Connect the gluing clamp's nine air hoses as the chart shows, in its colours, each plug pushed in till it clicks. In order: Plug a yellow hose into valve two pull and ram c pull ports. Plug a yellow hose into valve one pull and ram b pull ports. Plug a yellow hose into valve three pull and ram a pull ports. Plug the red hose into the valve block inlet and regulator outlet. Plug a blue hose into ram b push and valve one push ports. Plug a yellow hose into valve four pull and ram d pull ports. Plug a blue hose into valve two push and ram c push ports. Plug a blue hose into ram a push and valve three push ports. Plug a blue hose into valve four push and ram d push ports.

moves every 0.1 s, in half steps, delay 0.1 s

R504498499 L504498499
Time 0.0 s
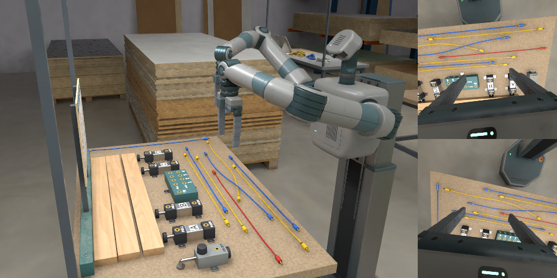C521 R515632698500600500536500407128e566552765 L517630585500600500536500407128e572576521

B498496499
B494485497
R503498503 L503498503 B488471494
B483459491
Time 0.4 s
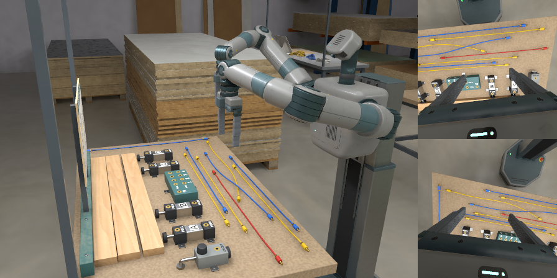C521 R515631701500600501535501406128e567552768 L517631588500600501535501406128e572576524

B479451489
B478448488
L501498499 B478450488
B481457490
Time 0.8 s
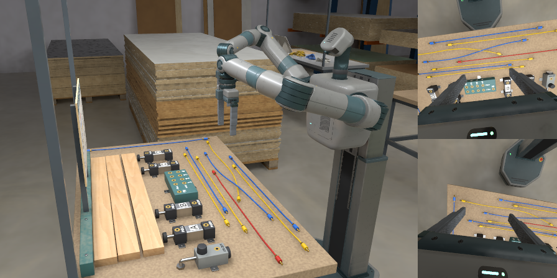C521 R518632732500600499532499405128e572552793 L517630619500600500532500405128e569576548

B486468493
B492481496
hold
hold
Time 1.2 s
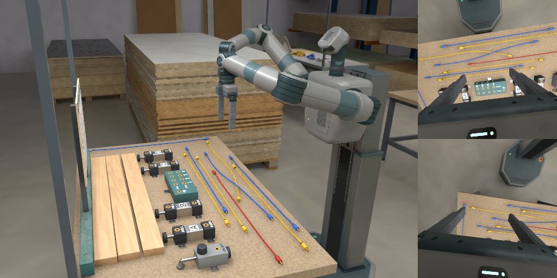C521 R521632747500600500530499405128e576551810 L517630634500600500530499405128e568576566

hold
hold
hold
hold
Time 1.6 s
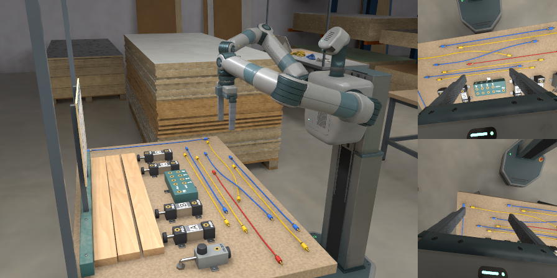C521 R521632746500600500530500405128e576552810 L517630633500600500530500405128e568576566

hold
hold
hold
R503498500 L503498500
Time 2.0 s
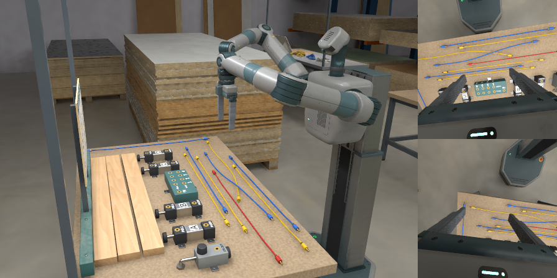C521 R521632746500600500530500405128e576552810 L517630633500600500530500405128e568576566

R503498506500502500500
R501500510499504501500
R498500515499508501500
R496500520499512501500
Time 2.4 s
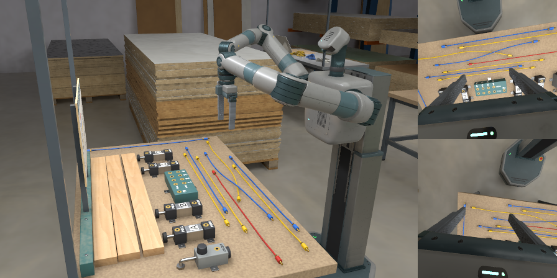C521 R521632748500600499529499404128e576552811 L517630634500600500530500405128e567576567

R495500527497516503500
R494504532497518503500
R493508539497520503500
R492510545497522503500
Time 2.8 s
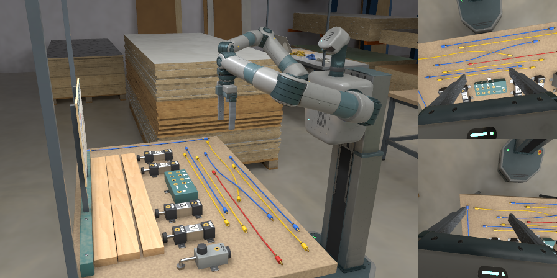C521 R519633753499600497519498402128e579556815 L517630633500600500530500405128e568576567

R492514548497526503500
R492518551496528501500
R492522551496530501500
R494528552493532501500
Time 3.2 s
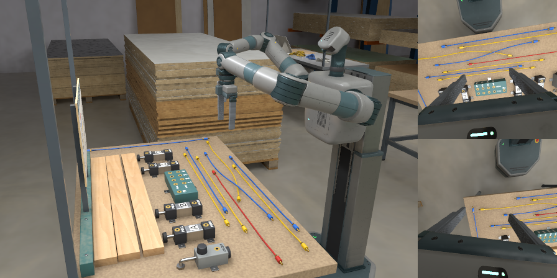C521 R517636761497600495504495400128e582564820 L517630634500600500530500405128e568576567

R494534552494534500500
R494542549493534498500
R492548545493534498500e506570524
R490554539492534497500e503580524
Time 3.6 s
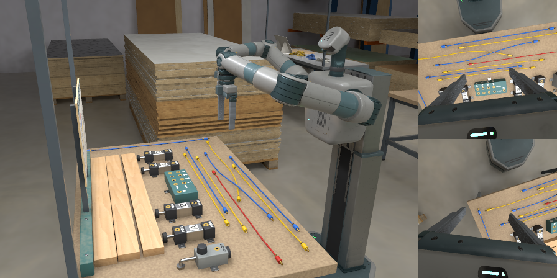C521 R515643771496599491483490402128e586575827 L517630634500600500530500405128e568576566

R489560532493534495500e498584521 L503498497
R489566524495534494500e489586515
R488570514493532493500e483594511
R484574504495530491500e471604504
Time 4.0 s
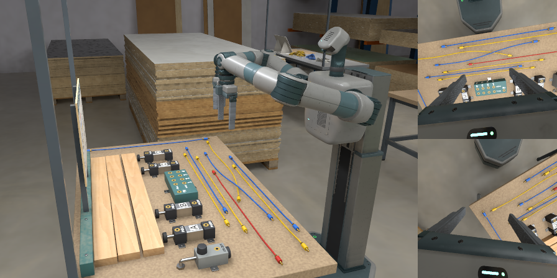C521 R512654776497599486462486408128e587589831 L517630634500600500530500405128e568576566

R480576493495528491500e463604498
R477578481496526490500e457608491
R474576469499526490500e448604482
R471572456499522490500e439596472
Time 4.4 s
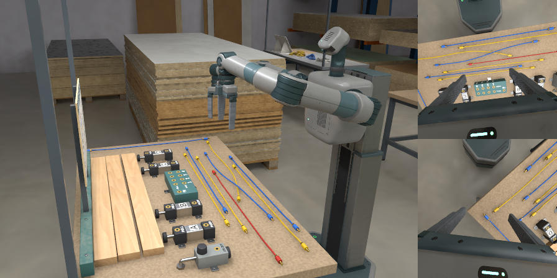C521 R508668775500599483446486417128e582605831 L517630633500600500530500405128e568576566

R466568445502520490500e429586462
R462562435503518492500e427578456
R461554428507516493500e417566445
R458548422510514496500e419558441
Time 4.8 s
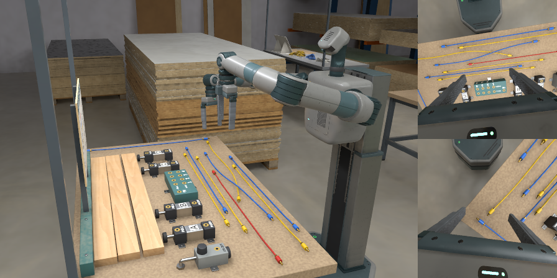C521 R502680765505598483435490424128e571621825 L517630633500600500530500405128e568576566

R454538417511512498500e414548433
R451528414514510501500e412534428
R450518413515510502500e410520423
R450508413518508505500e409506418
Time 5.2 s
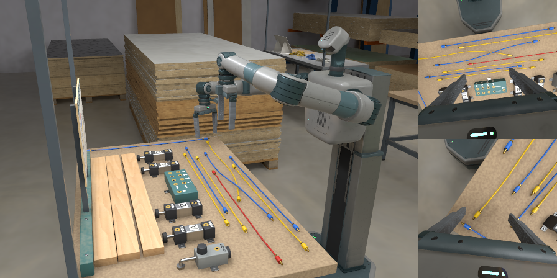C521 R494687751506599490430497429128e556630814 L517630633500600500530500405128e568576566

R450500413520508507500e412494416
R454494415521510508500e413490409
R458492416524512508500e420478410
R467496419524514505500e425470409
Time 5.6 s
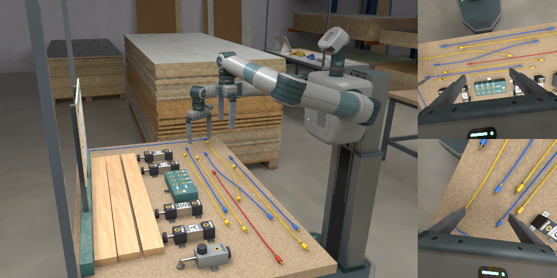C521 R485688735503600502426504433128e541629799 L517630633500600500530500405128e568576566

R473498427524514505500e432462411
R480498437524516505500e440460414
R483494445524518508500e447458416
R484490455524518511500e453454419
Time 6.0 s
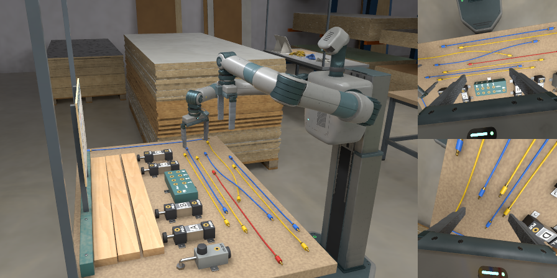C521 R480688723501599517419511442128e528623783 L517630633500600500530500405128e568576566

R480484464525518512500e459450423
R479480471523516514500e465454426
R477476478523516517500e469454428
R478472482522514518500e474452437
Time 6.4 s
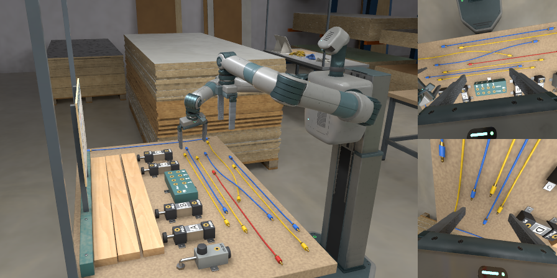C521 R476686717496595532413513453128e521615770 L517630633500600500530500405128e568576567

R478470488521514516500e480454440
R478468491519514518500e483458443
R478468493518512516500e487456447
R480468496515510516500e489458453
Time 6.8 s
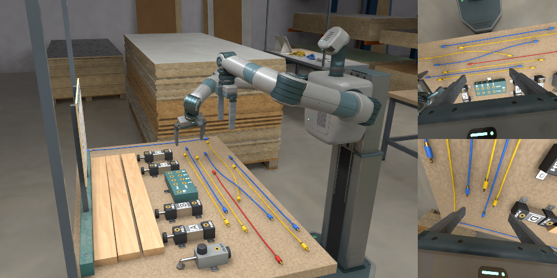C521 R471681715490589544408508462128e517606760 L517630633500600500530500405128e568576567

R482470498514510515500e493464460
R485472498512508513500e494474464
R487476501511508512500e496478469
R492480500508506509500
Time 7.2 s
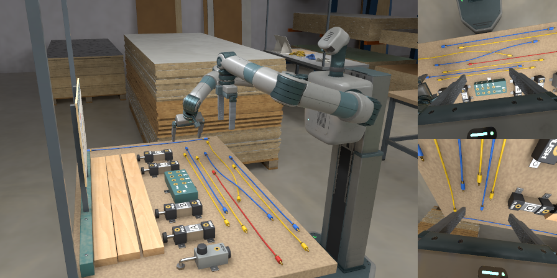C521 R468676714485584552405503468128e516599753 L517630633500600500530500405128e568576567

R494484500504504507500
R497490500
hold
R503496500501500501500
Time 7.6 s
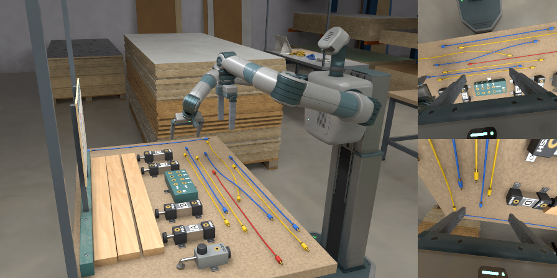C521 R466674714483582554404500471128e516597751 L517630633500600500530500405128e568576567

hold
hold
hold
hold
hold
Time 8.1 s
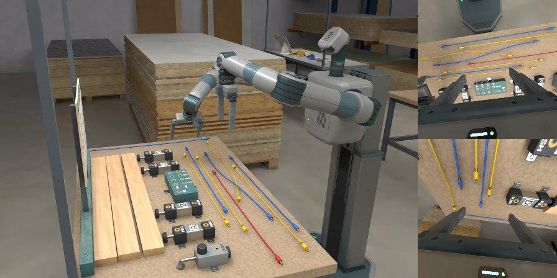C521 R466674714483582555404500470128e516597751 L517630633500600500530500405128e568576567

R504496499
R506496500
hold
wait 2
R501502499500500500460 L503518473494486503460
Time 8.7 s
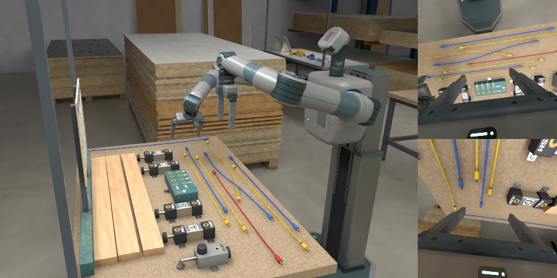C521 R467674714483582555404500470128e516597751 L517630633500600500530500405128e568576567

R501508499500500500460 L501536445490472507460
R501512499500500500460 L500550424486462508460
R503514497500500500460 L502550417484460509460
R504514499500500500460 L502548417484458509460
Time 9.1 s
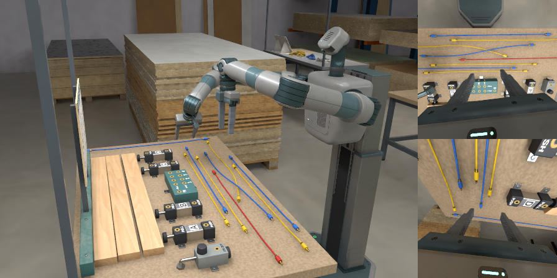C521 R467676714483582555404500471064e516598751 L516637624498600493546495411061e570577562

R503514500500500500479 L502546417483458511480
R503514500 L499546416484458509500
R503514500 L501546415483458508500
R503514500 L501546415483460508500
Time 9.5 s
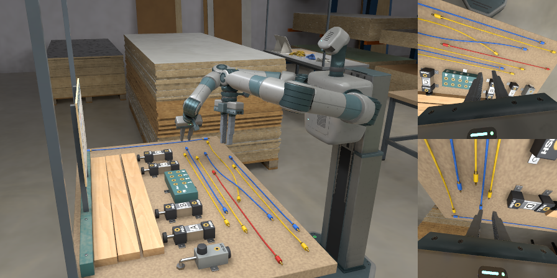C521 R467679714483582555404500471028e516599751 L516645609495598482567490427028e573579556

R501514499 L501546415481460509500e512514478
R501514499 L501544415483460511500e511516479
R503514500 L499544416484458509500e509518481
R503514500 L499546416484458509500e505522485
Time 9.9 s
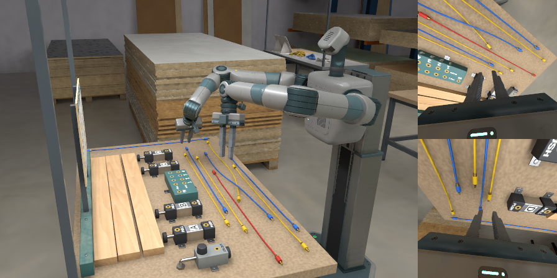C521 R467682714483582555404500471028e515601750 L516654594496596471584487447028e576582551

R503514500 L501548418484458509500
R503514500 L501548418483460511500
R501514501 L502550419481460509500
R503514500 L502552419481460509500
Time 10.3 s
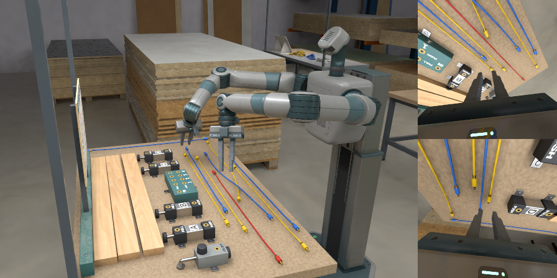C521 R467684714483582555404500471028e515602750 L516663579500592461595488471028e577586548

R503516500 L501552421484458509500
R503514500 L500556424484458509500
R503514500 L500560426484458509500
R501514501 L501566434483460511500
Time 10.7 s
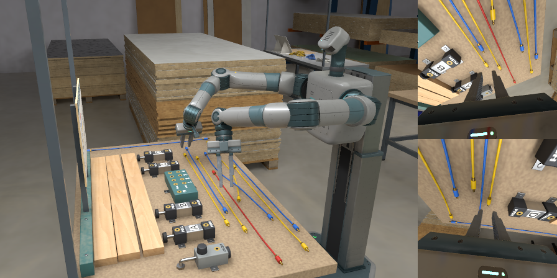C521 R467687714483582555404500471028e515604749 L516673565507588453600492498028e577592547

R501514501 L500570441483460511500
R501514501 L501576453484464509500
R503514500 L501576466487468507500
L502556479491480505500
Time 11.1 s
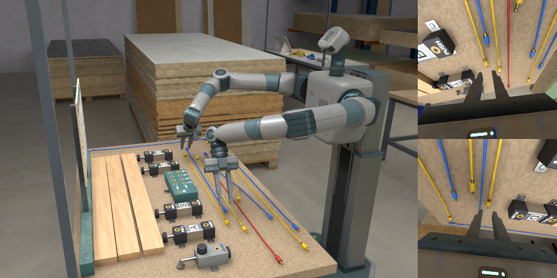C521 R467690714483582555404500471028e515606749 L515686555514583447597498523028e575600548

L502530490
R503498500
hold
hold
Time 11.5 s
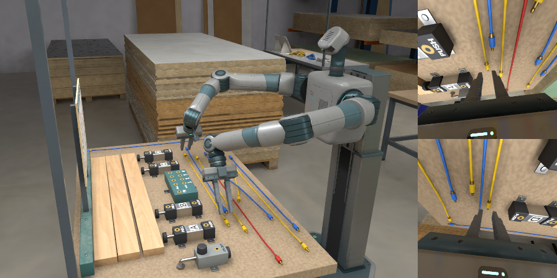C521 R467691714483582555404500471028e515606749 L515692553517582445596500529028e573606549

hold
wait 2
L504498502
L504496502
hold
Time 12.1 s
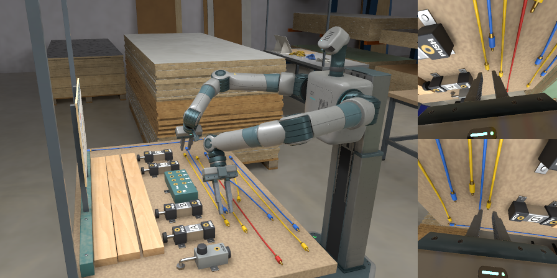C521 R467691714483582555404500471028e515606749 L515692553516582445596500529028e573606549

hold
hold
R501518499500498500496 L503518500
R500536497 L504538499
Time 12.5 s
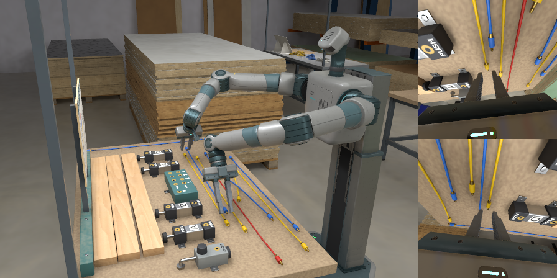C521 R467692714483582555404500471028e515606749 L516691554516582445596500529028e573605549

R502548496 L506548500
R499544496 L504544499
R500532497 L504532502
R501518499 L503520500
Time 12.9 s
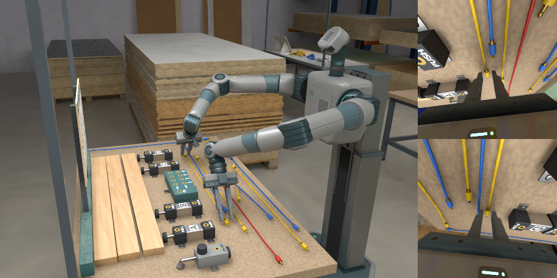C521 R466700714483582555405500470024e515611747 L516700553517582445596500529028e573610550

R503508500
hold
hold
hold
R503500503500500500476 L503500497500500500472
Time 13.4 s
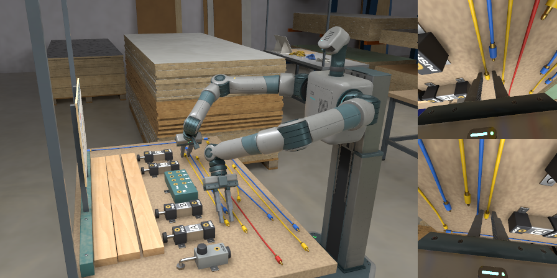C521 R466701714483582555405500470023e515612746 L516701553516582445596500529027e572611550

hold
R504500504 L503500494
hold
hold
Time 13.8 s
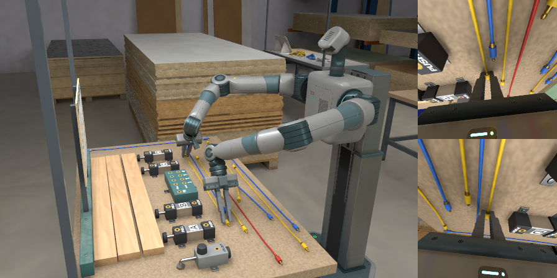C521 R466701714483582555405500470013e515612747 L516701553516582445596500529013e572611550

hold
R503478500 L503474503501500501500
R503454497496502501500 L501446507505498506500
R503428492483506502500 L498420515515494513500
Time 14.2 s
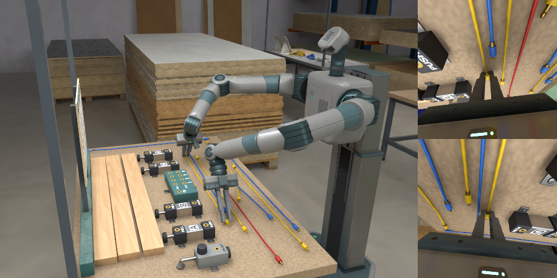C521 R467700714483582554405500470013e515612747 L516699553516582446596500529013e573611550

R505420487469512504500 L498410521522488521500
R505416485462516505500 L497408527527484524500e539450459
R504418483459516505500 L496408531529484525500e544450459
R502418482459518505500e519464559 L494412535531484525500
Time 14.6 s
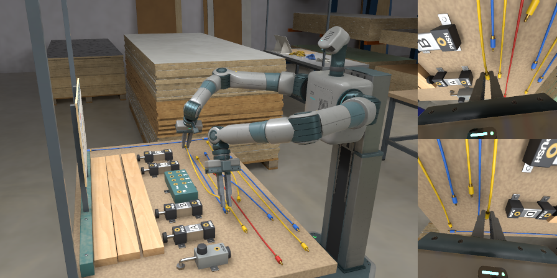C521 R467686711484590540403493477013e516605756 L515684557508590458593508536013e579602543

R502420482460518504500 L493416539530482524500
R501418477460520504500 L491414543530480524500
R501420477460520504500 L491418546529480525500
R498422474462522505500 L489422551529480525500
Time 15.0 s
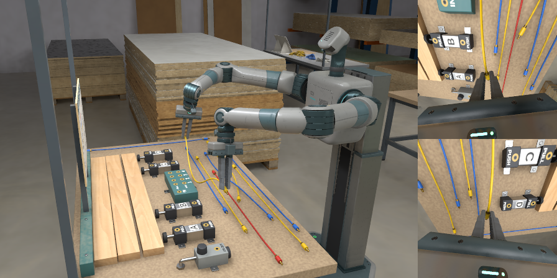C521 R467670707485598516401485493013e521598770 L513667565496597477586515550013e588593535

R497420473462522505500 L486424553530480524500
R497422470462522505500 L485426557529478522500
R496424469462522503500 L483430562529478522500
R492426464462524503500 L480434564529478522500
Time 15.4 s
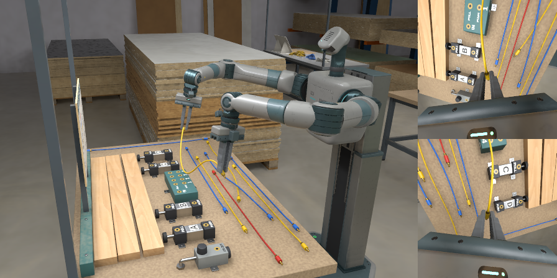C521 R466658703483598498402483508013e524596775 L511656573485598491577517561013e592591533

R488428460462524503500 L477440567529478522500
R484432455463524504500 L473446571529476522500
R479438451463524504500e505498509 L470452574529476522500
R471450445463524504500e500502500 L464460576529478522500
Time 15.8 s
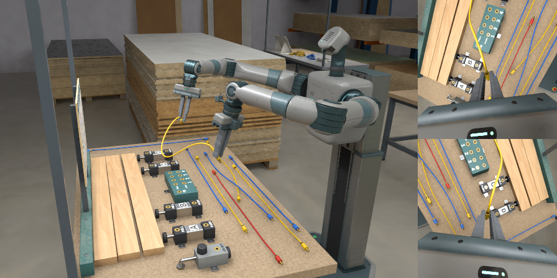C521 R464646696480595478405486526013e526594779 L506646586472596504565516575013e593590532

R464462440460524504500e496512496 L460468578530478524500
R459482437460522504500e493522493 L454480577530478524500
R453498437462522505500 L449490574530478524500
R452514441462522505500 L445502573529478525500
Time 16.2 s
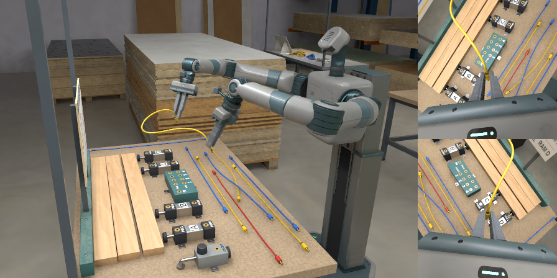C521 R456641684473587458411493544013e525597779 L497641601456588517550509586013e590592534

R451526444461524508500 L442510567529478525500e475536515
R453534448461522508500 L439522561527478527500
R454540453460522510500 L437532552527480527500
R455548457463522513500 L437542547526480528500
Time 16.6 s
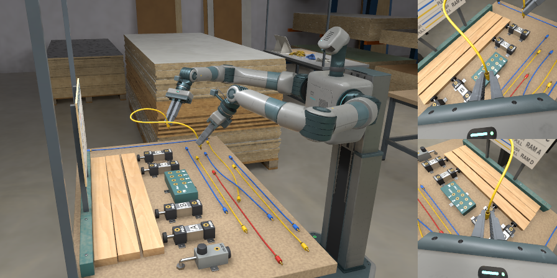C521 R448645675464576445417501556013e525603779 L487643611442579523538501592013e587597536

R456554461467522517500 L435550538524480529500
R459558464478520523500 L438558533514480533500
R462562464485516525500 L439564526503480533500
R463572463493510520500 L440576523497484527500
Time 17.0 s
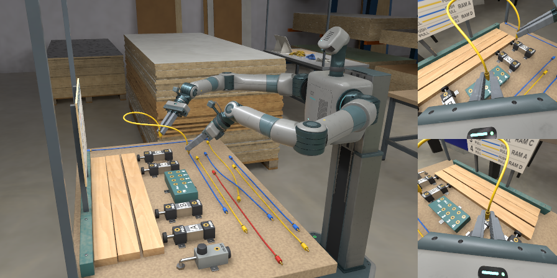C521 R438657668448559439425503566013e524616778 L474654618425563522526497597013e582614540

R463582463 L437588520496490517500e465578548
R466588469 L441598513
R471586475e485544448 L452598506498498504500
R481572482e490536460 L467584503
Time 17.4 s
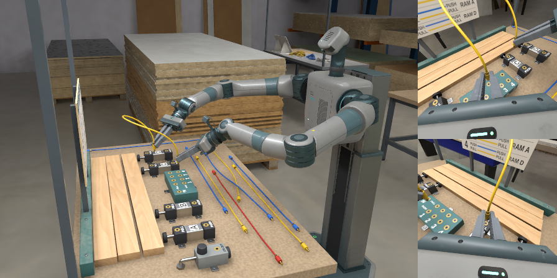C521 R433670662445557439426501568013e523623772 L464668621420558519522499598013e577624546

R489554488e494528470 L482566501
R497534494e497518481 L493542498
R502516496 L499522499
hold
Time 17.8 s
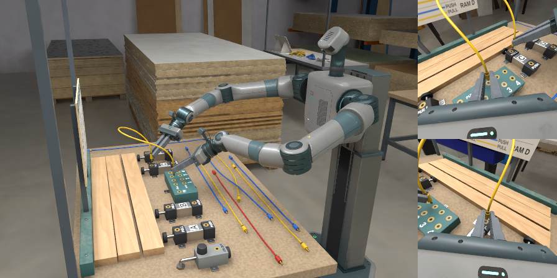C521 R430680660444556439426500568013e522628767 L460680621420557518522499598013e576633551

hold
hold
R503498500
hold
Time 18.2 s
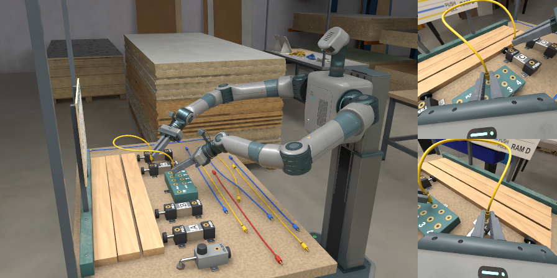C521 R430680660444556439426500568013e521628767 L460680621420557518522500598013e576633551

hold
hold
hold
hold
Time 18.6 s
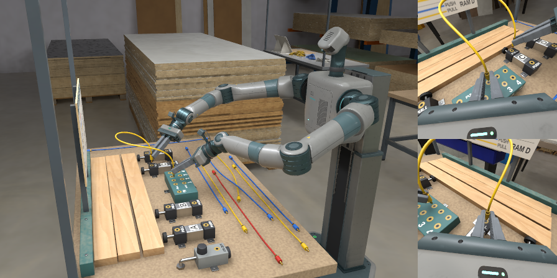C521 R430680660444556439426500568013e522628767 L460680621420557518522500598013e576633551

hold
hold
hold
hold
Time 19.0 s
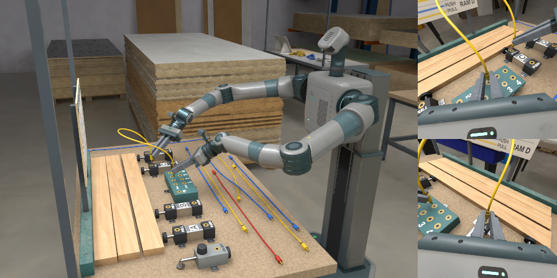C521 R430680660444556439426500568013e522628767 L460680621420557518522500598013e576633551

hold
hold
hold
hold
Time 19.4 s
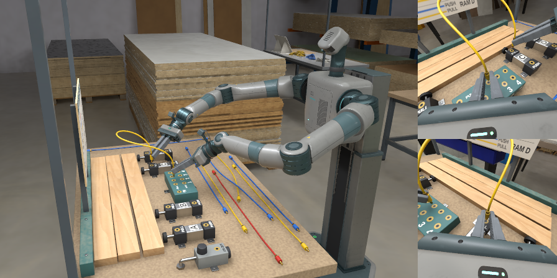C521 R430680660444556439426500568013e522628767 L460680621420557518522500598013e576633551

hold
hold
R503504497497500503500 L501506499500500503500
R502510496494500505500 L501514499498502504500
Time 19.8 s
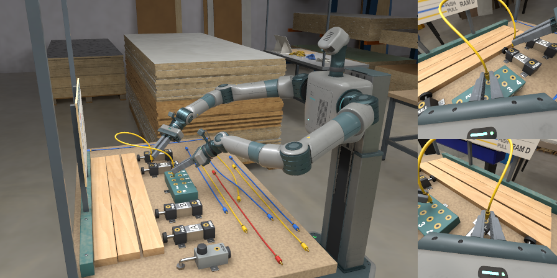C521 R430680660444556439426500568013e522628767 L460680621420557518522500598013e576633551

R503516497 L503518497
R501516499 L503516497
R503516500 L503518497
R504522499 L503524500
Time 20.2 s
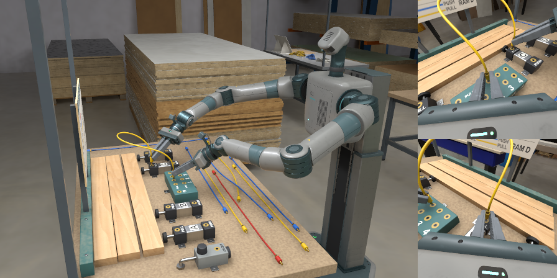C521 R430684660443554438426500568013e522632767 L460684621419556518523501597013e577636551

R504532499501500501500 L503532500
R503536500 L503538500e500522511
R504540499 L503542500e500520511
R504536499 L503538500e498514510
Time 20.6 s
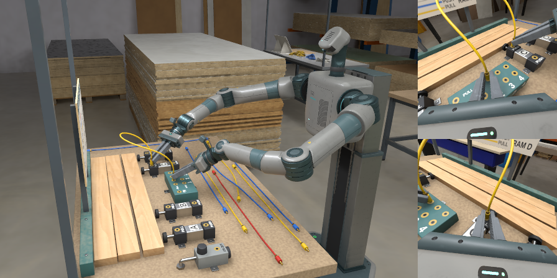C521 R430687660442552437426499568013e523634766 L460687621418554518523501597013e577639551

Le497510508
hold
hold
hold
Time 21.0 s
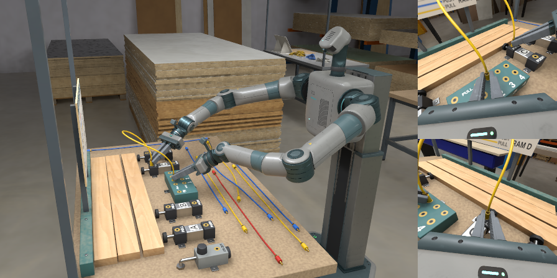C521 R430688660441551437426499568013e523637766 L460688621417553519523501597013e577641552

hold
hold
hold
hold
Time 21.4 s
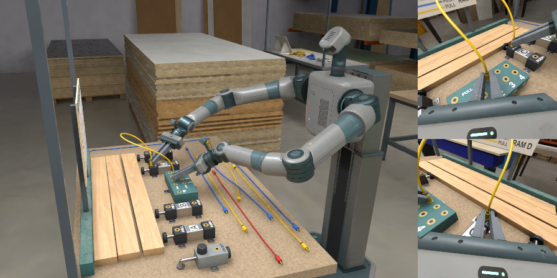C521 R430688660441551437426499568013e523636766 L460688621417553519523501597013e577641552

hold
hold
hold
hold
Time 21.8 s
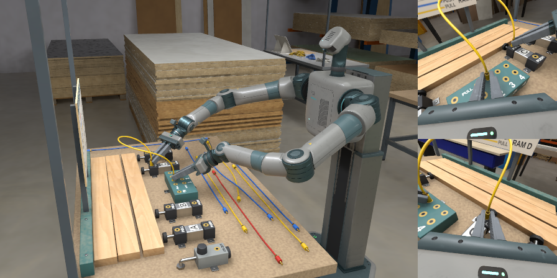C521 R430688660441551437426499568013e523636766 L460688621417553519523501597013e577641552

hold
R506516500 L503518500
R506510500 L503510500
R506502500 L503502500
R506494500 L503496500
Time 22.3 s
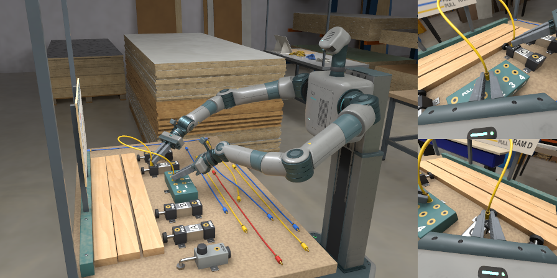C521 R430688660442552437426499568013e523636766 L460688621418554519523501597013e577641552

R506492500 L503494500
hold
hold
R506494500500500500515 L504496499500498500515
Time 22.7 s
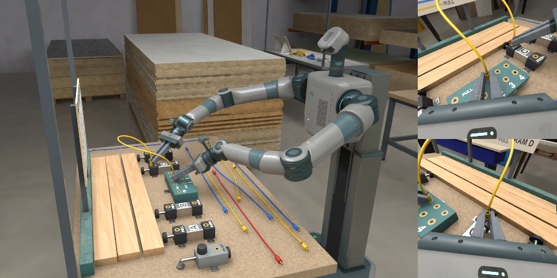C521 R430688660443554438426500568013e523635766 L460688621419556518523501597013e577639552

R506496500
L504500499
L503502500
R501502499
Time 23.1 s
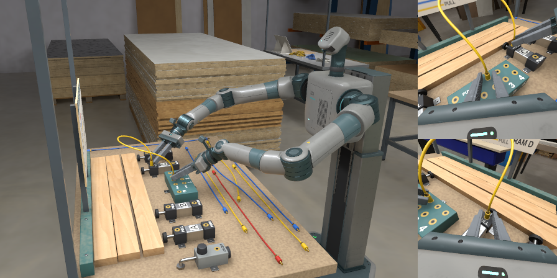C521 R430687660443554438426500568028e523634766 L460688621419556518522501598028e577639552

hold
hold
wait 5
L503500497
hold
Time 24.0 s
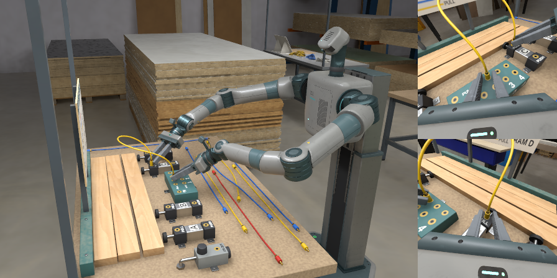C521 R430688660443554438426500568028e523635766 L460688621419556518522501598028e577639552

hold
hold
R519484515 L533476494500502500500e511484479
R533470530 L563456486497504497500e523464457
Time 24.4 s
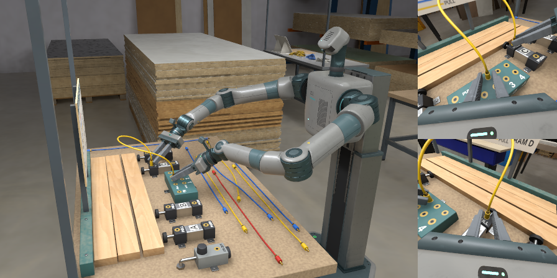C521 R430688660443554438426500568028e523635766 L460688621419556518522501598028e577639552

R541462541507496499500 L580448475488508490500e523436449
R541462539517490495500 L579454468480514481500e516408453
R540468534529486493500 L570466458476518473500e510400464
R540474534534484490500 L565476446474518469500e511400468
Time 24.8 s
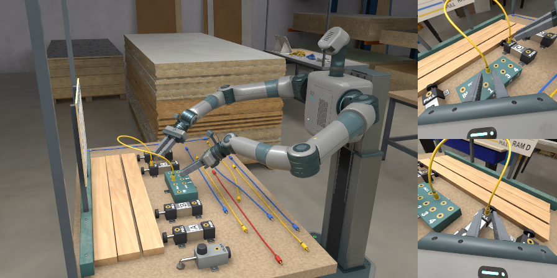C521 R436682667445558440424497565028e525627775 L473680617424563518528506596028e582625542

R542478534539482489500e491430502 L563482442474520469500e515408472
R547478536540480488500e490434495 L562484438473520471500
R547478536542480489500 L562484438473520471500
R549482536542480489500 L561488436472518469500
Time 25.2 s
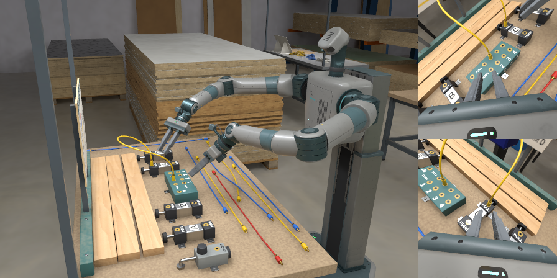C521 R442679673454572448418488557028e524618776 L482677608436576515539514591028e584614537

R548488535542480489500 L559490435473518468500
R548490535542480489500 L557492432474518469500
R548490535542482489500 L557494432474520469500
R549492536542482489500 L555496430473520471500
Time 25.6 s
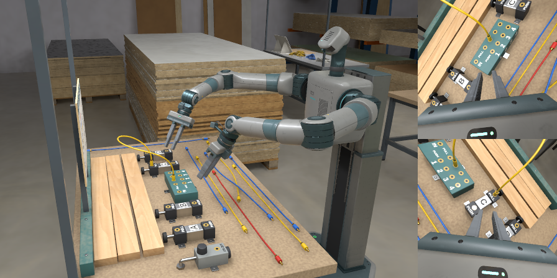C521 R450676679464585463411481542028e523609774 L492676597452588508552520583028e587603535

R549494536542482489500 L555498430473518471500
R549496536539480489500 L555498430473518471500
R548498535540480490500 L554500432473518471500e501468504
R549500536542482489500e489470464 L553502430473518471500
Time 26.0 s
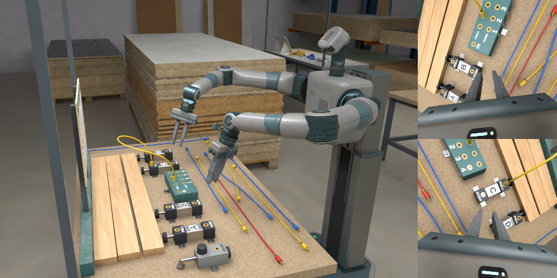C521 R459675686474595483406478525028e521602770 L503675583471596497566522571028e590596534

R551502535542482489500e486466456 L553502430473518471500
R550502533542482489500e488472457 L553504430473518471500
R548506535542482489500 L553508430473518471500
R547510533540482490500 L551508431471518472500
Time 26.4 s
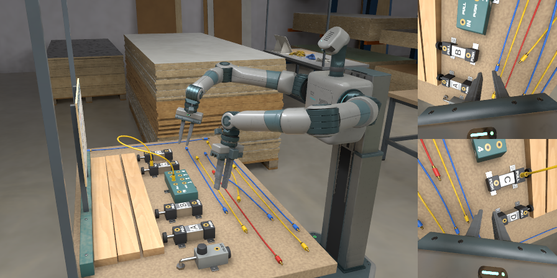C521 R467676692479598502403479510028e520597765 L511676572485598485576521561028e590593534

R548516535542482489500 L551510431471518472500
R547518533540482490500 L551514431471518472500
R544522530542482489500 L551518431474518472500
R541528530540482490500 L550524433474518472500
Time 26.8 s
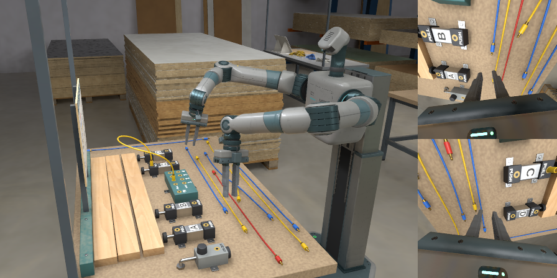C521 R475679698484596524401485494028e518596759 L520678560500595470586516549028e589591535

R537536526540482490500 L547530435473518471500
R532542523539482489500 L542538440473518471500
R523548517534484490500 L536548451476518473500
R516548512529486493500 L529556460478514479500
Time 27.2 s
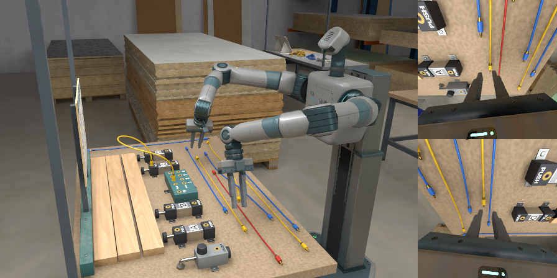C521 R481685702485588545402493480028e516598749 L528684548512588455593506537028e588593536

R511534506519492497500 L521544475485510487500
R507520505 L510526491
L504508499
hold
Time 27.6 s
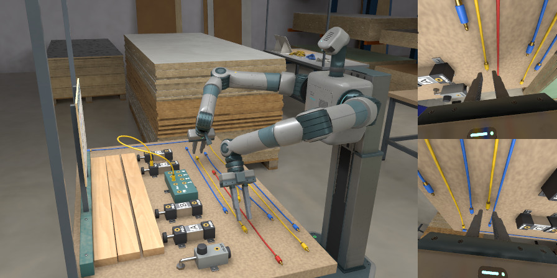C521 R483692704485582556403500474028e514602742 L532692543517582445595500530028e584598538

hold
hold
hold
hold
hold
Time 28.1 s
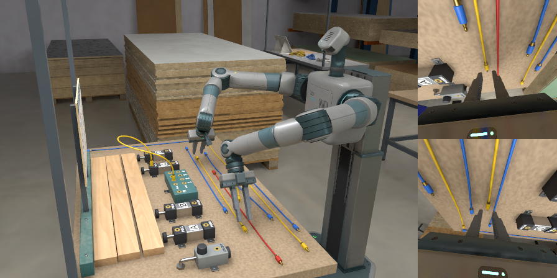C521 R483692704485582556403500474028e514602742 L532693543517582445595500530028e584598538

R501498501 L500496503
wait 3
R503516503500496500492 L503516500500502500500
R503534503500494500500 L503534500500506500500
R504546504 L504544502
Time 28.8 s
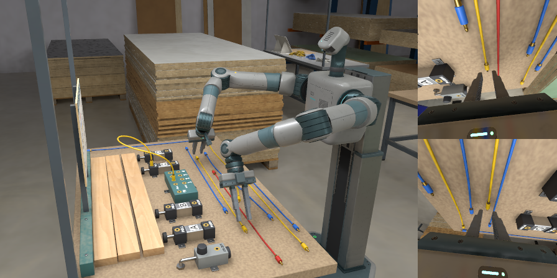C521 R483693704485582555404500474019e514602742 L531693543517582445596500529028e584599538

R503542503 L501540501e484524512
R504530502 L501530501
R504518502 L501518501500500500500
R504508502
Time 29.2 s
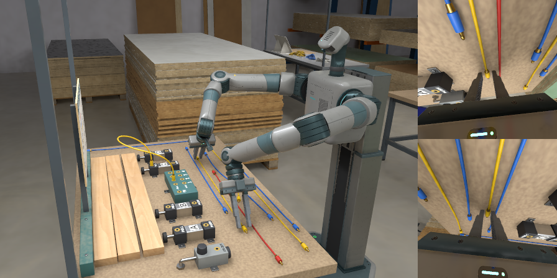C521 R483700705484582555404500472020e514607741 L532700543516582445596500527028e583602539

hold
hold
R501502501499498499480 L501502501500500500472
hold
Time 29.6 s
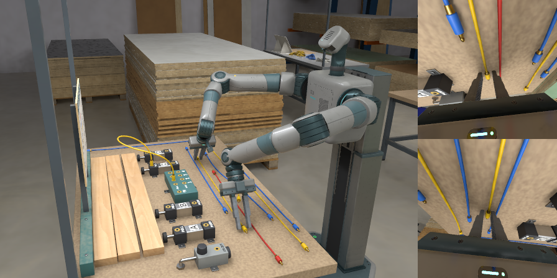C521 R484701705483582555404500472020e514607741 L532701543516582445596500527028e582603539

L501500501
hold
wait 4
R503474497497502500500 L501476504501500501500
R503446492491504502500 L498452507505498506500
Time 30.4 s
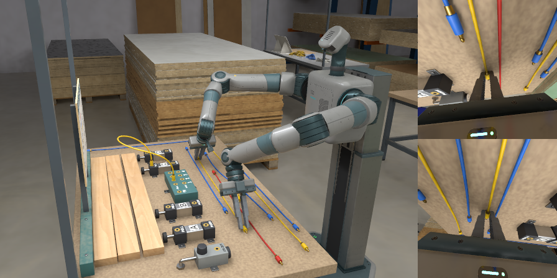C521 R484701704483582555404500471013e514607741 L532701543516582445596500527013e582603539

R506418483481508503500 L497426511514492515500
R511408479469512504500 L498416515523488522500
R510406475463514504500 L494412517529484528500
R508408471462516505500e519450562 L491414517530484530500
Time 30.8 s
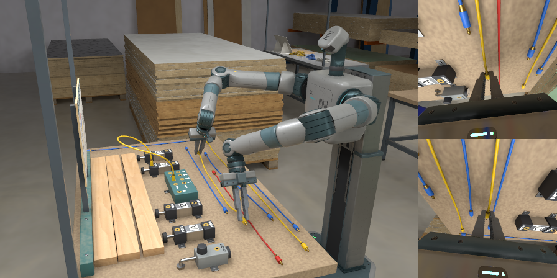C521 R484690702484587547403496475013e515600747 L531691545511586451595505531013e588597535

R506412465462516505500 L486416518528482531500e561466463
R506412459462518505500 L485418519527480529500
R508414455463518504500 L482416522529478528500
R508416452463520504500 L481418523529478528500
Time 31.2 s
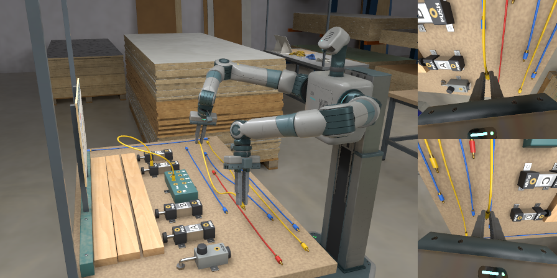C521 R485672695484596524402487488013e519590760 L528675548497595469588517545013e602589526

R508422447463520504500 L478418523529478528500
R508424441463520504500 L475420523529476528500
R507428437463520504500 L469422526527476527500
R506432435463522504500 L465426527527474527500
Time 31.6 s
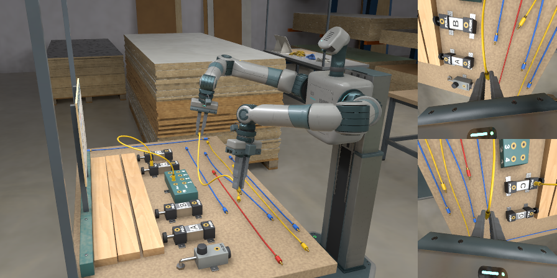C521 R486660686484598507401484502013e521588764 L524662552485597483579522558013e609587523

R503436429463522504500 L459430529527474527500e513490496
R502442425463522504500 L453432529527474527500e507490499
R502448419463522504500 L448438529529474525500e503494500
R499454416463522504500 L439446529527474524500
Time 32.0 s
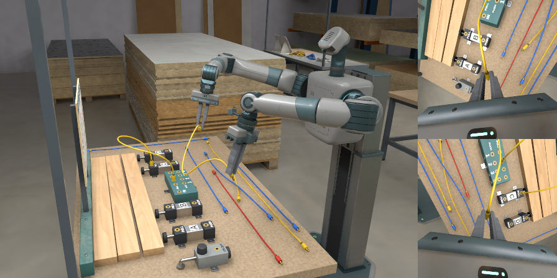C521 R487649674481597488403484519013e521586765 L517650556472596495564523573013e613585521

R497464414463522504500 L434460528527474524500
R492472412463522504500e491508478 L427472527526474525500
R490482409463522504500 L422486525527472527500
R484490409463522504500 L420498522527472527500
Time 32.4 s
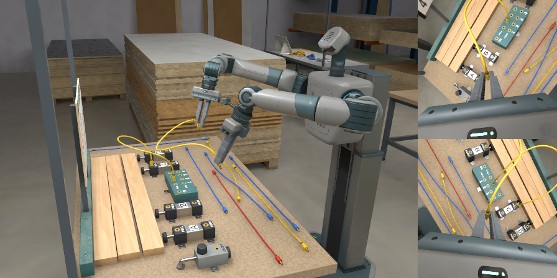C521 R486642659476592470407488535013e521586762 L505642561458591505548517586013e611585522

R481502409463522504500 L421512518527474527500
R476512411462520505500 L422522515527474527500
R471524415460520507500 L424532512527476529500
R469532419461520508500 L427538510527474529500e483548502
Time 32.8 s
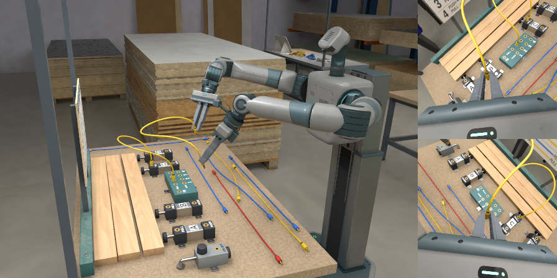C521 R483642642469583454413496549013e518591757 L491644564444582511531508595013e607591523

R465540426463520510500 L432546506523474531500e481554503
R465548432464520511500 L435552503520474531500
R462556437469520520500 L439558504508476533500
R461564443478520526500 L442562505499478531500
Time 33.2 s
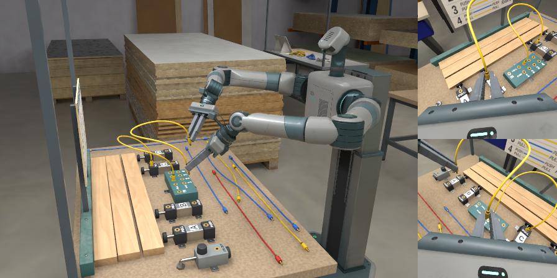C521 R476649628460570441420504560013e516603752 L478651565428569512515498599013e605600523

R458574446486516523500e494588443 L442570505495484524500
R455586449492510518500e497582438 L442580502
R457596456e501576442 L446588501
R462600464e505572452 L456590500
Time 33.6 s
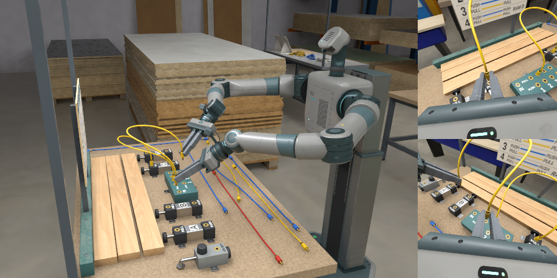C521 R469662618446558439426501567013e515618744 L467664565419558504505499600013e599613526

R474588478e507562466 L470578503
R484570488e507548475 L484562504
R492544497 L494536503
L500518503
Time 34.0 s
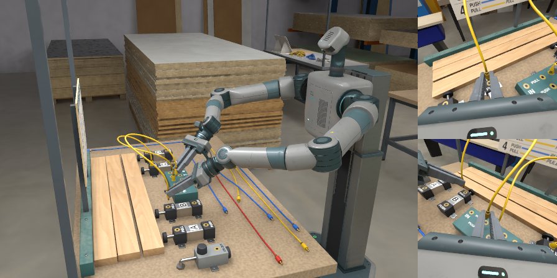C521 R463679612445556439426500567013e516630736 L460679565418557504504500600013e593622531

R501506501
hold
L501498501
hold
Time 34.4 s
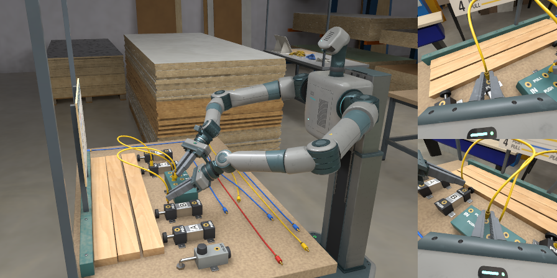C521 R463681612444556439426500567013e516631736 L460681565418557504504500600013e593623532

hold
hold
hold
hold
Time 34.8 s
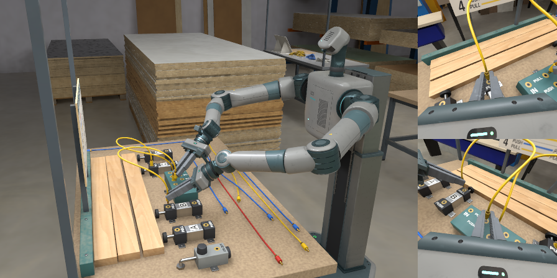C521 R463681612444556439426500567013e516631736 L460681565418557504504500600013e593623532

hold
hold
hold
hold
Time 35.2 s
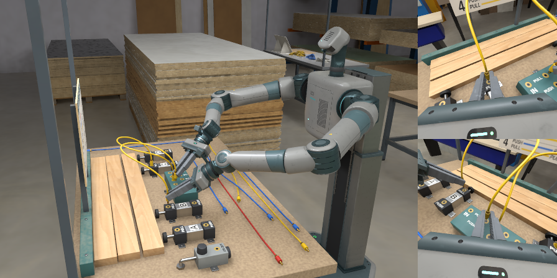C521 R463681612444556439426500567013e516631736 L460681565418557504504500600013e593623532

hold
hold
hold
hold
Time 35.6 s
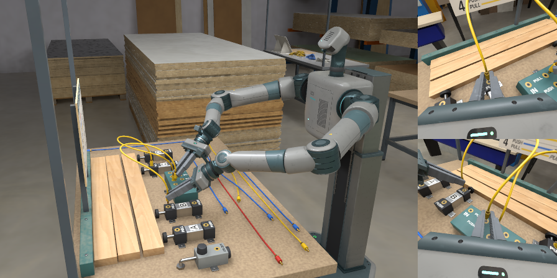C521 R463681612444556439426500567013e516631736 L460681565418557504504500600013e593623532

hold
hold
R501500501 L501498501
R501506501499500501500 L501504501
R501512501497500503500 L503510503500500503500
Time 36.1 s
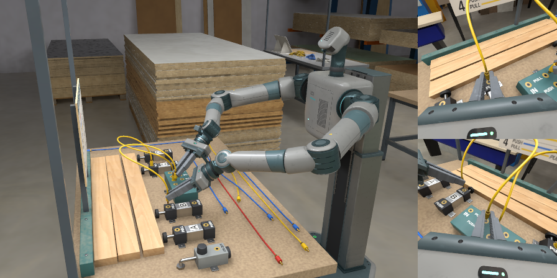C521 R463681612444556439426500567013e516631736 L460681564418557504504500600013e593623532

R500516503 L501514504
R500516503 L503514503
R501518501 L501518501
R501522501 L501522501
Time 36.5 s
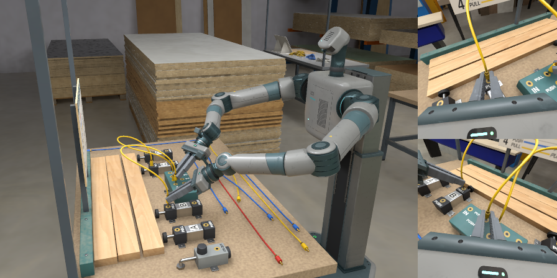C521 R463684612444555438426500567013e517634736 L460684565418557504504500600013e593625532

R501530501 L501530501e493518510
R503538503 L503538500e490524512
R503540503 L501542501e494522511
R503536503 L503538500500500497500e493516510
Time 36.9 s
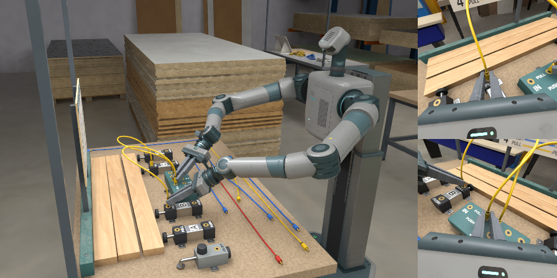C521 R463687612443553437426500567013e518639736 L460687565416555504504500600013e593629533

R501534501504500496500 L501536501
R501534501
hold
hold
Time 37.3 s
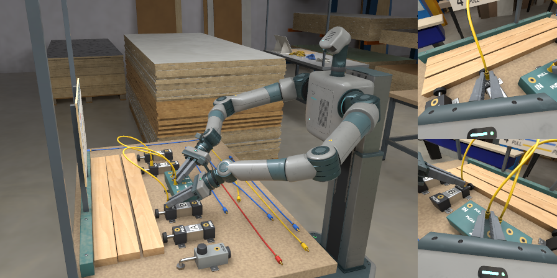C521 R463688612442552437426499567013e518640736 L460688565416554504505500600013e593630533

hold
hold
hold
hold
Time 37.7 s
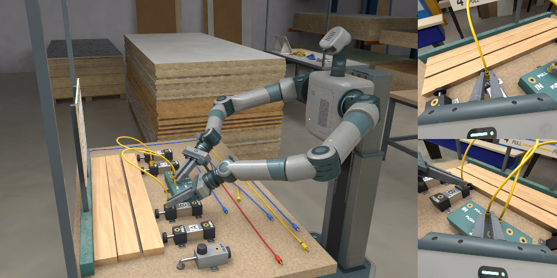C521 R463688612442552437426499567013e518640736 L460688565416554504505500600013e593630533

hold
R503526503
R503522503 L503522500
R503514503 L503514500
R503506503e496484498 L503506500
R503498503e494480497 L503498500
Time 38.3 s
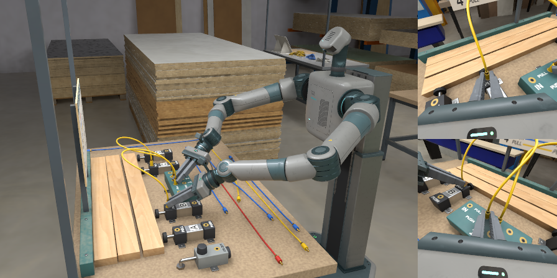C521 R463688612443553437426499567013e518640736 L460688565416554504505500600013e593630533

R503494503e495482494 L503494500
hold
hold
L504494502
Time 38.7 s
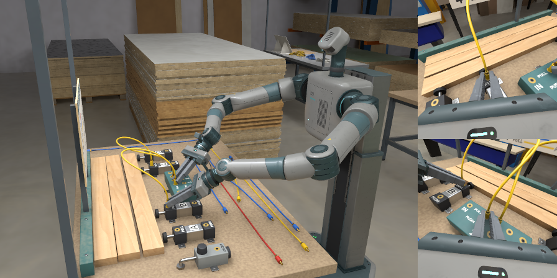C521 R463689612444555438426500567013e517637736 L460688565417556504505500600013e593628532

hold
hold
R504496504500500500515 L504496502499500501515
R504498504
L504498502
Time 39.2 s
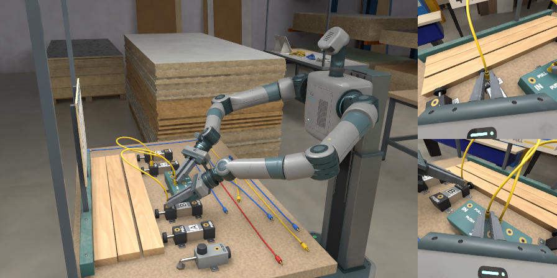C521 R462688612444555438426500567025e517637736 L460688565417556504505500600022e593628532

hold
R500502500
hold
hold
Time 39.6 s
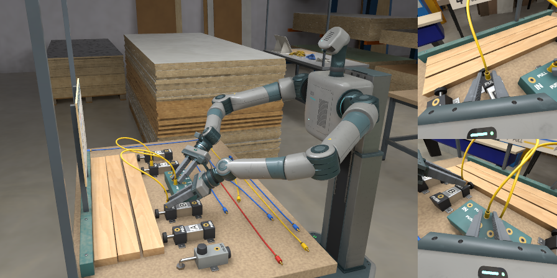C521 R463688612444555438426500567028e517637736 L460688565417556504505500600028e593628532

L503498503
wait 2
R518484519 L533478500499500499500
R534468537501500501500 L564456498497502494500
R546456550510496499500 L588444492491508487500e550432454
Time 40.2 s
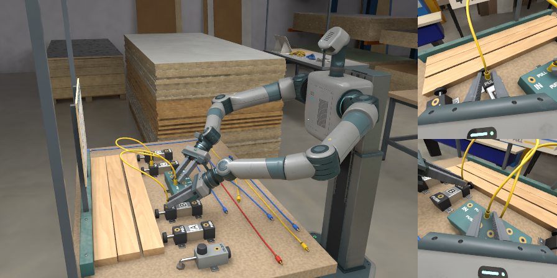C521 R463688612444555438426500567028e517637737 L461688565417556504505501600028e594628532

R552454550520490495500 L595450489483516478500e538408462
R550462552530484491500e489442515 L597464479479520471500e537402469
R550472552537482490500e485394511 L597476473477522466500e537410472
R553480552539480489500e488386505 L598482467477522466500e539420480
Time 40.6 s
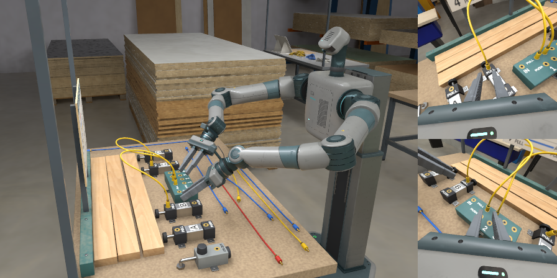C521 R471681621447562442423495564028e516628745 L477679562424565504512508599028e603615524

R554478556540480490500 L599484466477524466500
R558484558542480489500 L602488463477524466500
R558486558542480489500 L601488462477522466500
R559490555542480489500 L599492463475522466500
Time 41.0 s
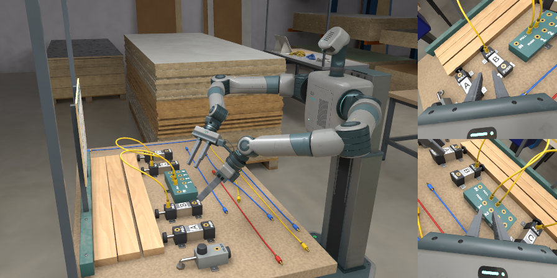C521 R481677630457577452416485552028e514610746 L494676556438578503528518594028e611603520

R559492555542482489500 L598492462475522466500
R559492555542482489500 L599496460475522466500e524466494
R557492556542480489500e501446477 L599496460477522466500e526464495
R558494558542480489500e504450475 L599496460477522466500e520470495
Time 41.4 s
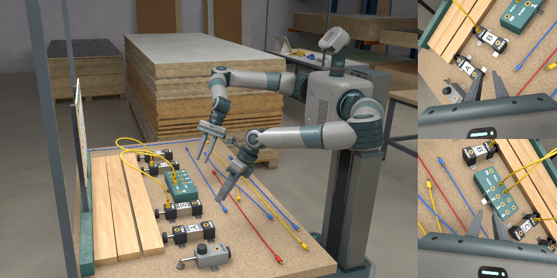C521 R491676640467589468410479537028e515599745 L511675549454589498544524587028e618596517

R560496556540480490500e503456470 L598498459476522465500
R560500556540482490500e501466466 L598500459475522466500
R559500555540482490500e501470466 L598502459475522466500
R559502555540482488500e502472460 L598502459476522468500
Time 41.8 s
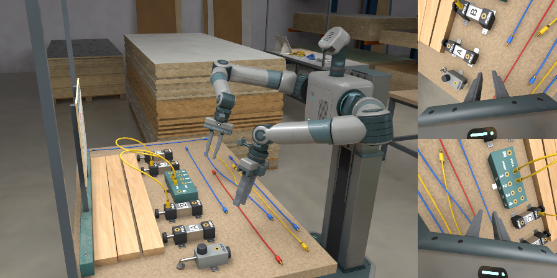C521 R501676650474596487405477521028e515591741 L528675542472595490560526576028e623592516

R557504556542480489500 L597504457475522466500
R559506555542480489500 L597506457475522466500
R559510555540482490500 L597508457475522466500
R556512555540482490500 L597510457475520466500
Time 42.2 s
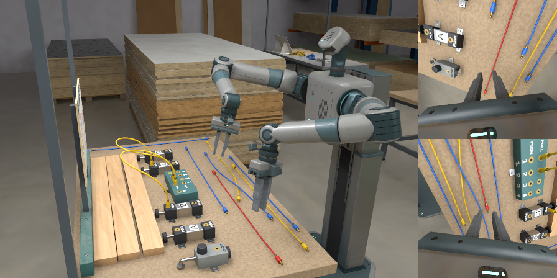C521 R511677659480598508402480504028e516587735 L545676534488597478574523563028e628590515

R556516555540482490500 L595512459476520468500
R556520555540482490500 L595516459476520468500e517520492
R554526553540482490500 L595522459476522468500e513528493
R552534550540482490500 L592530461475522466500
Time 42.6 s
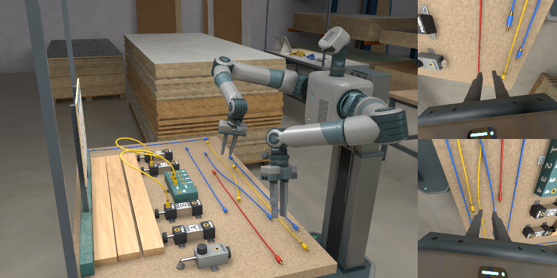C521 R520679668483594530402486489028e516586726 L561679526503594465585516550028e632591513

R546540544539482489500 L587536461476520468500
R538550536534484490500 L574548468479518471500e494536497
R527554527529486493500 L559556476481516474500e489542497
R516540515 L537546485
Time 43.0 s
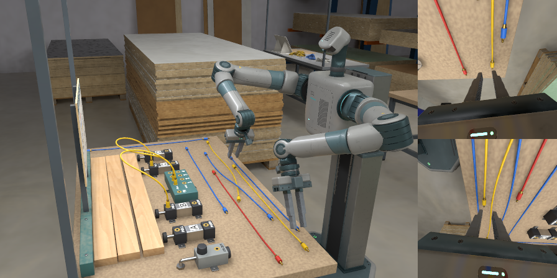C521 R528687676485586549403496476028e516591716 L577686519515586451593505537028e635596512

R507522507507496499500 L517526495493506493500
L506508500
R503502503
R503500503500500500500
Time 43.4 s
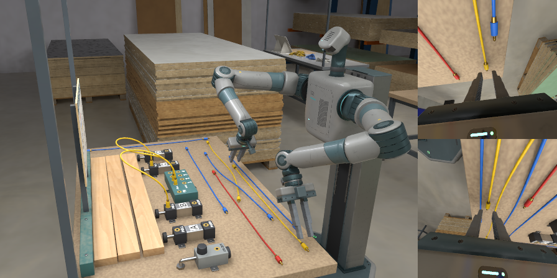C521 R530692678484582555404500472028e516595711 L581692517518582446595500532028e633600512

hold
hold
R500518503500498500491 L500516503500502500500
R501536504500496500500 L501534504500504500500
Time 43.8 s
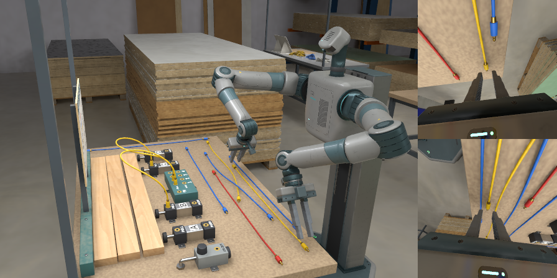C521 R530692678484582555404500472028e516596711 L581692517518582446595500532028e633600512

R501546504500496500500 L501544504
R500540503 L500540503500504500500e490528501
R501530501 L500528503e493526501
R503518503e500516497 L501516501e499526499
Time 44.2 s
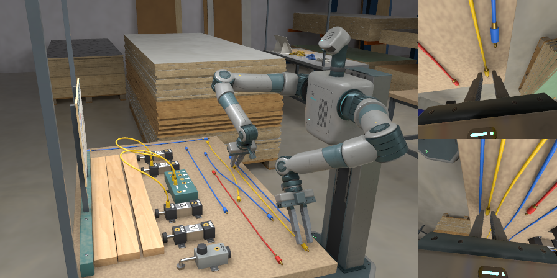C521 R530699678483582555405500470019e516601709 L581699517517582445595500530028e631604512

R503508503e500502497 L503506503
hold
hold
hold
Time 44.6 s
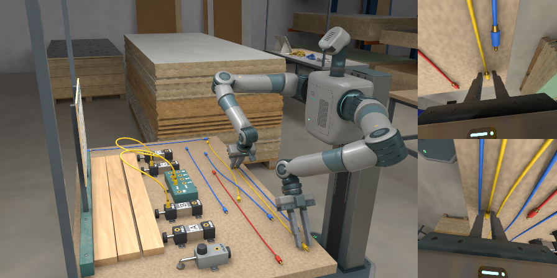C521 R530701678483582555405500470019e516602709 L581701517517582445596500529028e632607512

R501502501500500500481 L501502501500500500472
L501500501
hold
hold
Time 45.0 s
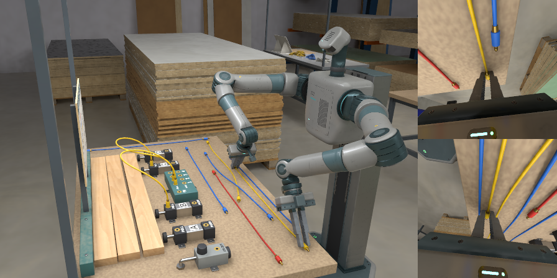C521 R530701678483582555405500470013e516602708 L581701518517582445596500529013e632607512

hold
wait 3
R501478499497500500500 L498474507501498501500
R500454494493502501500 L494446511505496506500
R498426489483508502500 L482416516514490512500
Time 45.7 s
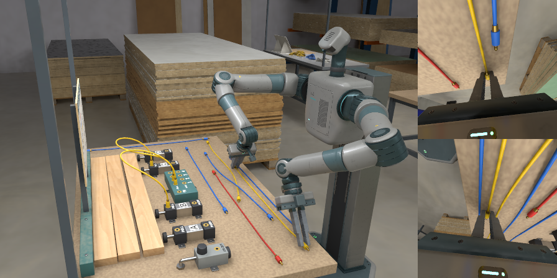C521 R530700678483582555405500470013e516601709 L581699518517582446595500530013e632606512

R495414483470514503500 L475404520523486519500
R488410478463518504500 L464402520527482524500
R480410478460520504500 L451404518529480525500
R471414475460520504500 L441410516529480525500
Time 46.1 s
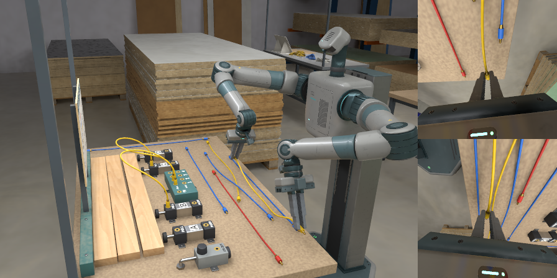C521 R528683674485591538402492480013e516588723 L574681521509591461591508540013e642600511

R464418473462522503500e509452581 L431416514529478525500e507472502
R457422471463522504500 L424422512529478525500e497476503
R452426468463524504500 L419428512529478525500e486476505
R446432468463524504500 L415436510529476525500e480484505
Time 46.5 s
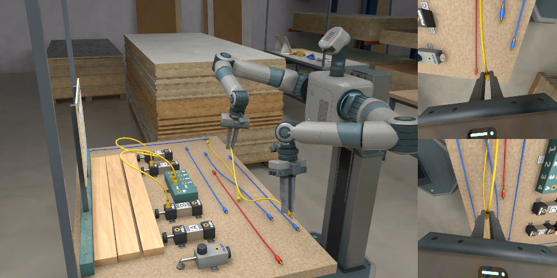C521 R522671669487597521401488494013e517582734 L563669523501597476584512552013e643596511

R439436466463524504500 L409442510529476525500e473486506
R435444465463526504500 L405450509529476525500e469488507
R431450463463526504500 L403456507527476524500
R427458464463526504500 L401462504527474524500
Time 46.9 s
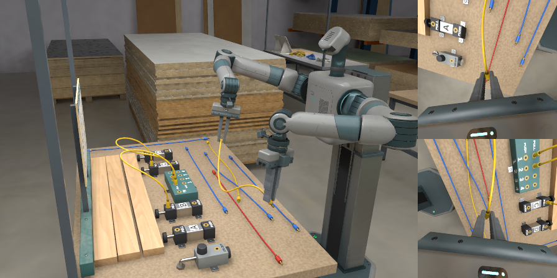C521 R511660662487599501402487512013e518579745 L547659524489599493574513566013e639594512

R424464464463526504500 L398468504527474524500
R421474464463526504500 L396474505527474524500
R418480461463526504500 L395480504527474524500
R418488461462524505500 L395488504526476525500
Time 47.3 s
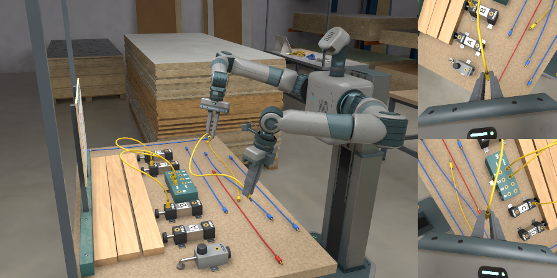C521 R497654655484597481405490531013e519582752 L528654524475597507560510579013e631593513

R417496460462524505500e495540518 L395494504527476527500
R418504461462524505500e495542515 L395502504527476527500
R420512460461524508500 L394508505527476527500
R421520458461524508500 L395518504526476528500e458534514
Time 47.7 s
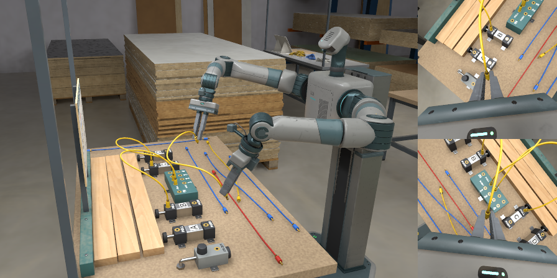C521 R483654648478590463411497546013e518588755 L509654524460590518547503588013e623596515

R424530459460522510500 L396524505526476531500
R430538459461522511500 L402532506524478532500
R435546459461520514500 L405542506523480534500
R442556461465520518500 L412554508518480535500
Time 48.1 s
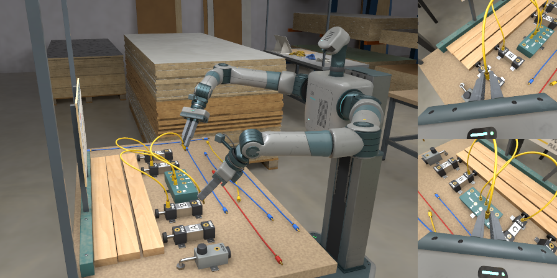C521 R467661639465577446420505559013e517602757 L489659525440576525533495594013e614606518

R449564462471518524500 L419564509511480536500
R460570466478516529500 L430572510503482536500
R470570470485514530500 L444576510496486534500
R481564479491510522500e504586478 L463572510493490525500
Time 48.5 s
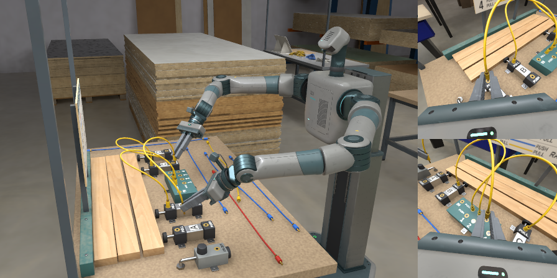C521 R459671633451564440425504565013e516614755 L476670525425562522524495597013e612615519

R489554485 L478562509
R496534493 L491540508
R500518497 L498520507
R501504501
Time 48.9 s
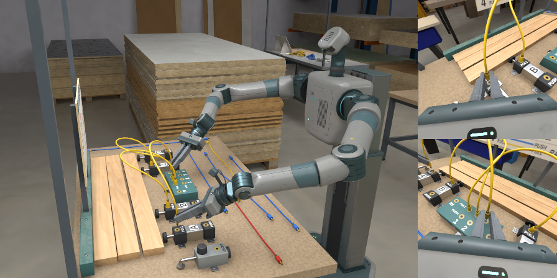C521 R457680630445558440427500568013e517626752 L472680526419556518521500598013e610623521

hold
hold
hold
hold
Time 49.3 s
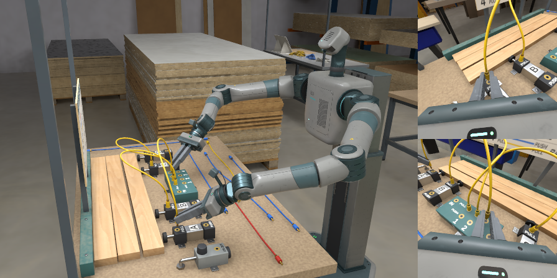C521 R457681630445558440427500568013e517627752 L472681526419556518521500598013e610624521

hold
hold
L501496504
hold
hold
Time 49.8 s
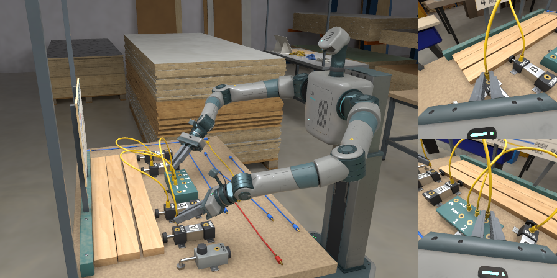C521 R457681630445558440427500568013e517627752 L472681526419556518521500598013e610624521

hold
hold
hold
hold
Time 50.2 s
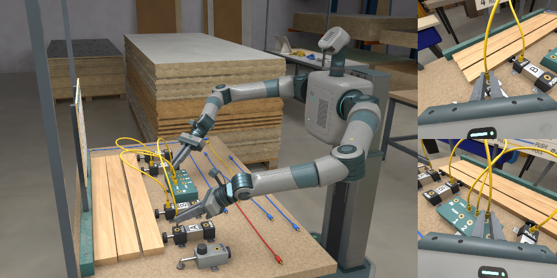C521 R457681630445558440427500568013e517627752 L472681527419556518521500598013e610624521

hold
R501506501497500503500 L503502503501500504500
R501514501497498506500 L503508503501502507500
R501518501497498506500 L503514503
R501514501 L503516503
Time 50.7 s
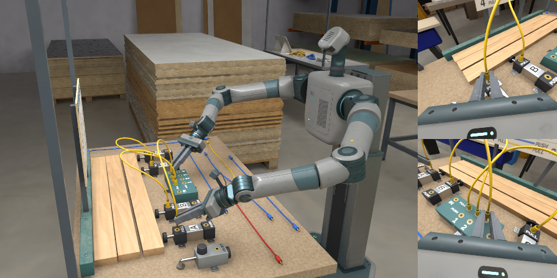C521 R457682630444556439426500567013e517628752 L472682527418554519522500598013e610625521

R501516501 L503516503
R501522501 L503522503
R501530501 L503528503
R503538503e503526489 L503536503
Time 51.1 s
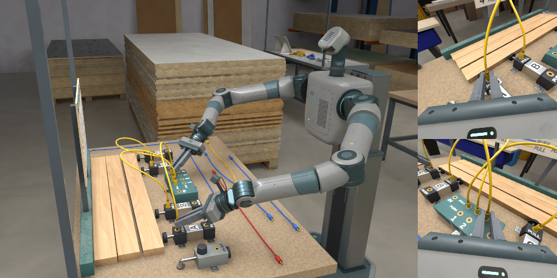C521 R457685630444555439426499567013e518632752 L472685527418553519522500597013e610629522

R501542501e503524489 L503540503
R501536501e502516490 L501536504
R501536501502502496500e500510492 L501536504499500496500
Re499506490
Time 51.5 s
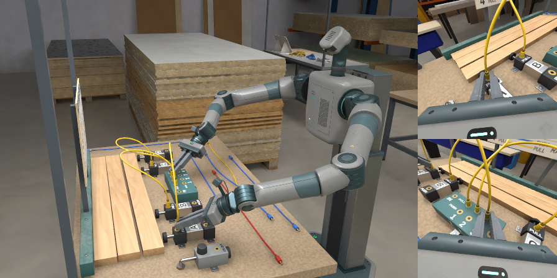C521 R457687630442552437426499567013e519635752 L472687527416551518522501598013e610632523

hold
hold
hold
hold
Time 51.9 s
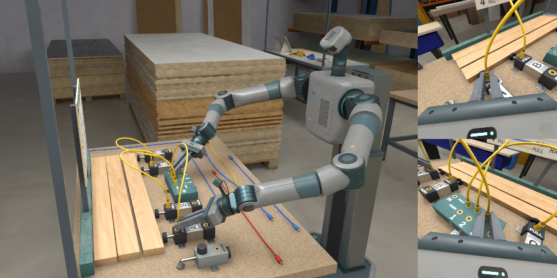C521 R457687631442552437426499568013e519636752 L472687527415550518521501598013e610633523

hold
hold
hold
hold
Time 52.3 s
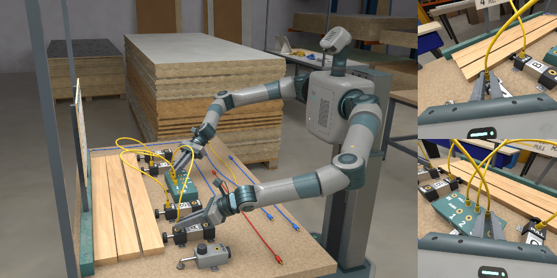C521 R457688630442553438426500568013e519636752 L472687527415550518522501598013e610633523

hold
hold
hold
hold
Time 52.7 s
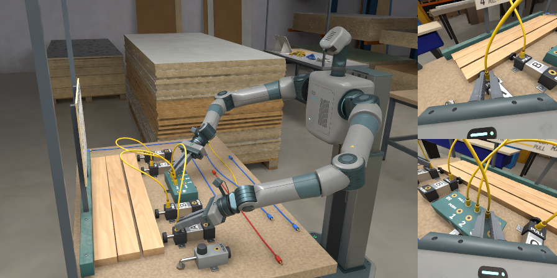C521 R457688630442553438426500568013e519636752 L472687527415550518522501598013e610633523

hold
hold
hold
hold
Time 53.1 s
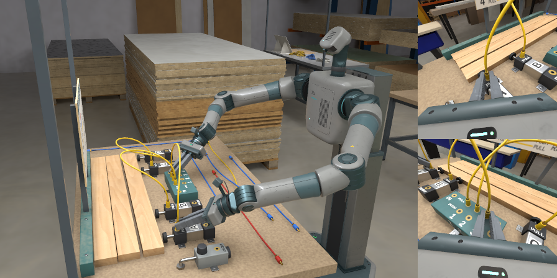C521 R457688630442553438426500568013e519636752 L472687527415550518522501598013e610633523

hold
hold
R501518501 L503528503
R501510501 L504522504
R501502501 L506526503
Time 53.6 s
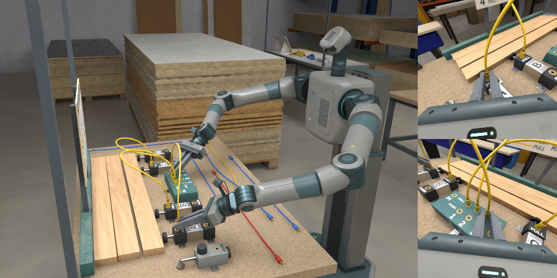C521 R457688630442553438426500568013e519636752 L472687527416550518522501598013e610633523

R503496503 L507532505
R503494503 L507536505
L506538503
L503538503
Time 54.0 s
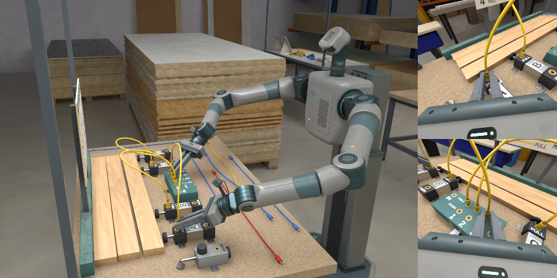C521 R457688630443555438426500568013e519635752 L472687527415550518522501598013e611632522

L500538503
L498538504
R503494500 L496536504
L497534503
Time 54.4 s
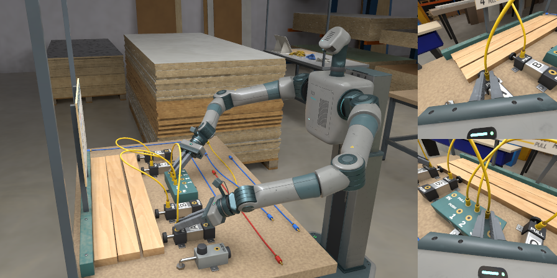C521 R457688630443555439427500568013e519634752 L472688527416551518522501598013e610633523

hold
L501522501
L504520502
L506518503
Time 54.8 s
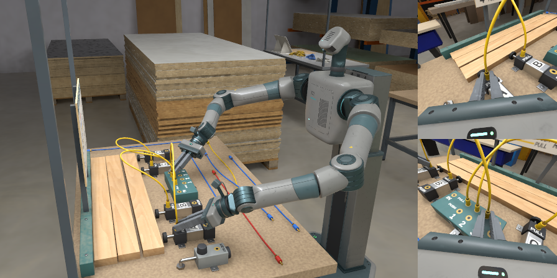C521 R457688630443555439427500568013e519634752 L471688527416551519522500598013e610633523

hold
hold
hold
hold
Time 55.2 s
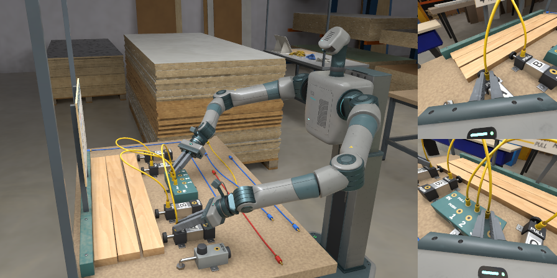C521 R457688630443555439427500568013e519634752 L471688527416551518522501598013e611633523

hold
hold
hold
R501498501 L506514503
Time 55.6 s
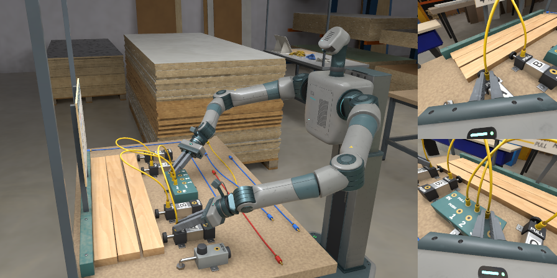C521 R457688630443555439427500568013e519634752 L471688527416551518522501598013e611633523

R501502501 L506508503
R501504501 L506500503
L506494503
L506492503
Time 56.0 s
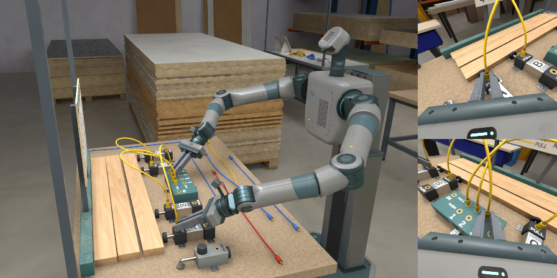C521 R457688630443555439426500568013e519634752 L471688527416552518522501598013e610632523

hold
R503504503
hold
L506492503
R503504503501500499515 L506492503501500499515
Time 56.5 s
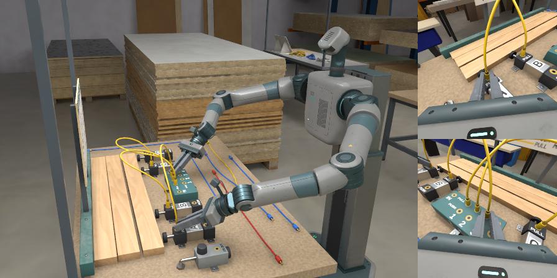C521 R457688630443555439426500568013e519635752 L471688527417553518522501598013e610631522

R501502501 L506494503
R501498501 L506496503
hold
R501496501
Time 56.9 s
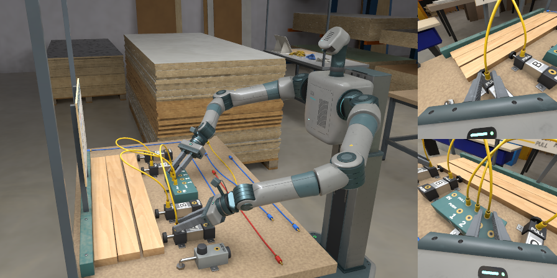C521 R457689630444556439426500568028e519634752 L472688526417553518522500598028e611631522

hold
hold
hold
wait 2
R518484519 L531478496497502500500e519478485
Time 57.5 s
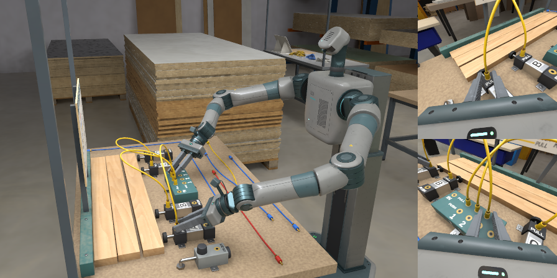C521 R457688630444556439426500568028e519634752 L472688527417553519522500598028e610631522

R531470534500498500500 L561458490494504497500e547452468
R538462541507496499500 L577448483488508487500e551436467
R538464538516492496500 L576454488481514479500e531438477
R533470533527486494500 L566466486476518473500e513444488
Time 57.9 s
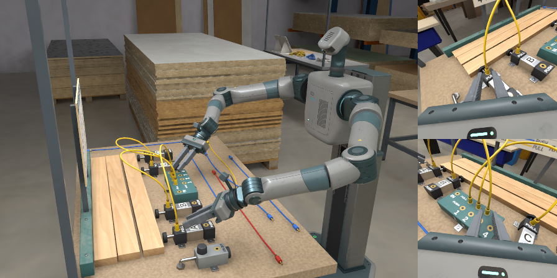C521 R462684635445557439426499567028e519631757 L481682525420557518525504597028e617624518

R531476531536482492500 L564478484473518471500e513450491
R533478530537480490500e485394481 L566482483474518469500e510454493
R538478530540480490500e490400477 L569482480474518469500e502472496
R541478530540480490500 L569480480473518471500
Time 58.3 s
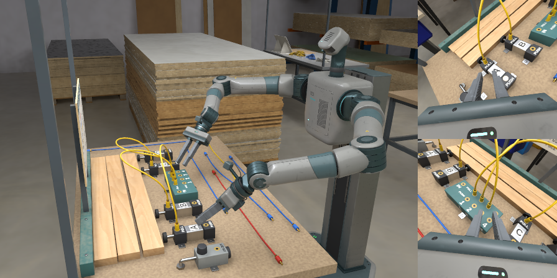C521 R467680641453571447419489557028e517616758 L493679521433573516537513592028e621614515

R543482529542480489500e495450477 L567486482473518471500e497460500
R543486529542480489500e495428459 L567488482473518471500
R543488529542480489500e496430457 L567490482472520469500
R544488527540480490500e497432449 L569492480472518469500
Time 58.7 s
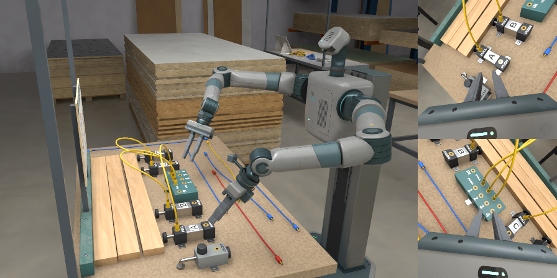C521 R474677645463584461412481543028e516603754 L504676518449585510549520585028e624607514

R546490526540482490500 L569492477473518471500
R546492526540482490500 L567494479474518469500
R546494526542480489500 L567496479474518469500
R547498525542480489500 L567498482474518469500
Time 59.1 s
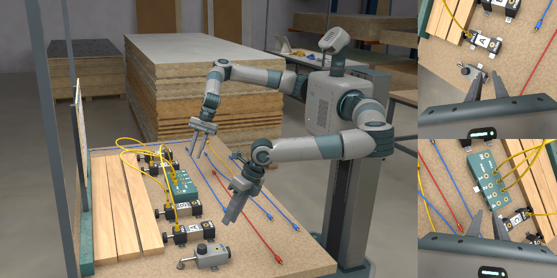C521 R483675650473594482406478525028e516590744 L518676513468595499564523573028e624601514

R547500525540480490500 L567498482473518471500
R546504523540480490500 L569500480473518471500
R546504523540480490500 L569502480473518471500
R546508523540480490500 L567506479473518471500
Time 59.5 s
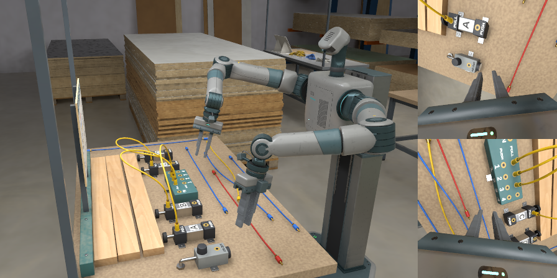C521 R490676654479598500403479510028e516586737 L528676510482598487574522563028e625598514

R544512522541482492500 L566508480473518471500
R543518520540482490500 L566512480473518471500
R542520519540480490500 L564514482473518471500e484488506
R537526520540480490500 L564518482473518471500e486494505
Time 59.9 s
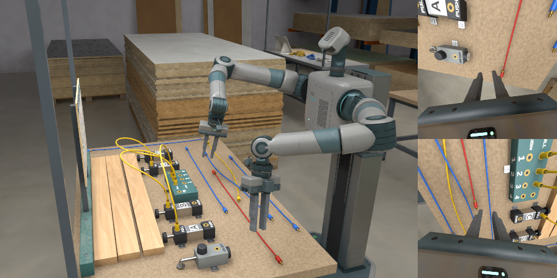C521 R497679657483596522402484493028e516585724 L540678506497596473584517551028e625597515

R535530517540480490500 L562520481473518471500e481498506
R530536515539480492500 L560530483473518471500
R525540512539480492500 L553538484473518471500
R517544509534484493500 L543548488474516472500
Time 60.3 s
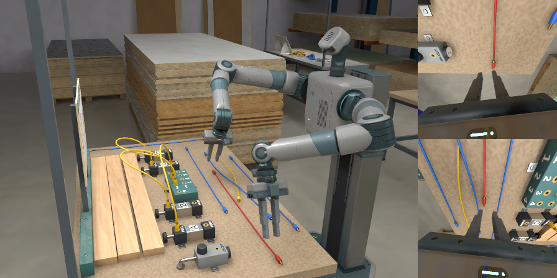C521 R503684660484589542403493478028e517588711 L551683502510590457592509539028e624596515

R512546508527486494500 L533552492478514476500
R507534505517492498500 L521540497485510484500
R504518504 L511524500
hold
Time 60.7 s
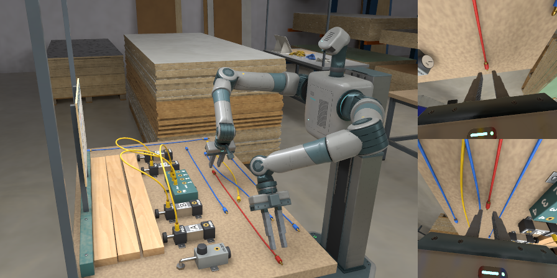C521 R505692660483582555405500470028e519595699 L556691501517582446595500531028e619599516

R503500503500500500500
hold
R501500501
hold
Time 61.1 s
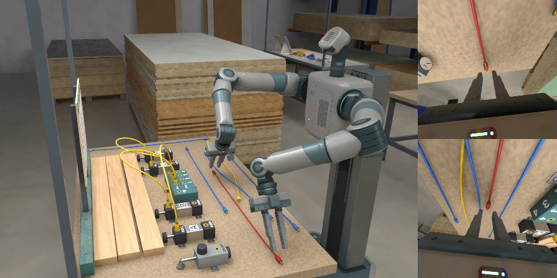C521 R505692661483582555405500470028e519596698 L556692501518582445595500531028e618600517

hold
hold
R501516501500498500496e502510490 L500516503
R500534503500496500500 L500534503500502500500
R500546503 L501544501
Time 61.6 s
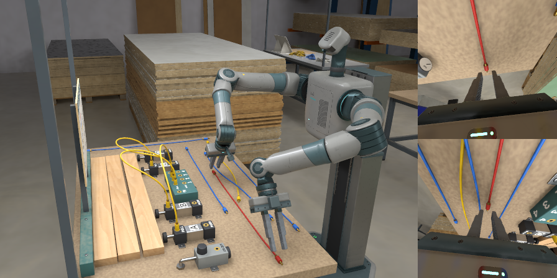C521 R505694661483582555405500470024e519596698 L556694501518582445595500531028e618600517

R500542503 L500540500
R500530503 L501528501
R501518501 L500516503
hold
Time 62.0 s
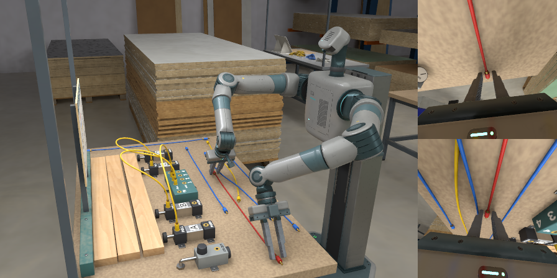C521 R505701661482582555405500469024e519601697 L556701500517582445595500530028e616604517

R501502501
hold
hold
R501502501499498499475 L501500501500500500472
R503502503
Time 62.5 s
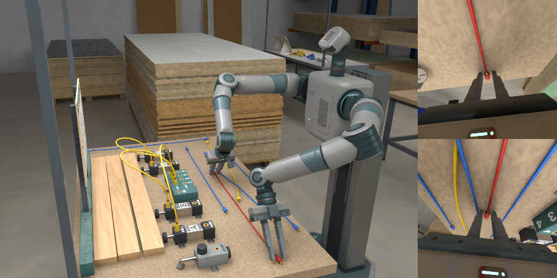C521 R505701661482582555405500469024e519601696 L556701500517582445595500530028e616604517

hold
R503502503500500500500
hold
hold
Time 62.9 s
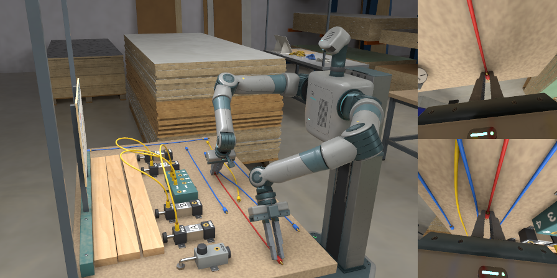C521 R505701660482582554405500468013e519601696 L556701501517582445595500530013e616604517

R503476497496502501500 L500478506501500501500
R503450492490504504500 L498456510506498503500
R502426485480510508500 L495436513512492510500
R507422480468514510500 L497428514522488518500
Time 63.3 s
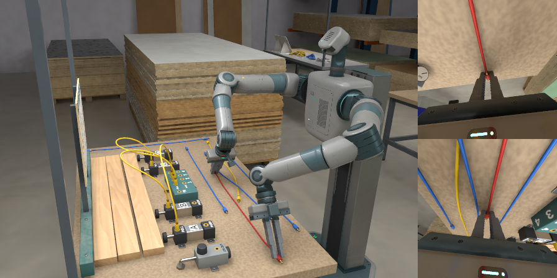C521 R505698660481583553405498469013e519599698 L555699501517582446595500530013e617603517

R504422475463518513500 L495430513526484522500
R501424472461520514500 L491432511527482524500
R497428467461522514500 L490434509527480524500
R497430464461524514500e504454545 L487432509527480524500e543480488
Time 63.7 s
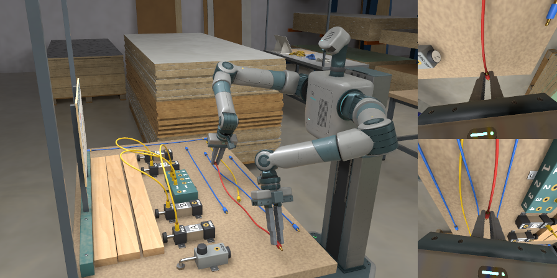C521 R505685655479590537403486480013e518588708 L554687503510591459592507539013e627599514

R496432460463524513500 L486432508527478524500e541482492
R495432456464524514500 L484432506527478524500e533484494
R491436454464526514500 L483434505526478522500
R489440450465528513500 L479436503526478522500
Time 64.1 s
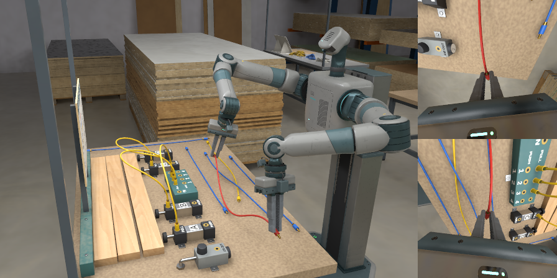C521 R504673648476595519403475499013e519579715 L552675504501597476585512552013e635596512

R487444447465528513500 L474436502526478522500
R484446444465528513500 L472438502527476521500
R481450441465530513500 L469440499527476521500
R480456440467530511500 L463444498526476522500
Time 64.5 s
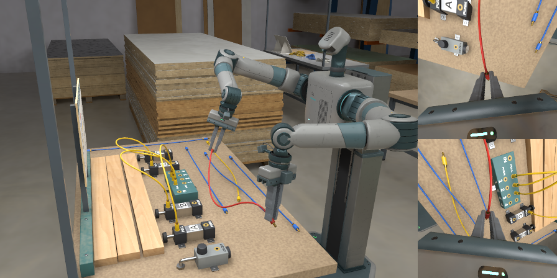C521 R502662638470595504407470521013e520575718 L547664504490599491575513565013e639594512

R477462437467530511500 L456450494526476522500
R473468435467532511500 L451458494526476522500
R472474434467532511500 L445468491526476522500
R466480433467532508500 L441478492526476522500
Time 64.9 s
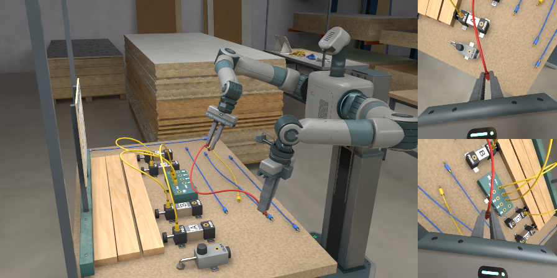C521 R498656627463593491415471544013e520574716 L540656503477597505562510578013e640594512

R465488435467530508500e501512466 L440492490526476522500
R460496436467532511500e500520465 L438504492524478524500
R457504439467532511500e499528463 L439514496524478524500
R454514441467532511500 L441522497524478527500
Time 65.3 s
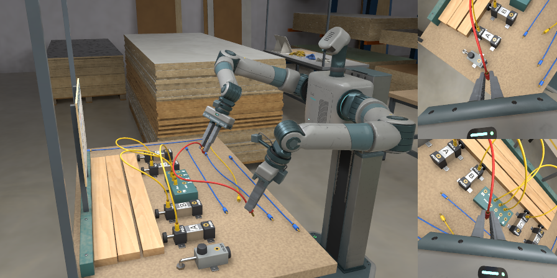C521 R490654613455587481430478568013e520577709 L527654500461591517548504588013e636598512

R451522447467530511500 L445530499524480527500
R453530451465528513500 L449536501523480528500
R452538457465528513500 L453542502523480531500
R455544463465528515500 L457544504521480532500
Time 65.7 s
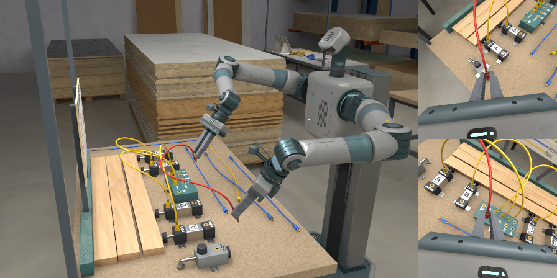C521 R483657604446580474443488581013e520583705 L518659500448582524538497593013e635603512

R456552470468528518500 L462548505516482532500e514546498
R457556474475528523500 L466552504508482533500e520544498
R461562481482528528500 L470554506500484533500
R467566484487526531500 L474556507494486529500
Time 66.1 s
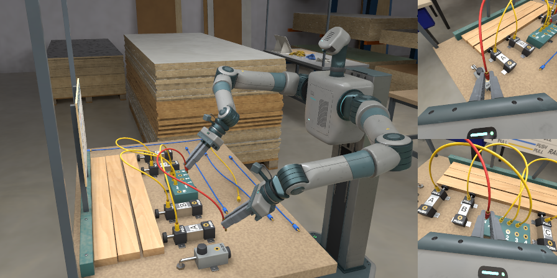C521 R474666598434569471459500591013e519595700 L511668500431568524528494596013e638611511

R475564490492518524500e515570448 L481552506495492521500e503532503
R480558496e511554465 L487546507497496511500e491536505
R489538502 L494530505e488528505
R497520503 L497516506e484520504
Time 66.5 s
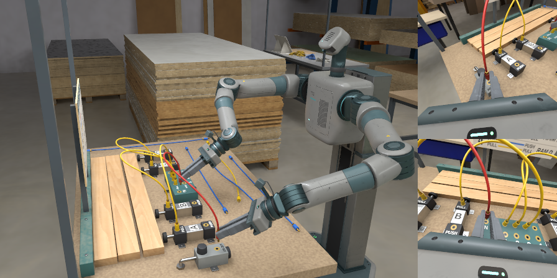C521 R469678595422558476470500595013e521606691 L506678500420558518522499598013e640617511

hold
hold
hold
hold
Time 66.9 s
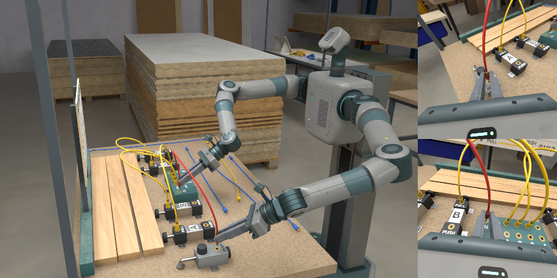C521 R468681595422557475470500595013e521608690 L506681500420558518522500598013e639619511

hold
hold
R500498506499500501500
hold
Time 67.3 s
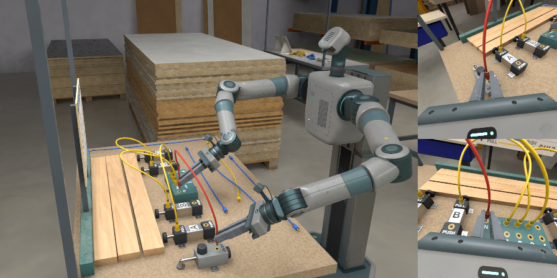C521 R468681595422557475470500595013e521608691 L506681500420558518522500598013e639619511

hold
hold
hold
hold
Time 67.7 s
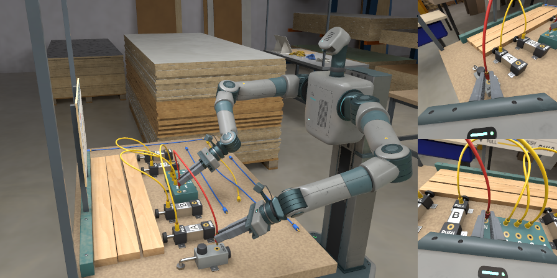C521 R468681595422557475470500595013e521609691 L506681500420558518522500598013e639619511

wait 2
R501504501 L501504504500500506500
R503510500501500501500 L501510504500500508500
R503514500 L503514503
R501514501 L503514503501500504500
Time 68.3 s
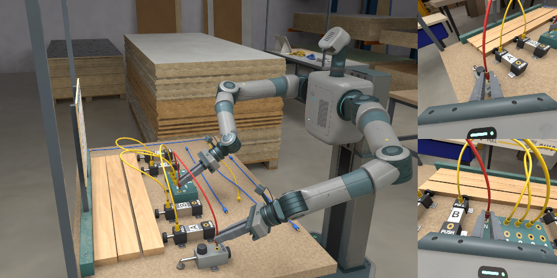C521 R468682595422557476470500595013e521609690 L506682501419555518522501598013e640620511

R500516503 L503516503
R500520503 L501520504
R503530503 L501530504
R503538503 L503538503
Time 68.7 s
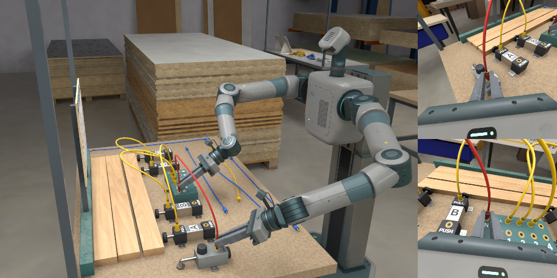C521 R468685595421556476470500595013e522612690 L506685501418554518522500598013e640623511

R503540503 L503540503
R503536503 L500536503
L500536503
hold
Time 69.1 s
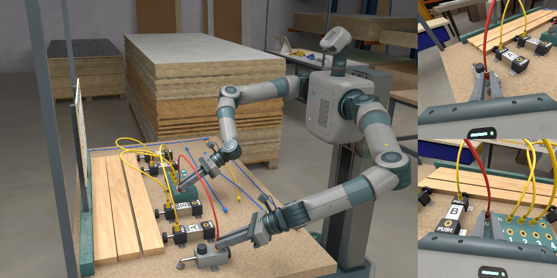C521 R468687595419553475470500595013e522615689 L506687501416551518521501598013e639626512

hold
hold
hold
hold
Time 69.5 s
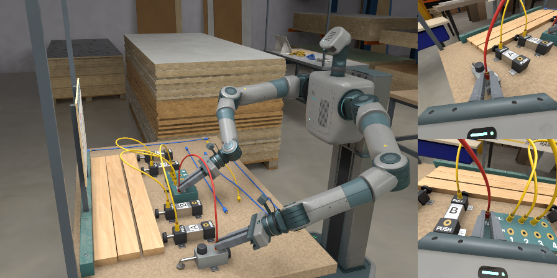C521 R468688595420554475470500595013e522616689 L506688501416552518522500598013e639627512

hold
hold
hold
hold
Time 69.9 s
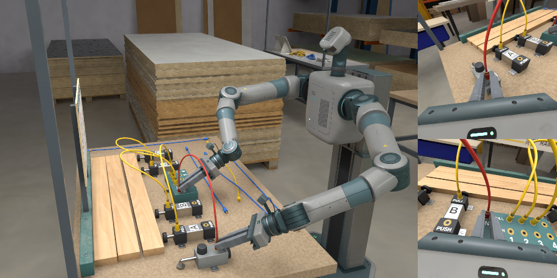C521 R468688595420554475470500595013e522616689 L506688501416552518522500598013e639627512

hold
hold
hold
hold
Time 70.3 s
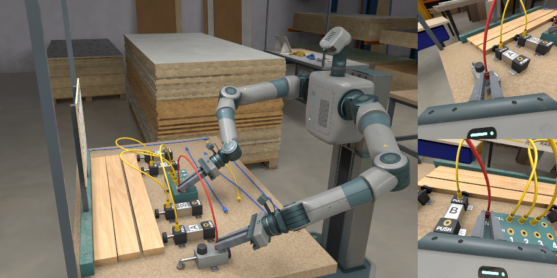C521 R468688595420554475470500595013e522616689 L506688501416552518522500598013e639627512

hold
hold
hold
hold
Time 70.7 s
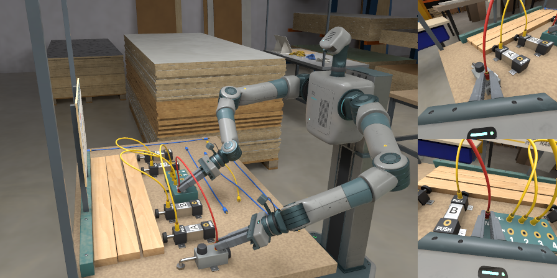C521 R468688595420554475470500595013e522616689 L506688501416552518522500598013e639627512

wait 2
R503516503 L503518503
R503510503 L503508503
R504502504 L503500503
R504494504e499488501 L503494503
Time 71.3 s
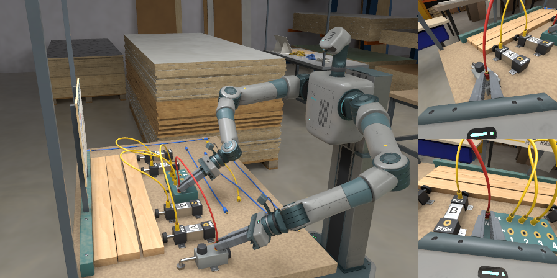C521 R468688595420555475470500595013e522616689 L506688501417552518522500598013e639627512

Re500486500 L503492503
hold
R506492503500500500500
hold
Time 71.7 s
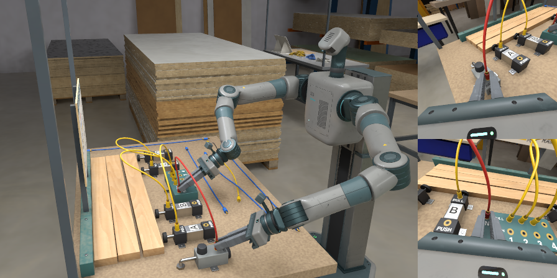C521 R468688595421557475470500595013e522614689 L506688501418554519522500598013e639625512

hold
hold
hold
hold
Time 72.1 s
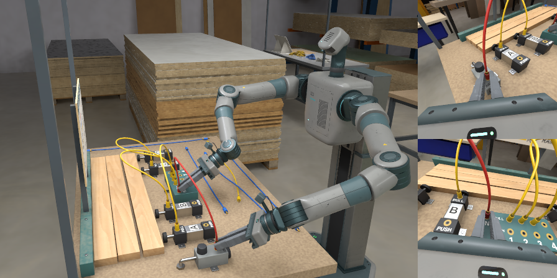C521 R468688595421557476470500595013e522614689 L506688501418554519522500598013e640625512

hold
hold
R504496504500500500515 L504494502499500501515
L504496502
R504498504
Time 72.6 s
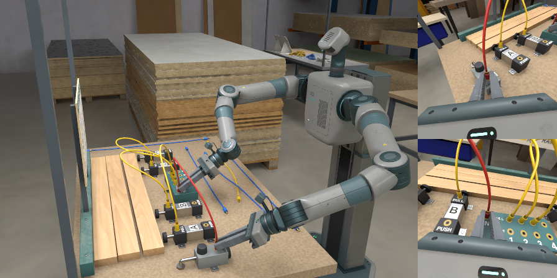C521 R468688595421557476470500595027e522614689 L505688501418554518522500598025e640625512

hold
hold
hold
hold
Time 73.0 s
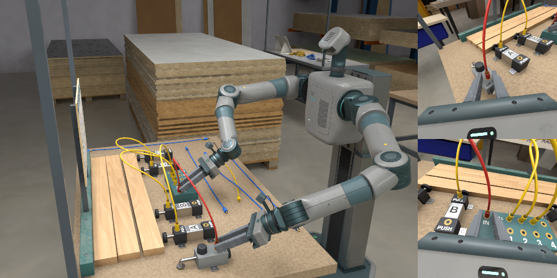C521 R468688595421557476470500595028e522614689 L506688500418554518522501598028e640625512

hold
hold
hold
hold
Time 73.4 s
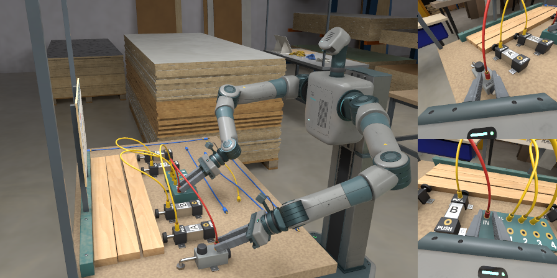C521 R468688595421557476470500595028e522614689 L506688500418554518522501598028e640625512

hold
R501498501
R506494503 L506494503
R532476511500498500500 L523482498
R558456522503496497500 L543468493499500499500
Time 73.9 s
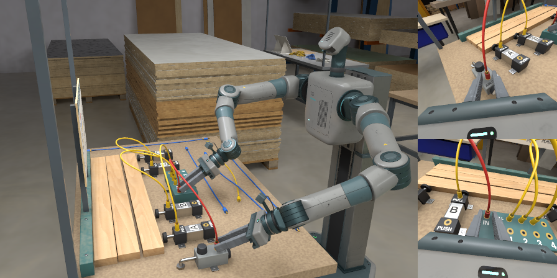C521 R468688595421557476470500595028e522614689 L506688501418554518522500598028e640625512

R572448540513488493500 L557458491493504493500
R567452555523482487500e487424542 L561456496488510487500
R552462572530478483500 L559462508481514479500
R539474584533476480500 L556468522478516474500
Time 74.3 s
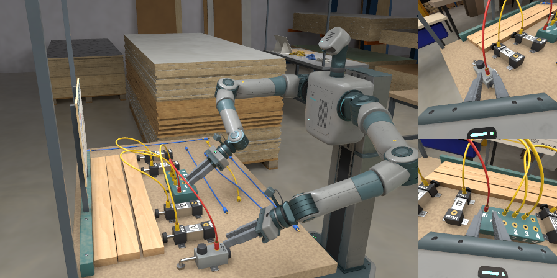C521 R479681601425561475464495593028e519605695 L515682499420558518524503597028e647619510

R530482595533474480500 L554476535476518471500
R524486597533474480500 L551480543476518471500
R523488599533474480500e495442572 L549482550474518472500
R521490597533474480500e500444565 L546484553474518472500e494468500
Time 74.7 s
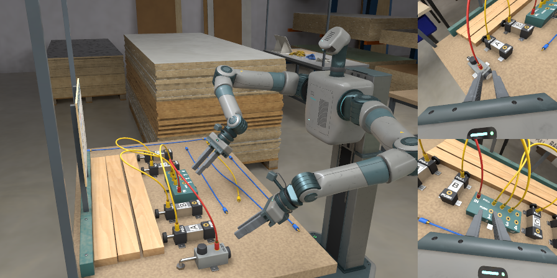C521 R484677616436573477449481584028e517593708 L524678504433572517535511593028e651612509

R520492599533474480500 L544488554474518472500
R518492600533474480500 L541490557474518472500
R515496603535476482500 L538492560476518471500
R514496601535476482500 L537494561476518471500
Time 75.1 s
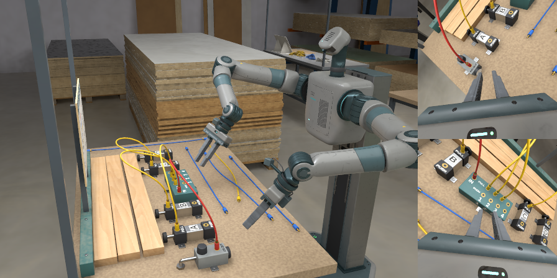C521 R488675633447583484434472570028e517583721 L532676513447584511547519586028e652606509

R513498600533476480500e506470548 L538496560476518471500
R513498600533474480500e508472547 L538496560474518472500
R513498600533474480500e507478543 L537496561474516472500
R513500600533474480500e507484540 L536498562473516471500
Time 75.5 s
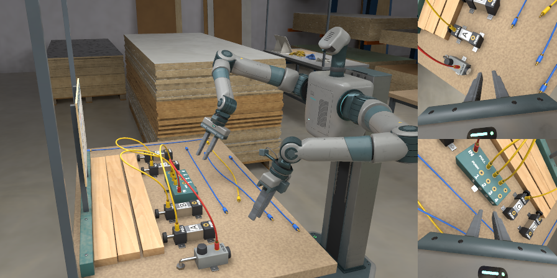C521 R489675650459591495421467552028e518577731 L538675523464593502560522577028e647603510

R511502601533476480500 L536502562474518469500
R508504601535476482500 L533502562476518471500
R510506600533476483500 L534504564476518471500
R510506600533476483500 L534506564474518472500
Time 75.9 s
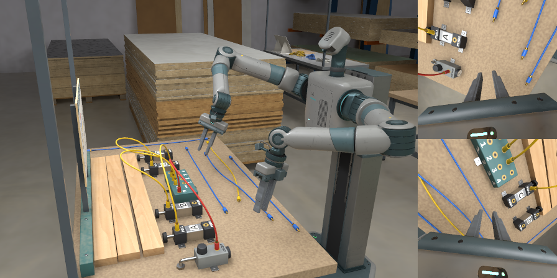C521 R491676670470595510410469530028e519574740 L544676535482598489573521565028e634598512

R510506600532474482500 L533508562474518472500e414474527
R510508600533474480500 L533510562474516472500
R510512600533474480500e496522525 L531512561474516472500
R509516598535476482500e495528527 L531516561476518471500
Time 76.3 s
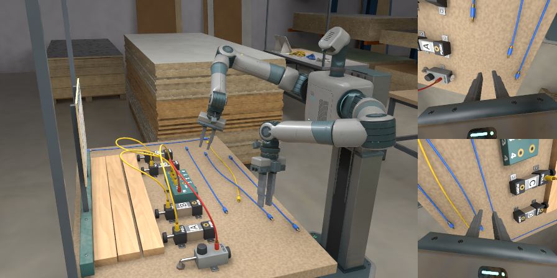C521 R492677685477595523404474511028e520574745 L549677545495597476581518555028e623595516

R507520599533476483500e493538525 L530520559476518471500
R507522597533476483500e492546527 L530526559476518471500
R507528594533476483500e492546521 L527532556474516472500
R506534589533474483500e491554519 L525538551474516472500
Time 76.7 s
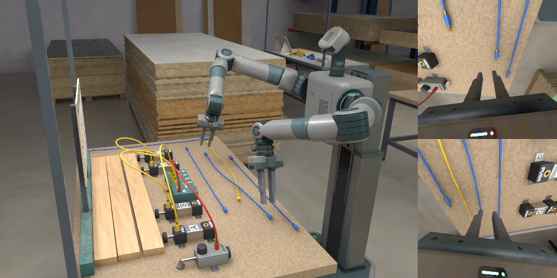C521 R493681702482591538402484492028e519580751 L554681555508592461589510544028e606593523

R505548579532476484500e488564511 L520546539477516475500
R506556563528480486500 L514550528481512479500
R504546540519488491500 L508538517489508488500
R502526517 L505522506
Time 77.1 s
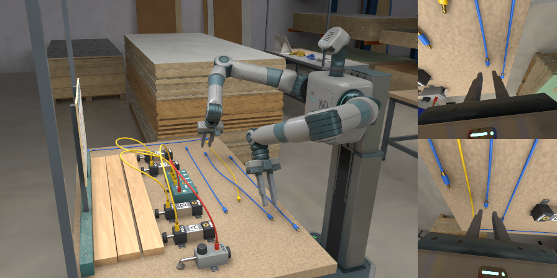C521 R494689716485584552403497476028e518590753 L558689563518583448594502534028e589597534

L504506502
hold
R503498500
hold
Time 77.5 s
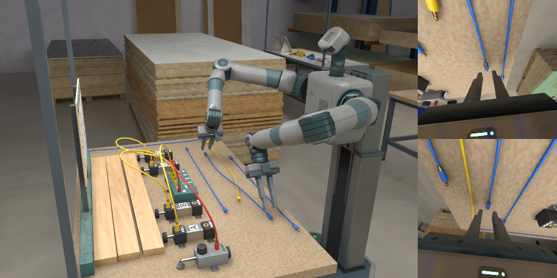C521 R494692718485582556404500473028e517592752 L558692564519582445595500533028e586599536

hold
hold
R503498500
R503498497 L501500499
R503498497
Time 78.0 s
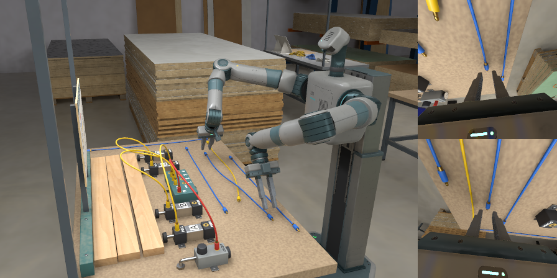C521 R494692718485582556404500473028e517592752 L558692564518582446595500533028e587599536

L501500499
hold
hold
R503516500 L503516500500502500500
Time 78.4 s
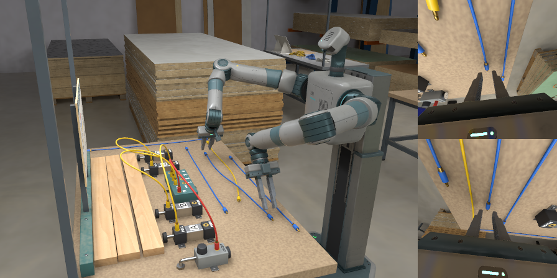C521 R494692718485582556404500473028e517592752 L558692563518582446595500533028e587599536

R503534503500498500500 L503534500
R503546503 L501546501
R501542501 L501542501500502500500
R501530501 L501530501
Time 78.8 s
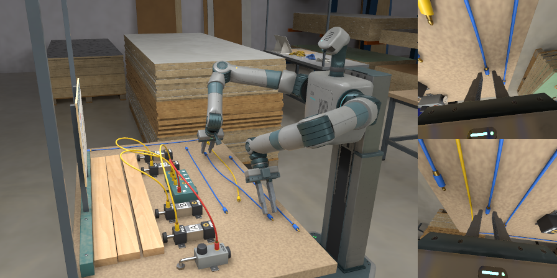C521 R494698718484582556404500473028e516595751 L558698563518582445595500532028e586603536

R501518501 L504518502
L501508501
hold
hold
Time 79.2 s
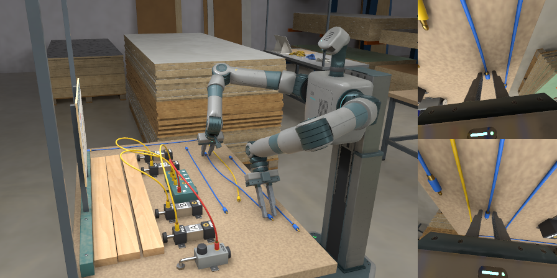C521 R494701718484582555404500473028e516598751 L558701563518582445595500531028e585605537

R504502502499500499472 L501502501501500499472
hold
hold
hold
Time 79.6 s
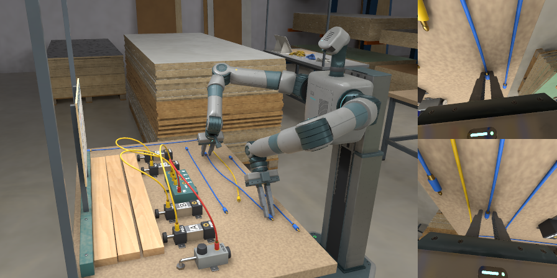C521 R494701718484582555404500473028e516598751 L558701564518582445595499531013e585605537

hold
hold
hold
hold
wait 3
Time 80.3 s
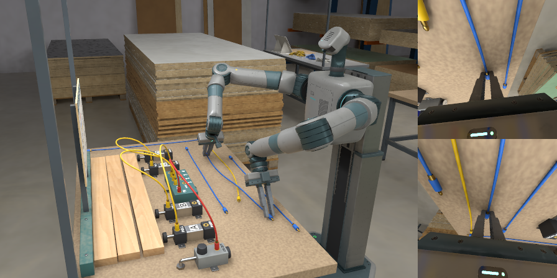C521 R494701718484582555404500472013e516598751 L558701564518582445595500531013e585605537

hold
R503472497496502501500 L500476503501500501500
R505442490491504502500 L498452507505498506500
R507412480479508503500 L495424510514492515500e538448470
R511400474469512504500 L495414513523488522500e561444455
R510396466462516505500 L492408512530484527500e579446447
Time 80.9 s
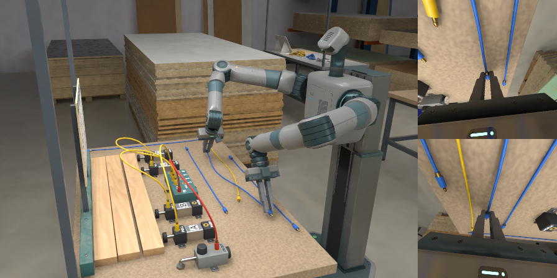C521 R495691716485586549403497476013e519590758 L557693565515585450594503534013e591598532

R509398459460518507500 L488408514531482528500e583456448
R508400452460518507500 L484410512531480528500e581460455
R508404447462520505500 L480410513531480528500
R508408441462520505500 L478412512531478528500
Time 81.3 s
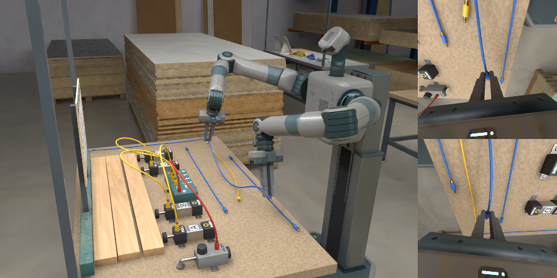C521 R496676710485594531402489486013e523584768 L555679567505594466589511543013e602592525

R508412435460520504500e521470529 L475412512531478528500
R507418428459522505500 L470414511531478525500
R505422422460522504500 L465414513531476525500
R504428418462522505500 L460418512531476525500
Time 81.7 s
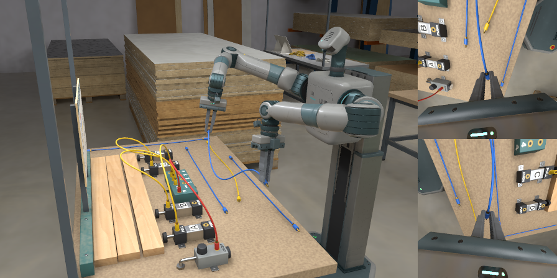C521 R497660698485598509401484502013e527578774 L550663569492598484580516557013e616588519

R502434414462522505500 L454422512530476527500
R503442408462524505500 L446428512530476527500
R500448405460524504500e495492483 L439434510530474527500
R496456401462524503500 L429444508531474525500
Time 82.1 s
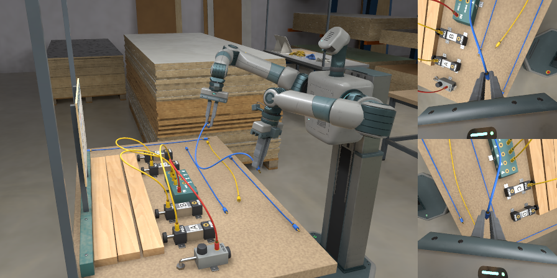C521 R498648683482598489403484520013e528576774 L542649571477597500568515572013e623587517

R490464398460522504500 L422458507531474525500e501508499
R488476395460522504500 L416476506530476527500e500514497
R485484395460524504500 L412490505530476527500
R480494396462524505500 L412504505530476530500
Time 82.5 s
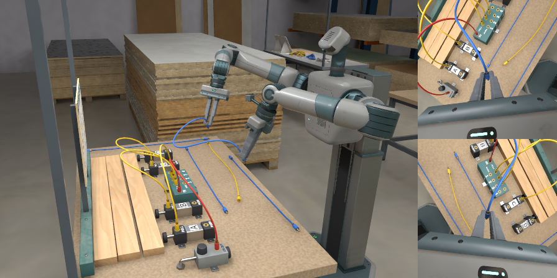C521 R496641662476591467408490539013e525576768 L527642572460591515552509585013e625589516

R476506397460522507500 L414518503530476530500
R470518400460522510500e475542464 L418532502530476530500
R466528404460522510500e472556458 L421542502528478531500
R463538409460520510500e472568461 L423550502525478534500
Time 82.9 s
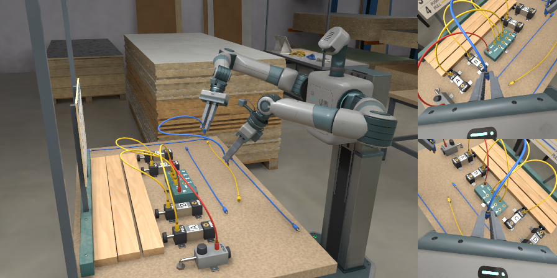C521 R492642646469583453414497551013e522580762 L513644572445581522539501592013e624595515

R460548415460520512500 L429556503521478535500
R458558422465520518500 L435562503510478534500
R456568429473520524500 L439566504500482533500
R453578434482516525500 L442572507496488522500
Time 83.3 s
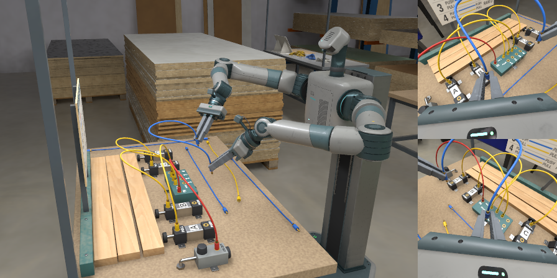C521 R485650630457568441421504562013e517594755 L499654571428565523527496596013e623605515

R452590438491512519500e485606430 L444580508e450556522
R454600450495506513500e491592437 L450588505e449554525
R461602460e497580446 L459590505e457550524
R471592475e502570463 L471576504e467546520
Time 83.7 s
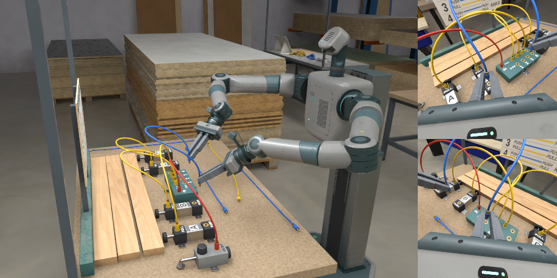C521 R476665618446558439426501567013e514611743 L489668572421558518522499598013e616616518

R482572486e504556475 L483558505e474538516
R493546495e502538485 L494536505e485526511
R499524501e502520493 Le490514507
L501504501
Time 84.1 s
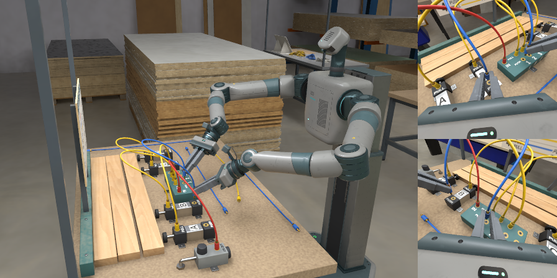C521 R472679614445557439426500567013e514622738 L485680572421558518522500598013e612623520

hold
hold
hold
hold
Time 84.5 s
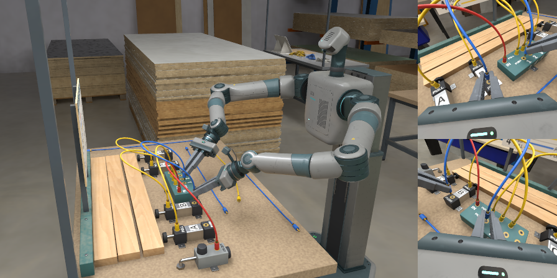C521 R472681615445557439426500568013e515622738 L485681572421558518522500598013e612623520

hold
hold
L501498504
R501496504 L503496506
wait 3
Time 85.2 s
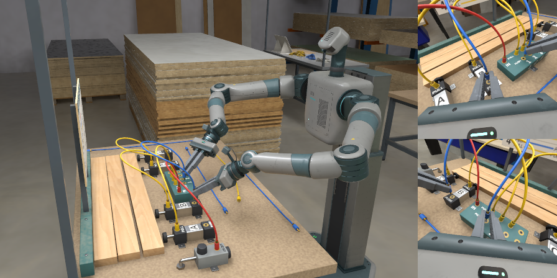C521 R472681615445557439426500568013e514622738 L485681573421558518522500598013e611623520

R500506503 L501506504500500503500
R499512501 L501512504
R500516503 L501516504500500503500
R501514501499500501500 L503514503500500503500
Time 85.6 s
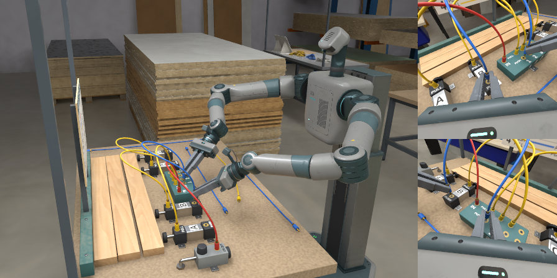C521 R472683615445557440426500568013e515624738 L485683573420557518522500598013e612626521

R501516501 L503516503
R501522501 L501520501
R501532501 L501532501
R501540504e505526493 L503540503e491518508
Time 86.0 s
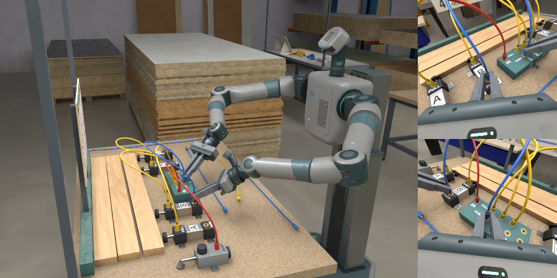C521 R472685615444556439426500567013e515626738 L485685573419556518522500598013e612628521

R501542504 L503542506e491516508
R501536504 L503536506e490510507
R501536504 L501534504e490508507
hold
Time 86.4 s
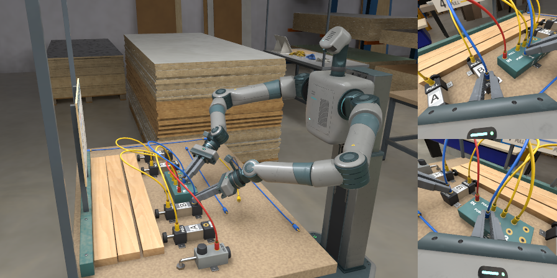C521 R472688615443554438426500567013e516630738 L484688573418554518521501598013e612631522

hold
hold
R501518504 L504518504
R501510504 L504510504
R501502504 L504502504
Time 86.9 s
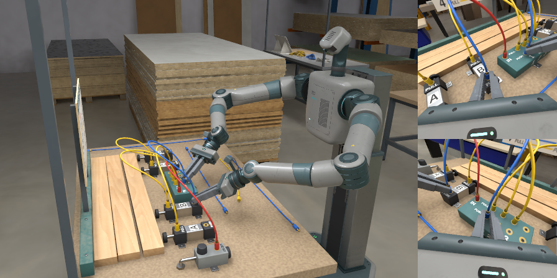C521 R472688615443554438426500567013e516630738 L484688573418554518522500598013e612631522

R501494504 L504494504
hold
hold
hold
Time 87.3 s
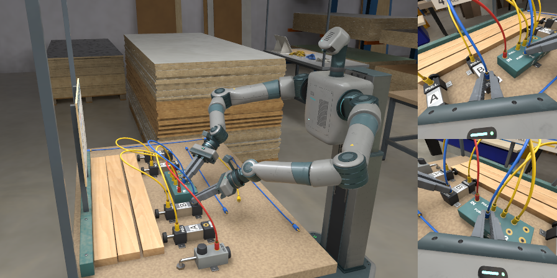C521 R472688615445556439426500567013e515628738 L484688573419556518522500598013e612630521

hold
R501496504500502500515 L504496504500500500515
hold
L504498504
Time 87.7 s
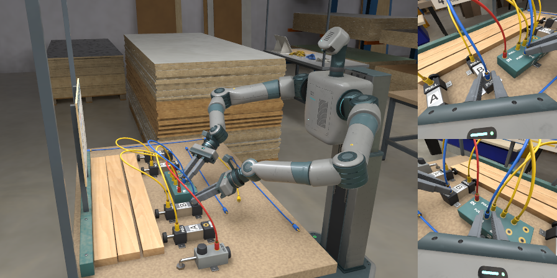C521 R472688615444557439426500568028e515628738 L485688573419556518522500598028e612629521

hold
R501502501
hold
hold
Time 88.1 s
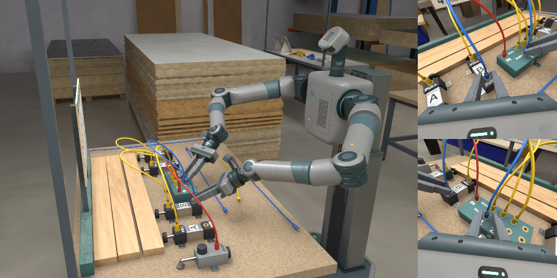C521 R472688615444557439427500568028e515628738 L485688573419556518522500598028e612629521

hold
hold
R523476525503498500500 L514488498
R543456550504498499500e498460545 L529478496
R555444580516492496500e497424562 L540470493499502499500
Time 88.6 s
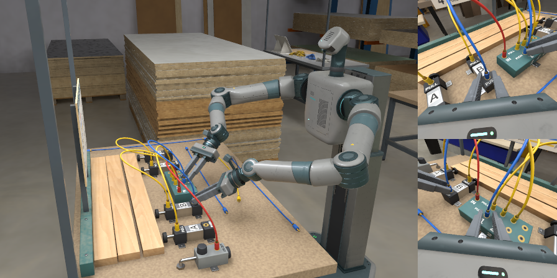C521 R474686617445557440426500568028e515628739 L486687573419556518522500598028e612629521

R554448594526488493500e499394564 L546468493494504497500
R542462602534484490500e503386560 L543470493488510490500e512478492
R532474603536484489500e509394554 L538472495479516484500e498426491
R524484603533484489500e515404552 L538476500473522479500e480402499
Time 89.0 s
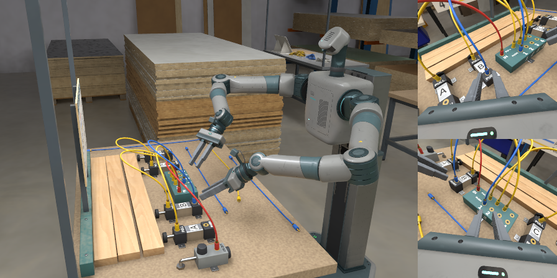C521 R483678635452569446421492560028e516608753 L494682571423562518527505596028e618623517

R520488604533486489500 L540474502468524477500
R518490606533486489500 L542478507469524475500
R520490604533484489500 L542478513470524476500
R520490604533484489500e522438542 L542484519470524476500
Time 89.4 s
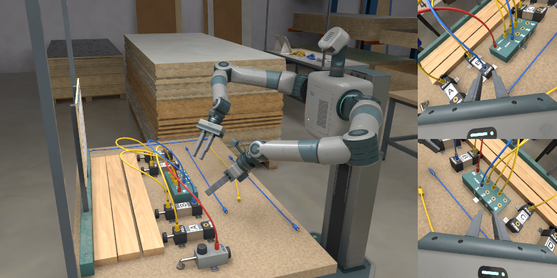C521 R485676651459580456416486552028e518597760 L500678572434573516540516590028e616610517

R517492604533484489500e523444536 L542486522470524476500
R517494604534486490500e521454535 L540486523470524476500
R515498605533486492500e521462532 L539490524470524476500
R517498604533486492500e521464532 L537490526470524476500
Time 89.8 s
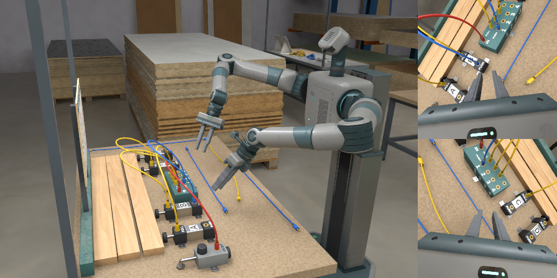C521 R488675669468589469411482541028e522588769 L507676575447584511556525579028e611600520

R515498605533486489500 L537494528469522475500
R514498604533486489500 L537494528469522475500
R512498605533486489500 L537496528470522476500
R514502604533484492500 L536498530470524476500
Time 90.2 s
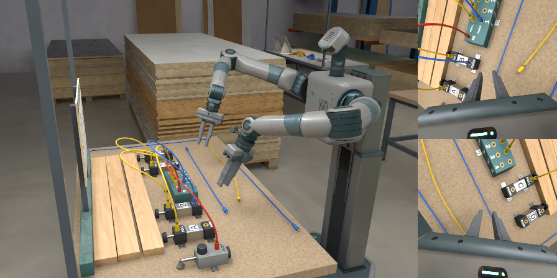C521 R490675687475596484406480529028e526582775 L513675580461592501570529565028e603592525

R514502604533484492500e515484519 L535500533470524476500
R514502604533486492500e513492520 L534504531470524476500
R513502602534486490500e509510522 L534506531470524476500
R513506602534486490500 L533508530470522476500
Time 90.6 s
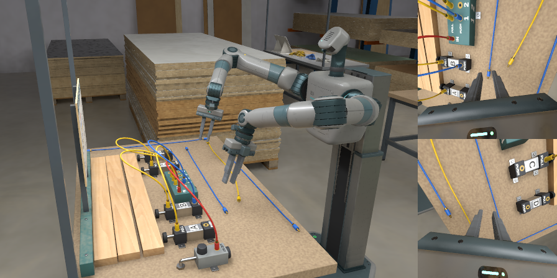C521 R492675705481598501403481516028e530580780 L519676585473596489583529548028e594586533

R513508602533486489500 L531510531470522476500
R513508602533486492500e508522523 L530512530470522476500
R513508602533486492500e507528526 L530516530471524478500
R513512600533486492500e506524521 L529520528471524478500
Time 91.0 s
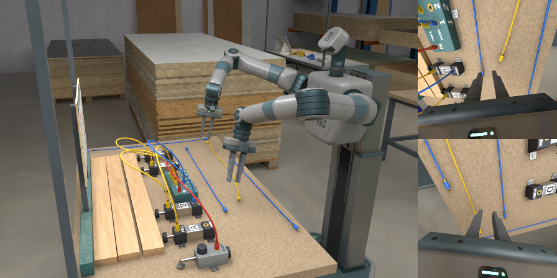C521 R494677724485597519401484504028e532583785 L524678591485595474592523531028e583582543

R513514600533486492500e505526517 L527524527470524476500
R511518598533486492500e506534521 L524528524468524477500
R511522598533486492500e505530517 L522532521468524477500
R510528597533486492500 L518534516470524479500
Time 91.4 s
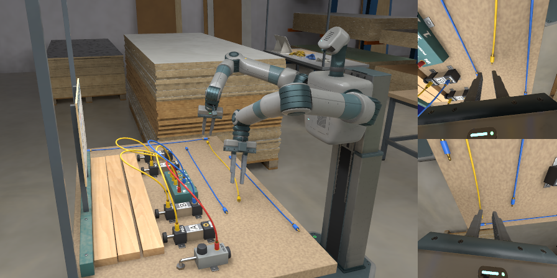C521 R495680742488592536401490492028e534588790 L528683596493591458598514513028e572582556

R512534593533486492500 L515538513471522478500
R511546580530486491500e496540504 L511540509478518482500
R510554564526488493500e492548500 L507538505484512488500
R507542540e493542498 L504526502492508494500
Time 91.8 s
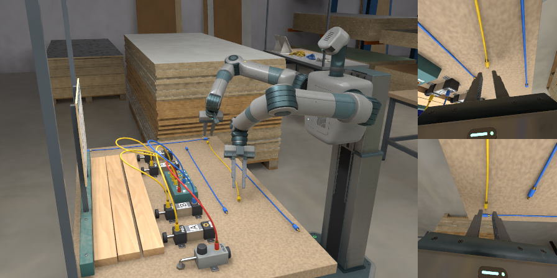C521 R496688757489585552402498483028e535593793 L530689598498583445600502499028e563586570

R503524519507496499500 L503514500
hold
L504500499500500500500
hold
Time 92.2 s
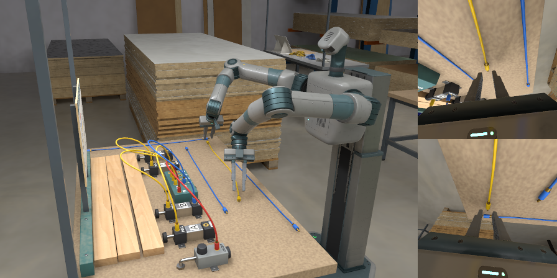C521 R497692761489582556402500480028e534598793 L530692598498582443600500497028e561589573

hold
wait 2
R504496496 L503498497
R503496494 L503500494
hold
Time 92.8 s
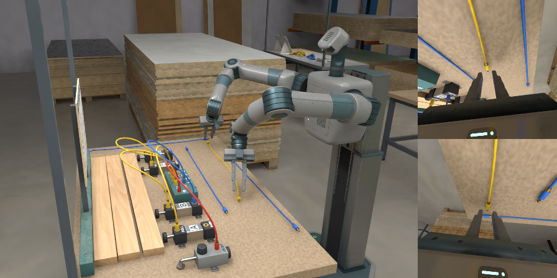C521 R497692761489582556402500480028e534598794 L530692598498582442600500497028e561589573

hold
hold
hold
R503516500501496501500 L503516500
R503534500501494501500 L503534500500502500500
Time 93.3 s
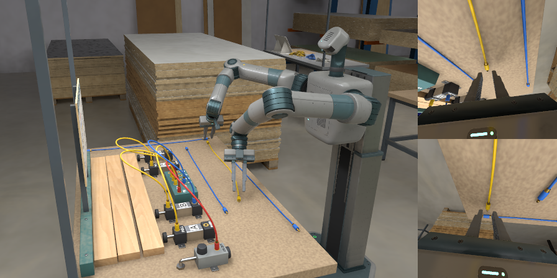C521 R497692761488582556402500480028e534598793 L530693598498582442600500497028e561589572

R504544502500494500500e494532497 L503544500
R501540501e497544500 L501540499
R503528503500498500500 L504530499
R503518503 L504518499
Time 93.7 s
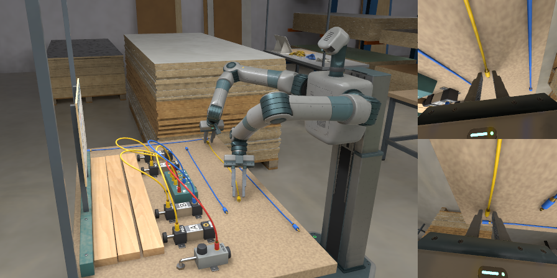C521 R497700761487582556403500477028e533603793 L530700598498582442600500496028e560594574

hold
hold
hold
R501502499500500500472 L501502499500500500471
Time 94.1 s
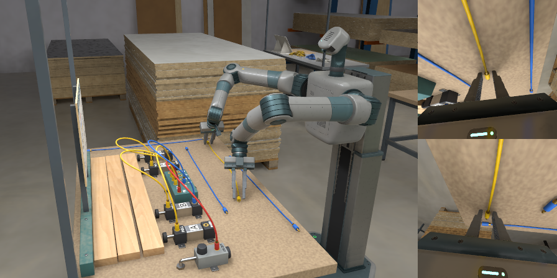C521 R497701762486582556403500477028e534605793 L531701598498582442600500496029e559596574

hold
R501500499
hold
hold
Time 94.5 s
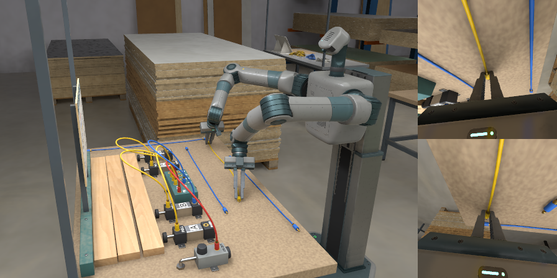C521 R497701761487582556403500477013e533605793 L531701598498582442600500496013e559596574

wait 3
R500474494497502500500 L500476503504498502500
R500446489493502501500 L498450507508498503500e512460486
R501420483481506503500 L497426514518494511500
R498408480473512506500 L496416517528488515500
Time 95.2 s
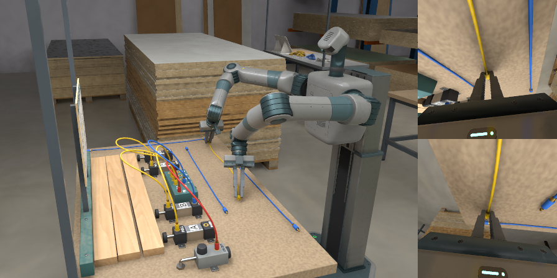C521 R496698761487583555403500477013e534604794 L530698599498583444600501497013e560593573

R492406477467516506500 L493414520535484520500
R486408472464516506500 L486416521537482520500
R480412469464516506500 L481418523537480520500
R475414466466518507500 L478420526536480519500
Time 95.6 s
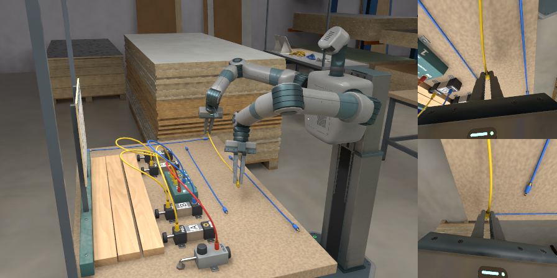C521 R495682757488591539401493486013e542598803 L529683602492591459599511506013e568583562

R470416465466518507500 L478420529535478520500
R466418463466518507500e515476511 L475422531535478520500e540474461
R461424460464520506500 L470426533535476520500
R455426457466520507500 L465428535533476518500
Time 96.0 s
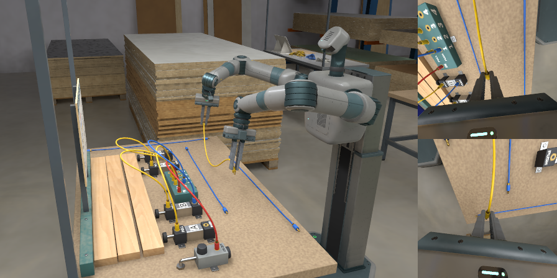C521 R490668751488597520401488499013e547594807 L524670607485596478595520523013e576577553

R450432454466520507500 L459434535535476517500
R445438452467520506500 L454436539535474517500
R441444451466520504500 L452440539535474517500
R438450451466520504500 L447446540532472517500
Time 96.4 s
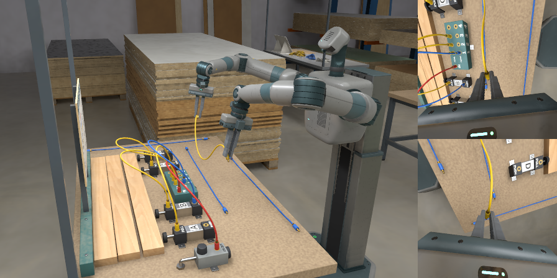C521 R481656743486599501402486514013e547591807 L517658614476597495588523541013e581575548

R434458449466522507500 L443452541532472517500
R431464449466522507500e480496478 L439460543533472516500e493510504
R429472446466522507500 L433468542533472516500
R426478446466520507500 L432476541533472516500
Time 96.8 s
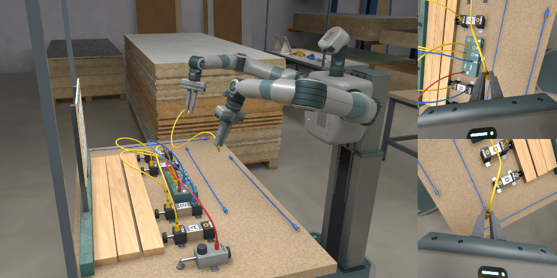C521 R469648734483597483405488530013e544591803 L506649621467594509577522560013e581576548

R426486446466520507500 L428486539532470517500
R424494447466520507500 L425494539532470517500
R424502447466520507500 L425504536532470517500
R424510447466520510500 L425512534532470517500
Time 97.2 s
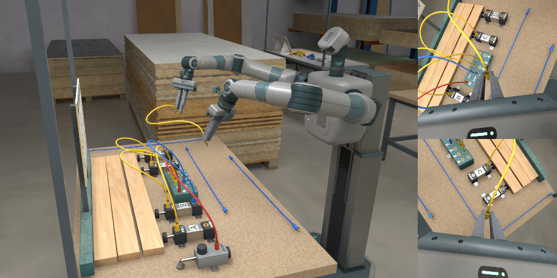C521 R456645725477591466410494543013e539592799 L493646628456588520563514577013e578580550

R426518449466520510500 L427520529532472517500
R429524449464520511500e478536479 L427528527532472517500
R430532450464518511500 L428536522530472518500
R433540453465518513500 L431544520529470520500
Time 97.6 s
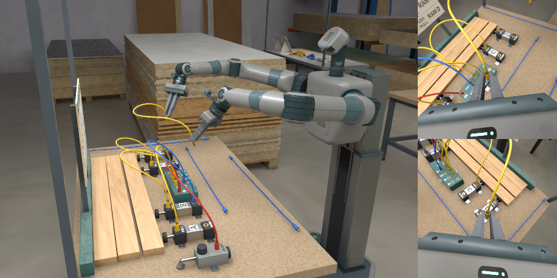C521 R442648716468581451416500554013e535598795 L479650634444578527547503588013e573589552

R437548455470516517500 L437550517523470525500
R441554454472516520500 L438556516514472528500
R444562457479516525500e489540485 L441562513504476529500e472592537
R448570458485516528500e483554472 L446568512497480527500e471592545
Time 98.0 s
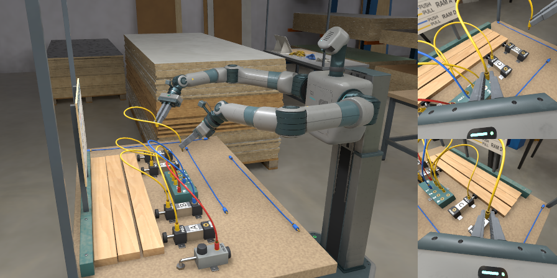C521 R430657708457567440422505562013e533607792 L467658637430566526531495595013e569603555

R454580461493510522500 L450578508496486520500e474588548
R462590464 L457584507e481578542
R473584473 L467578503e487560533
R485570481 L482564501
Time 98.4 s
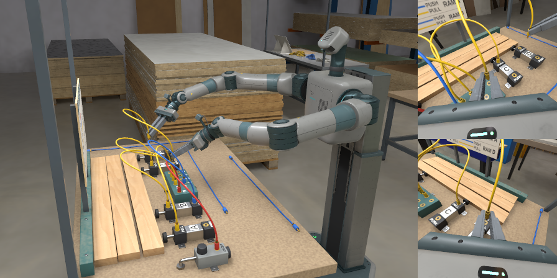C521 R420670701445557439426500567013e529615786 L457672639421558518522499598013e565617562

R495540488 L493538501499500501500
R500516494 L500518500
R503504497
hold
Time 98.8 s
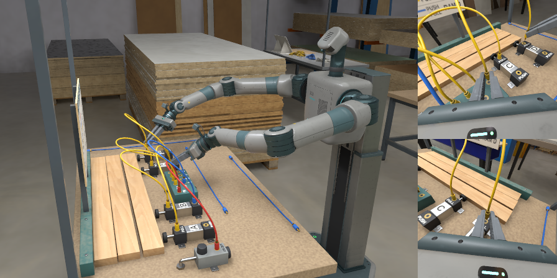C521 R418680699444557439426499567013e527622782 L454681640420557518522500598013e564624565

hold
hold
hold
hold
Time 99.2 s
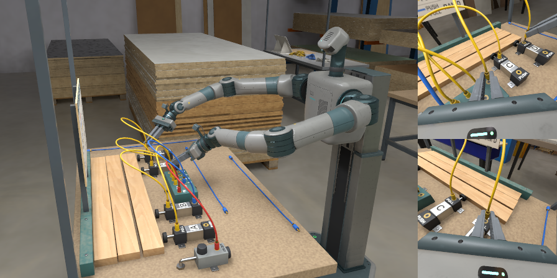C521 R418681698444557440426499567013e527622782 L454681640420557518522500598013e564624565

hold
R504494499
L504496499
hold
R504496499
hold
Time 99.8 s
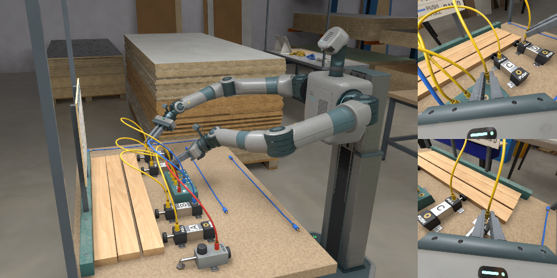C521 R418680698444557440426499567013e527622782 L454681640420557518522500598013e564624565

hold
R504496499
hold
R504500499499500501500 L501500499
R503508497497500503500 L501508499499500501500
R503516497496500504500 L501512499
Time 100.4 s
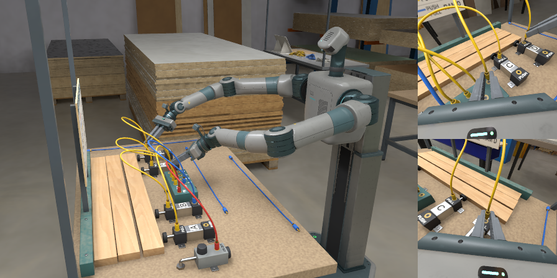C521 R418681699444557439426499567013e527622782 L454681640420557518522500598013e564624565

R503516497 L503516500500500503500
R504516499 L503516497
R504518499 L504520499
R506526497 L503526497
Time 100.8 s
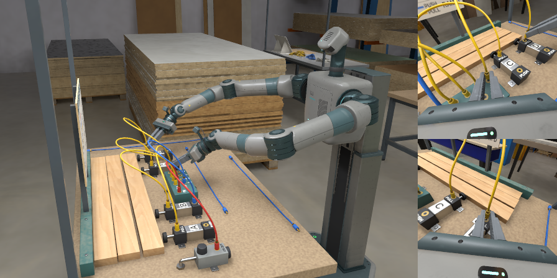C521 R418684699444555438426499567013e528625782 L454684640419557518522501598013e564627566

R503532497 L503534500
R504540499 L504540499
R503540500 L501538499
R503536500 L501534499
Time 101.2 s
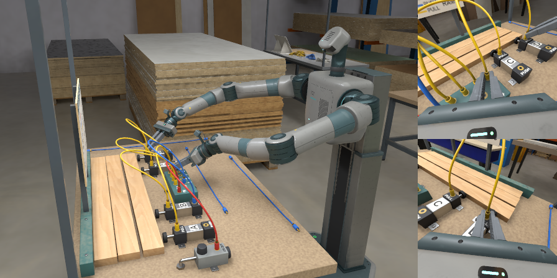C521 R418687698442553438426499567013e528629781 L454687640418554518522501598013e565631566

L501534499
hold
hold
hold
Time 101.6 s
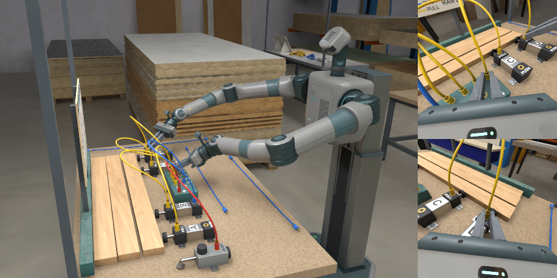C521 R418688698442552437426499567013e528631781 L454688640418554518522501598013e565633566

hold
hold
hold
hold
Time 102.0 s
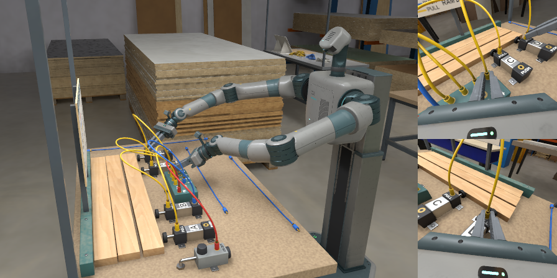C521 R418688698442552437426499567013e528631781 L454688640418554518522501598013e565633567

hold
hold
R504516499 L503518497e494486505
R504508499 L503510497e493480504
R504500499 L503500497e493480504
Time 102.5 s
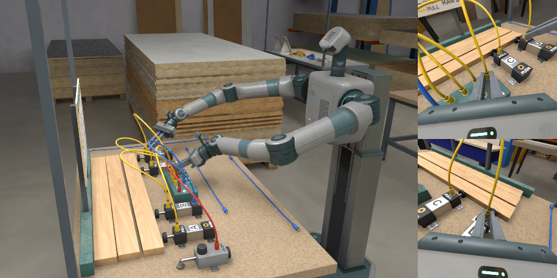C521 R418688698442552438426499567013e528631781 L454688640418554518522500598013e565632567

R506492500 L504494499
L504492499
hold
hold
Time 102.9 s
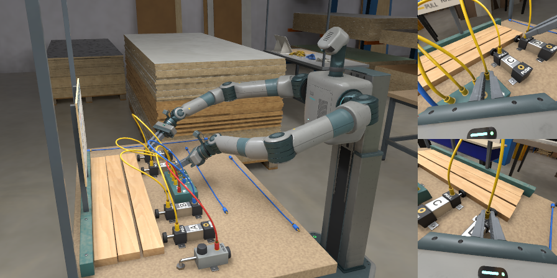C521 R418688698443554438426499567013e528628781 L454688640420557518522500598013e564629566

hold
hold
hold
hold
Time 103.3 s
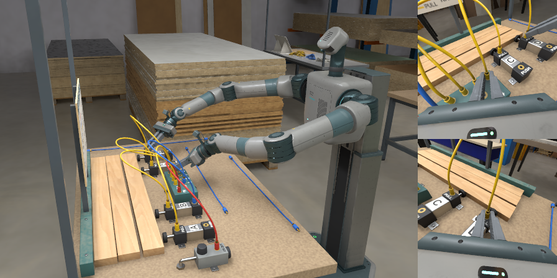C521 R418688698443555438426499567013e528628781 L454688640420557518522500598013e564629566

hold
hold
hold
hold
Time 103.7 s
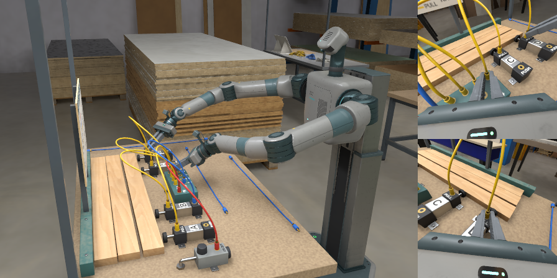C521 R418688698443555438426499567013e528628781 L454688640420557518522500598013e564629566

hold
hold
hold
hold
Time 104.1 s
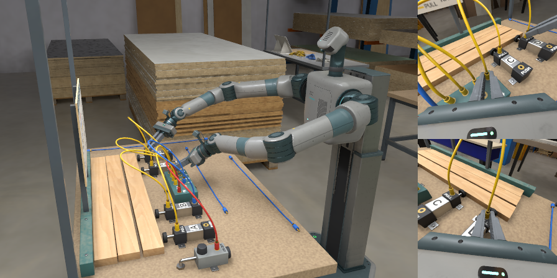C521 R418688698443555438426499567013e528628781 L454688640420557518522500598013e564629566

R506492500
hold
R506492500500500500515 L504494499499500501515
R506494500
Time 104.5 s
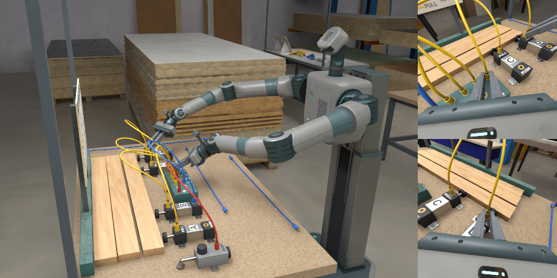C521 R418688698443554438426499567027e528628781 L454687640419557518522501598029e564629566

L507504499500500500500
R501502499
hold
hold
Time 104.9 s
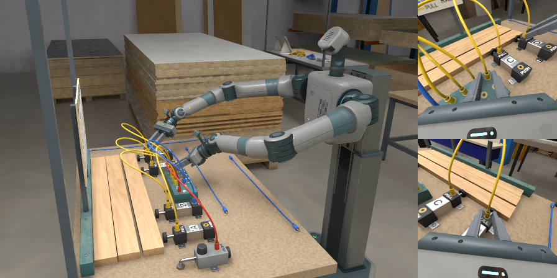C521 R418688698443555438426499567028e528628781 L454688640419557518522501598028e564629566

hold
hold
hold
L501498499
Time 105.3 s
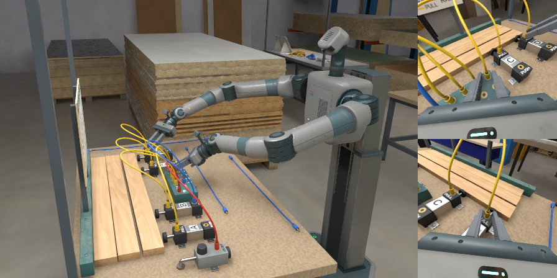C521 R418688698443555438426499567028e528628781 L454688640419557518522501598028e564629566

hold
hold
hold
hold
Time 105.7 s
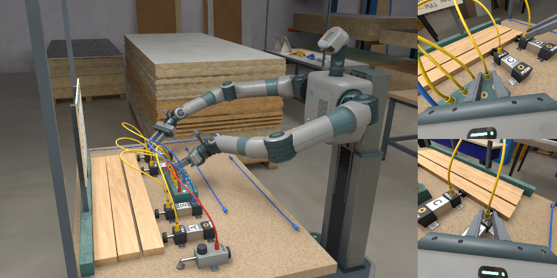C521 R418688698443555438426499567028e528628781 L454688640419557518522501598028e564629566

hold
hold
hold
R519480515 L533478492499502499500
R534466531503500500500 L562458484497504497500
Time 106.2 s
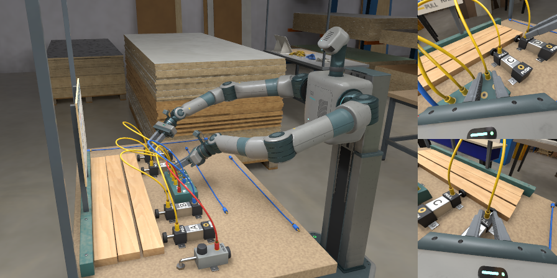C521 R419688699444555438426500567028e528628782 L455688640420557518522501598028e565629565

R541458541510496499500 L575448478489508488500
R541460536519492497500 L572454475481514479500e507404466
R537468531529486493500 L561464469476518473500e501386480
R536474530534482490500e496470501 L557474459473520471500e503388486
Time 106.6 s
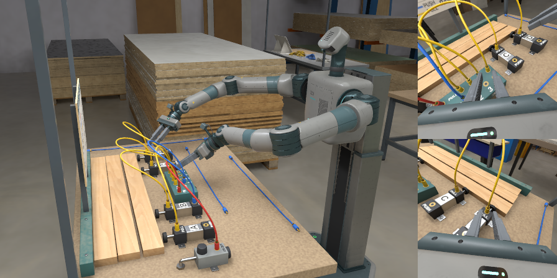C521 R424682705446559441424495565028e531621789 L466680636425564518528506596028e567620559

R538478530539482489500e492452494 L554478453473520471500e506398492
R543478532539482489500e489444494 L556482449473520471500e509410492
R544478530540480490500 L553484446473518471500e509420498
R545482532540480490500 L552486444473518471500e508432500
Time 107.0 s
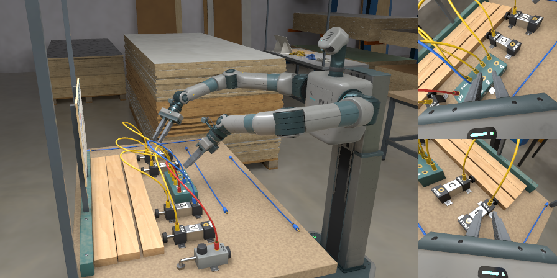C521 R431678711456575450417487554028e531613790 L475677628439578514541515590028e569602556

R545484529540480490500 L549488444473520471500e508444500
R544488530540482490500 L548492443473520471500e507456502
R544488530542482489500 L548492443473520471500e506464503
R547490530542482489500 L551494443473518471500e503470506
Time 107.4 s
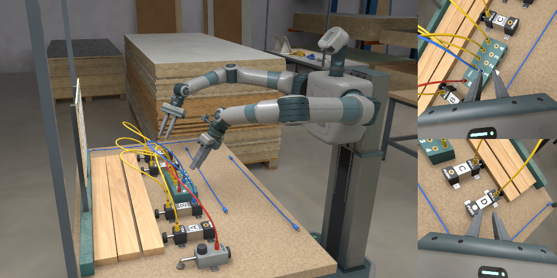C521 R438676717465587465410480540028e531604789 L484676618455589507554521581028e571591555

R548492529542480489500 L549496441473518471500e501476507
R548494529540480490500 L548498443474518472500e498480510
R547496527540480490500 L546500441474520472500e495484513
R548498529540482490500 L546500441473520471500e494484517
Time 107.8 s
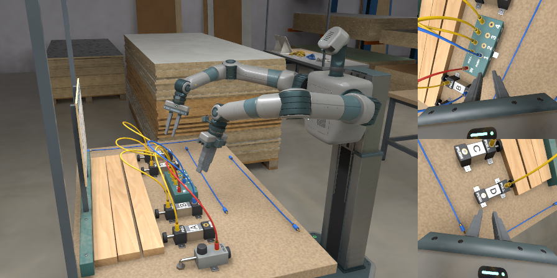C521 R446675722473595484405477523028e530598787 L492675608471596496567523571028e572586555

R548502529542482489500 L545502440473520471500
R547504527542482489500 L545504440471518472500
R547508527539482489500 L544508438473518473500
R546510526539482489500 L545510440473518473500
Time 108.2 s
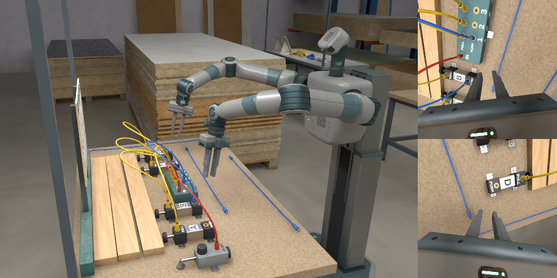C521 R454676727479598506402479507028e528594783 L500676598487598483579521558028e571583557

R546516526540482490500 L544512441473518471500
R544518525540480490500 L544514441473520471500
R542522522540480490500 L541520441471520472500
R539528521540482490500 L541524441473520473500
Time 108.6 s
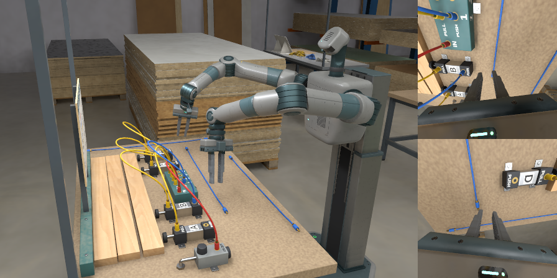C521 R462680733483594529402486489028e525592777 L508679586502594466589514544028e569583560

R535534517540482490500 L538532446473518473500
R528540515540482490500 L535538449473518473500
R522546509534484490500 L529550457474516475500
R515546508529486493500 L523554468478516479500e472562526
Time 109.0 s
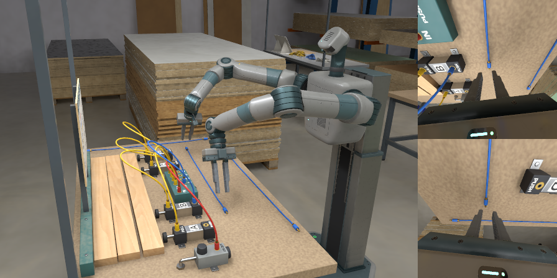C521 R467686735484587547403495477028e522593770 L513685578511587452594506533028e566586563

R510534505517492495500 L515542481486510485500e481556515
R507518502509496498500 L509524492e490538507
Le494518505
hold
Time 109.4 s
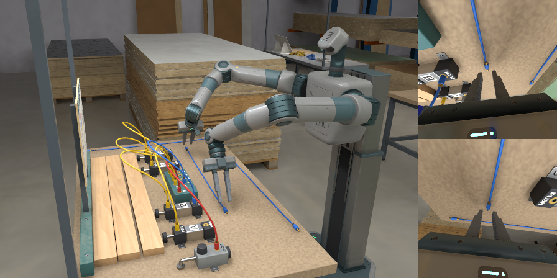C521 R468692736484582555404500472028e519596764 L515692575516582445596500527028e563594566

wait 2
L501500499
R501498499
R501498499 L501500499
R500500500 L501500499
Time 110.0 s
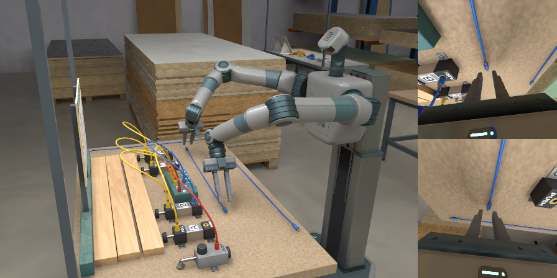C521 R468692736484582555404500472028e519597763 L515692575516582445596500527028e563594566

hold
hold
hold
hold
R501514499 L503516500
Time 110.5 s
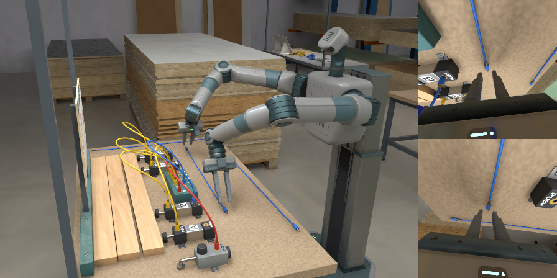C521 R468692736484582555404500472028e519597763 L515692575516582445596500527028e563594566

R500532500501502501500 L503534500
R500544500e495548494 L503546500500502500500
R500540500 L503544500
R501530501 L503530500
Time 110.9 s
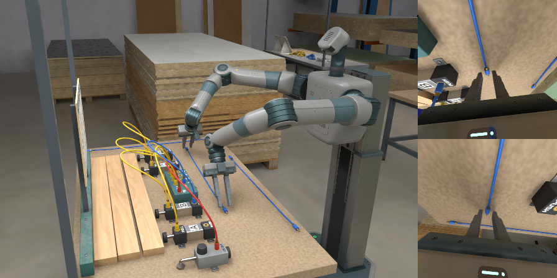C521 R468698736484582555404500473028e518601762 L515698575516582445596500527028e562598567

R501518501 L503518500
hold
hold
R504502499500500500472 L501502499500500500472
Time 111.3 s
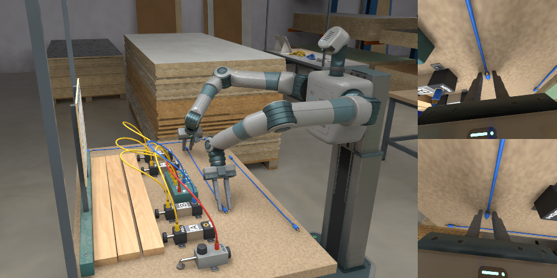C521 R467701737484582556404500473028e518604762 L515701575515582445596500526028e562600567

hold
L503502497
R503500500
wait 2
R504474496496502501500 L501476501503498503500
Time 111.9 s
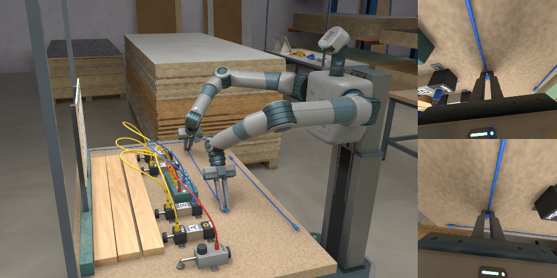C521 R468701736484582556404500473013e518605762 L515701575515582445596500526013e562601568

R506448492490504501500 L501448507507496507500
R508422485479508503500 L501422513516492515500
R511412482469512504500 L502414517525488521500
R512410481462514505500 L502412520530484524500
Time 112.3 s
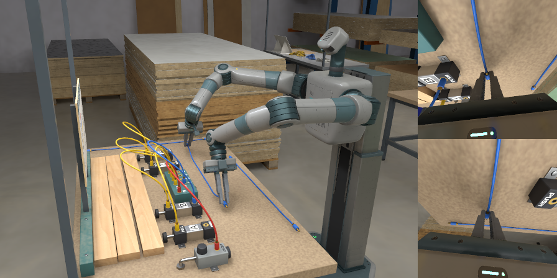C521 R468691735485587547403495477013e521598769 L515691577511587452595505530013e566592561

R512412478459516505500 L499414523533482527500
R511414474459518505500 L499416525533480527500
R513416472460520507500 L499418528533480527500
R514416468460522507500 L499418531531480525500
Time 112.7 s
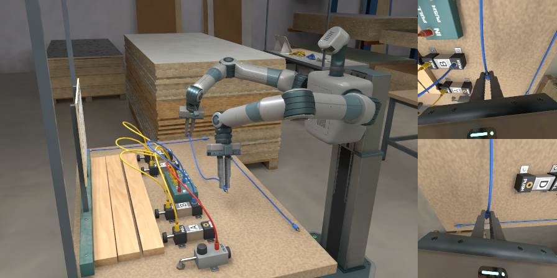C521 R470676730485596526401488489013e528593782 L514676582500595470589514543013e576584550

R516416467460522507500e531478545 L497418532531478525500e550468457
R517418463460522504500 L497420535531478525500
R517422460460522504500 L495422539531476525500
R516424455460522504500 L494424544530476524500
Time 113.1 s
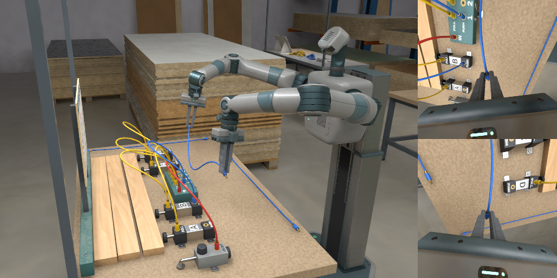C521 R473661724484599504402484507013e534590791 L513662588487598488580518558013e586578542

R518426451462522505500 L491428546530476524500
R516430447463524504500 L489430551532476523500
R514434441462524503500 L486434553532476523500
R511440433462524503500 L480440559532476523500e517492489
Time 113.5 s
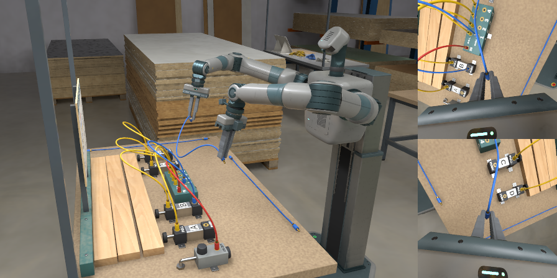C521 R475650716481597486404484522013e537589795 L511651596475597501569517570013e590576539

R510448428462524503500e507498507 L473448560530476524500
R505460422460524504500e503500503 L465458565530474524500
R498472418460524504500 L456470565531474525500
R488490416460522507500 L449490563531476525500
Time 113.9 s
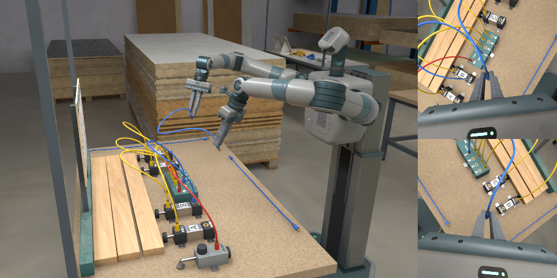C521 R476642704476591467409490540013e539588797 L506642607461591513555512583013e593575538

R481506417460522507500 L442506556531478525500
R476522421460522507500 L438522548531478525500
R472532425460522507500 L437534541530478527500
R467542435460520510500 L439544534530478530500
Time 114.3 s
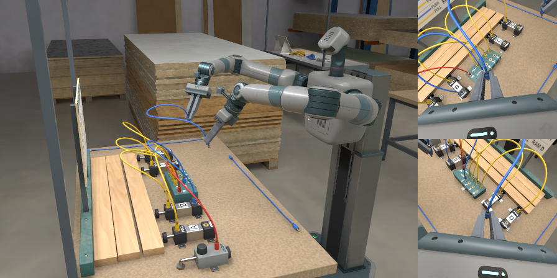C521 R472644689467581451416499554013e537592796 L495644616445581522541503591013e589580538

R464550440463520513500 L441550527526478531500
R465556448469520520500 L444556522517478533500
R467560452476520524500 L445560517507478534500
R464570452485516525500e477584472 L443572515499482528500e459598529
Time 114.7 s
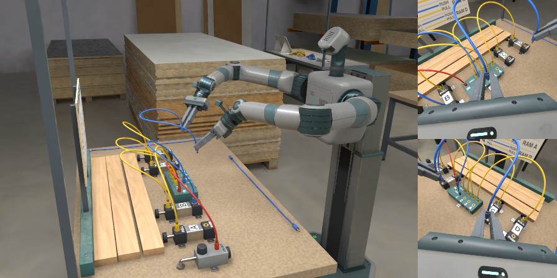C521 R465653679454566440423504564013e535601795 L484653621429566524528496596013e585594538

R460584453491510519500 L440584512496488520500
R458596457 L443594509497494511500
R462600464 L450600505e473578533
R473588473 L464588503e480568529
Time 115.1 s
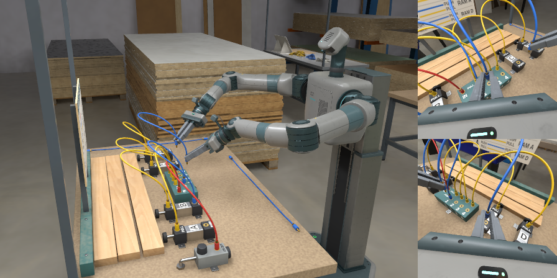C521 R458668671445558439426501568013e531615789 L473668623421559518522500598013e578611544

R484572482 L480572502e486554523
R493546493 L493546501e492538515
R499524496 L500524500e495520510
Le497508506
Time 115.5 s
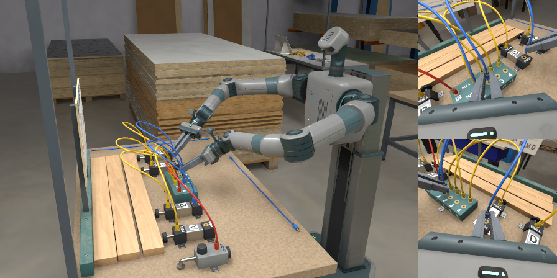C521 R455680668445557440426501568013e529623784 L469680624420558518522500598013e575620548

hold
L501500499
hold
hold
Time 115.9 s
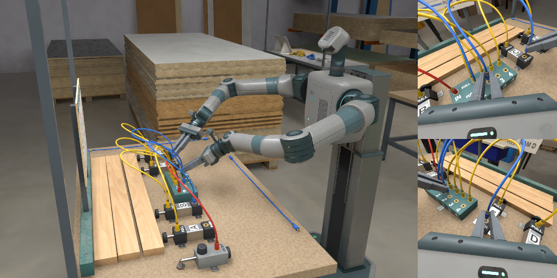C521 R455681668445558440427501568013e529624784 L469681624420558517522500598013e575621548

hold
hold
L503496500
hold
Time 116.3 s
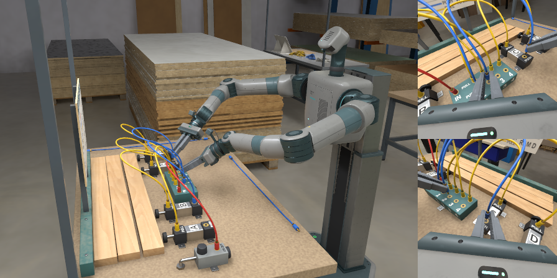C521 R455681668445558440427500568013e529624784 L469681624420558517522500598013e575621548

L503494500
L504496499
hold
hold
hold
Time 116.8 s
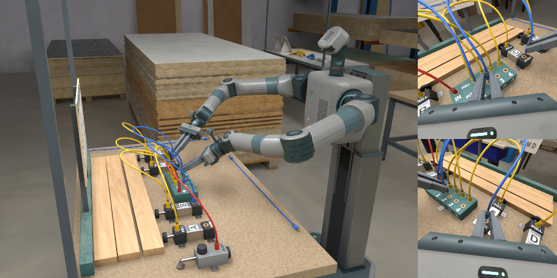C521 R455681668445558440427500568013e529624784 L469681624420558517522500598013e575621548

hold
R503504500497500503500 L501504499500500503500
R503510497 L501510499501500504500
R503514497498500504500 L501514499
R501514499498500504500 L503514500
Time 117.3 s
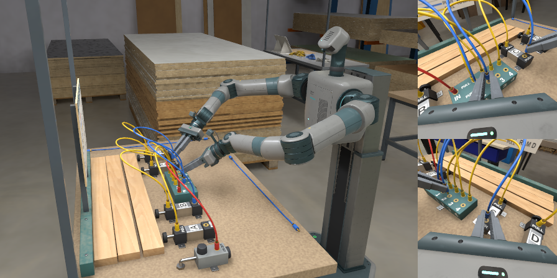C521 R455682668444556439427500568013e529626784 L469682624420557518522500598013e576624548

R503518500 L503516500
R503522500 L504522499
R503530500 L503530500e500522506
R503538500 L503538497e501524504
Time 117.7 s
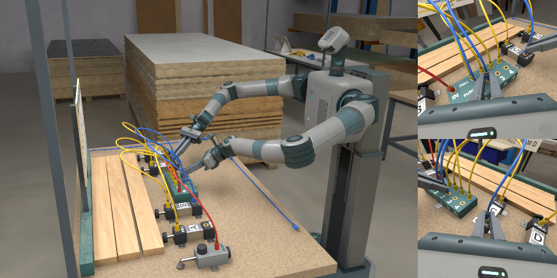C521 R455686668443555438427500568013e530630784 L469685624419556518522500598013e576627548

R501540499 L504540499e500522506
R501536499 L503536497500500497500e498518507
R501536499
R501536499505500493500 L501534499
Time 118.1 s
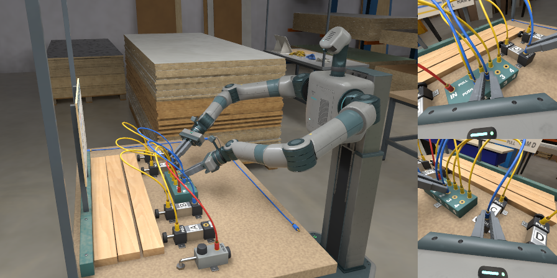C521 R455687668442552438427499568013e531633784 L469687624417553518522501598013e577630548

hold
hold
hold
hold
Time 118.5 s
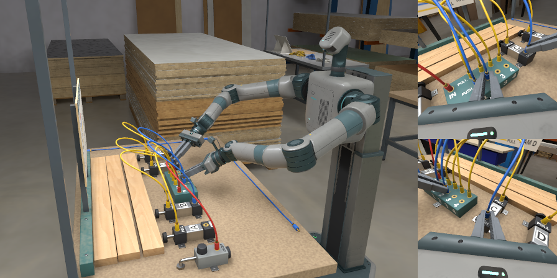C521 R455688668442552437427500568013e531634783 L469688624418554518522501598013e577630549

hold
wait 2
R503518500 L506516497
R503510500 L506510497
R504502502 L506502497
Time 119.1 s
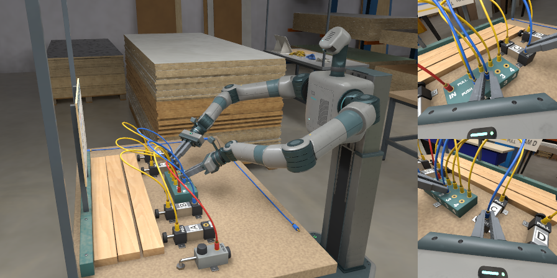C521 R455688668442553438426500568013e531633783 L469688624418554518522500598013e577630549

R504494502 L506494497
hold
L506492497
R506494500
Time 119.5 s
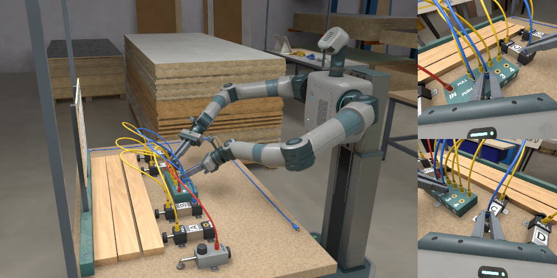C521 R454688668444555438426501568013e530631784 L469688624419556518522500598013e576629548

hold
hold
R506496500500500500515 L506494497500500500515
L506496497
hold
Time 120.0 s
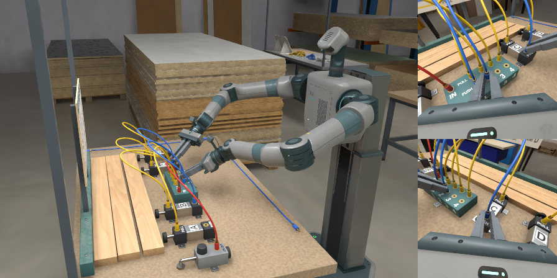C521 R454688668444555439427500568027e530631784 L469688624419556518522500598025e576628548

R501502499 L501502499
hold
hold
hold
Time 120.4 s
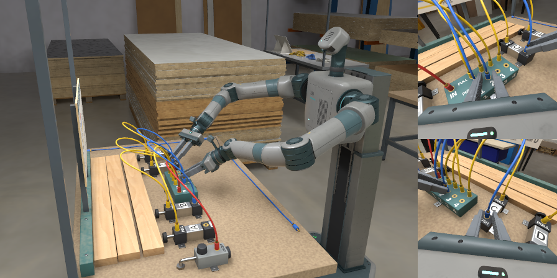C521 R455688668444555439427501568028e530631784 L469688624419556518522500598028e576628548

hold
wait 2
R516484515e505484514 L533478492499500499500
R531470528503500500500 L564458484496502496500
R541458541510496499500 L589446473488508490500e532422449
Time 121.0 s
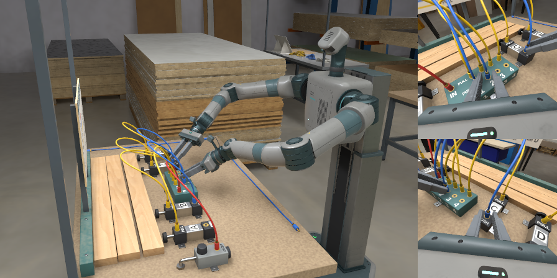C521 R455688668444555439427501568028e530631784 L470687624420557518522500598028e577627547

R546458542519490497500 L595450462481514482500
R548464540527486494500 L594464452474518475500
R551470538536482492500 L592476446473520471500
R555476534540480490500 L590482442473520471500e535392470
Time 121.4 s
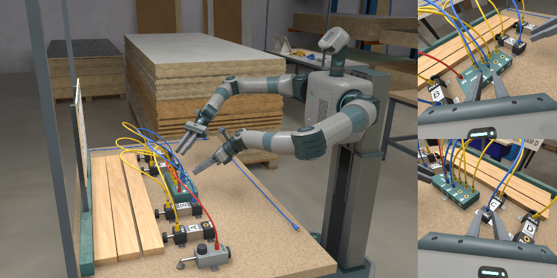C521 R462681676447561442424495564028e533621791 L486679618426565517529507595028e583613539

R559478532542480489500 L592484437474520469500e536396477
R564482531542480489500 L592486435474520469500
R567486531542480489500 L591490436472520469500
R565488530542480489500e489444483 L589492434472520469500
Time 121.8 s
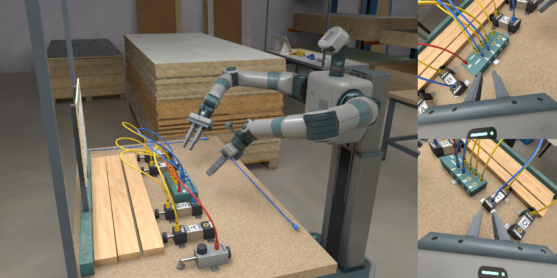C521 R472677682457577453416485553028e532609792 L501676607440579514542516589028e590595534

R565490530542478489500e487444474 L589494434472520469500e532438490
R567492528542478489500e484448471 L591494433473520471500e533442492
R567494528542480489500e483454467 L589496432473520471500
R567496528542480489500 L589498432473520471500
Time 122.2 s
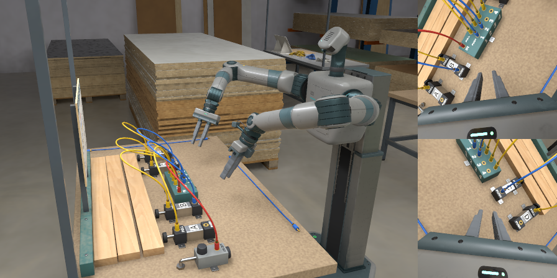C521 R483676688466589468410479537028e531599789 L517675596456590506556522580028e597584531

R568498527542480489500 L589500432472520469500
R565498527540480490500 L588500433472520469500
R567500526540480490500 L588502433472520469500
R565502527543480491500 L586502432473518471500e520502487
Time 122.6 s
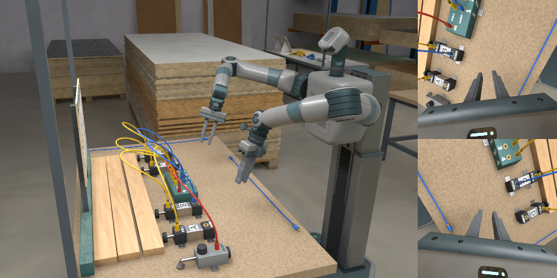C521 R495675693474596487405477521028e528593783 L532675584473596495569523569028e603578529

R568504527543480491500 L588504430473518471500
R567508526542480489500 L588508430473520471500
R567512526540480490500e473478429 L588510430471520472500e516518488
R565514524540480490500 L585512433471520472500e512524486
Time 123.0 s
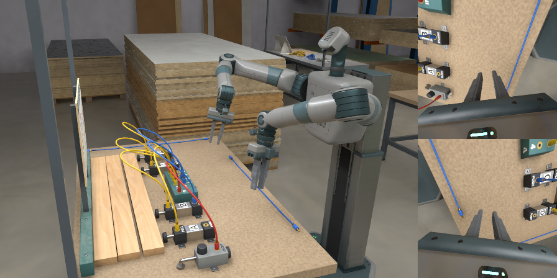C521 R506676697480598508402480503028e524588774 L547676572488598482580520557028e608578526

R564516525540480490500 L585514433471518472500e511534485
R563520524540480490500 L584518431470518470500e508536485
R560528524540480490500 L582522433472520469500e506536486
R554536521540480490500 L581530434473520471500e506548486
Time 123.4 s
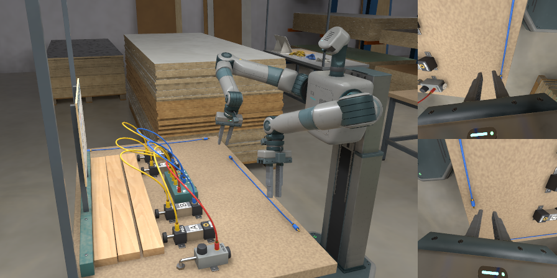C521 R517680702483594530402486487028e520585761 L562679560501594466589514544028e611583523

R550542519540482490500 L578536440471518472500e501550486
R539550516536484492500 L569552448474516475500e487552495
R526550511527486494500 L554558458477514478500
R514538506516492496500 L532546476486510485500
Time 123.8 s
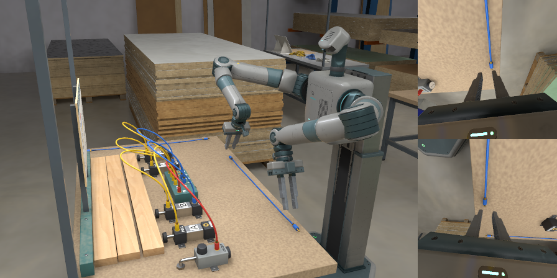C521 R526687705483585549404496473028e516589743 L576686549512586451595504531028e612591520

R507522505 L516526491
hold
hold
L501498501
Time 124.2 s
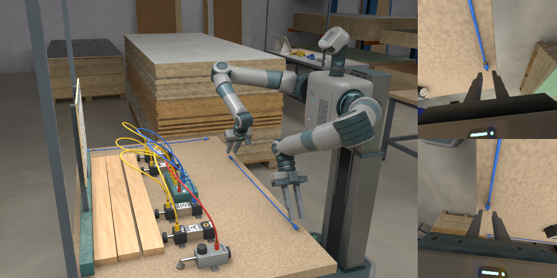C521 R528692706482582555405500470028e515594737 L580692546516582445596500527028e610595521

hold
hold
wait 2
R501500504 L498498504
hold
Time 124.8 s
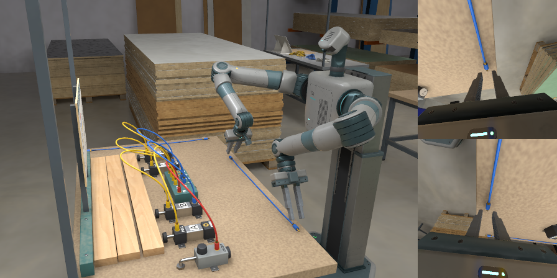C521 R528692706483582555405500470028e515594738 L580692546515582445596500527028e610595521

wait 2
R501498501
hold
R501500501 L503500503
R503516503500498500500 L503516503500496500500
R501534504500496500500 L501532504499494501500
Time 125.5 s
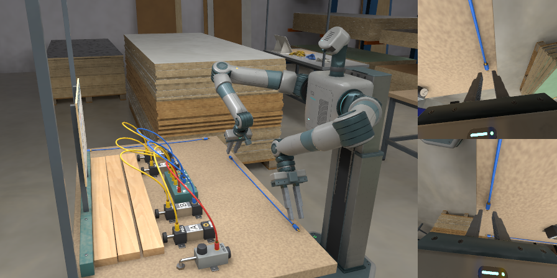C521 R528692706482582555405500470028e515594738 L579693546515582445596500527028e609595521

R501544504 L500542503
R501542504 L500540503499498499500
R501530504 L500528503
R503518503 L503516503500500500500
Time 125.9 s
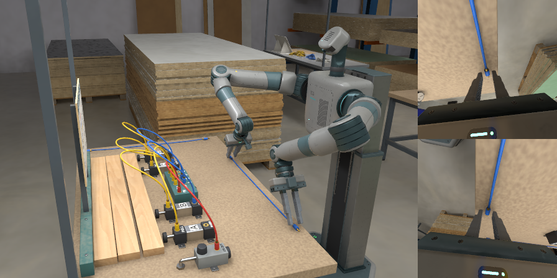C521 R528699706482582555405500468028e514599737 L579699546517582445595500530028e607600522

L503506503
L501502501
R501502501
hold
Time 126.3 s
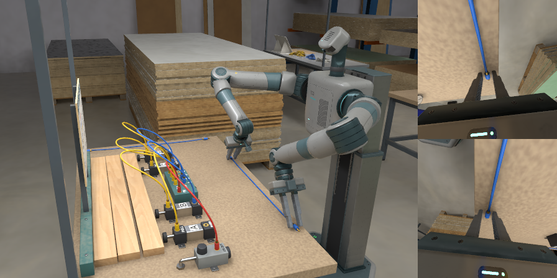C521 R528701707481582555405500468028e514601737 L579701546517582445595500530028e606601522

hold
R501502501500500500472 L501502501500500500471
L501500501
hold
hold
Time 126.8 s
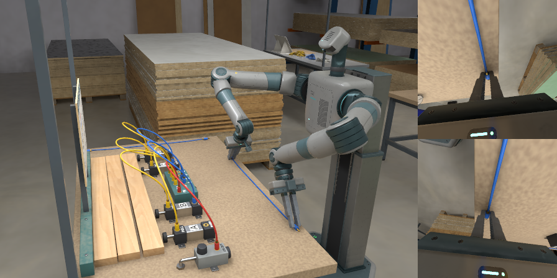C521 R528701707481582555405500468013e514601736 L579701546517582445595500530013e606601522

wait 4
R502476496496502501500 L500476506503498503500
R500448489490504501500 L495450510505496506500e519466494
R498420480480510502500 L490424512514490515500e549448479
R498410474470514503500 L485412514520486522500
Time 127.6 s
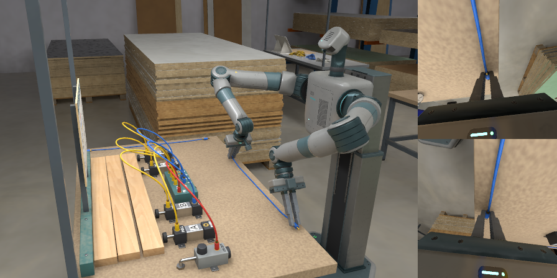C521 R527696705482583552405498469013e515596740 L578697547516583447595502531013e610596521

R490408468463518504500 L480410510527482527500
R486412464462520503500e526440579 L473414509529480528500
R478416458462520503500 L463416504527478529500
R471420453463522504500 L457420501526478528500
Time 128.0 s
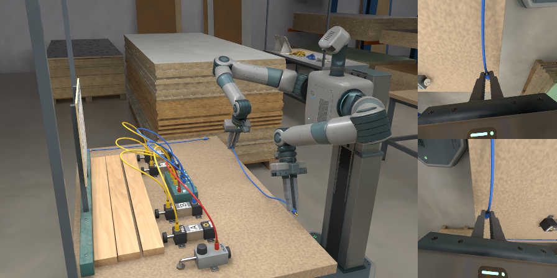C521 R526682700485592537402492479013e517587751 L575683549508591460591510541013e623591516

R465424450462522505500 L452422498526476528500e567482484
R463430447463524504500 L448426496526476528500
R459436443463524504500 L441432495526474528500
R454442441463524504500 L435438492527474527500
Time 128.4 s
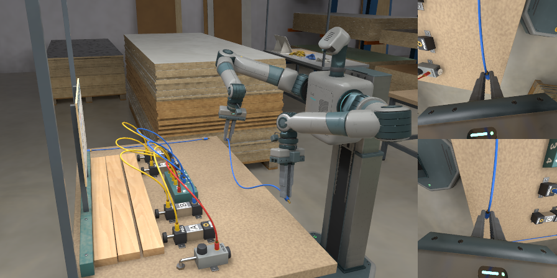C521 R520669691486597517401487495013e522581761 L567669548496597476581517556013e635588513

R449448438463524504500 L430444488527474527500
R445452437463524504500 L427448486526472528500
R443460435463524504500e502506511 L423456484524472527500
R441466435463526504500e500510508 L421464482524472527500
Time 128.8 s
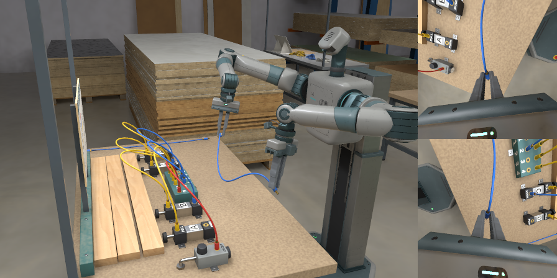C521 R510658679485599495402486516013e523580766 L553658546482598492566519573013e641589512

R439474434463526504500e497516506 L417472481526472525500
R436480434462526503500e494524503 L416480479526472525500
R435488432463524504500 L414488481526472525500
R432494432463524504500 L414496481524472527500e489512500
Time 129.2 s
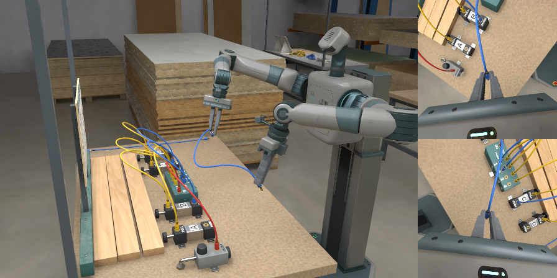C521 R501654668482596479406490532013e523582766 L540654542470595502552515584013e640590512

R433502433462524505500 L414502481524472529500
R433508433460524507500 L414510481524474529500
R435518438461522508500 L417520484524474529500
R435526438463522510500 L419528485526474531500
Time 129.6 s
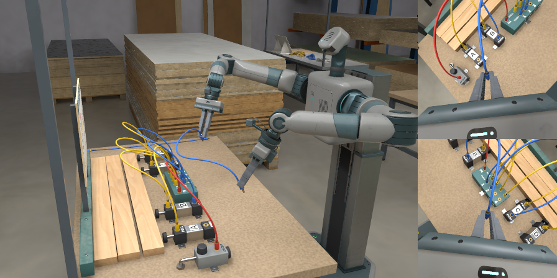C521 R488654655476589461412497547013e521589765 L524655538454588509535508593013e638593512

R439536439461522511500 L421538488524476532500
R440544441461520514500 L425544490523476534500
R447554445464520517500e489584485 L431554493517478533500e482540501
R451560450468518521500 L438558495511478536500e477542502
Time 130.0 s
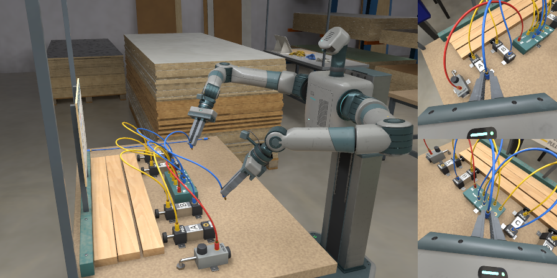C521 R475661643464575445420505559013e518604763 L508662535435575513517497598013e635601512

R462562459476516524500 L449562501503482533500e477550502
R470562468485514528500 L462562505496484531500
R480562475490510525500 L471558507493488525500e486580505
R485558481494506517500 L480554508
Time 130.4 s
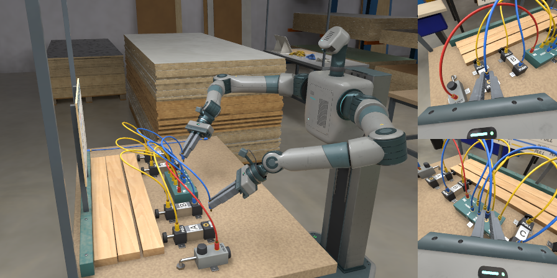C521 R469671636450563440425503566013e518616760 L500672534422563507507498600013e633608512

R491550490 L488544505
R496532496 L494528505
L498512504
hold
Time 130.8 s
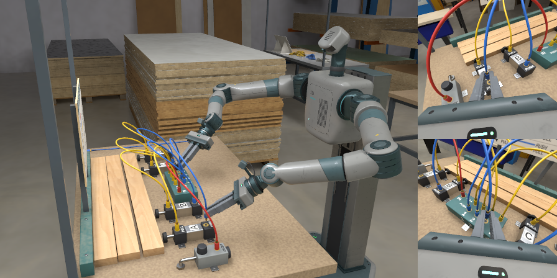C521 R466680634445557440426500568013e518627757 L497680534418558504505500600013e632617513

hold
hold
hold
hold
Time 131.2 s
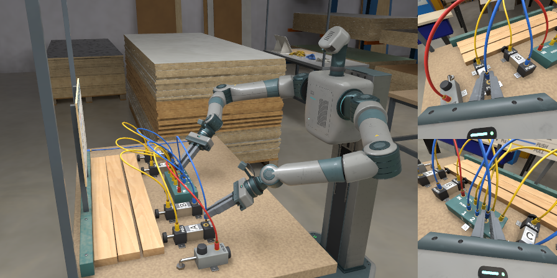C521 R466681633444557440426500568013e518627757 L496681534418557504505500600013e631617513

hold
hold
R501506501497500503500 L501504504500500503500
R501512501497500506500 L501512504501500504500
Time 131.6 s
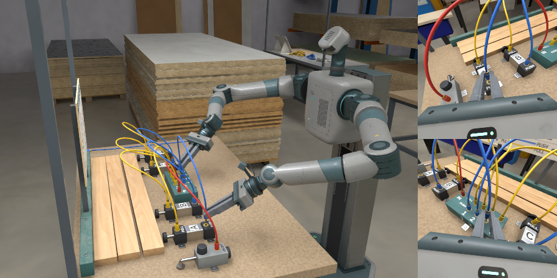C521 R466681633444557440426500568013e518627757 L496681534418557504505500600013e631617513

R501516501497500506500 L501516504501500504500
R501516501 L503516503
R501518501 L503518503
R501522501e500512494 L503522503
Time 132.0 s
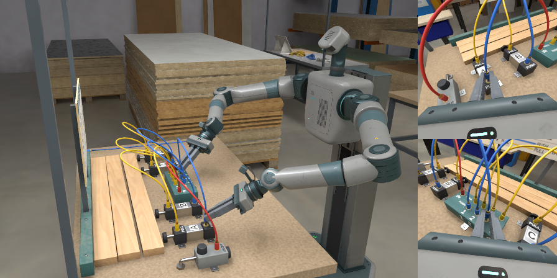C521 R466684633443555439426499568013e519631757 L496684534417556504505500600013e632620513

R501530501 L501530501
R503538503 L503540503
R501542501 L501542501e487522507
R501538501 L501538501e488514505
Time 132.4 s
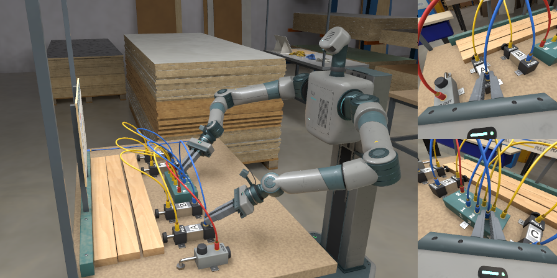C521 R466687633442553438426498568013e520634757 L497687534416554504505500600013e632624513

Le483506505
L500528503500500494500
hold
hold
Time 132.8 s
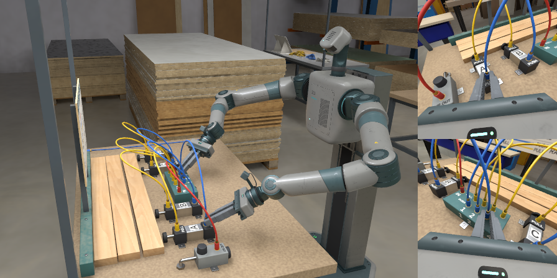C521 R466687633442551437426498567013e520636757 L496688534415553504505500600013e631625514

hold
R503526503
hold
hold
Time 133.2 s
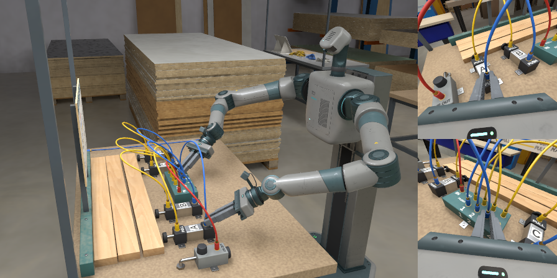C521 R466688633442552437426499567013e520637757 L496688534415553504505500600013e632626514

hold
hold
hold
hold
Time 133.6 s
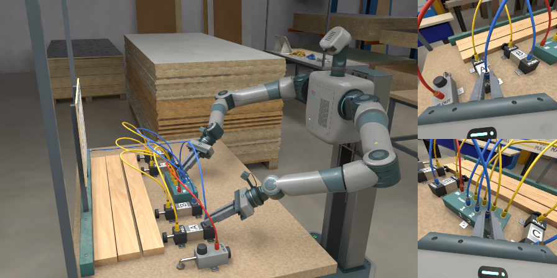C521 R466688633442552437426499567013e520637757 L496688534415553504505500600013e631625514

hold
hold
hold
hold
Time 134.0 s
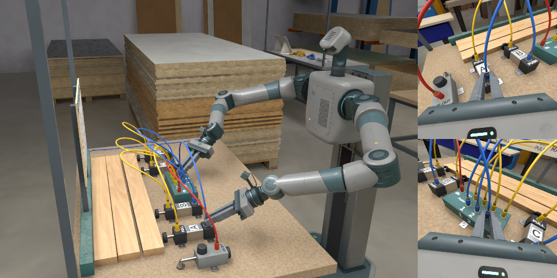C521 R466688633442552437426499567013e520637757 L496688534415553504505500600013e631625514

hold
R503518503 L501518501
R503510503 L501510501
R503502503 L501502501
R503496503 L503496503
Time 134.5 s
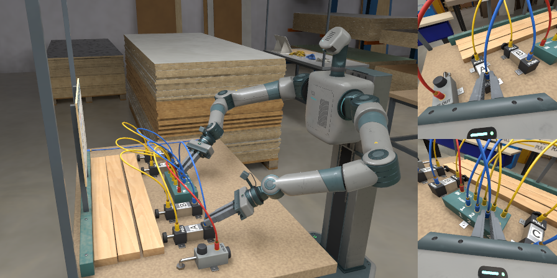C521 R466688633442553438426499567013e520636757 L496688534416554504505500600013e631625513

R503494503 L503494503
hold
R504494504500500500500
hold
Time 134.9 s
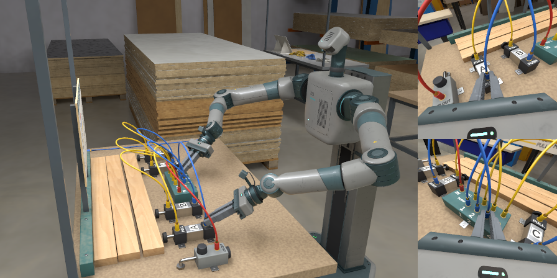C521 R466688633443555439426499567013e520635757 L496688534417556504505500600013e631623513

hold
hold
hold
hold
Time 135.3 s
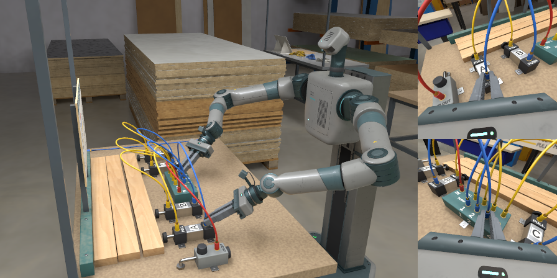C521 R466688633443555439426499567013e520635757 L496688534417556504505500600013e632623513

hold
hold
hold
hold
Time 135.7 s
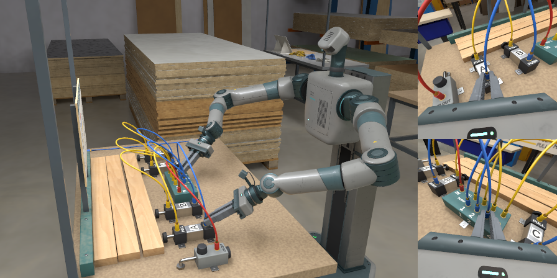C521 R466688633443555439426499567013e520635757 L496688534417556504505500600013e632623513

hold
hold
hold
hold
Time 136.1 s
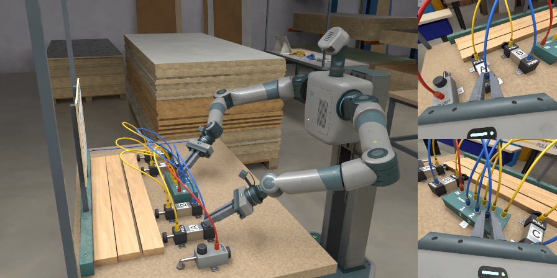C521 R466688633443555439426499567013e520635757 L496688534417556504505500600013e632623513

hold
hold
R504496504500500500515 L503496503500500500515
R504498504
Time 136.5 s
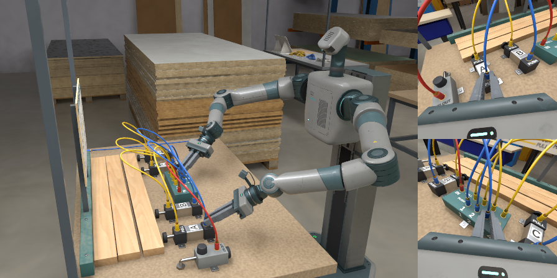C521 R466688633443555439426499567013e520635757 L496688534417556504505500600013e632623513

L503498503
R500502503
hold
L501500501
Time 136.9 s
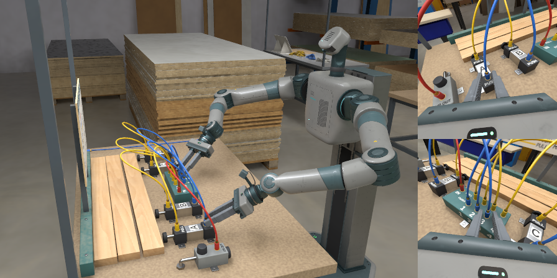C521 R466688633443555439426499568028e520635757 L496688534417556504505500600028e631623513

hold
hold
hold
hold
hold
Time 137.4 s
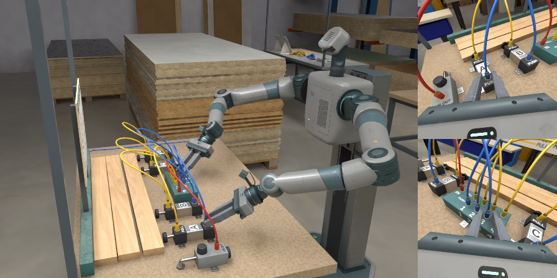C521 R466688633443555439426499567028e520635757 L497688534417556504505500600028e631623513

R519482521e502486520 L534476501
R537464540501498499500e505472541 L565454503499498496500
R546452556511492500500e503444551 L583442519501496486500
R547450560523486498500e498414542 L576446544504496475500e523442490
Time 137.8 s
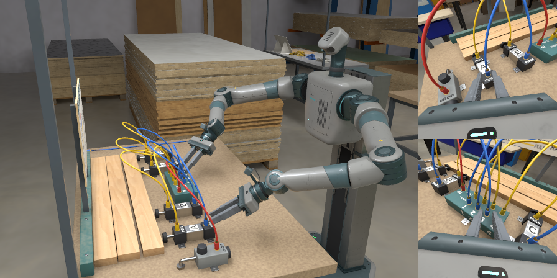C521 R470685637444555439426499567028e520633760 L503684534418557503504500600028e636621512

R535456565533480497500e496392534 L561460572504496466500e490446498
R525462569537478496500e499384528 L546472588504496463500e460452504
R517466574538476497500 L537478599504496463500
R514466577540476496500 L532480603504496463500
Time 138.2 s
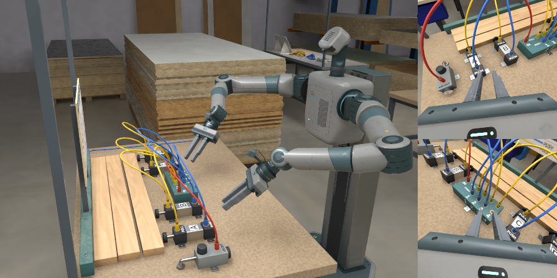C521 R476677650452568445418486555028e521612769 L514677548431573503500496600028e636611511

R512464578540476496500 L531482605504494463500
R509464578540476496500e512408513 L529484606503494462500
R508468580540476496500e514418512 L527486606503494462500
R505470579540476496500e514428509 L524486606504496463500
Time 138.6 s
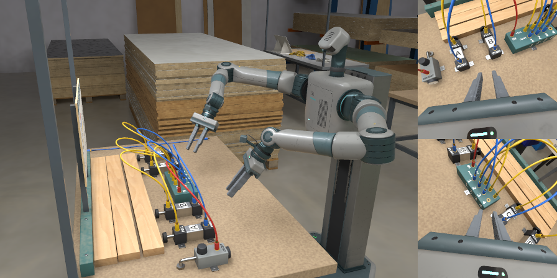C521 R477672662459579455411477540028e522600773 L518674564446584503496494600028e626606514

R504470581540476496500e514436506 L522488607504496463500
R504470581541476498500 L521490606503496465500
R504472581541476498500 L521490606503494465500
R504474581540476496500 L521492606503494465500e398470566
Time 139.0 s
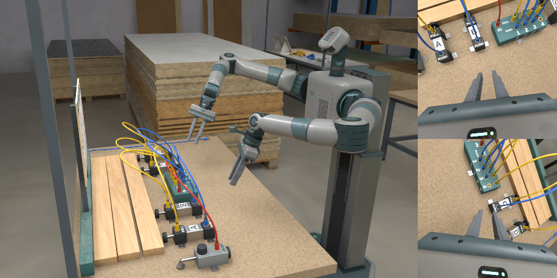C521 R477666678466590472406470517028e526586776 L522672585468595504491493599028e604599524

R504474581538476497500 L521494606504494463500
R502474579538476497500e509464498 L518494606504494463500
R501476581540476499500 L518494606506494465500
R501478581541478498500 L518496606504496466500
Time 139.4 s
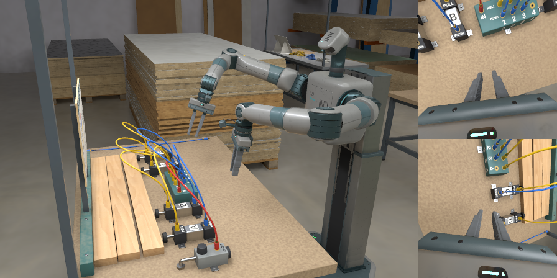C521 R477663690470594486405470499028e528581777 L524671601487599505486493599028e591596533

R501480581541478498500 L520500604504496466500
R498480581540478499500 L518502606504494466500
R499482582538476497500 L518502606506494465500
R499484582538476497500e506478495 L517504604504494466500
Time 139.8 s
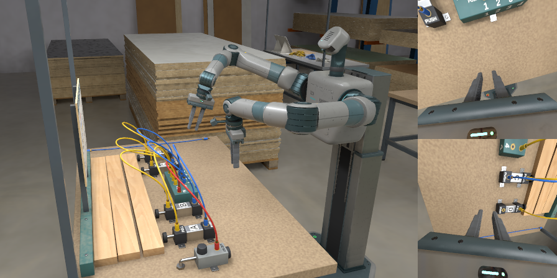C521 R477660705472596505406473478028e529576777 L527672620508599508481494598028e576595547

R499486582538478497500 L517506604504494466500
R498488581540478499500 L517508604504494466500
R499492582540478499500 L515512603506494465500
R498496581541476498500e497514506 L515516603506494465500
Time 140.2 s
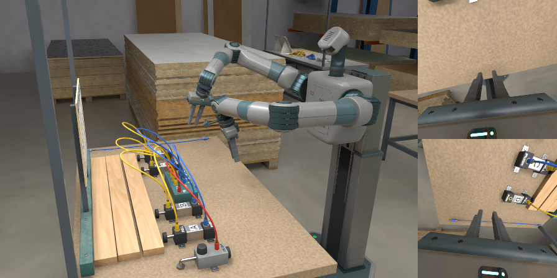C521 R476658719471593523410482460028e531573778 L529673639529595511477496597028e564599563

R498506581541476498500e495522507 L516524600504494466500
R498518575538478497500e493524504 L514532595504496466500
R499534561534482499500e489532500 L514546580504496472500
R501542543527486500500e483544496 L512556560504496478500
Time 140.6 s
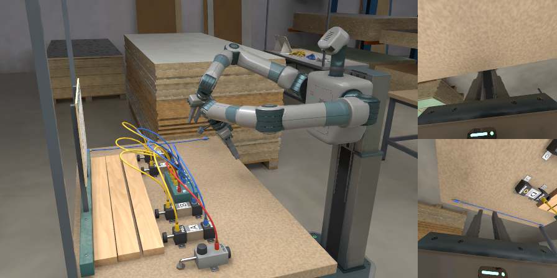C521 R475661735467585541418496443028e531576780 L532679658550585515473499596028e554610585

R503534521e486540499 L507542534502496487500
L505522514
R503502500503498500500
L504500499500500500500
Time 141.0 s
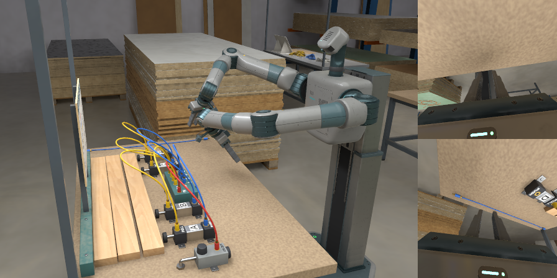C521 R475665738465582546420500440028e530581781 L532685663555582516471500596028e553615590

hold
L501498499
hold
hold
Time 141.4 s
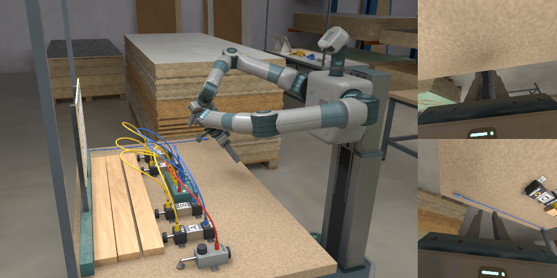C521 R475666738465582546420500439028e530581781 L532685663555582516471500596028e553615590

L503498497
R504496496 L504498496
L504498496
R503496497
hold
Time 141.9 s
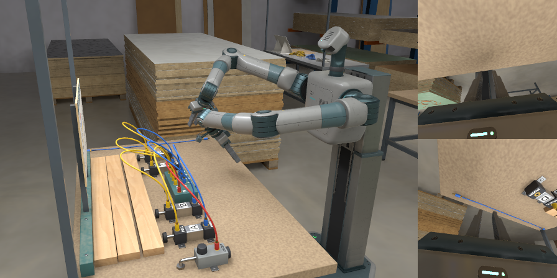C521 R475665737465582546420500439028e530581780 L533685663555582516471500596028e553615590

hold
B500498500
B500493500
B500485500
B501477500
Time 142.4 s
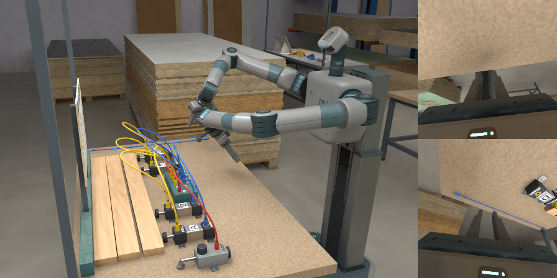C521 R475665739465582546420500439028e529581782 L532685664555582517471500596028e553615591

B501469500
B501462500
B501456500
B502450500
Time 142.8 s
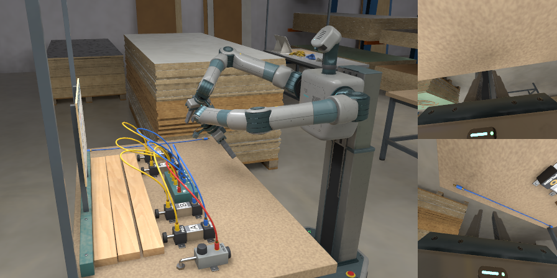C521 R470665753465582546420500439028e525581794 L527685678555582517471500596028e548615603

B502445501
B502441501
B502438500
B502435500
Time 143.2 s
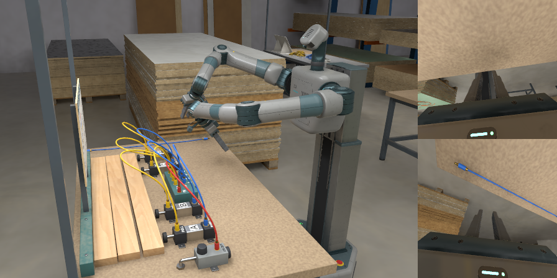C521 R461665776465582546420500439028e517581816 L519685701555582517471500596028e541615625

B502433501
B502433501
B502434500
B502435500
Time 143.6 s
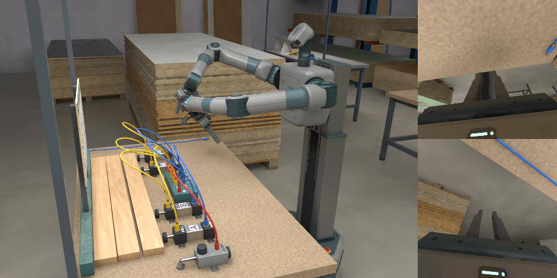C521 R451665804465582546421500439028e507581843 L509685729555582516471500596028e531615653

B502437501
B502440501
B502444500
B501449500
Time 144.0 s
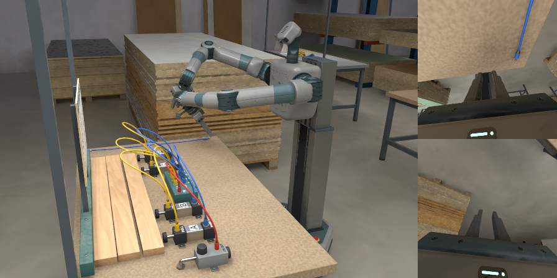C521 R442665829465582546421500439028e498581869 L500685754555582517471500596028e522615678

B501455500
B501462500
B501469500
B501475501
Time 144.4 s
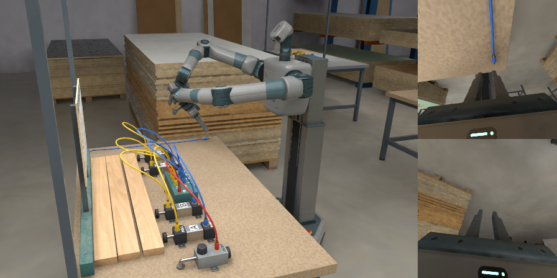C521 R435665848465582546421500439028e490581891 L493685773555582516471500596028e514615700

B501483500
B500491500
hold
hold
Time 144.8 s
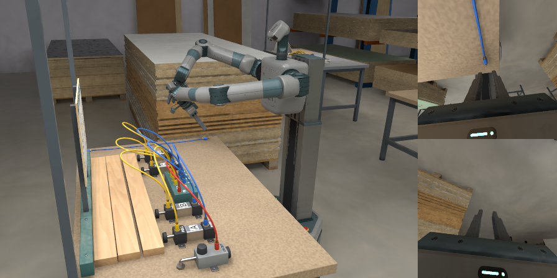C521 R434666853465582546421500439028e488581895 L492685778555582516471500596028e513615705

hold
hold
hold
hold
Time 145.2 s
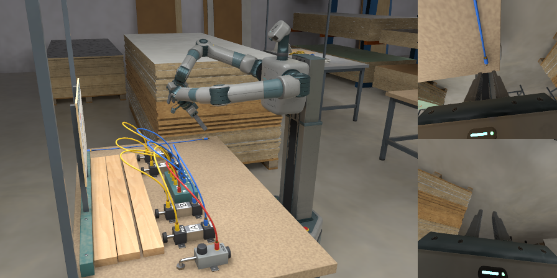C521 R434665852465582546421500439028e488581895 L492685777555582517471500596028e513615705

hold
hold
L504518499
L504542499500502500500
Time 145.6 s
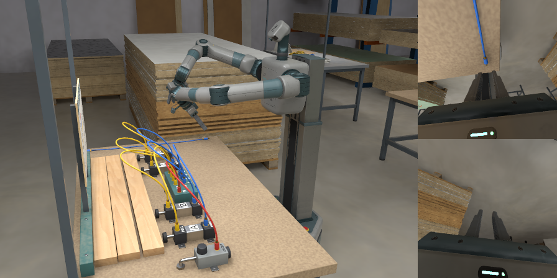C521 R434665852465582546421500439028e488581895 L492685777555582517471500596028e513616705

L506562500
L504566499501502501500
L506560500
L504550499
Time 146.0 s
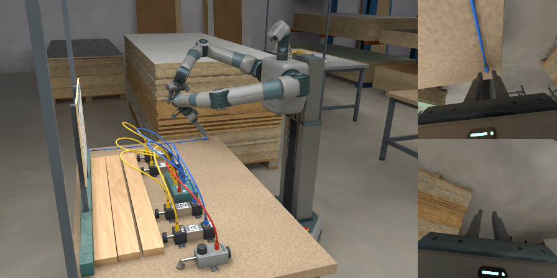C521 R434665852465582546421500439028e488581895 L492695778555582516472500596028e513621706

L504534499
L504520499
R503498500
hold
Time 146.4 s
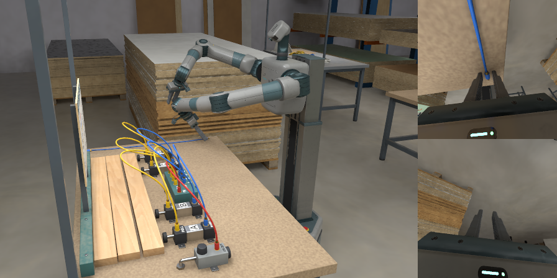C521 R434665852465582546421500439028e488581895 L493701777555582517472500596028e513625707

hold
L503502500500500500472
hold
hold
hold
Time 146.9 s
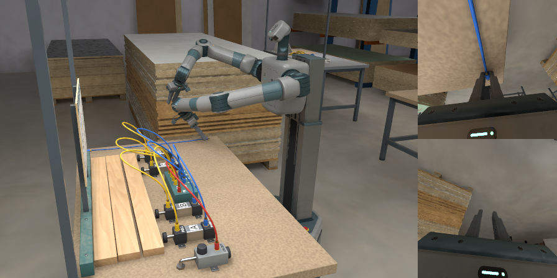C521 R434665852465582546421500439028e488581895 L492701777555582516472500596013e513625707

hold
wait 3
R491502473500492500500 L507482502
R478506444500482500500 L510462502500500503500
R464510411500472500500 L513438502498500507500
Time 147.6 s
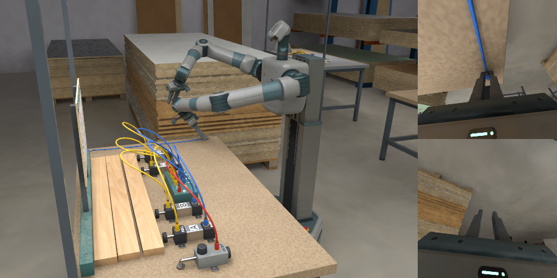C521 R433666850464582545422500437028e487581893 L493700778555582516472500596013e513624706

R457510391500466500500 L517424501497500514500
R451508379500462500500 L521416502496500517500
R450508375499460501500 L522412504495500518500
R449508373499460501500e471506415 L524412505495500518500
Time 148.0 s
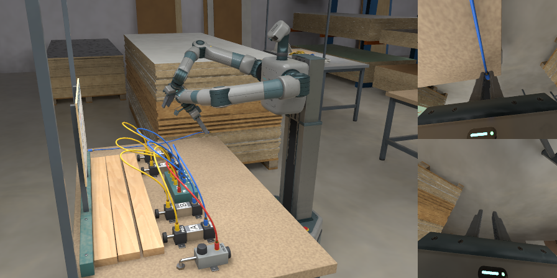C521 R425668831456582537437501423028e481582879 L495687778548587514472499596013e514612701

R447506375499460501500 L524414505495500518500
R447504375499460501500 L527414505495500518500
R449504373499458501500 L528414504495500518500
R449506373499458501500 L529416506493500520500
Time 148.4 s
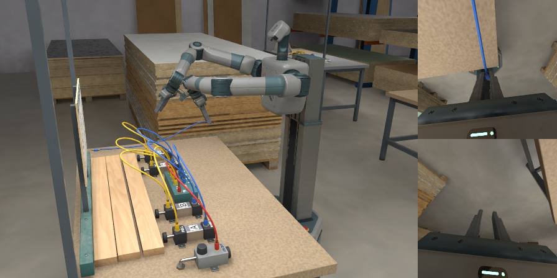C521 R415670809449582525457501410028e477583865 L499672779537592511472500596013e515598697

R449506373499458501500 L531416507493500520500
R449506373499460501500 L532416508493500520500
R449508373499460501500 L532418508495500518500
R447512375500460503500 L532418508495500518500
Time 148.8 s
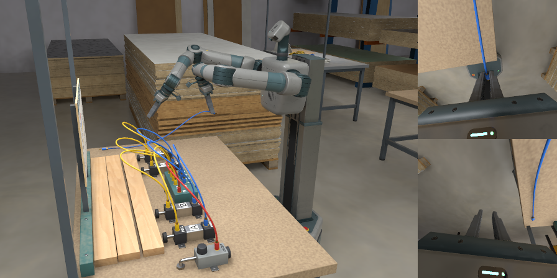C521 R407671790445582514477501403028e475586855 L504659781527596508472500596013e517588697

R449516376500460503500 L534418507495500518500
R450520378499460501500 L534418507493500520500
R451526379497460503500 L536420507493500520500
R453538386497460503500 L538422509493500520500
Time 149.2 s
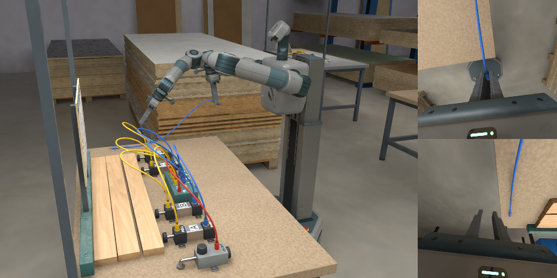C521 R398674768443582500501501400028e474593840 L509645782515599504472500596013e521574698

R456552396497462503500 L535424509495500518500
R467560422499468501500 L532434508495500515500
R479562451500478503500 L525446507497500511500
R490542477500488503500 L517466504498500507500
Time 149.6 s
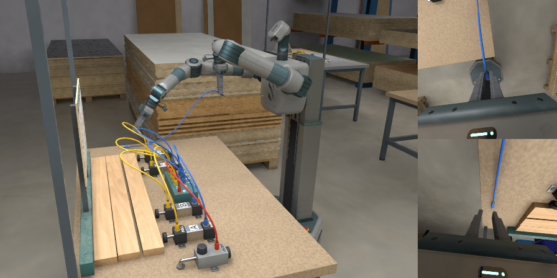C521 R390683749445583487523500403028e474604826 L515632784503600501472500596013e526561700

R498520491
hold
L503498500
hold
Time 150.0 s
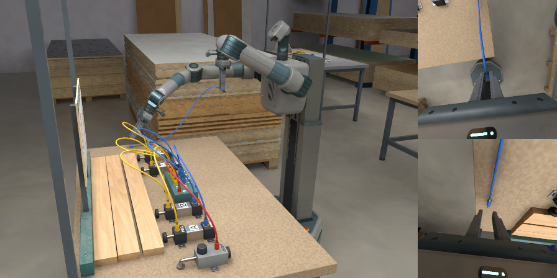C521 R389689746445582484529500404028e475609823 L517628784500600500472500596013e528557701

hold
hold
R501524501500498500500
R501548499
R500564497
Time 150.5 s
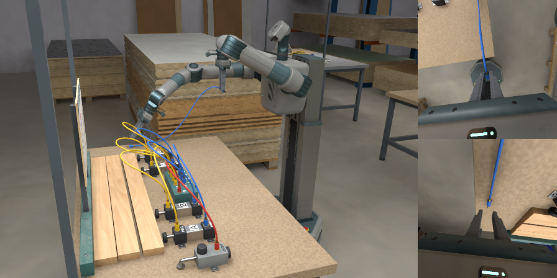C521 R388689746445582484529500404028e475610823 L517628784500600500472500596013e528557701

R502560496
R501540499
R503524500
hold
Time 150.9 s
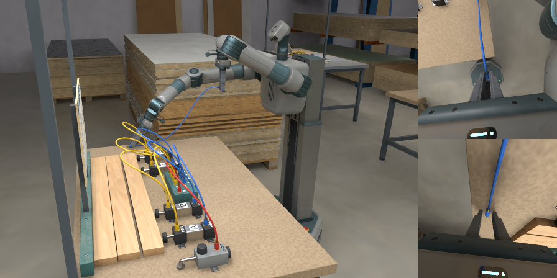C521 R388700745446582484529500404028e476617820 L516628784500600500472500596013e528557701

hold
hold
hold
R504500502500500500472
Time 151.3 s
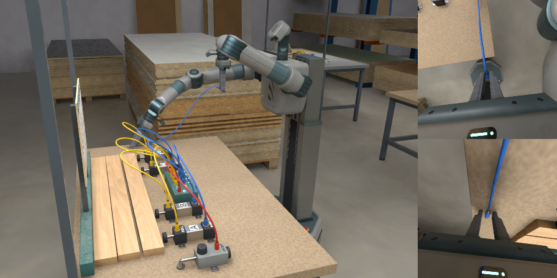C521 R388701745445582483529500404028e476618819 L517628784500600500472500596013e528557701

hold
L503498500499500501500
hold
hold
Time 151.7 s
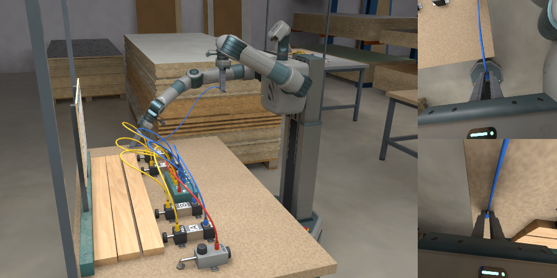C521 R388701745445582483529500404013e476618820 L517628784500600500471500596013e528557701

hold
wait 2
R504472502499504499500 L502500479500508500500
R507442505497510497500 L503500453499514501500
R514414506493520495500 L504500431499520501500
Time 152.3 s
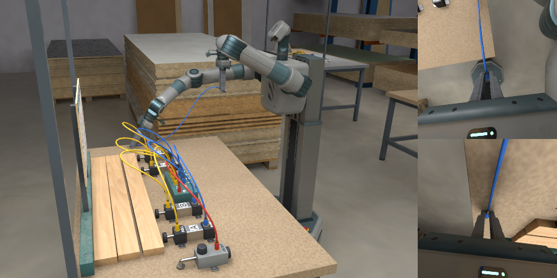C521 R388698746445582484527499404013e476615820 L517628781500600499475501597013e528558698

R525404510490532493500e497434508 L506500421497522503500e512516454
R535404514489540491500 L506502418496524501500e523520427
R543406520488542490500 L505504420497524500500e527522426
R551414526486542488500 L504504418497524500500e530526423
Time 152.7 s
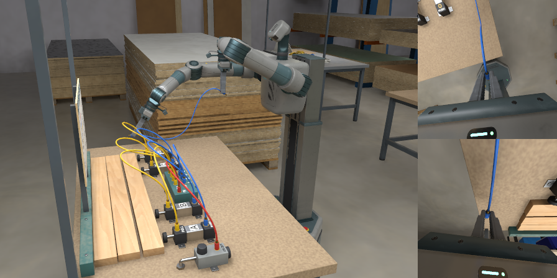C521 R392683747446583489509493401013e475606823 L517628769499600498487502599013e531559689

R555418531486542488500 L501504418496524501500
R564426534486544488500 L502504419496524501500
R569432540486544488500 L502506419496524501500
R573438541486544488500 L502508419497524503500
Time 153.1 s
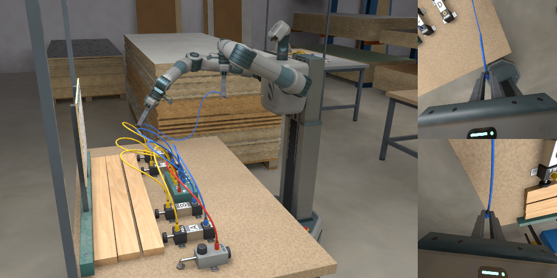C521 R403668754450586496479484404013e475592831 L517630752498600496504504600013e538565673

R575442543486542488500e505448538 L502510419497524503500
R579450544486542488500 L499510419496524501500
R580454549486544488500 L499510419496524501500
R583460552488544487500 L498512421496524501500
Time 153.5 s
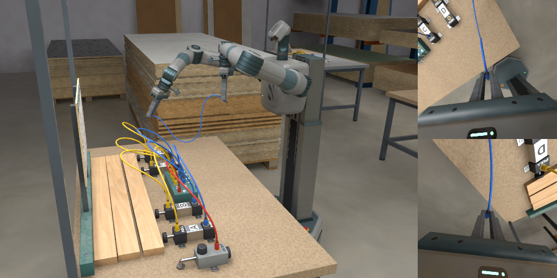C521 R417659761455589501454477414013e476582840 L517632738496600495519505598013e546571661

R581464553488544487500 L498514421496526501500
R583470555486542488500 L499514422496526501500
R584472556486542488500 L496514422497524503500
R584476559486544488500 L495516423497524503500
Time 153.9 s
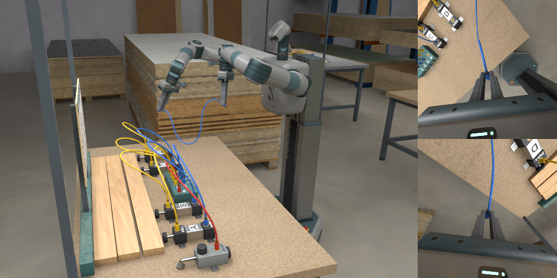C521 R429654770461592504434475429013e477578847 L517634725495600494533507594013e552576653

R581478562485544487500 L495518423496524501500e550534451
R581484564485544487500 L495520423496524501500e550532457
R579488566485542487500 L492522423496524501500
R579492566488542487500e514490566 L491524425497524503500
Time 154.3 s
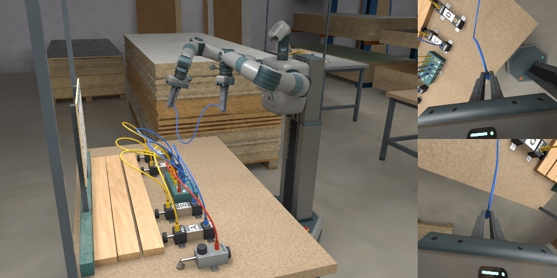C521 R443650780468595505417474451013e479575859 L515638711493600494546509588013e561582644

R576494568488542487500e516494567 L489526426497524503500
R575498573488544487500e518496573 L488530427497524503500
R572502575486544488500 L487534430496524501500
R567506579486544488500 L484536433496524501500
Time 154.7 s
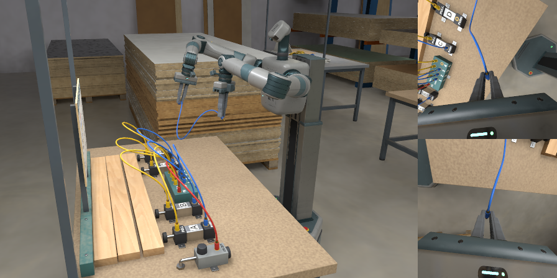C521 R456650792476597505405477476013e482573872 L513643698491599494559510580013e570588637

R562510582486542488500 L483538434494524503500
R554514583486542488500 L481542438496524504500
R546518580486540488500 L480542445497522503500
R530514557492528491500 L486530464499516501500
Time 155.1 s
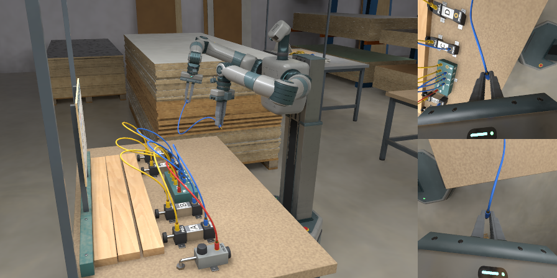C521 R466652807483599501402483504013e486575888 L510650686489599493570513570013e577595633

R516506529496514496500 L492514483499508501500
R505500509
L501500499
hold
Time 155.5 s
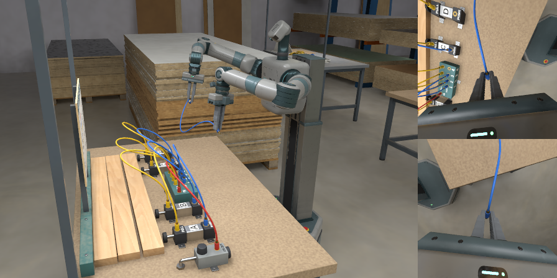C521 R468653812486599500402486513013e489578896 L508654683489599492573514566013e579597632

hold
hold
R500498503 L503498503
R500500503 L501498504
hold
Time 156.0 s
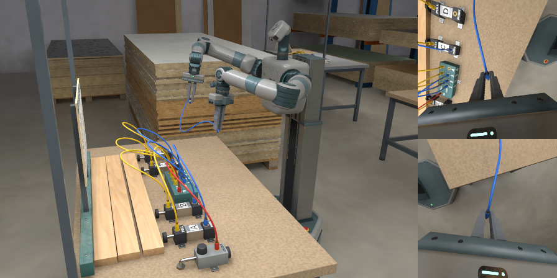C521 R468653812486599500402486513013e489578896 L508654683489599492573514567013e579597632

hold
hold
hold
R507490472496502501500e492488477 L493484498
R510484442493506504500 L483472494501498501500
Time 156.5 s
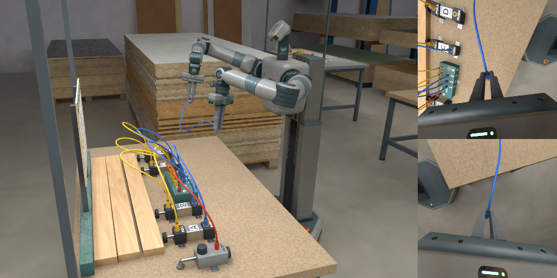C521 R468653812486599500402486513013e489578896 L508654683489599492573514567013e579597632

R512476410486516508500 L476460476510492507500
R512472392478524512500 L472460455519484515500
R511470382475530515500e476476424 L470462438525478521500
R511468379474532516500e478474420 L470468432526476522500
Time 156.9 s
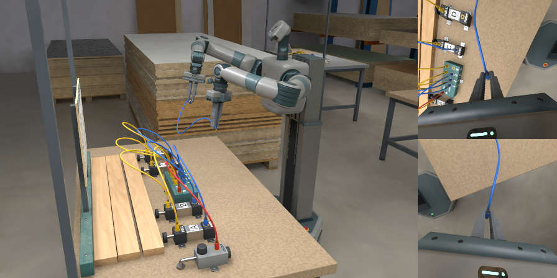C521 R469650799482598494404483522013e486575887 L504648679485599497570513570013e581597631

R507472380472534514500e480476413 L469476431526474522500
R504476380471536513500e481482409 L465482432525474521500
R498480380471536513500e482486403 L460490433525474521500
R495484379474536513500e482490394 L456498434525474521500
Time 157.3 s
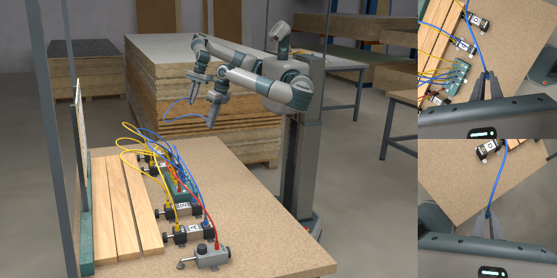C521 R471645777471594484413481545013e483570872 L498644667472596509557508582013e593600628

R491488378474536513500e485496389 L455508436526474522500
R490494379473536512500e488502386 L453514440524474524500
R484500379473538512500 L450524445524476527500
R478506382471536513500 L448530452523478528500
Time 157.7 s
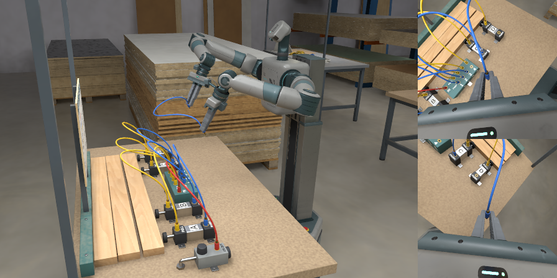C521 R469644755460589478427483566013e480568852 L490645655459589519542501591013e600604626

R472514384472536514500 L447538459521480529500
R467524390471534516500 L445542466520480533500
R461534395471532519500e500548391 L447548472517482536500
R453544402471530521500e503558394 L449552479513484537500
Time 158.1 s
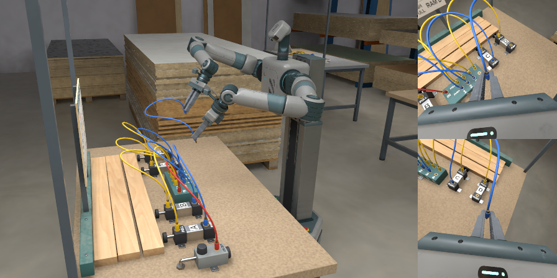C521 R465646734449582474444491583013e479572832 L481652647442578524531494595013e605610626

R447554410472528526500 L451558485503486538500
R443564420475526529500 L452562489496488537500e504532502
R439576434480524532500 L456564497493492528500
R439586445486522532500 L459566502
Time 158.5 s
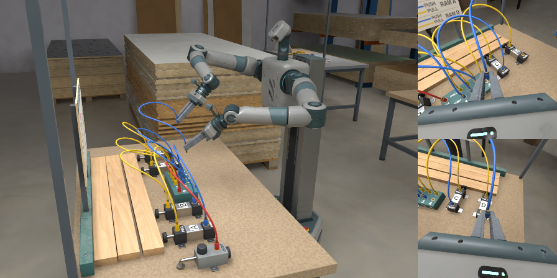C521 R456655717434569473461499592013e480583814 L471662642424562520523496597013e608617626

R442594461492514524500e514592430 L466570504
R450596472e511586452 L470568506
R464584487e507566472 L481558506
R476568498 L488544508
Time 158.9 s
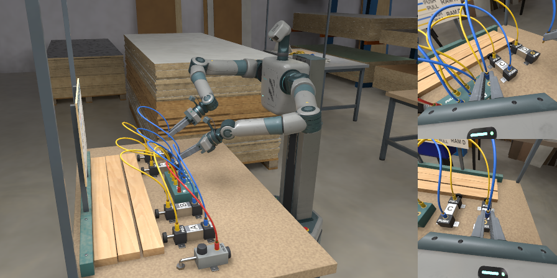C521 R446672707422558476470500596013e483599801 L465675642420557518522500598013e603622627

R489542502 L496526504
R496522504
L501502504
hold
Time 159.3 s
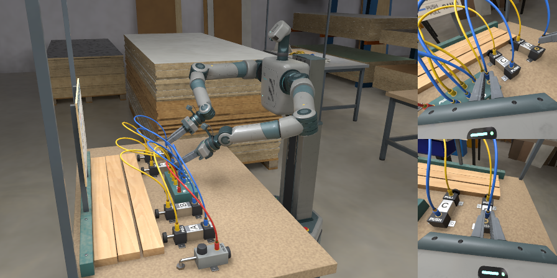C521 R443681706422557475470500595013e483606799 L463681642420557518522500598013e601624627

hold
hold
hold
R500496503 L501496504
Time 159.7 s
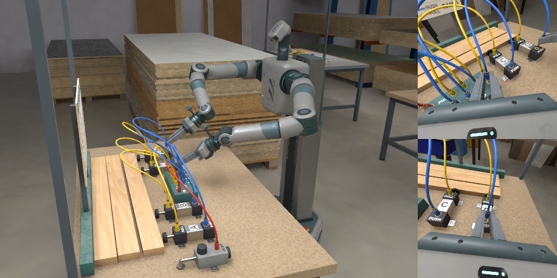C521 R443682706422557475470500595013e483606799 L463681642420557518522500598013e601624627

R498496504
hold
L501496504
hold
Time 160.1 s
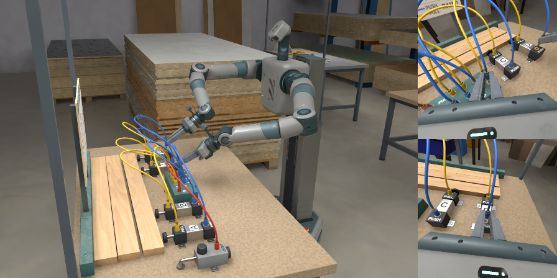C521 R442681707422557476470500595013e483606799 L463681642420557518522500598013e600624627

hold
R503504500 L501502504
R503510500 L504508504500500503500
R503514500 L504512504
R501514501 L503514503
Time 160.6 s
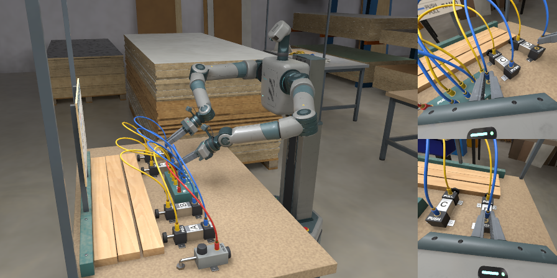C521 R442683706422557476470500595013e483607799 L463682643419556518522500598013e600625627

R503518503 L501516504
R501522504 L501520504
R501532504 L503530503
R501538504 L503538503
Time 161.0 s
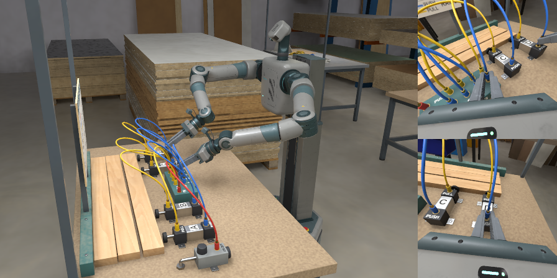C521 R443686706422557475470500595013e483609798 L463685643419556518522500598013e600626628

R500542503 L503540503
R500536503502502496500 L503536503
R500534503
hold
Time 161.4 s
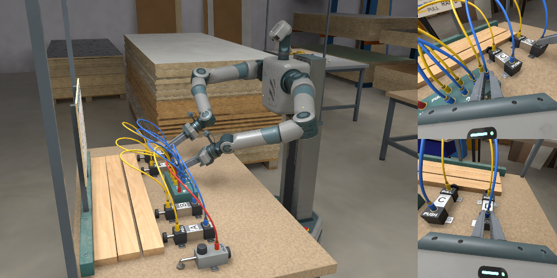C521 R443689706420555475470500596013e484613798 L463688643417553518522501598014e600629628

L503524503499502493500
hold
hold
hold
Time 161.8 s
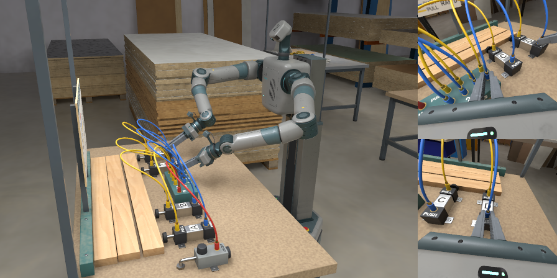C521 R443689706420555475471500596013e484613797 L463688643417553518522501598013e600629628

R500518503 L503516503
R500510503 L503508503
R500502503 L503500503
R501496504e498486504 L503494503
R501494504e500484500 L503492503
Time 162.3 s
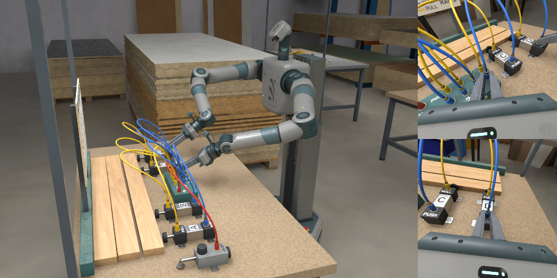C521 R443689706421556476471500596013e484613798 L463688643418555518522500597013e600629628

Re502492496
R501494504
hold
hold
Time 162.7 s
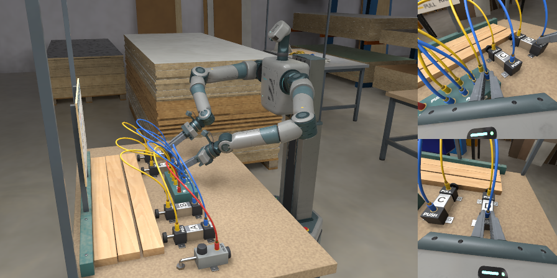C521 R442689706422558476471500596013e484611798 L463688643419556519523500597013e600628628

R501496504500500500515 L503494503500500500515
R501498504 L503496503
hold
hold
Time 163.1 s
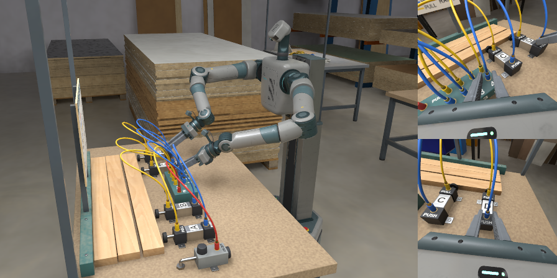C521 R442688706422558476471500596028e484611798 L463688643419556519523500597028e600627628

hold
hold
hold
hold
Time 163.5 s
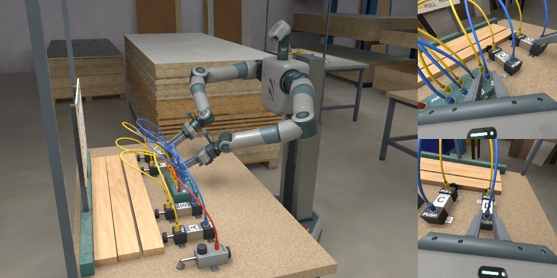C521 R442689706422558476471500596028e484611798 L463688643419556519523500597028e600628628

hold
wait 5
R528480510 L528480498
R554460518 L556460492
R578442526 L580442486
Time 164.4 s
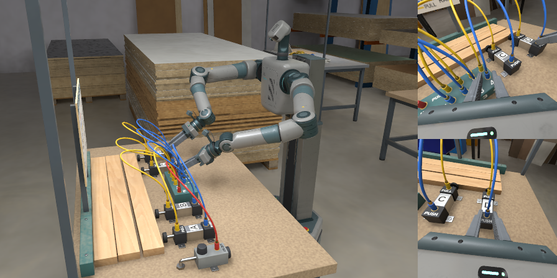C521 R445687707422558476471500596028e484610798 L465687642419556519522500597028e601627628

R588434528e500454503 L590436491
R589434529e504450496 L592434497
R588436528 L589436505500500500500
R582440528 L583440513
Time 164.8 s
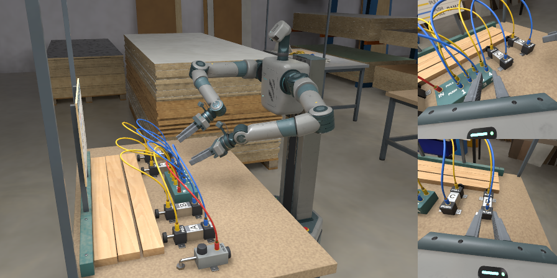C521 R460676712422558475470500595028e483602800 L481676640419556518522500598028e617621626

R574446524 L574446519
R560456521 L560456518
R547466516 L546466515
R529480511 L526480511
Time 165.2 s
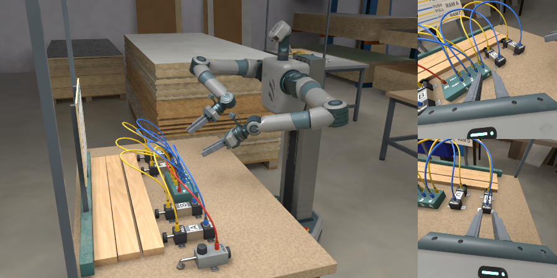C521 R473667716422558476470500596028e484595799 L494667643419556518522501598028e632614626

L512490508
hold
hold
hold
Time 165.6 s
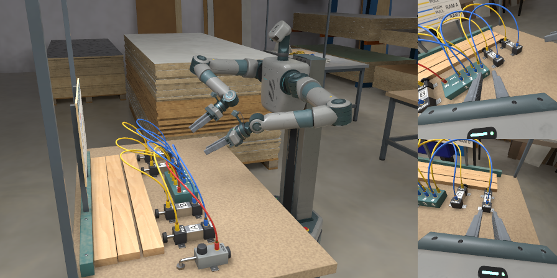C521 R474666716422558476471500596028e484595799 L495666643419556518522500598028e634613626

hold
hold
hold
hold
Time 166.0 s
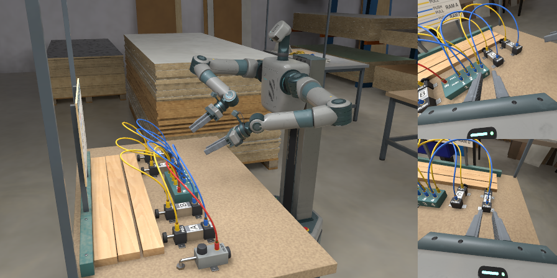C521 R474666716422558476471500596028e484595799 L496666643419556518522500598028e634613626

hold
hold
hold
hold
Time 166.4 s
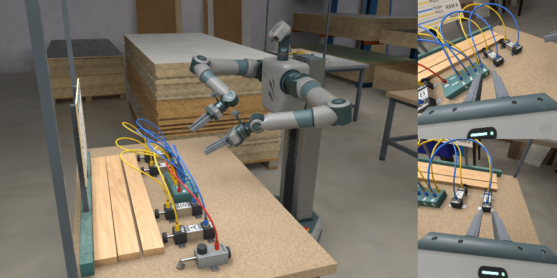C521 R474666716422558476471500596028e484595799 L495666643419556518522500598028e634613626

done
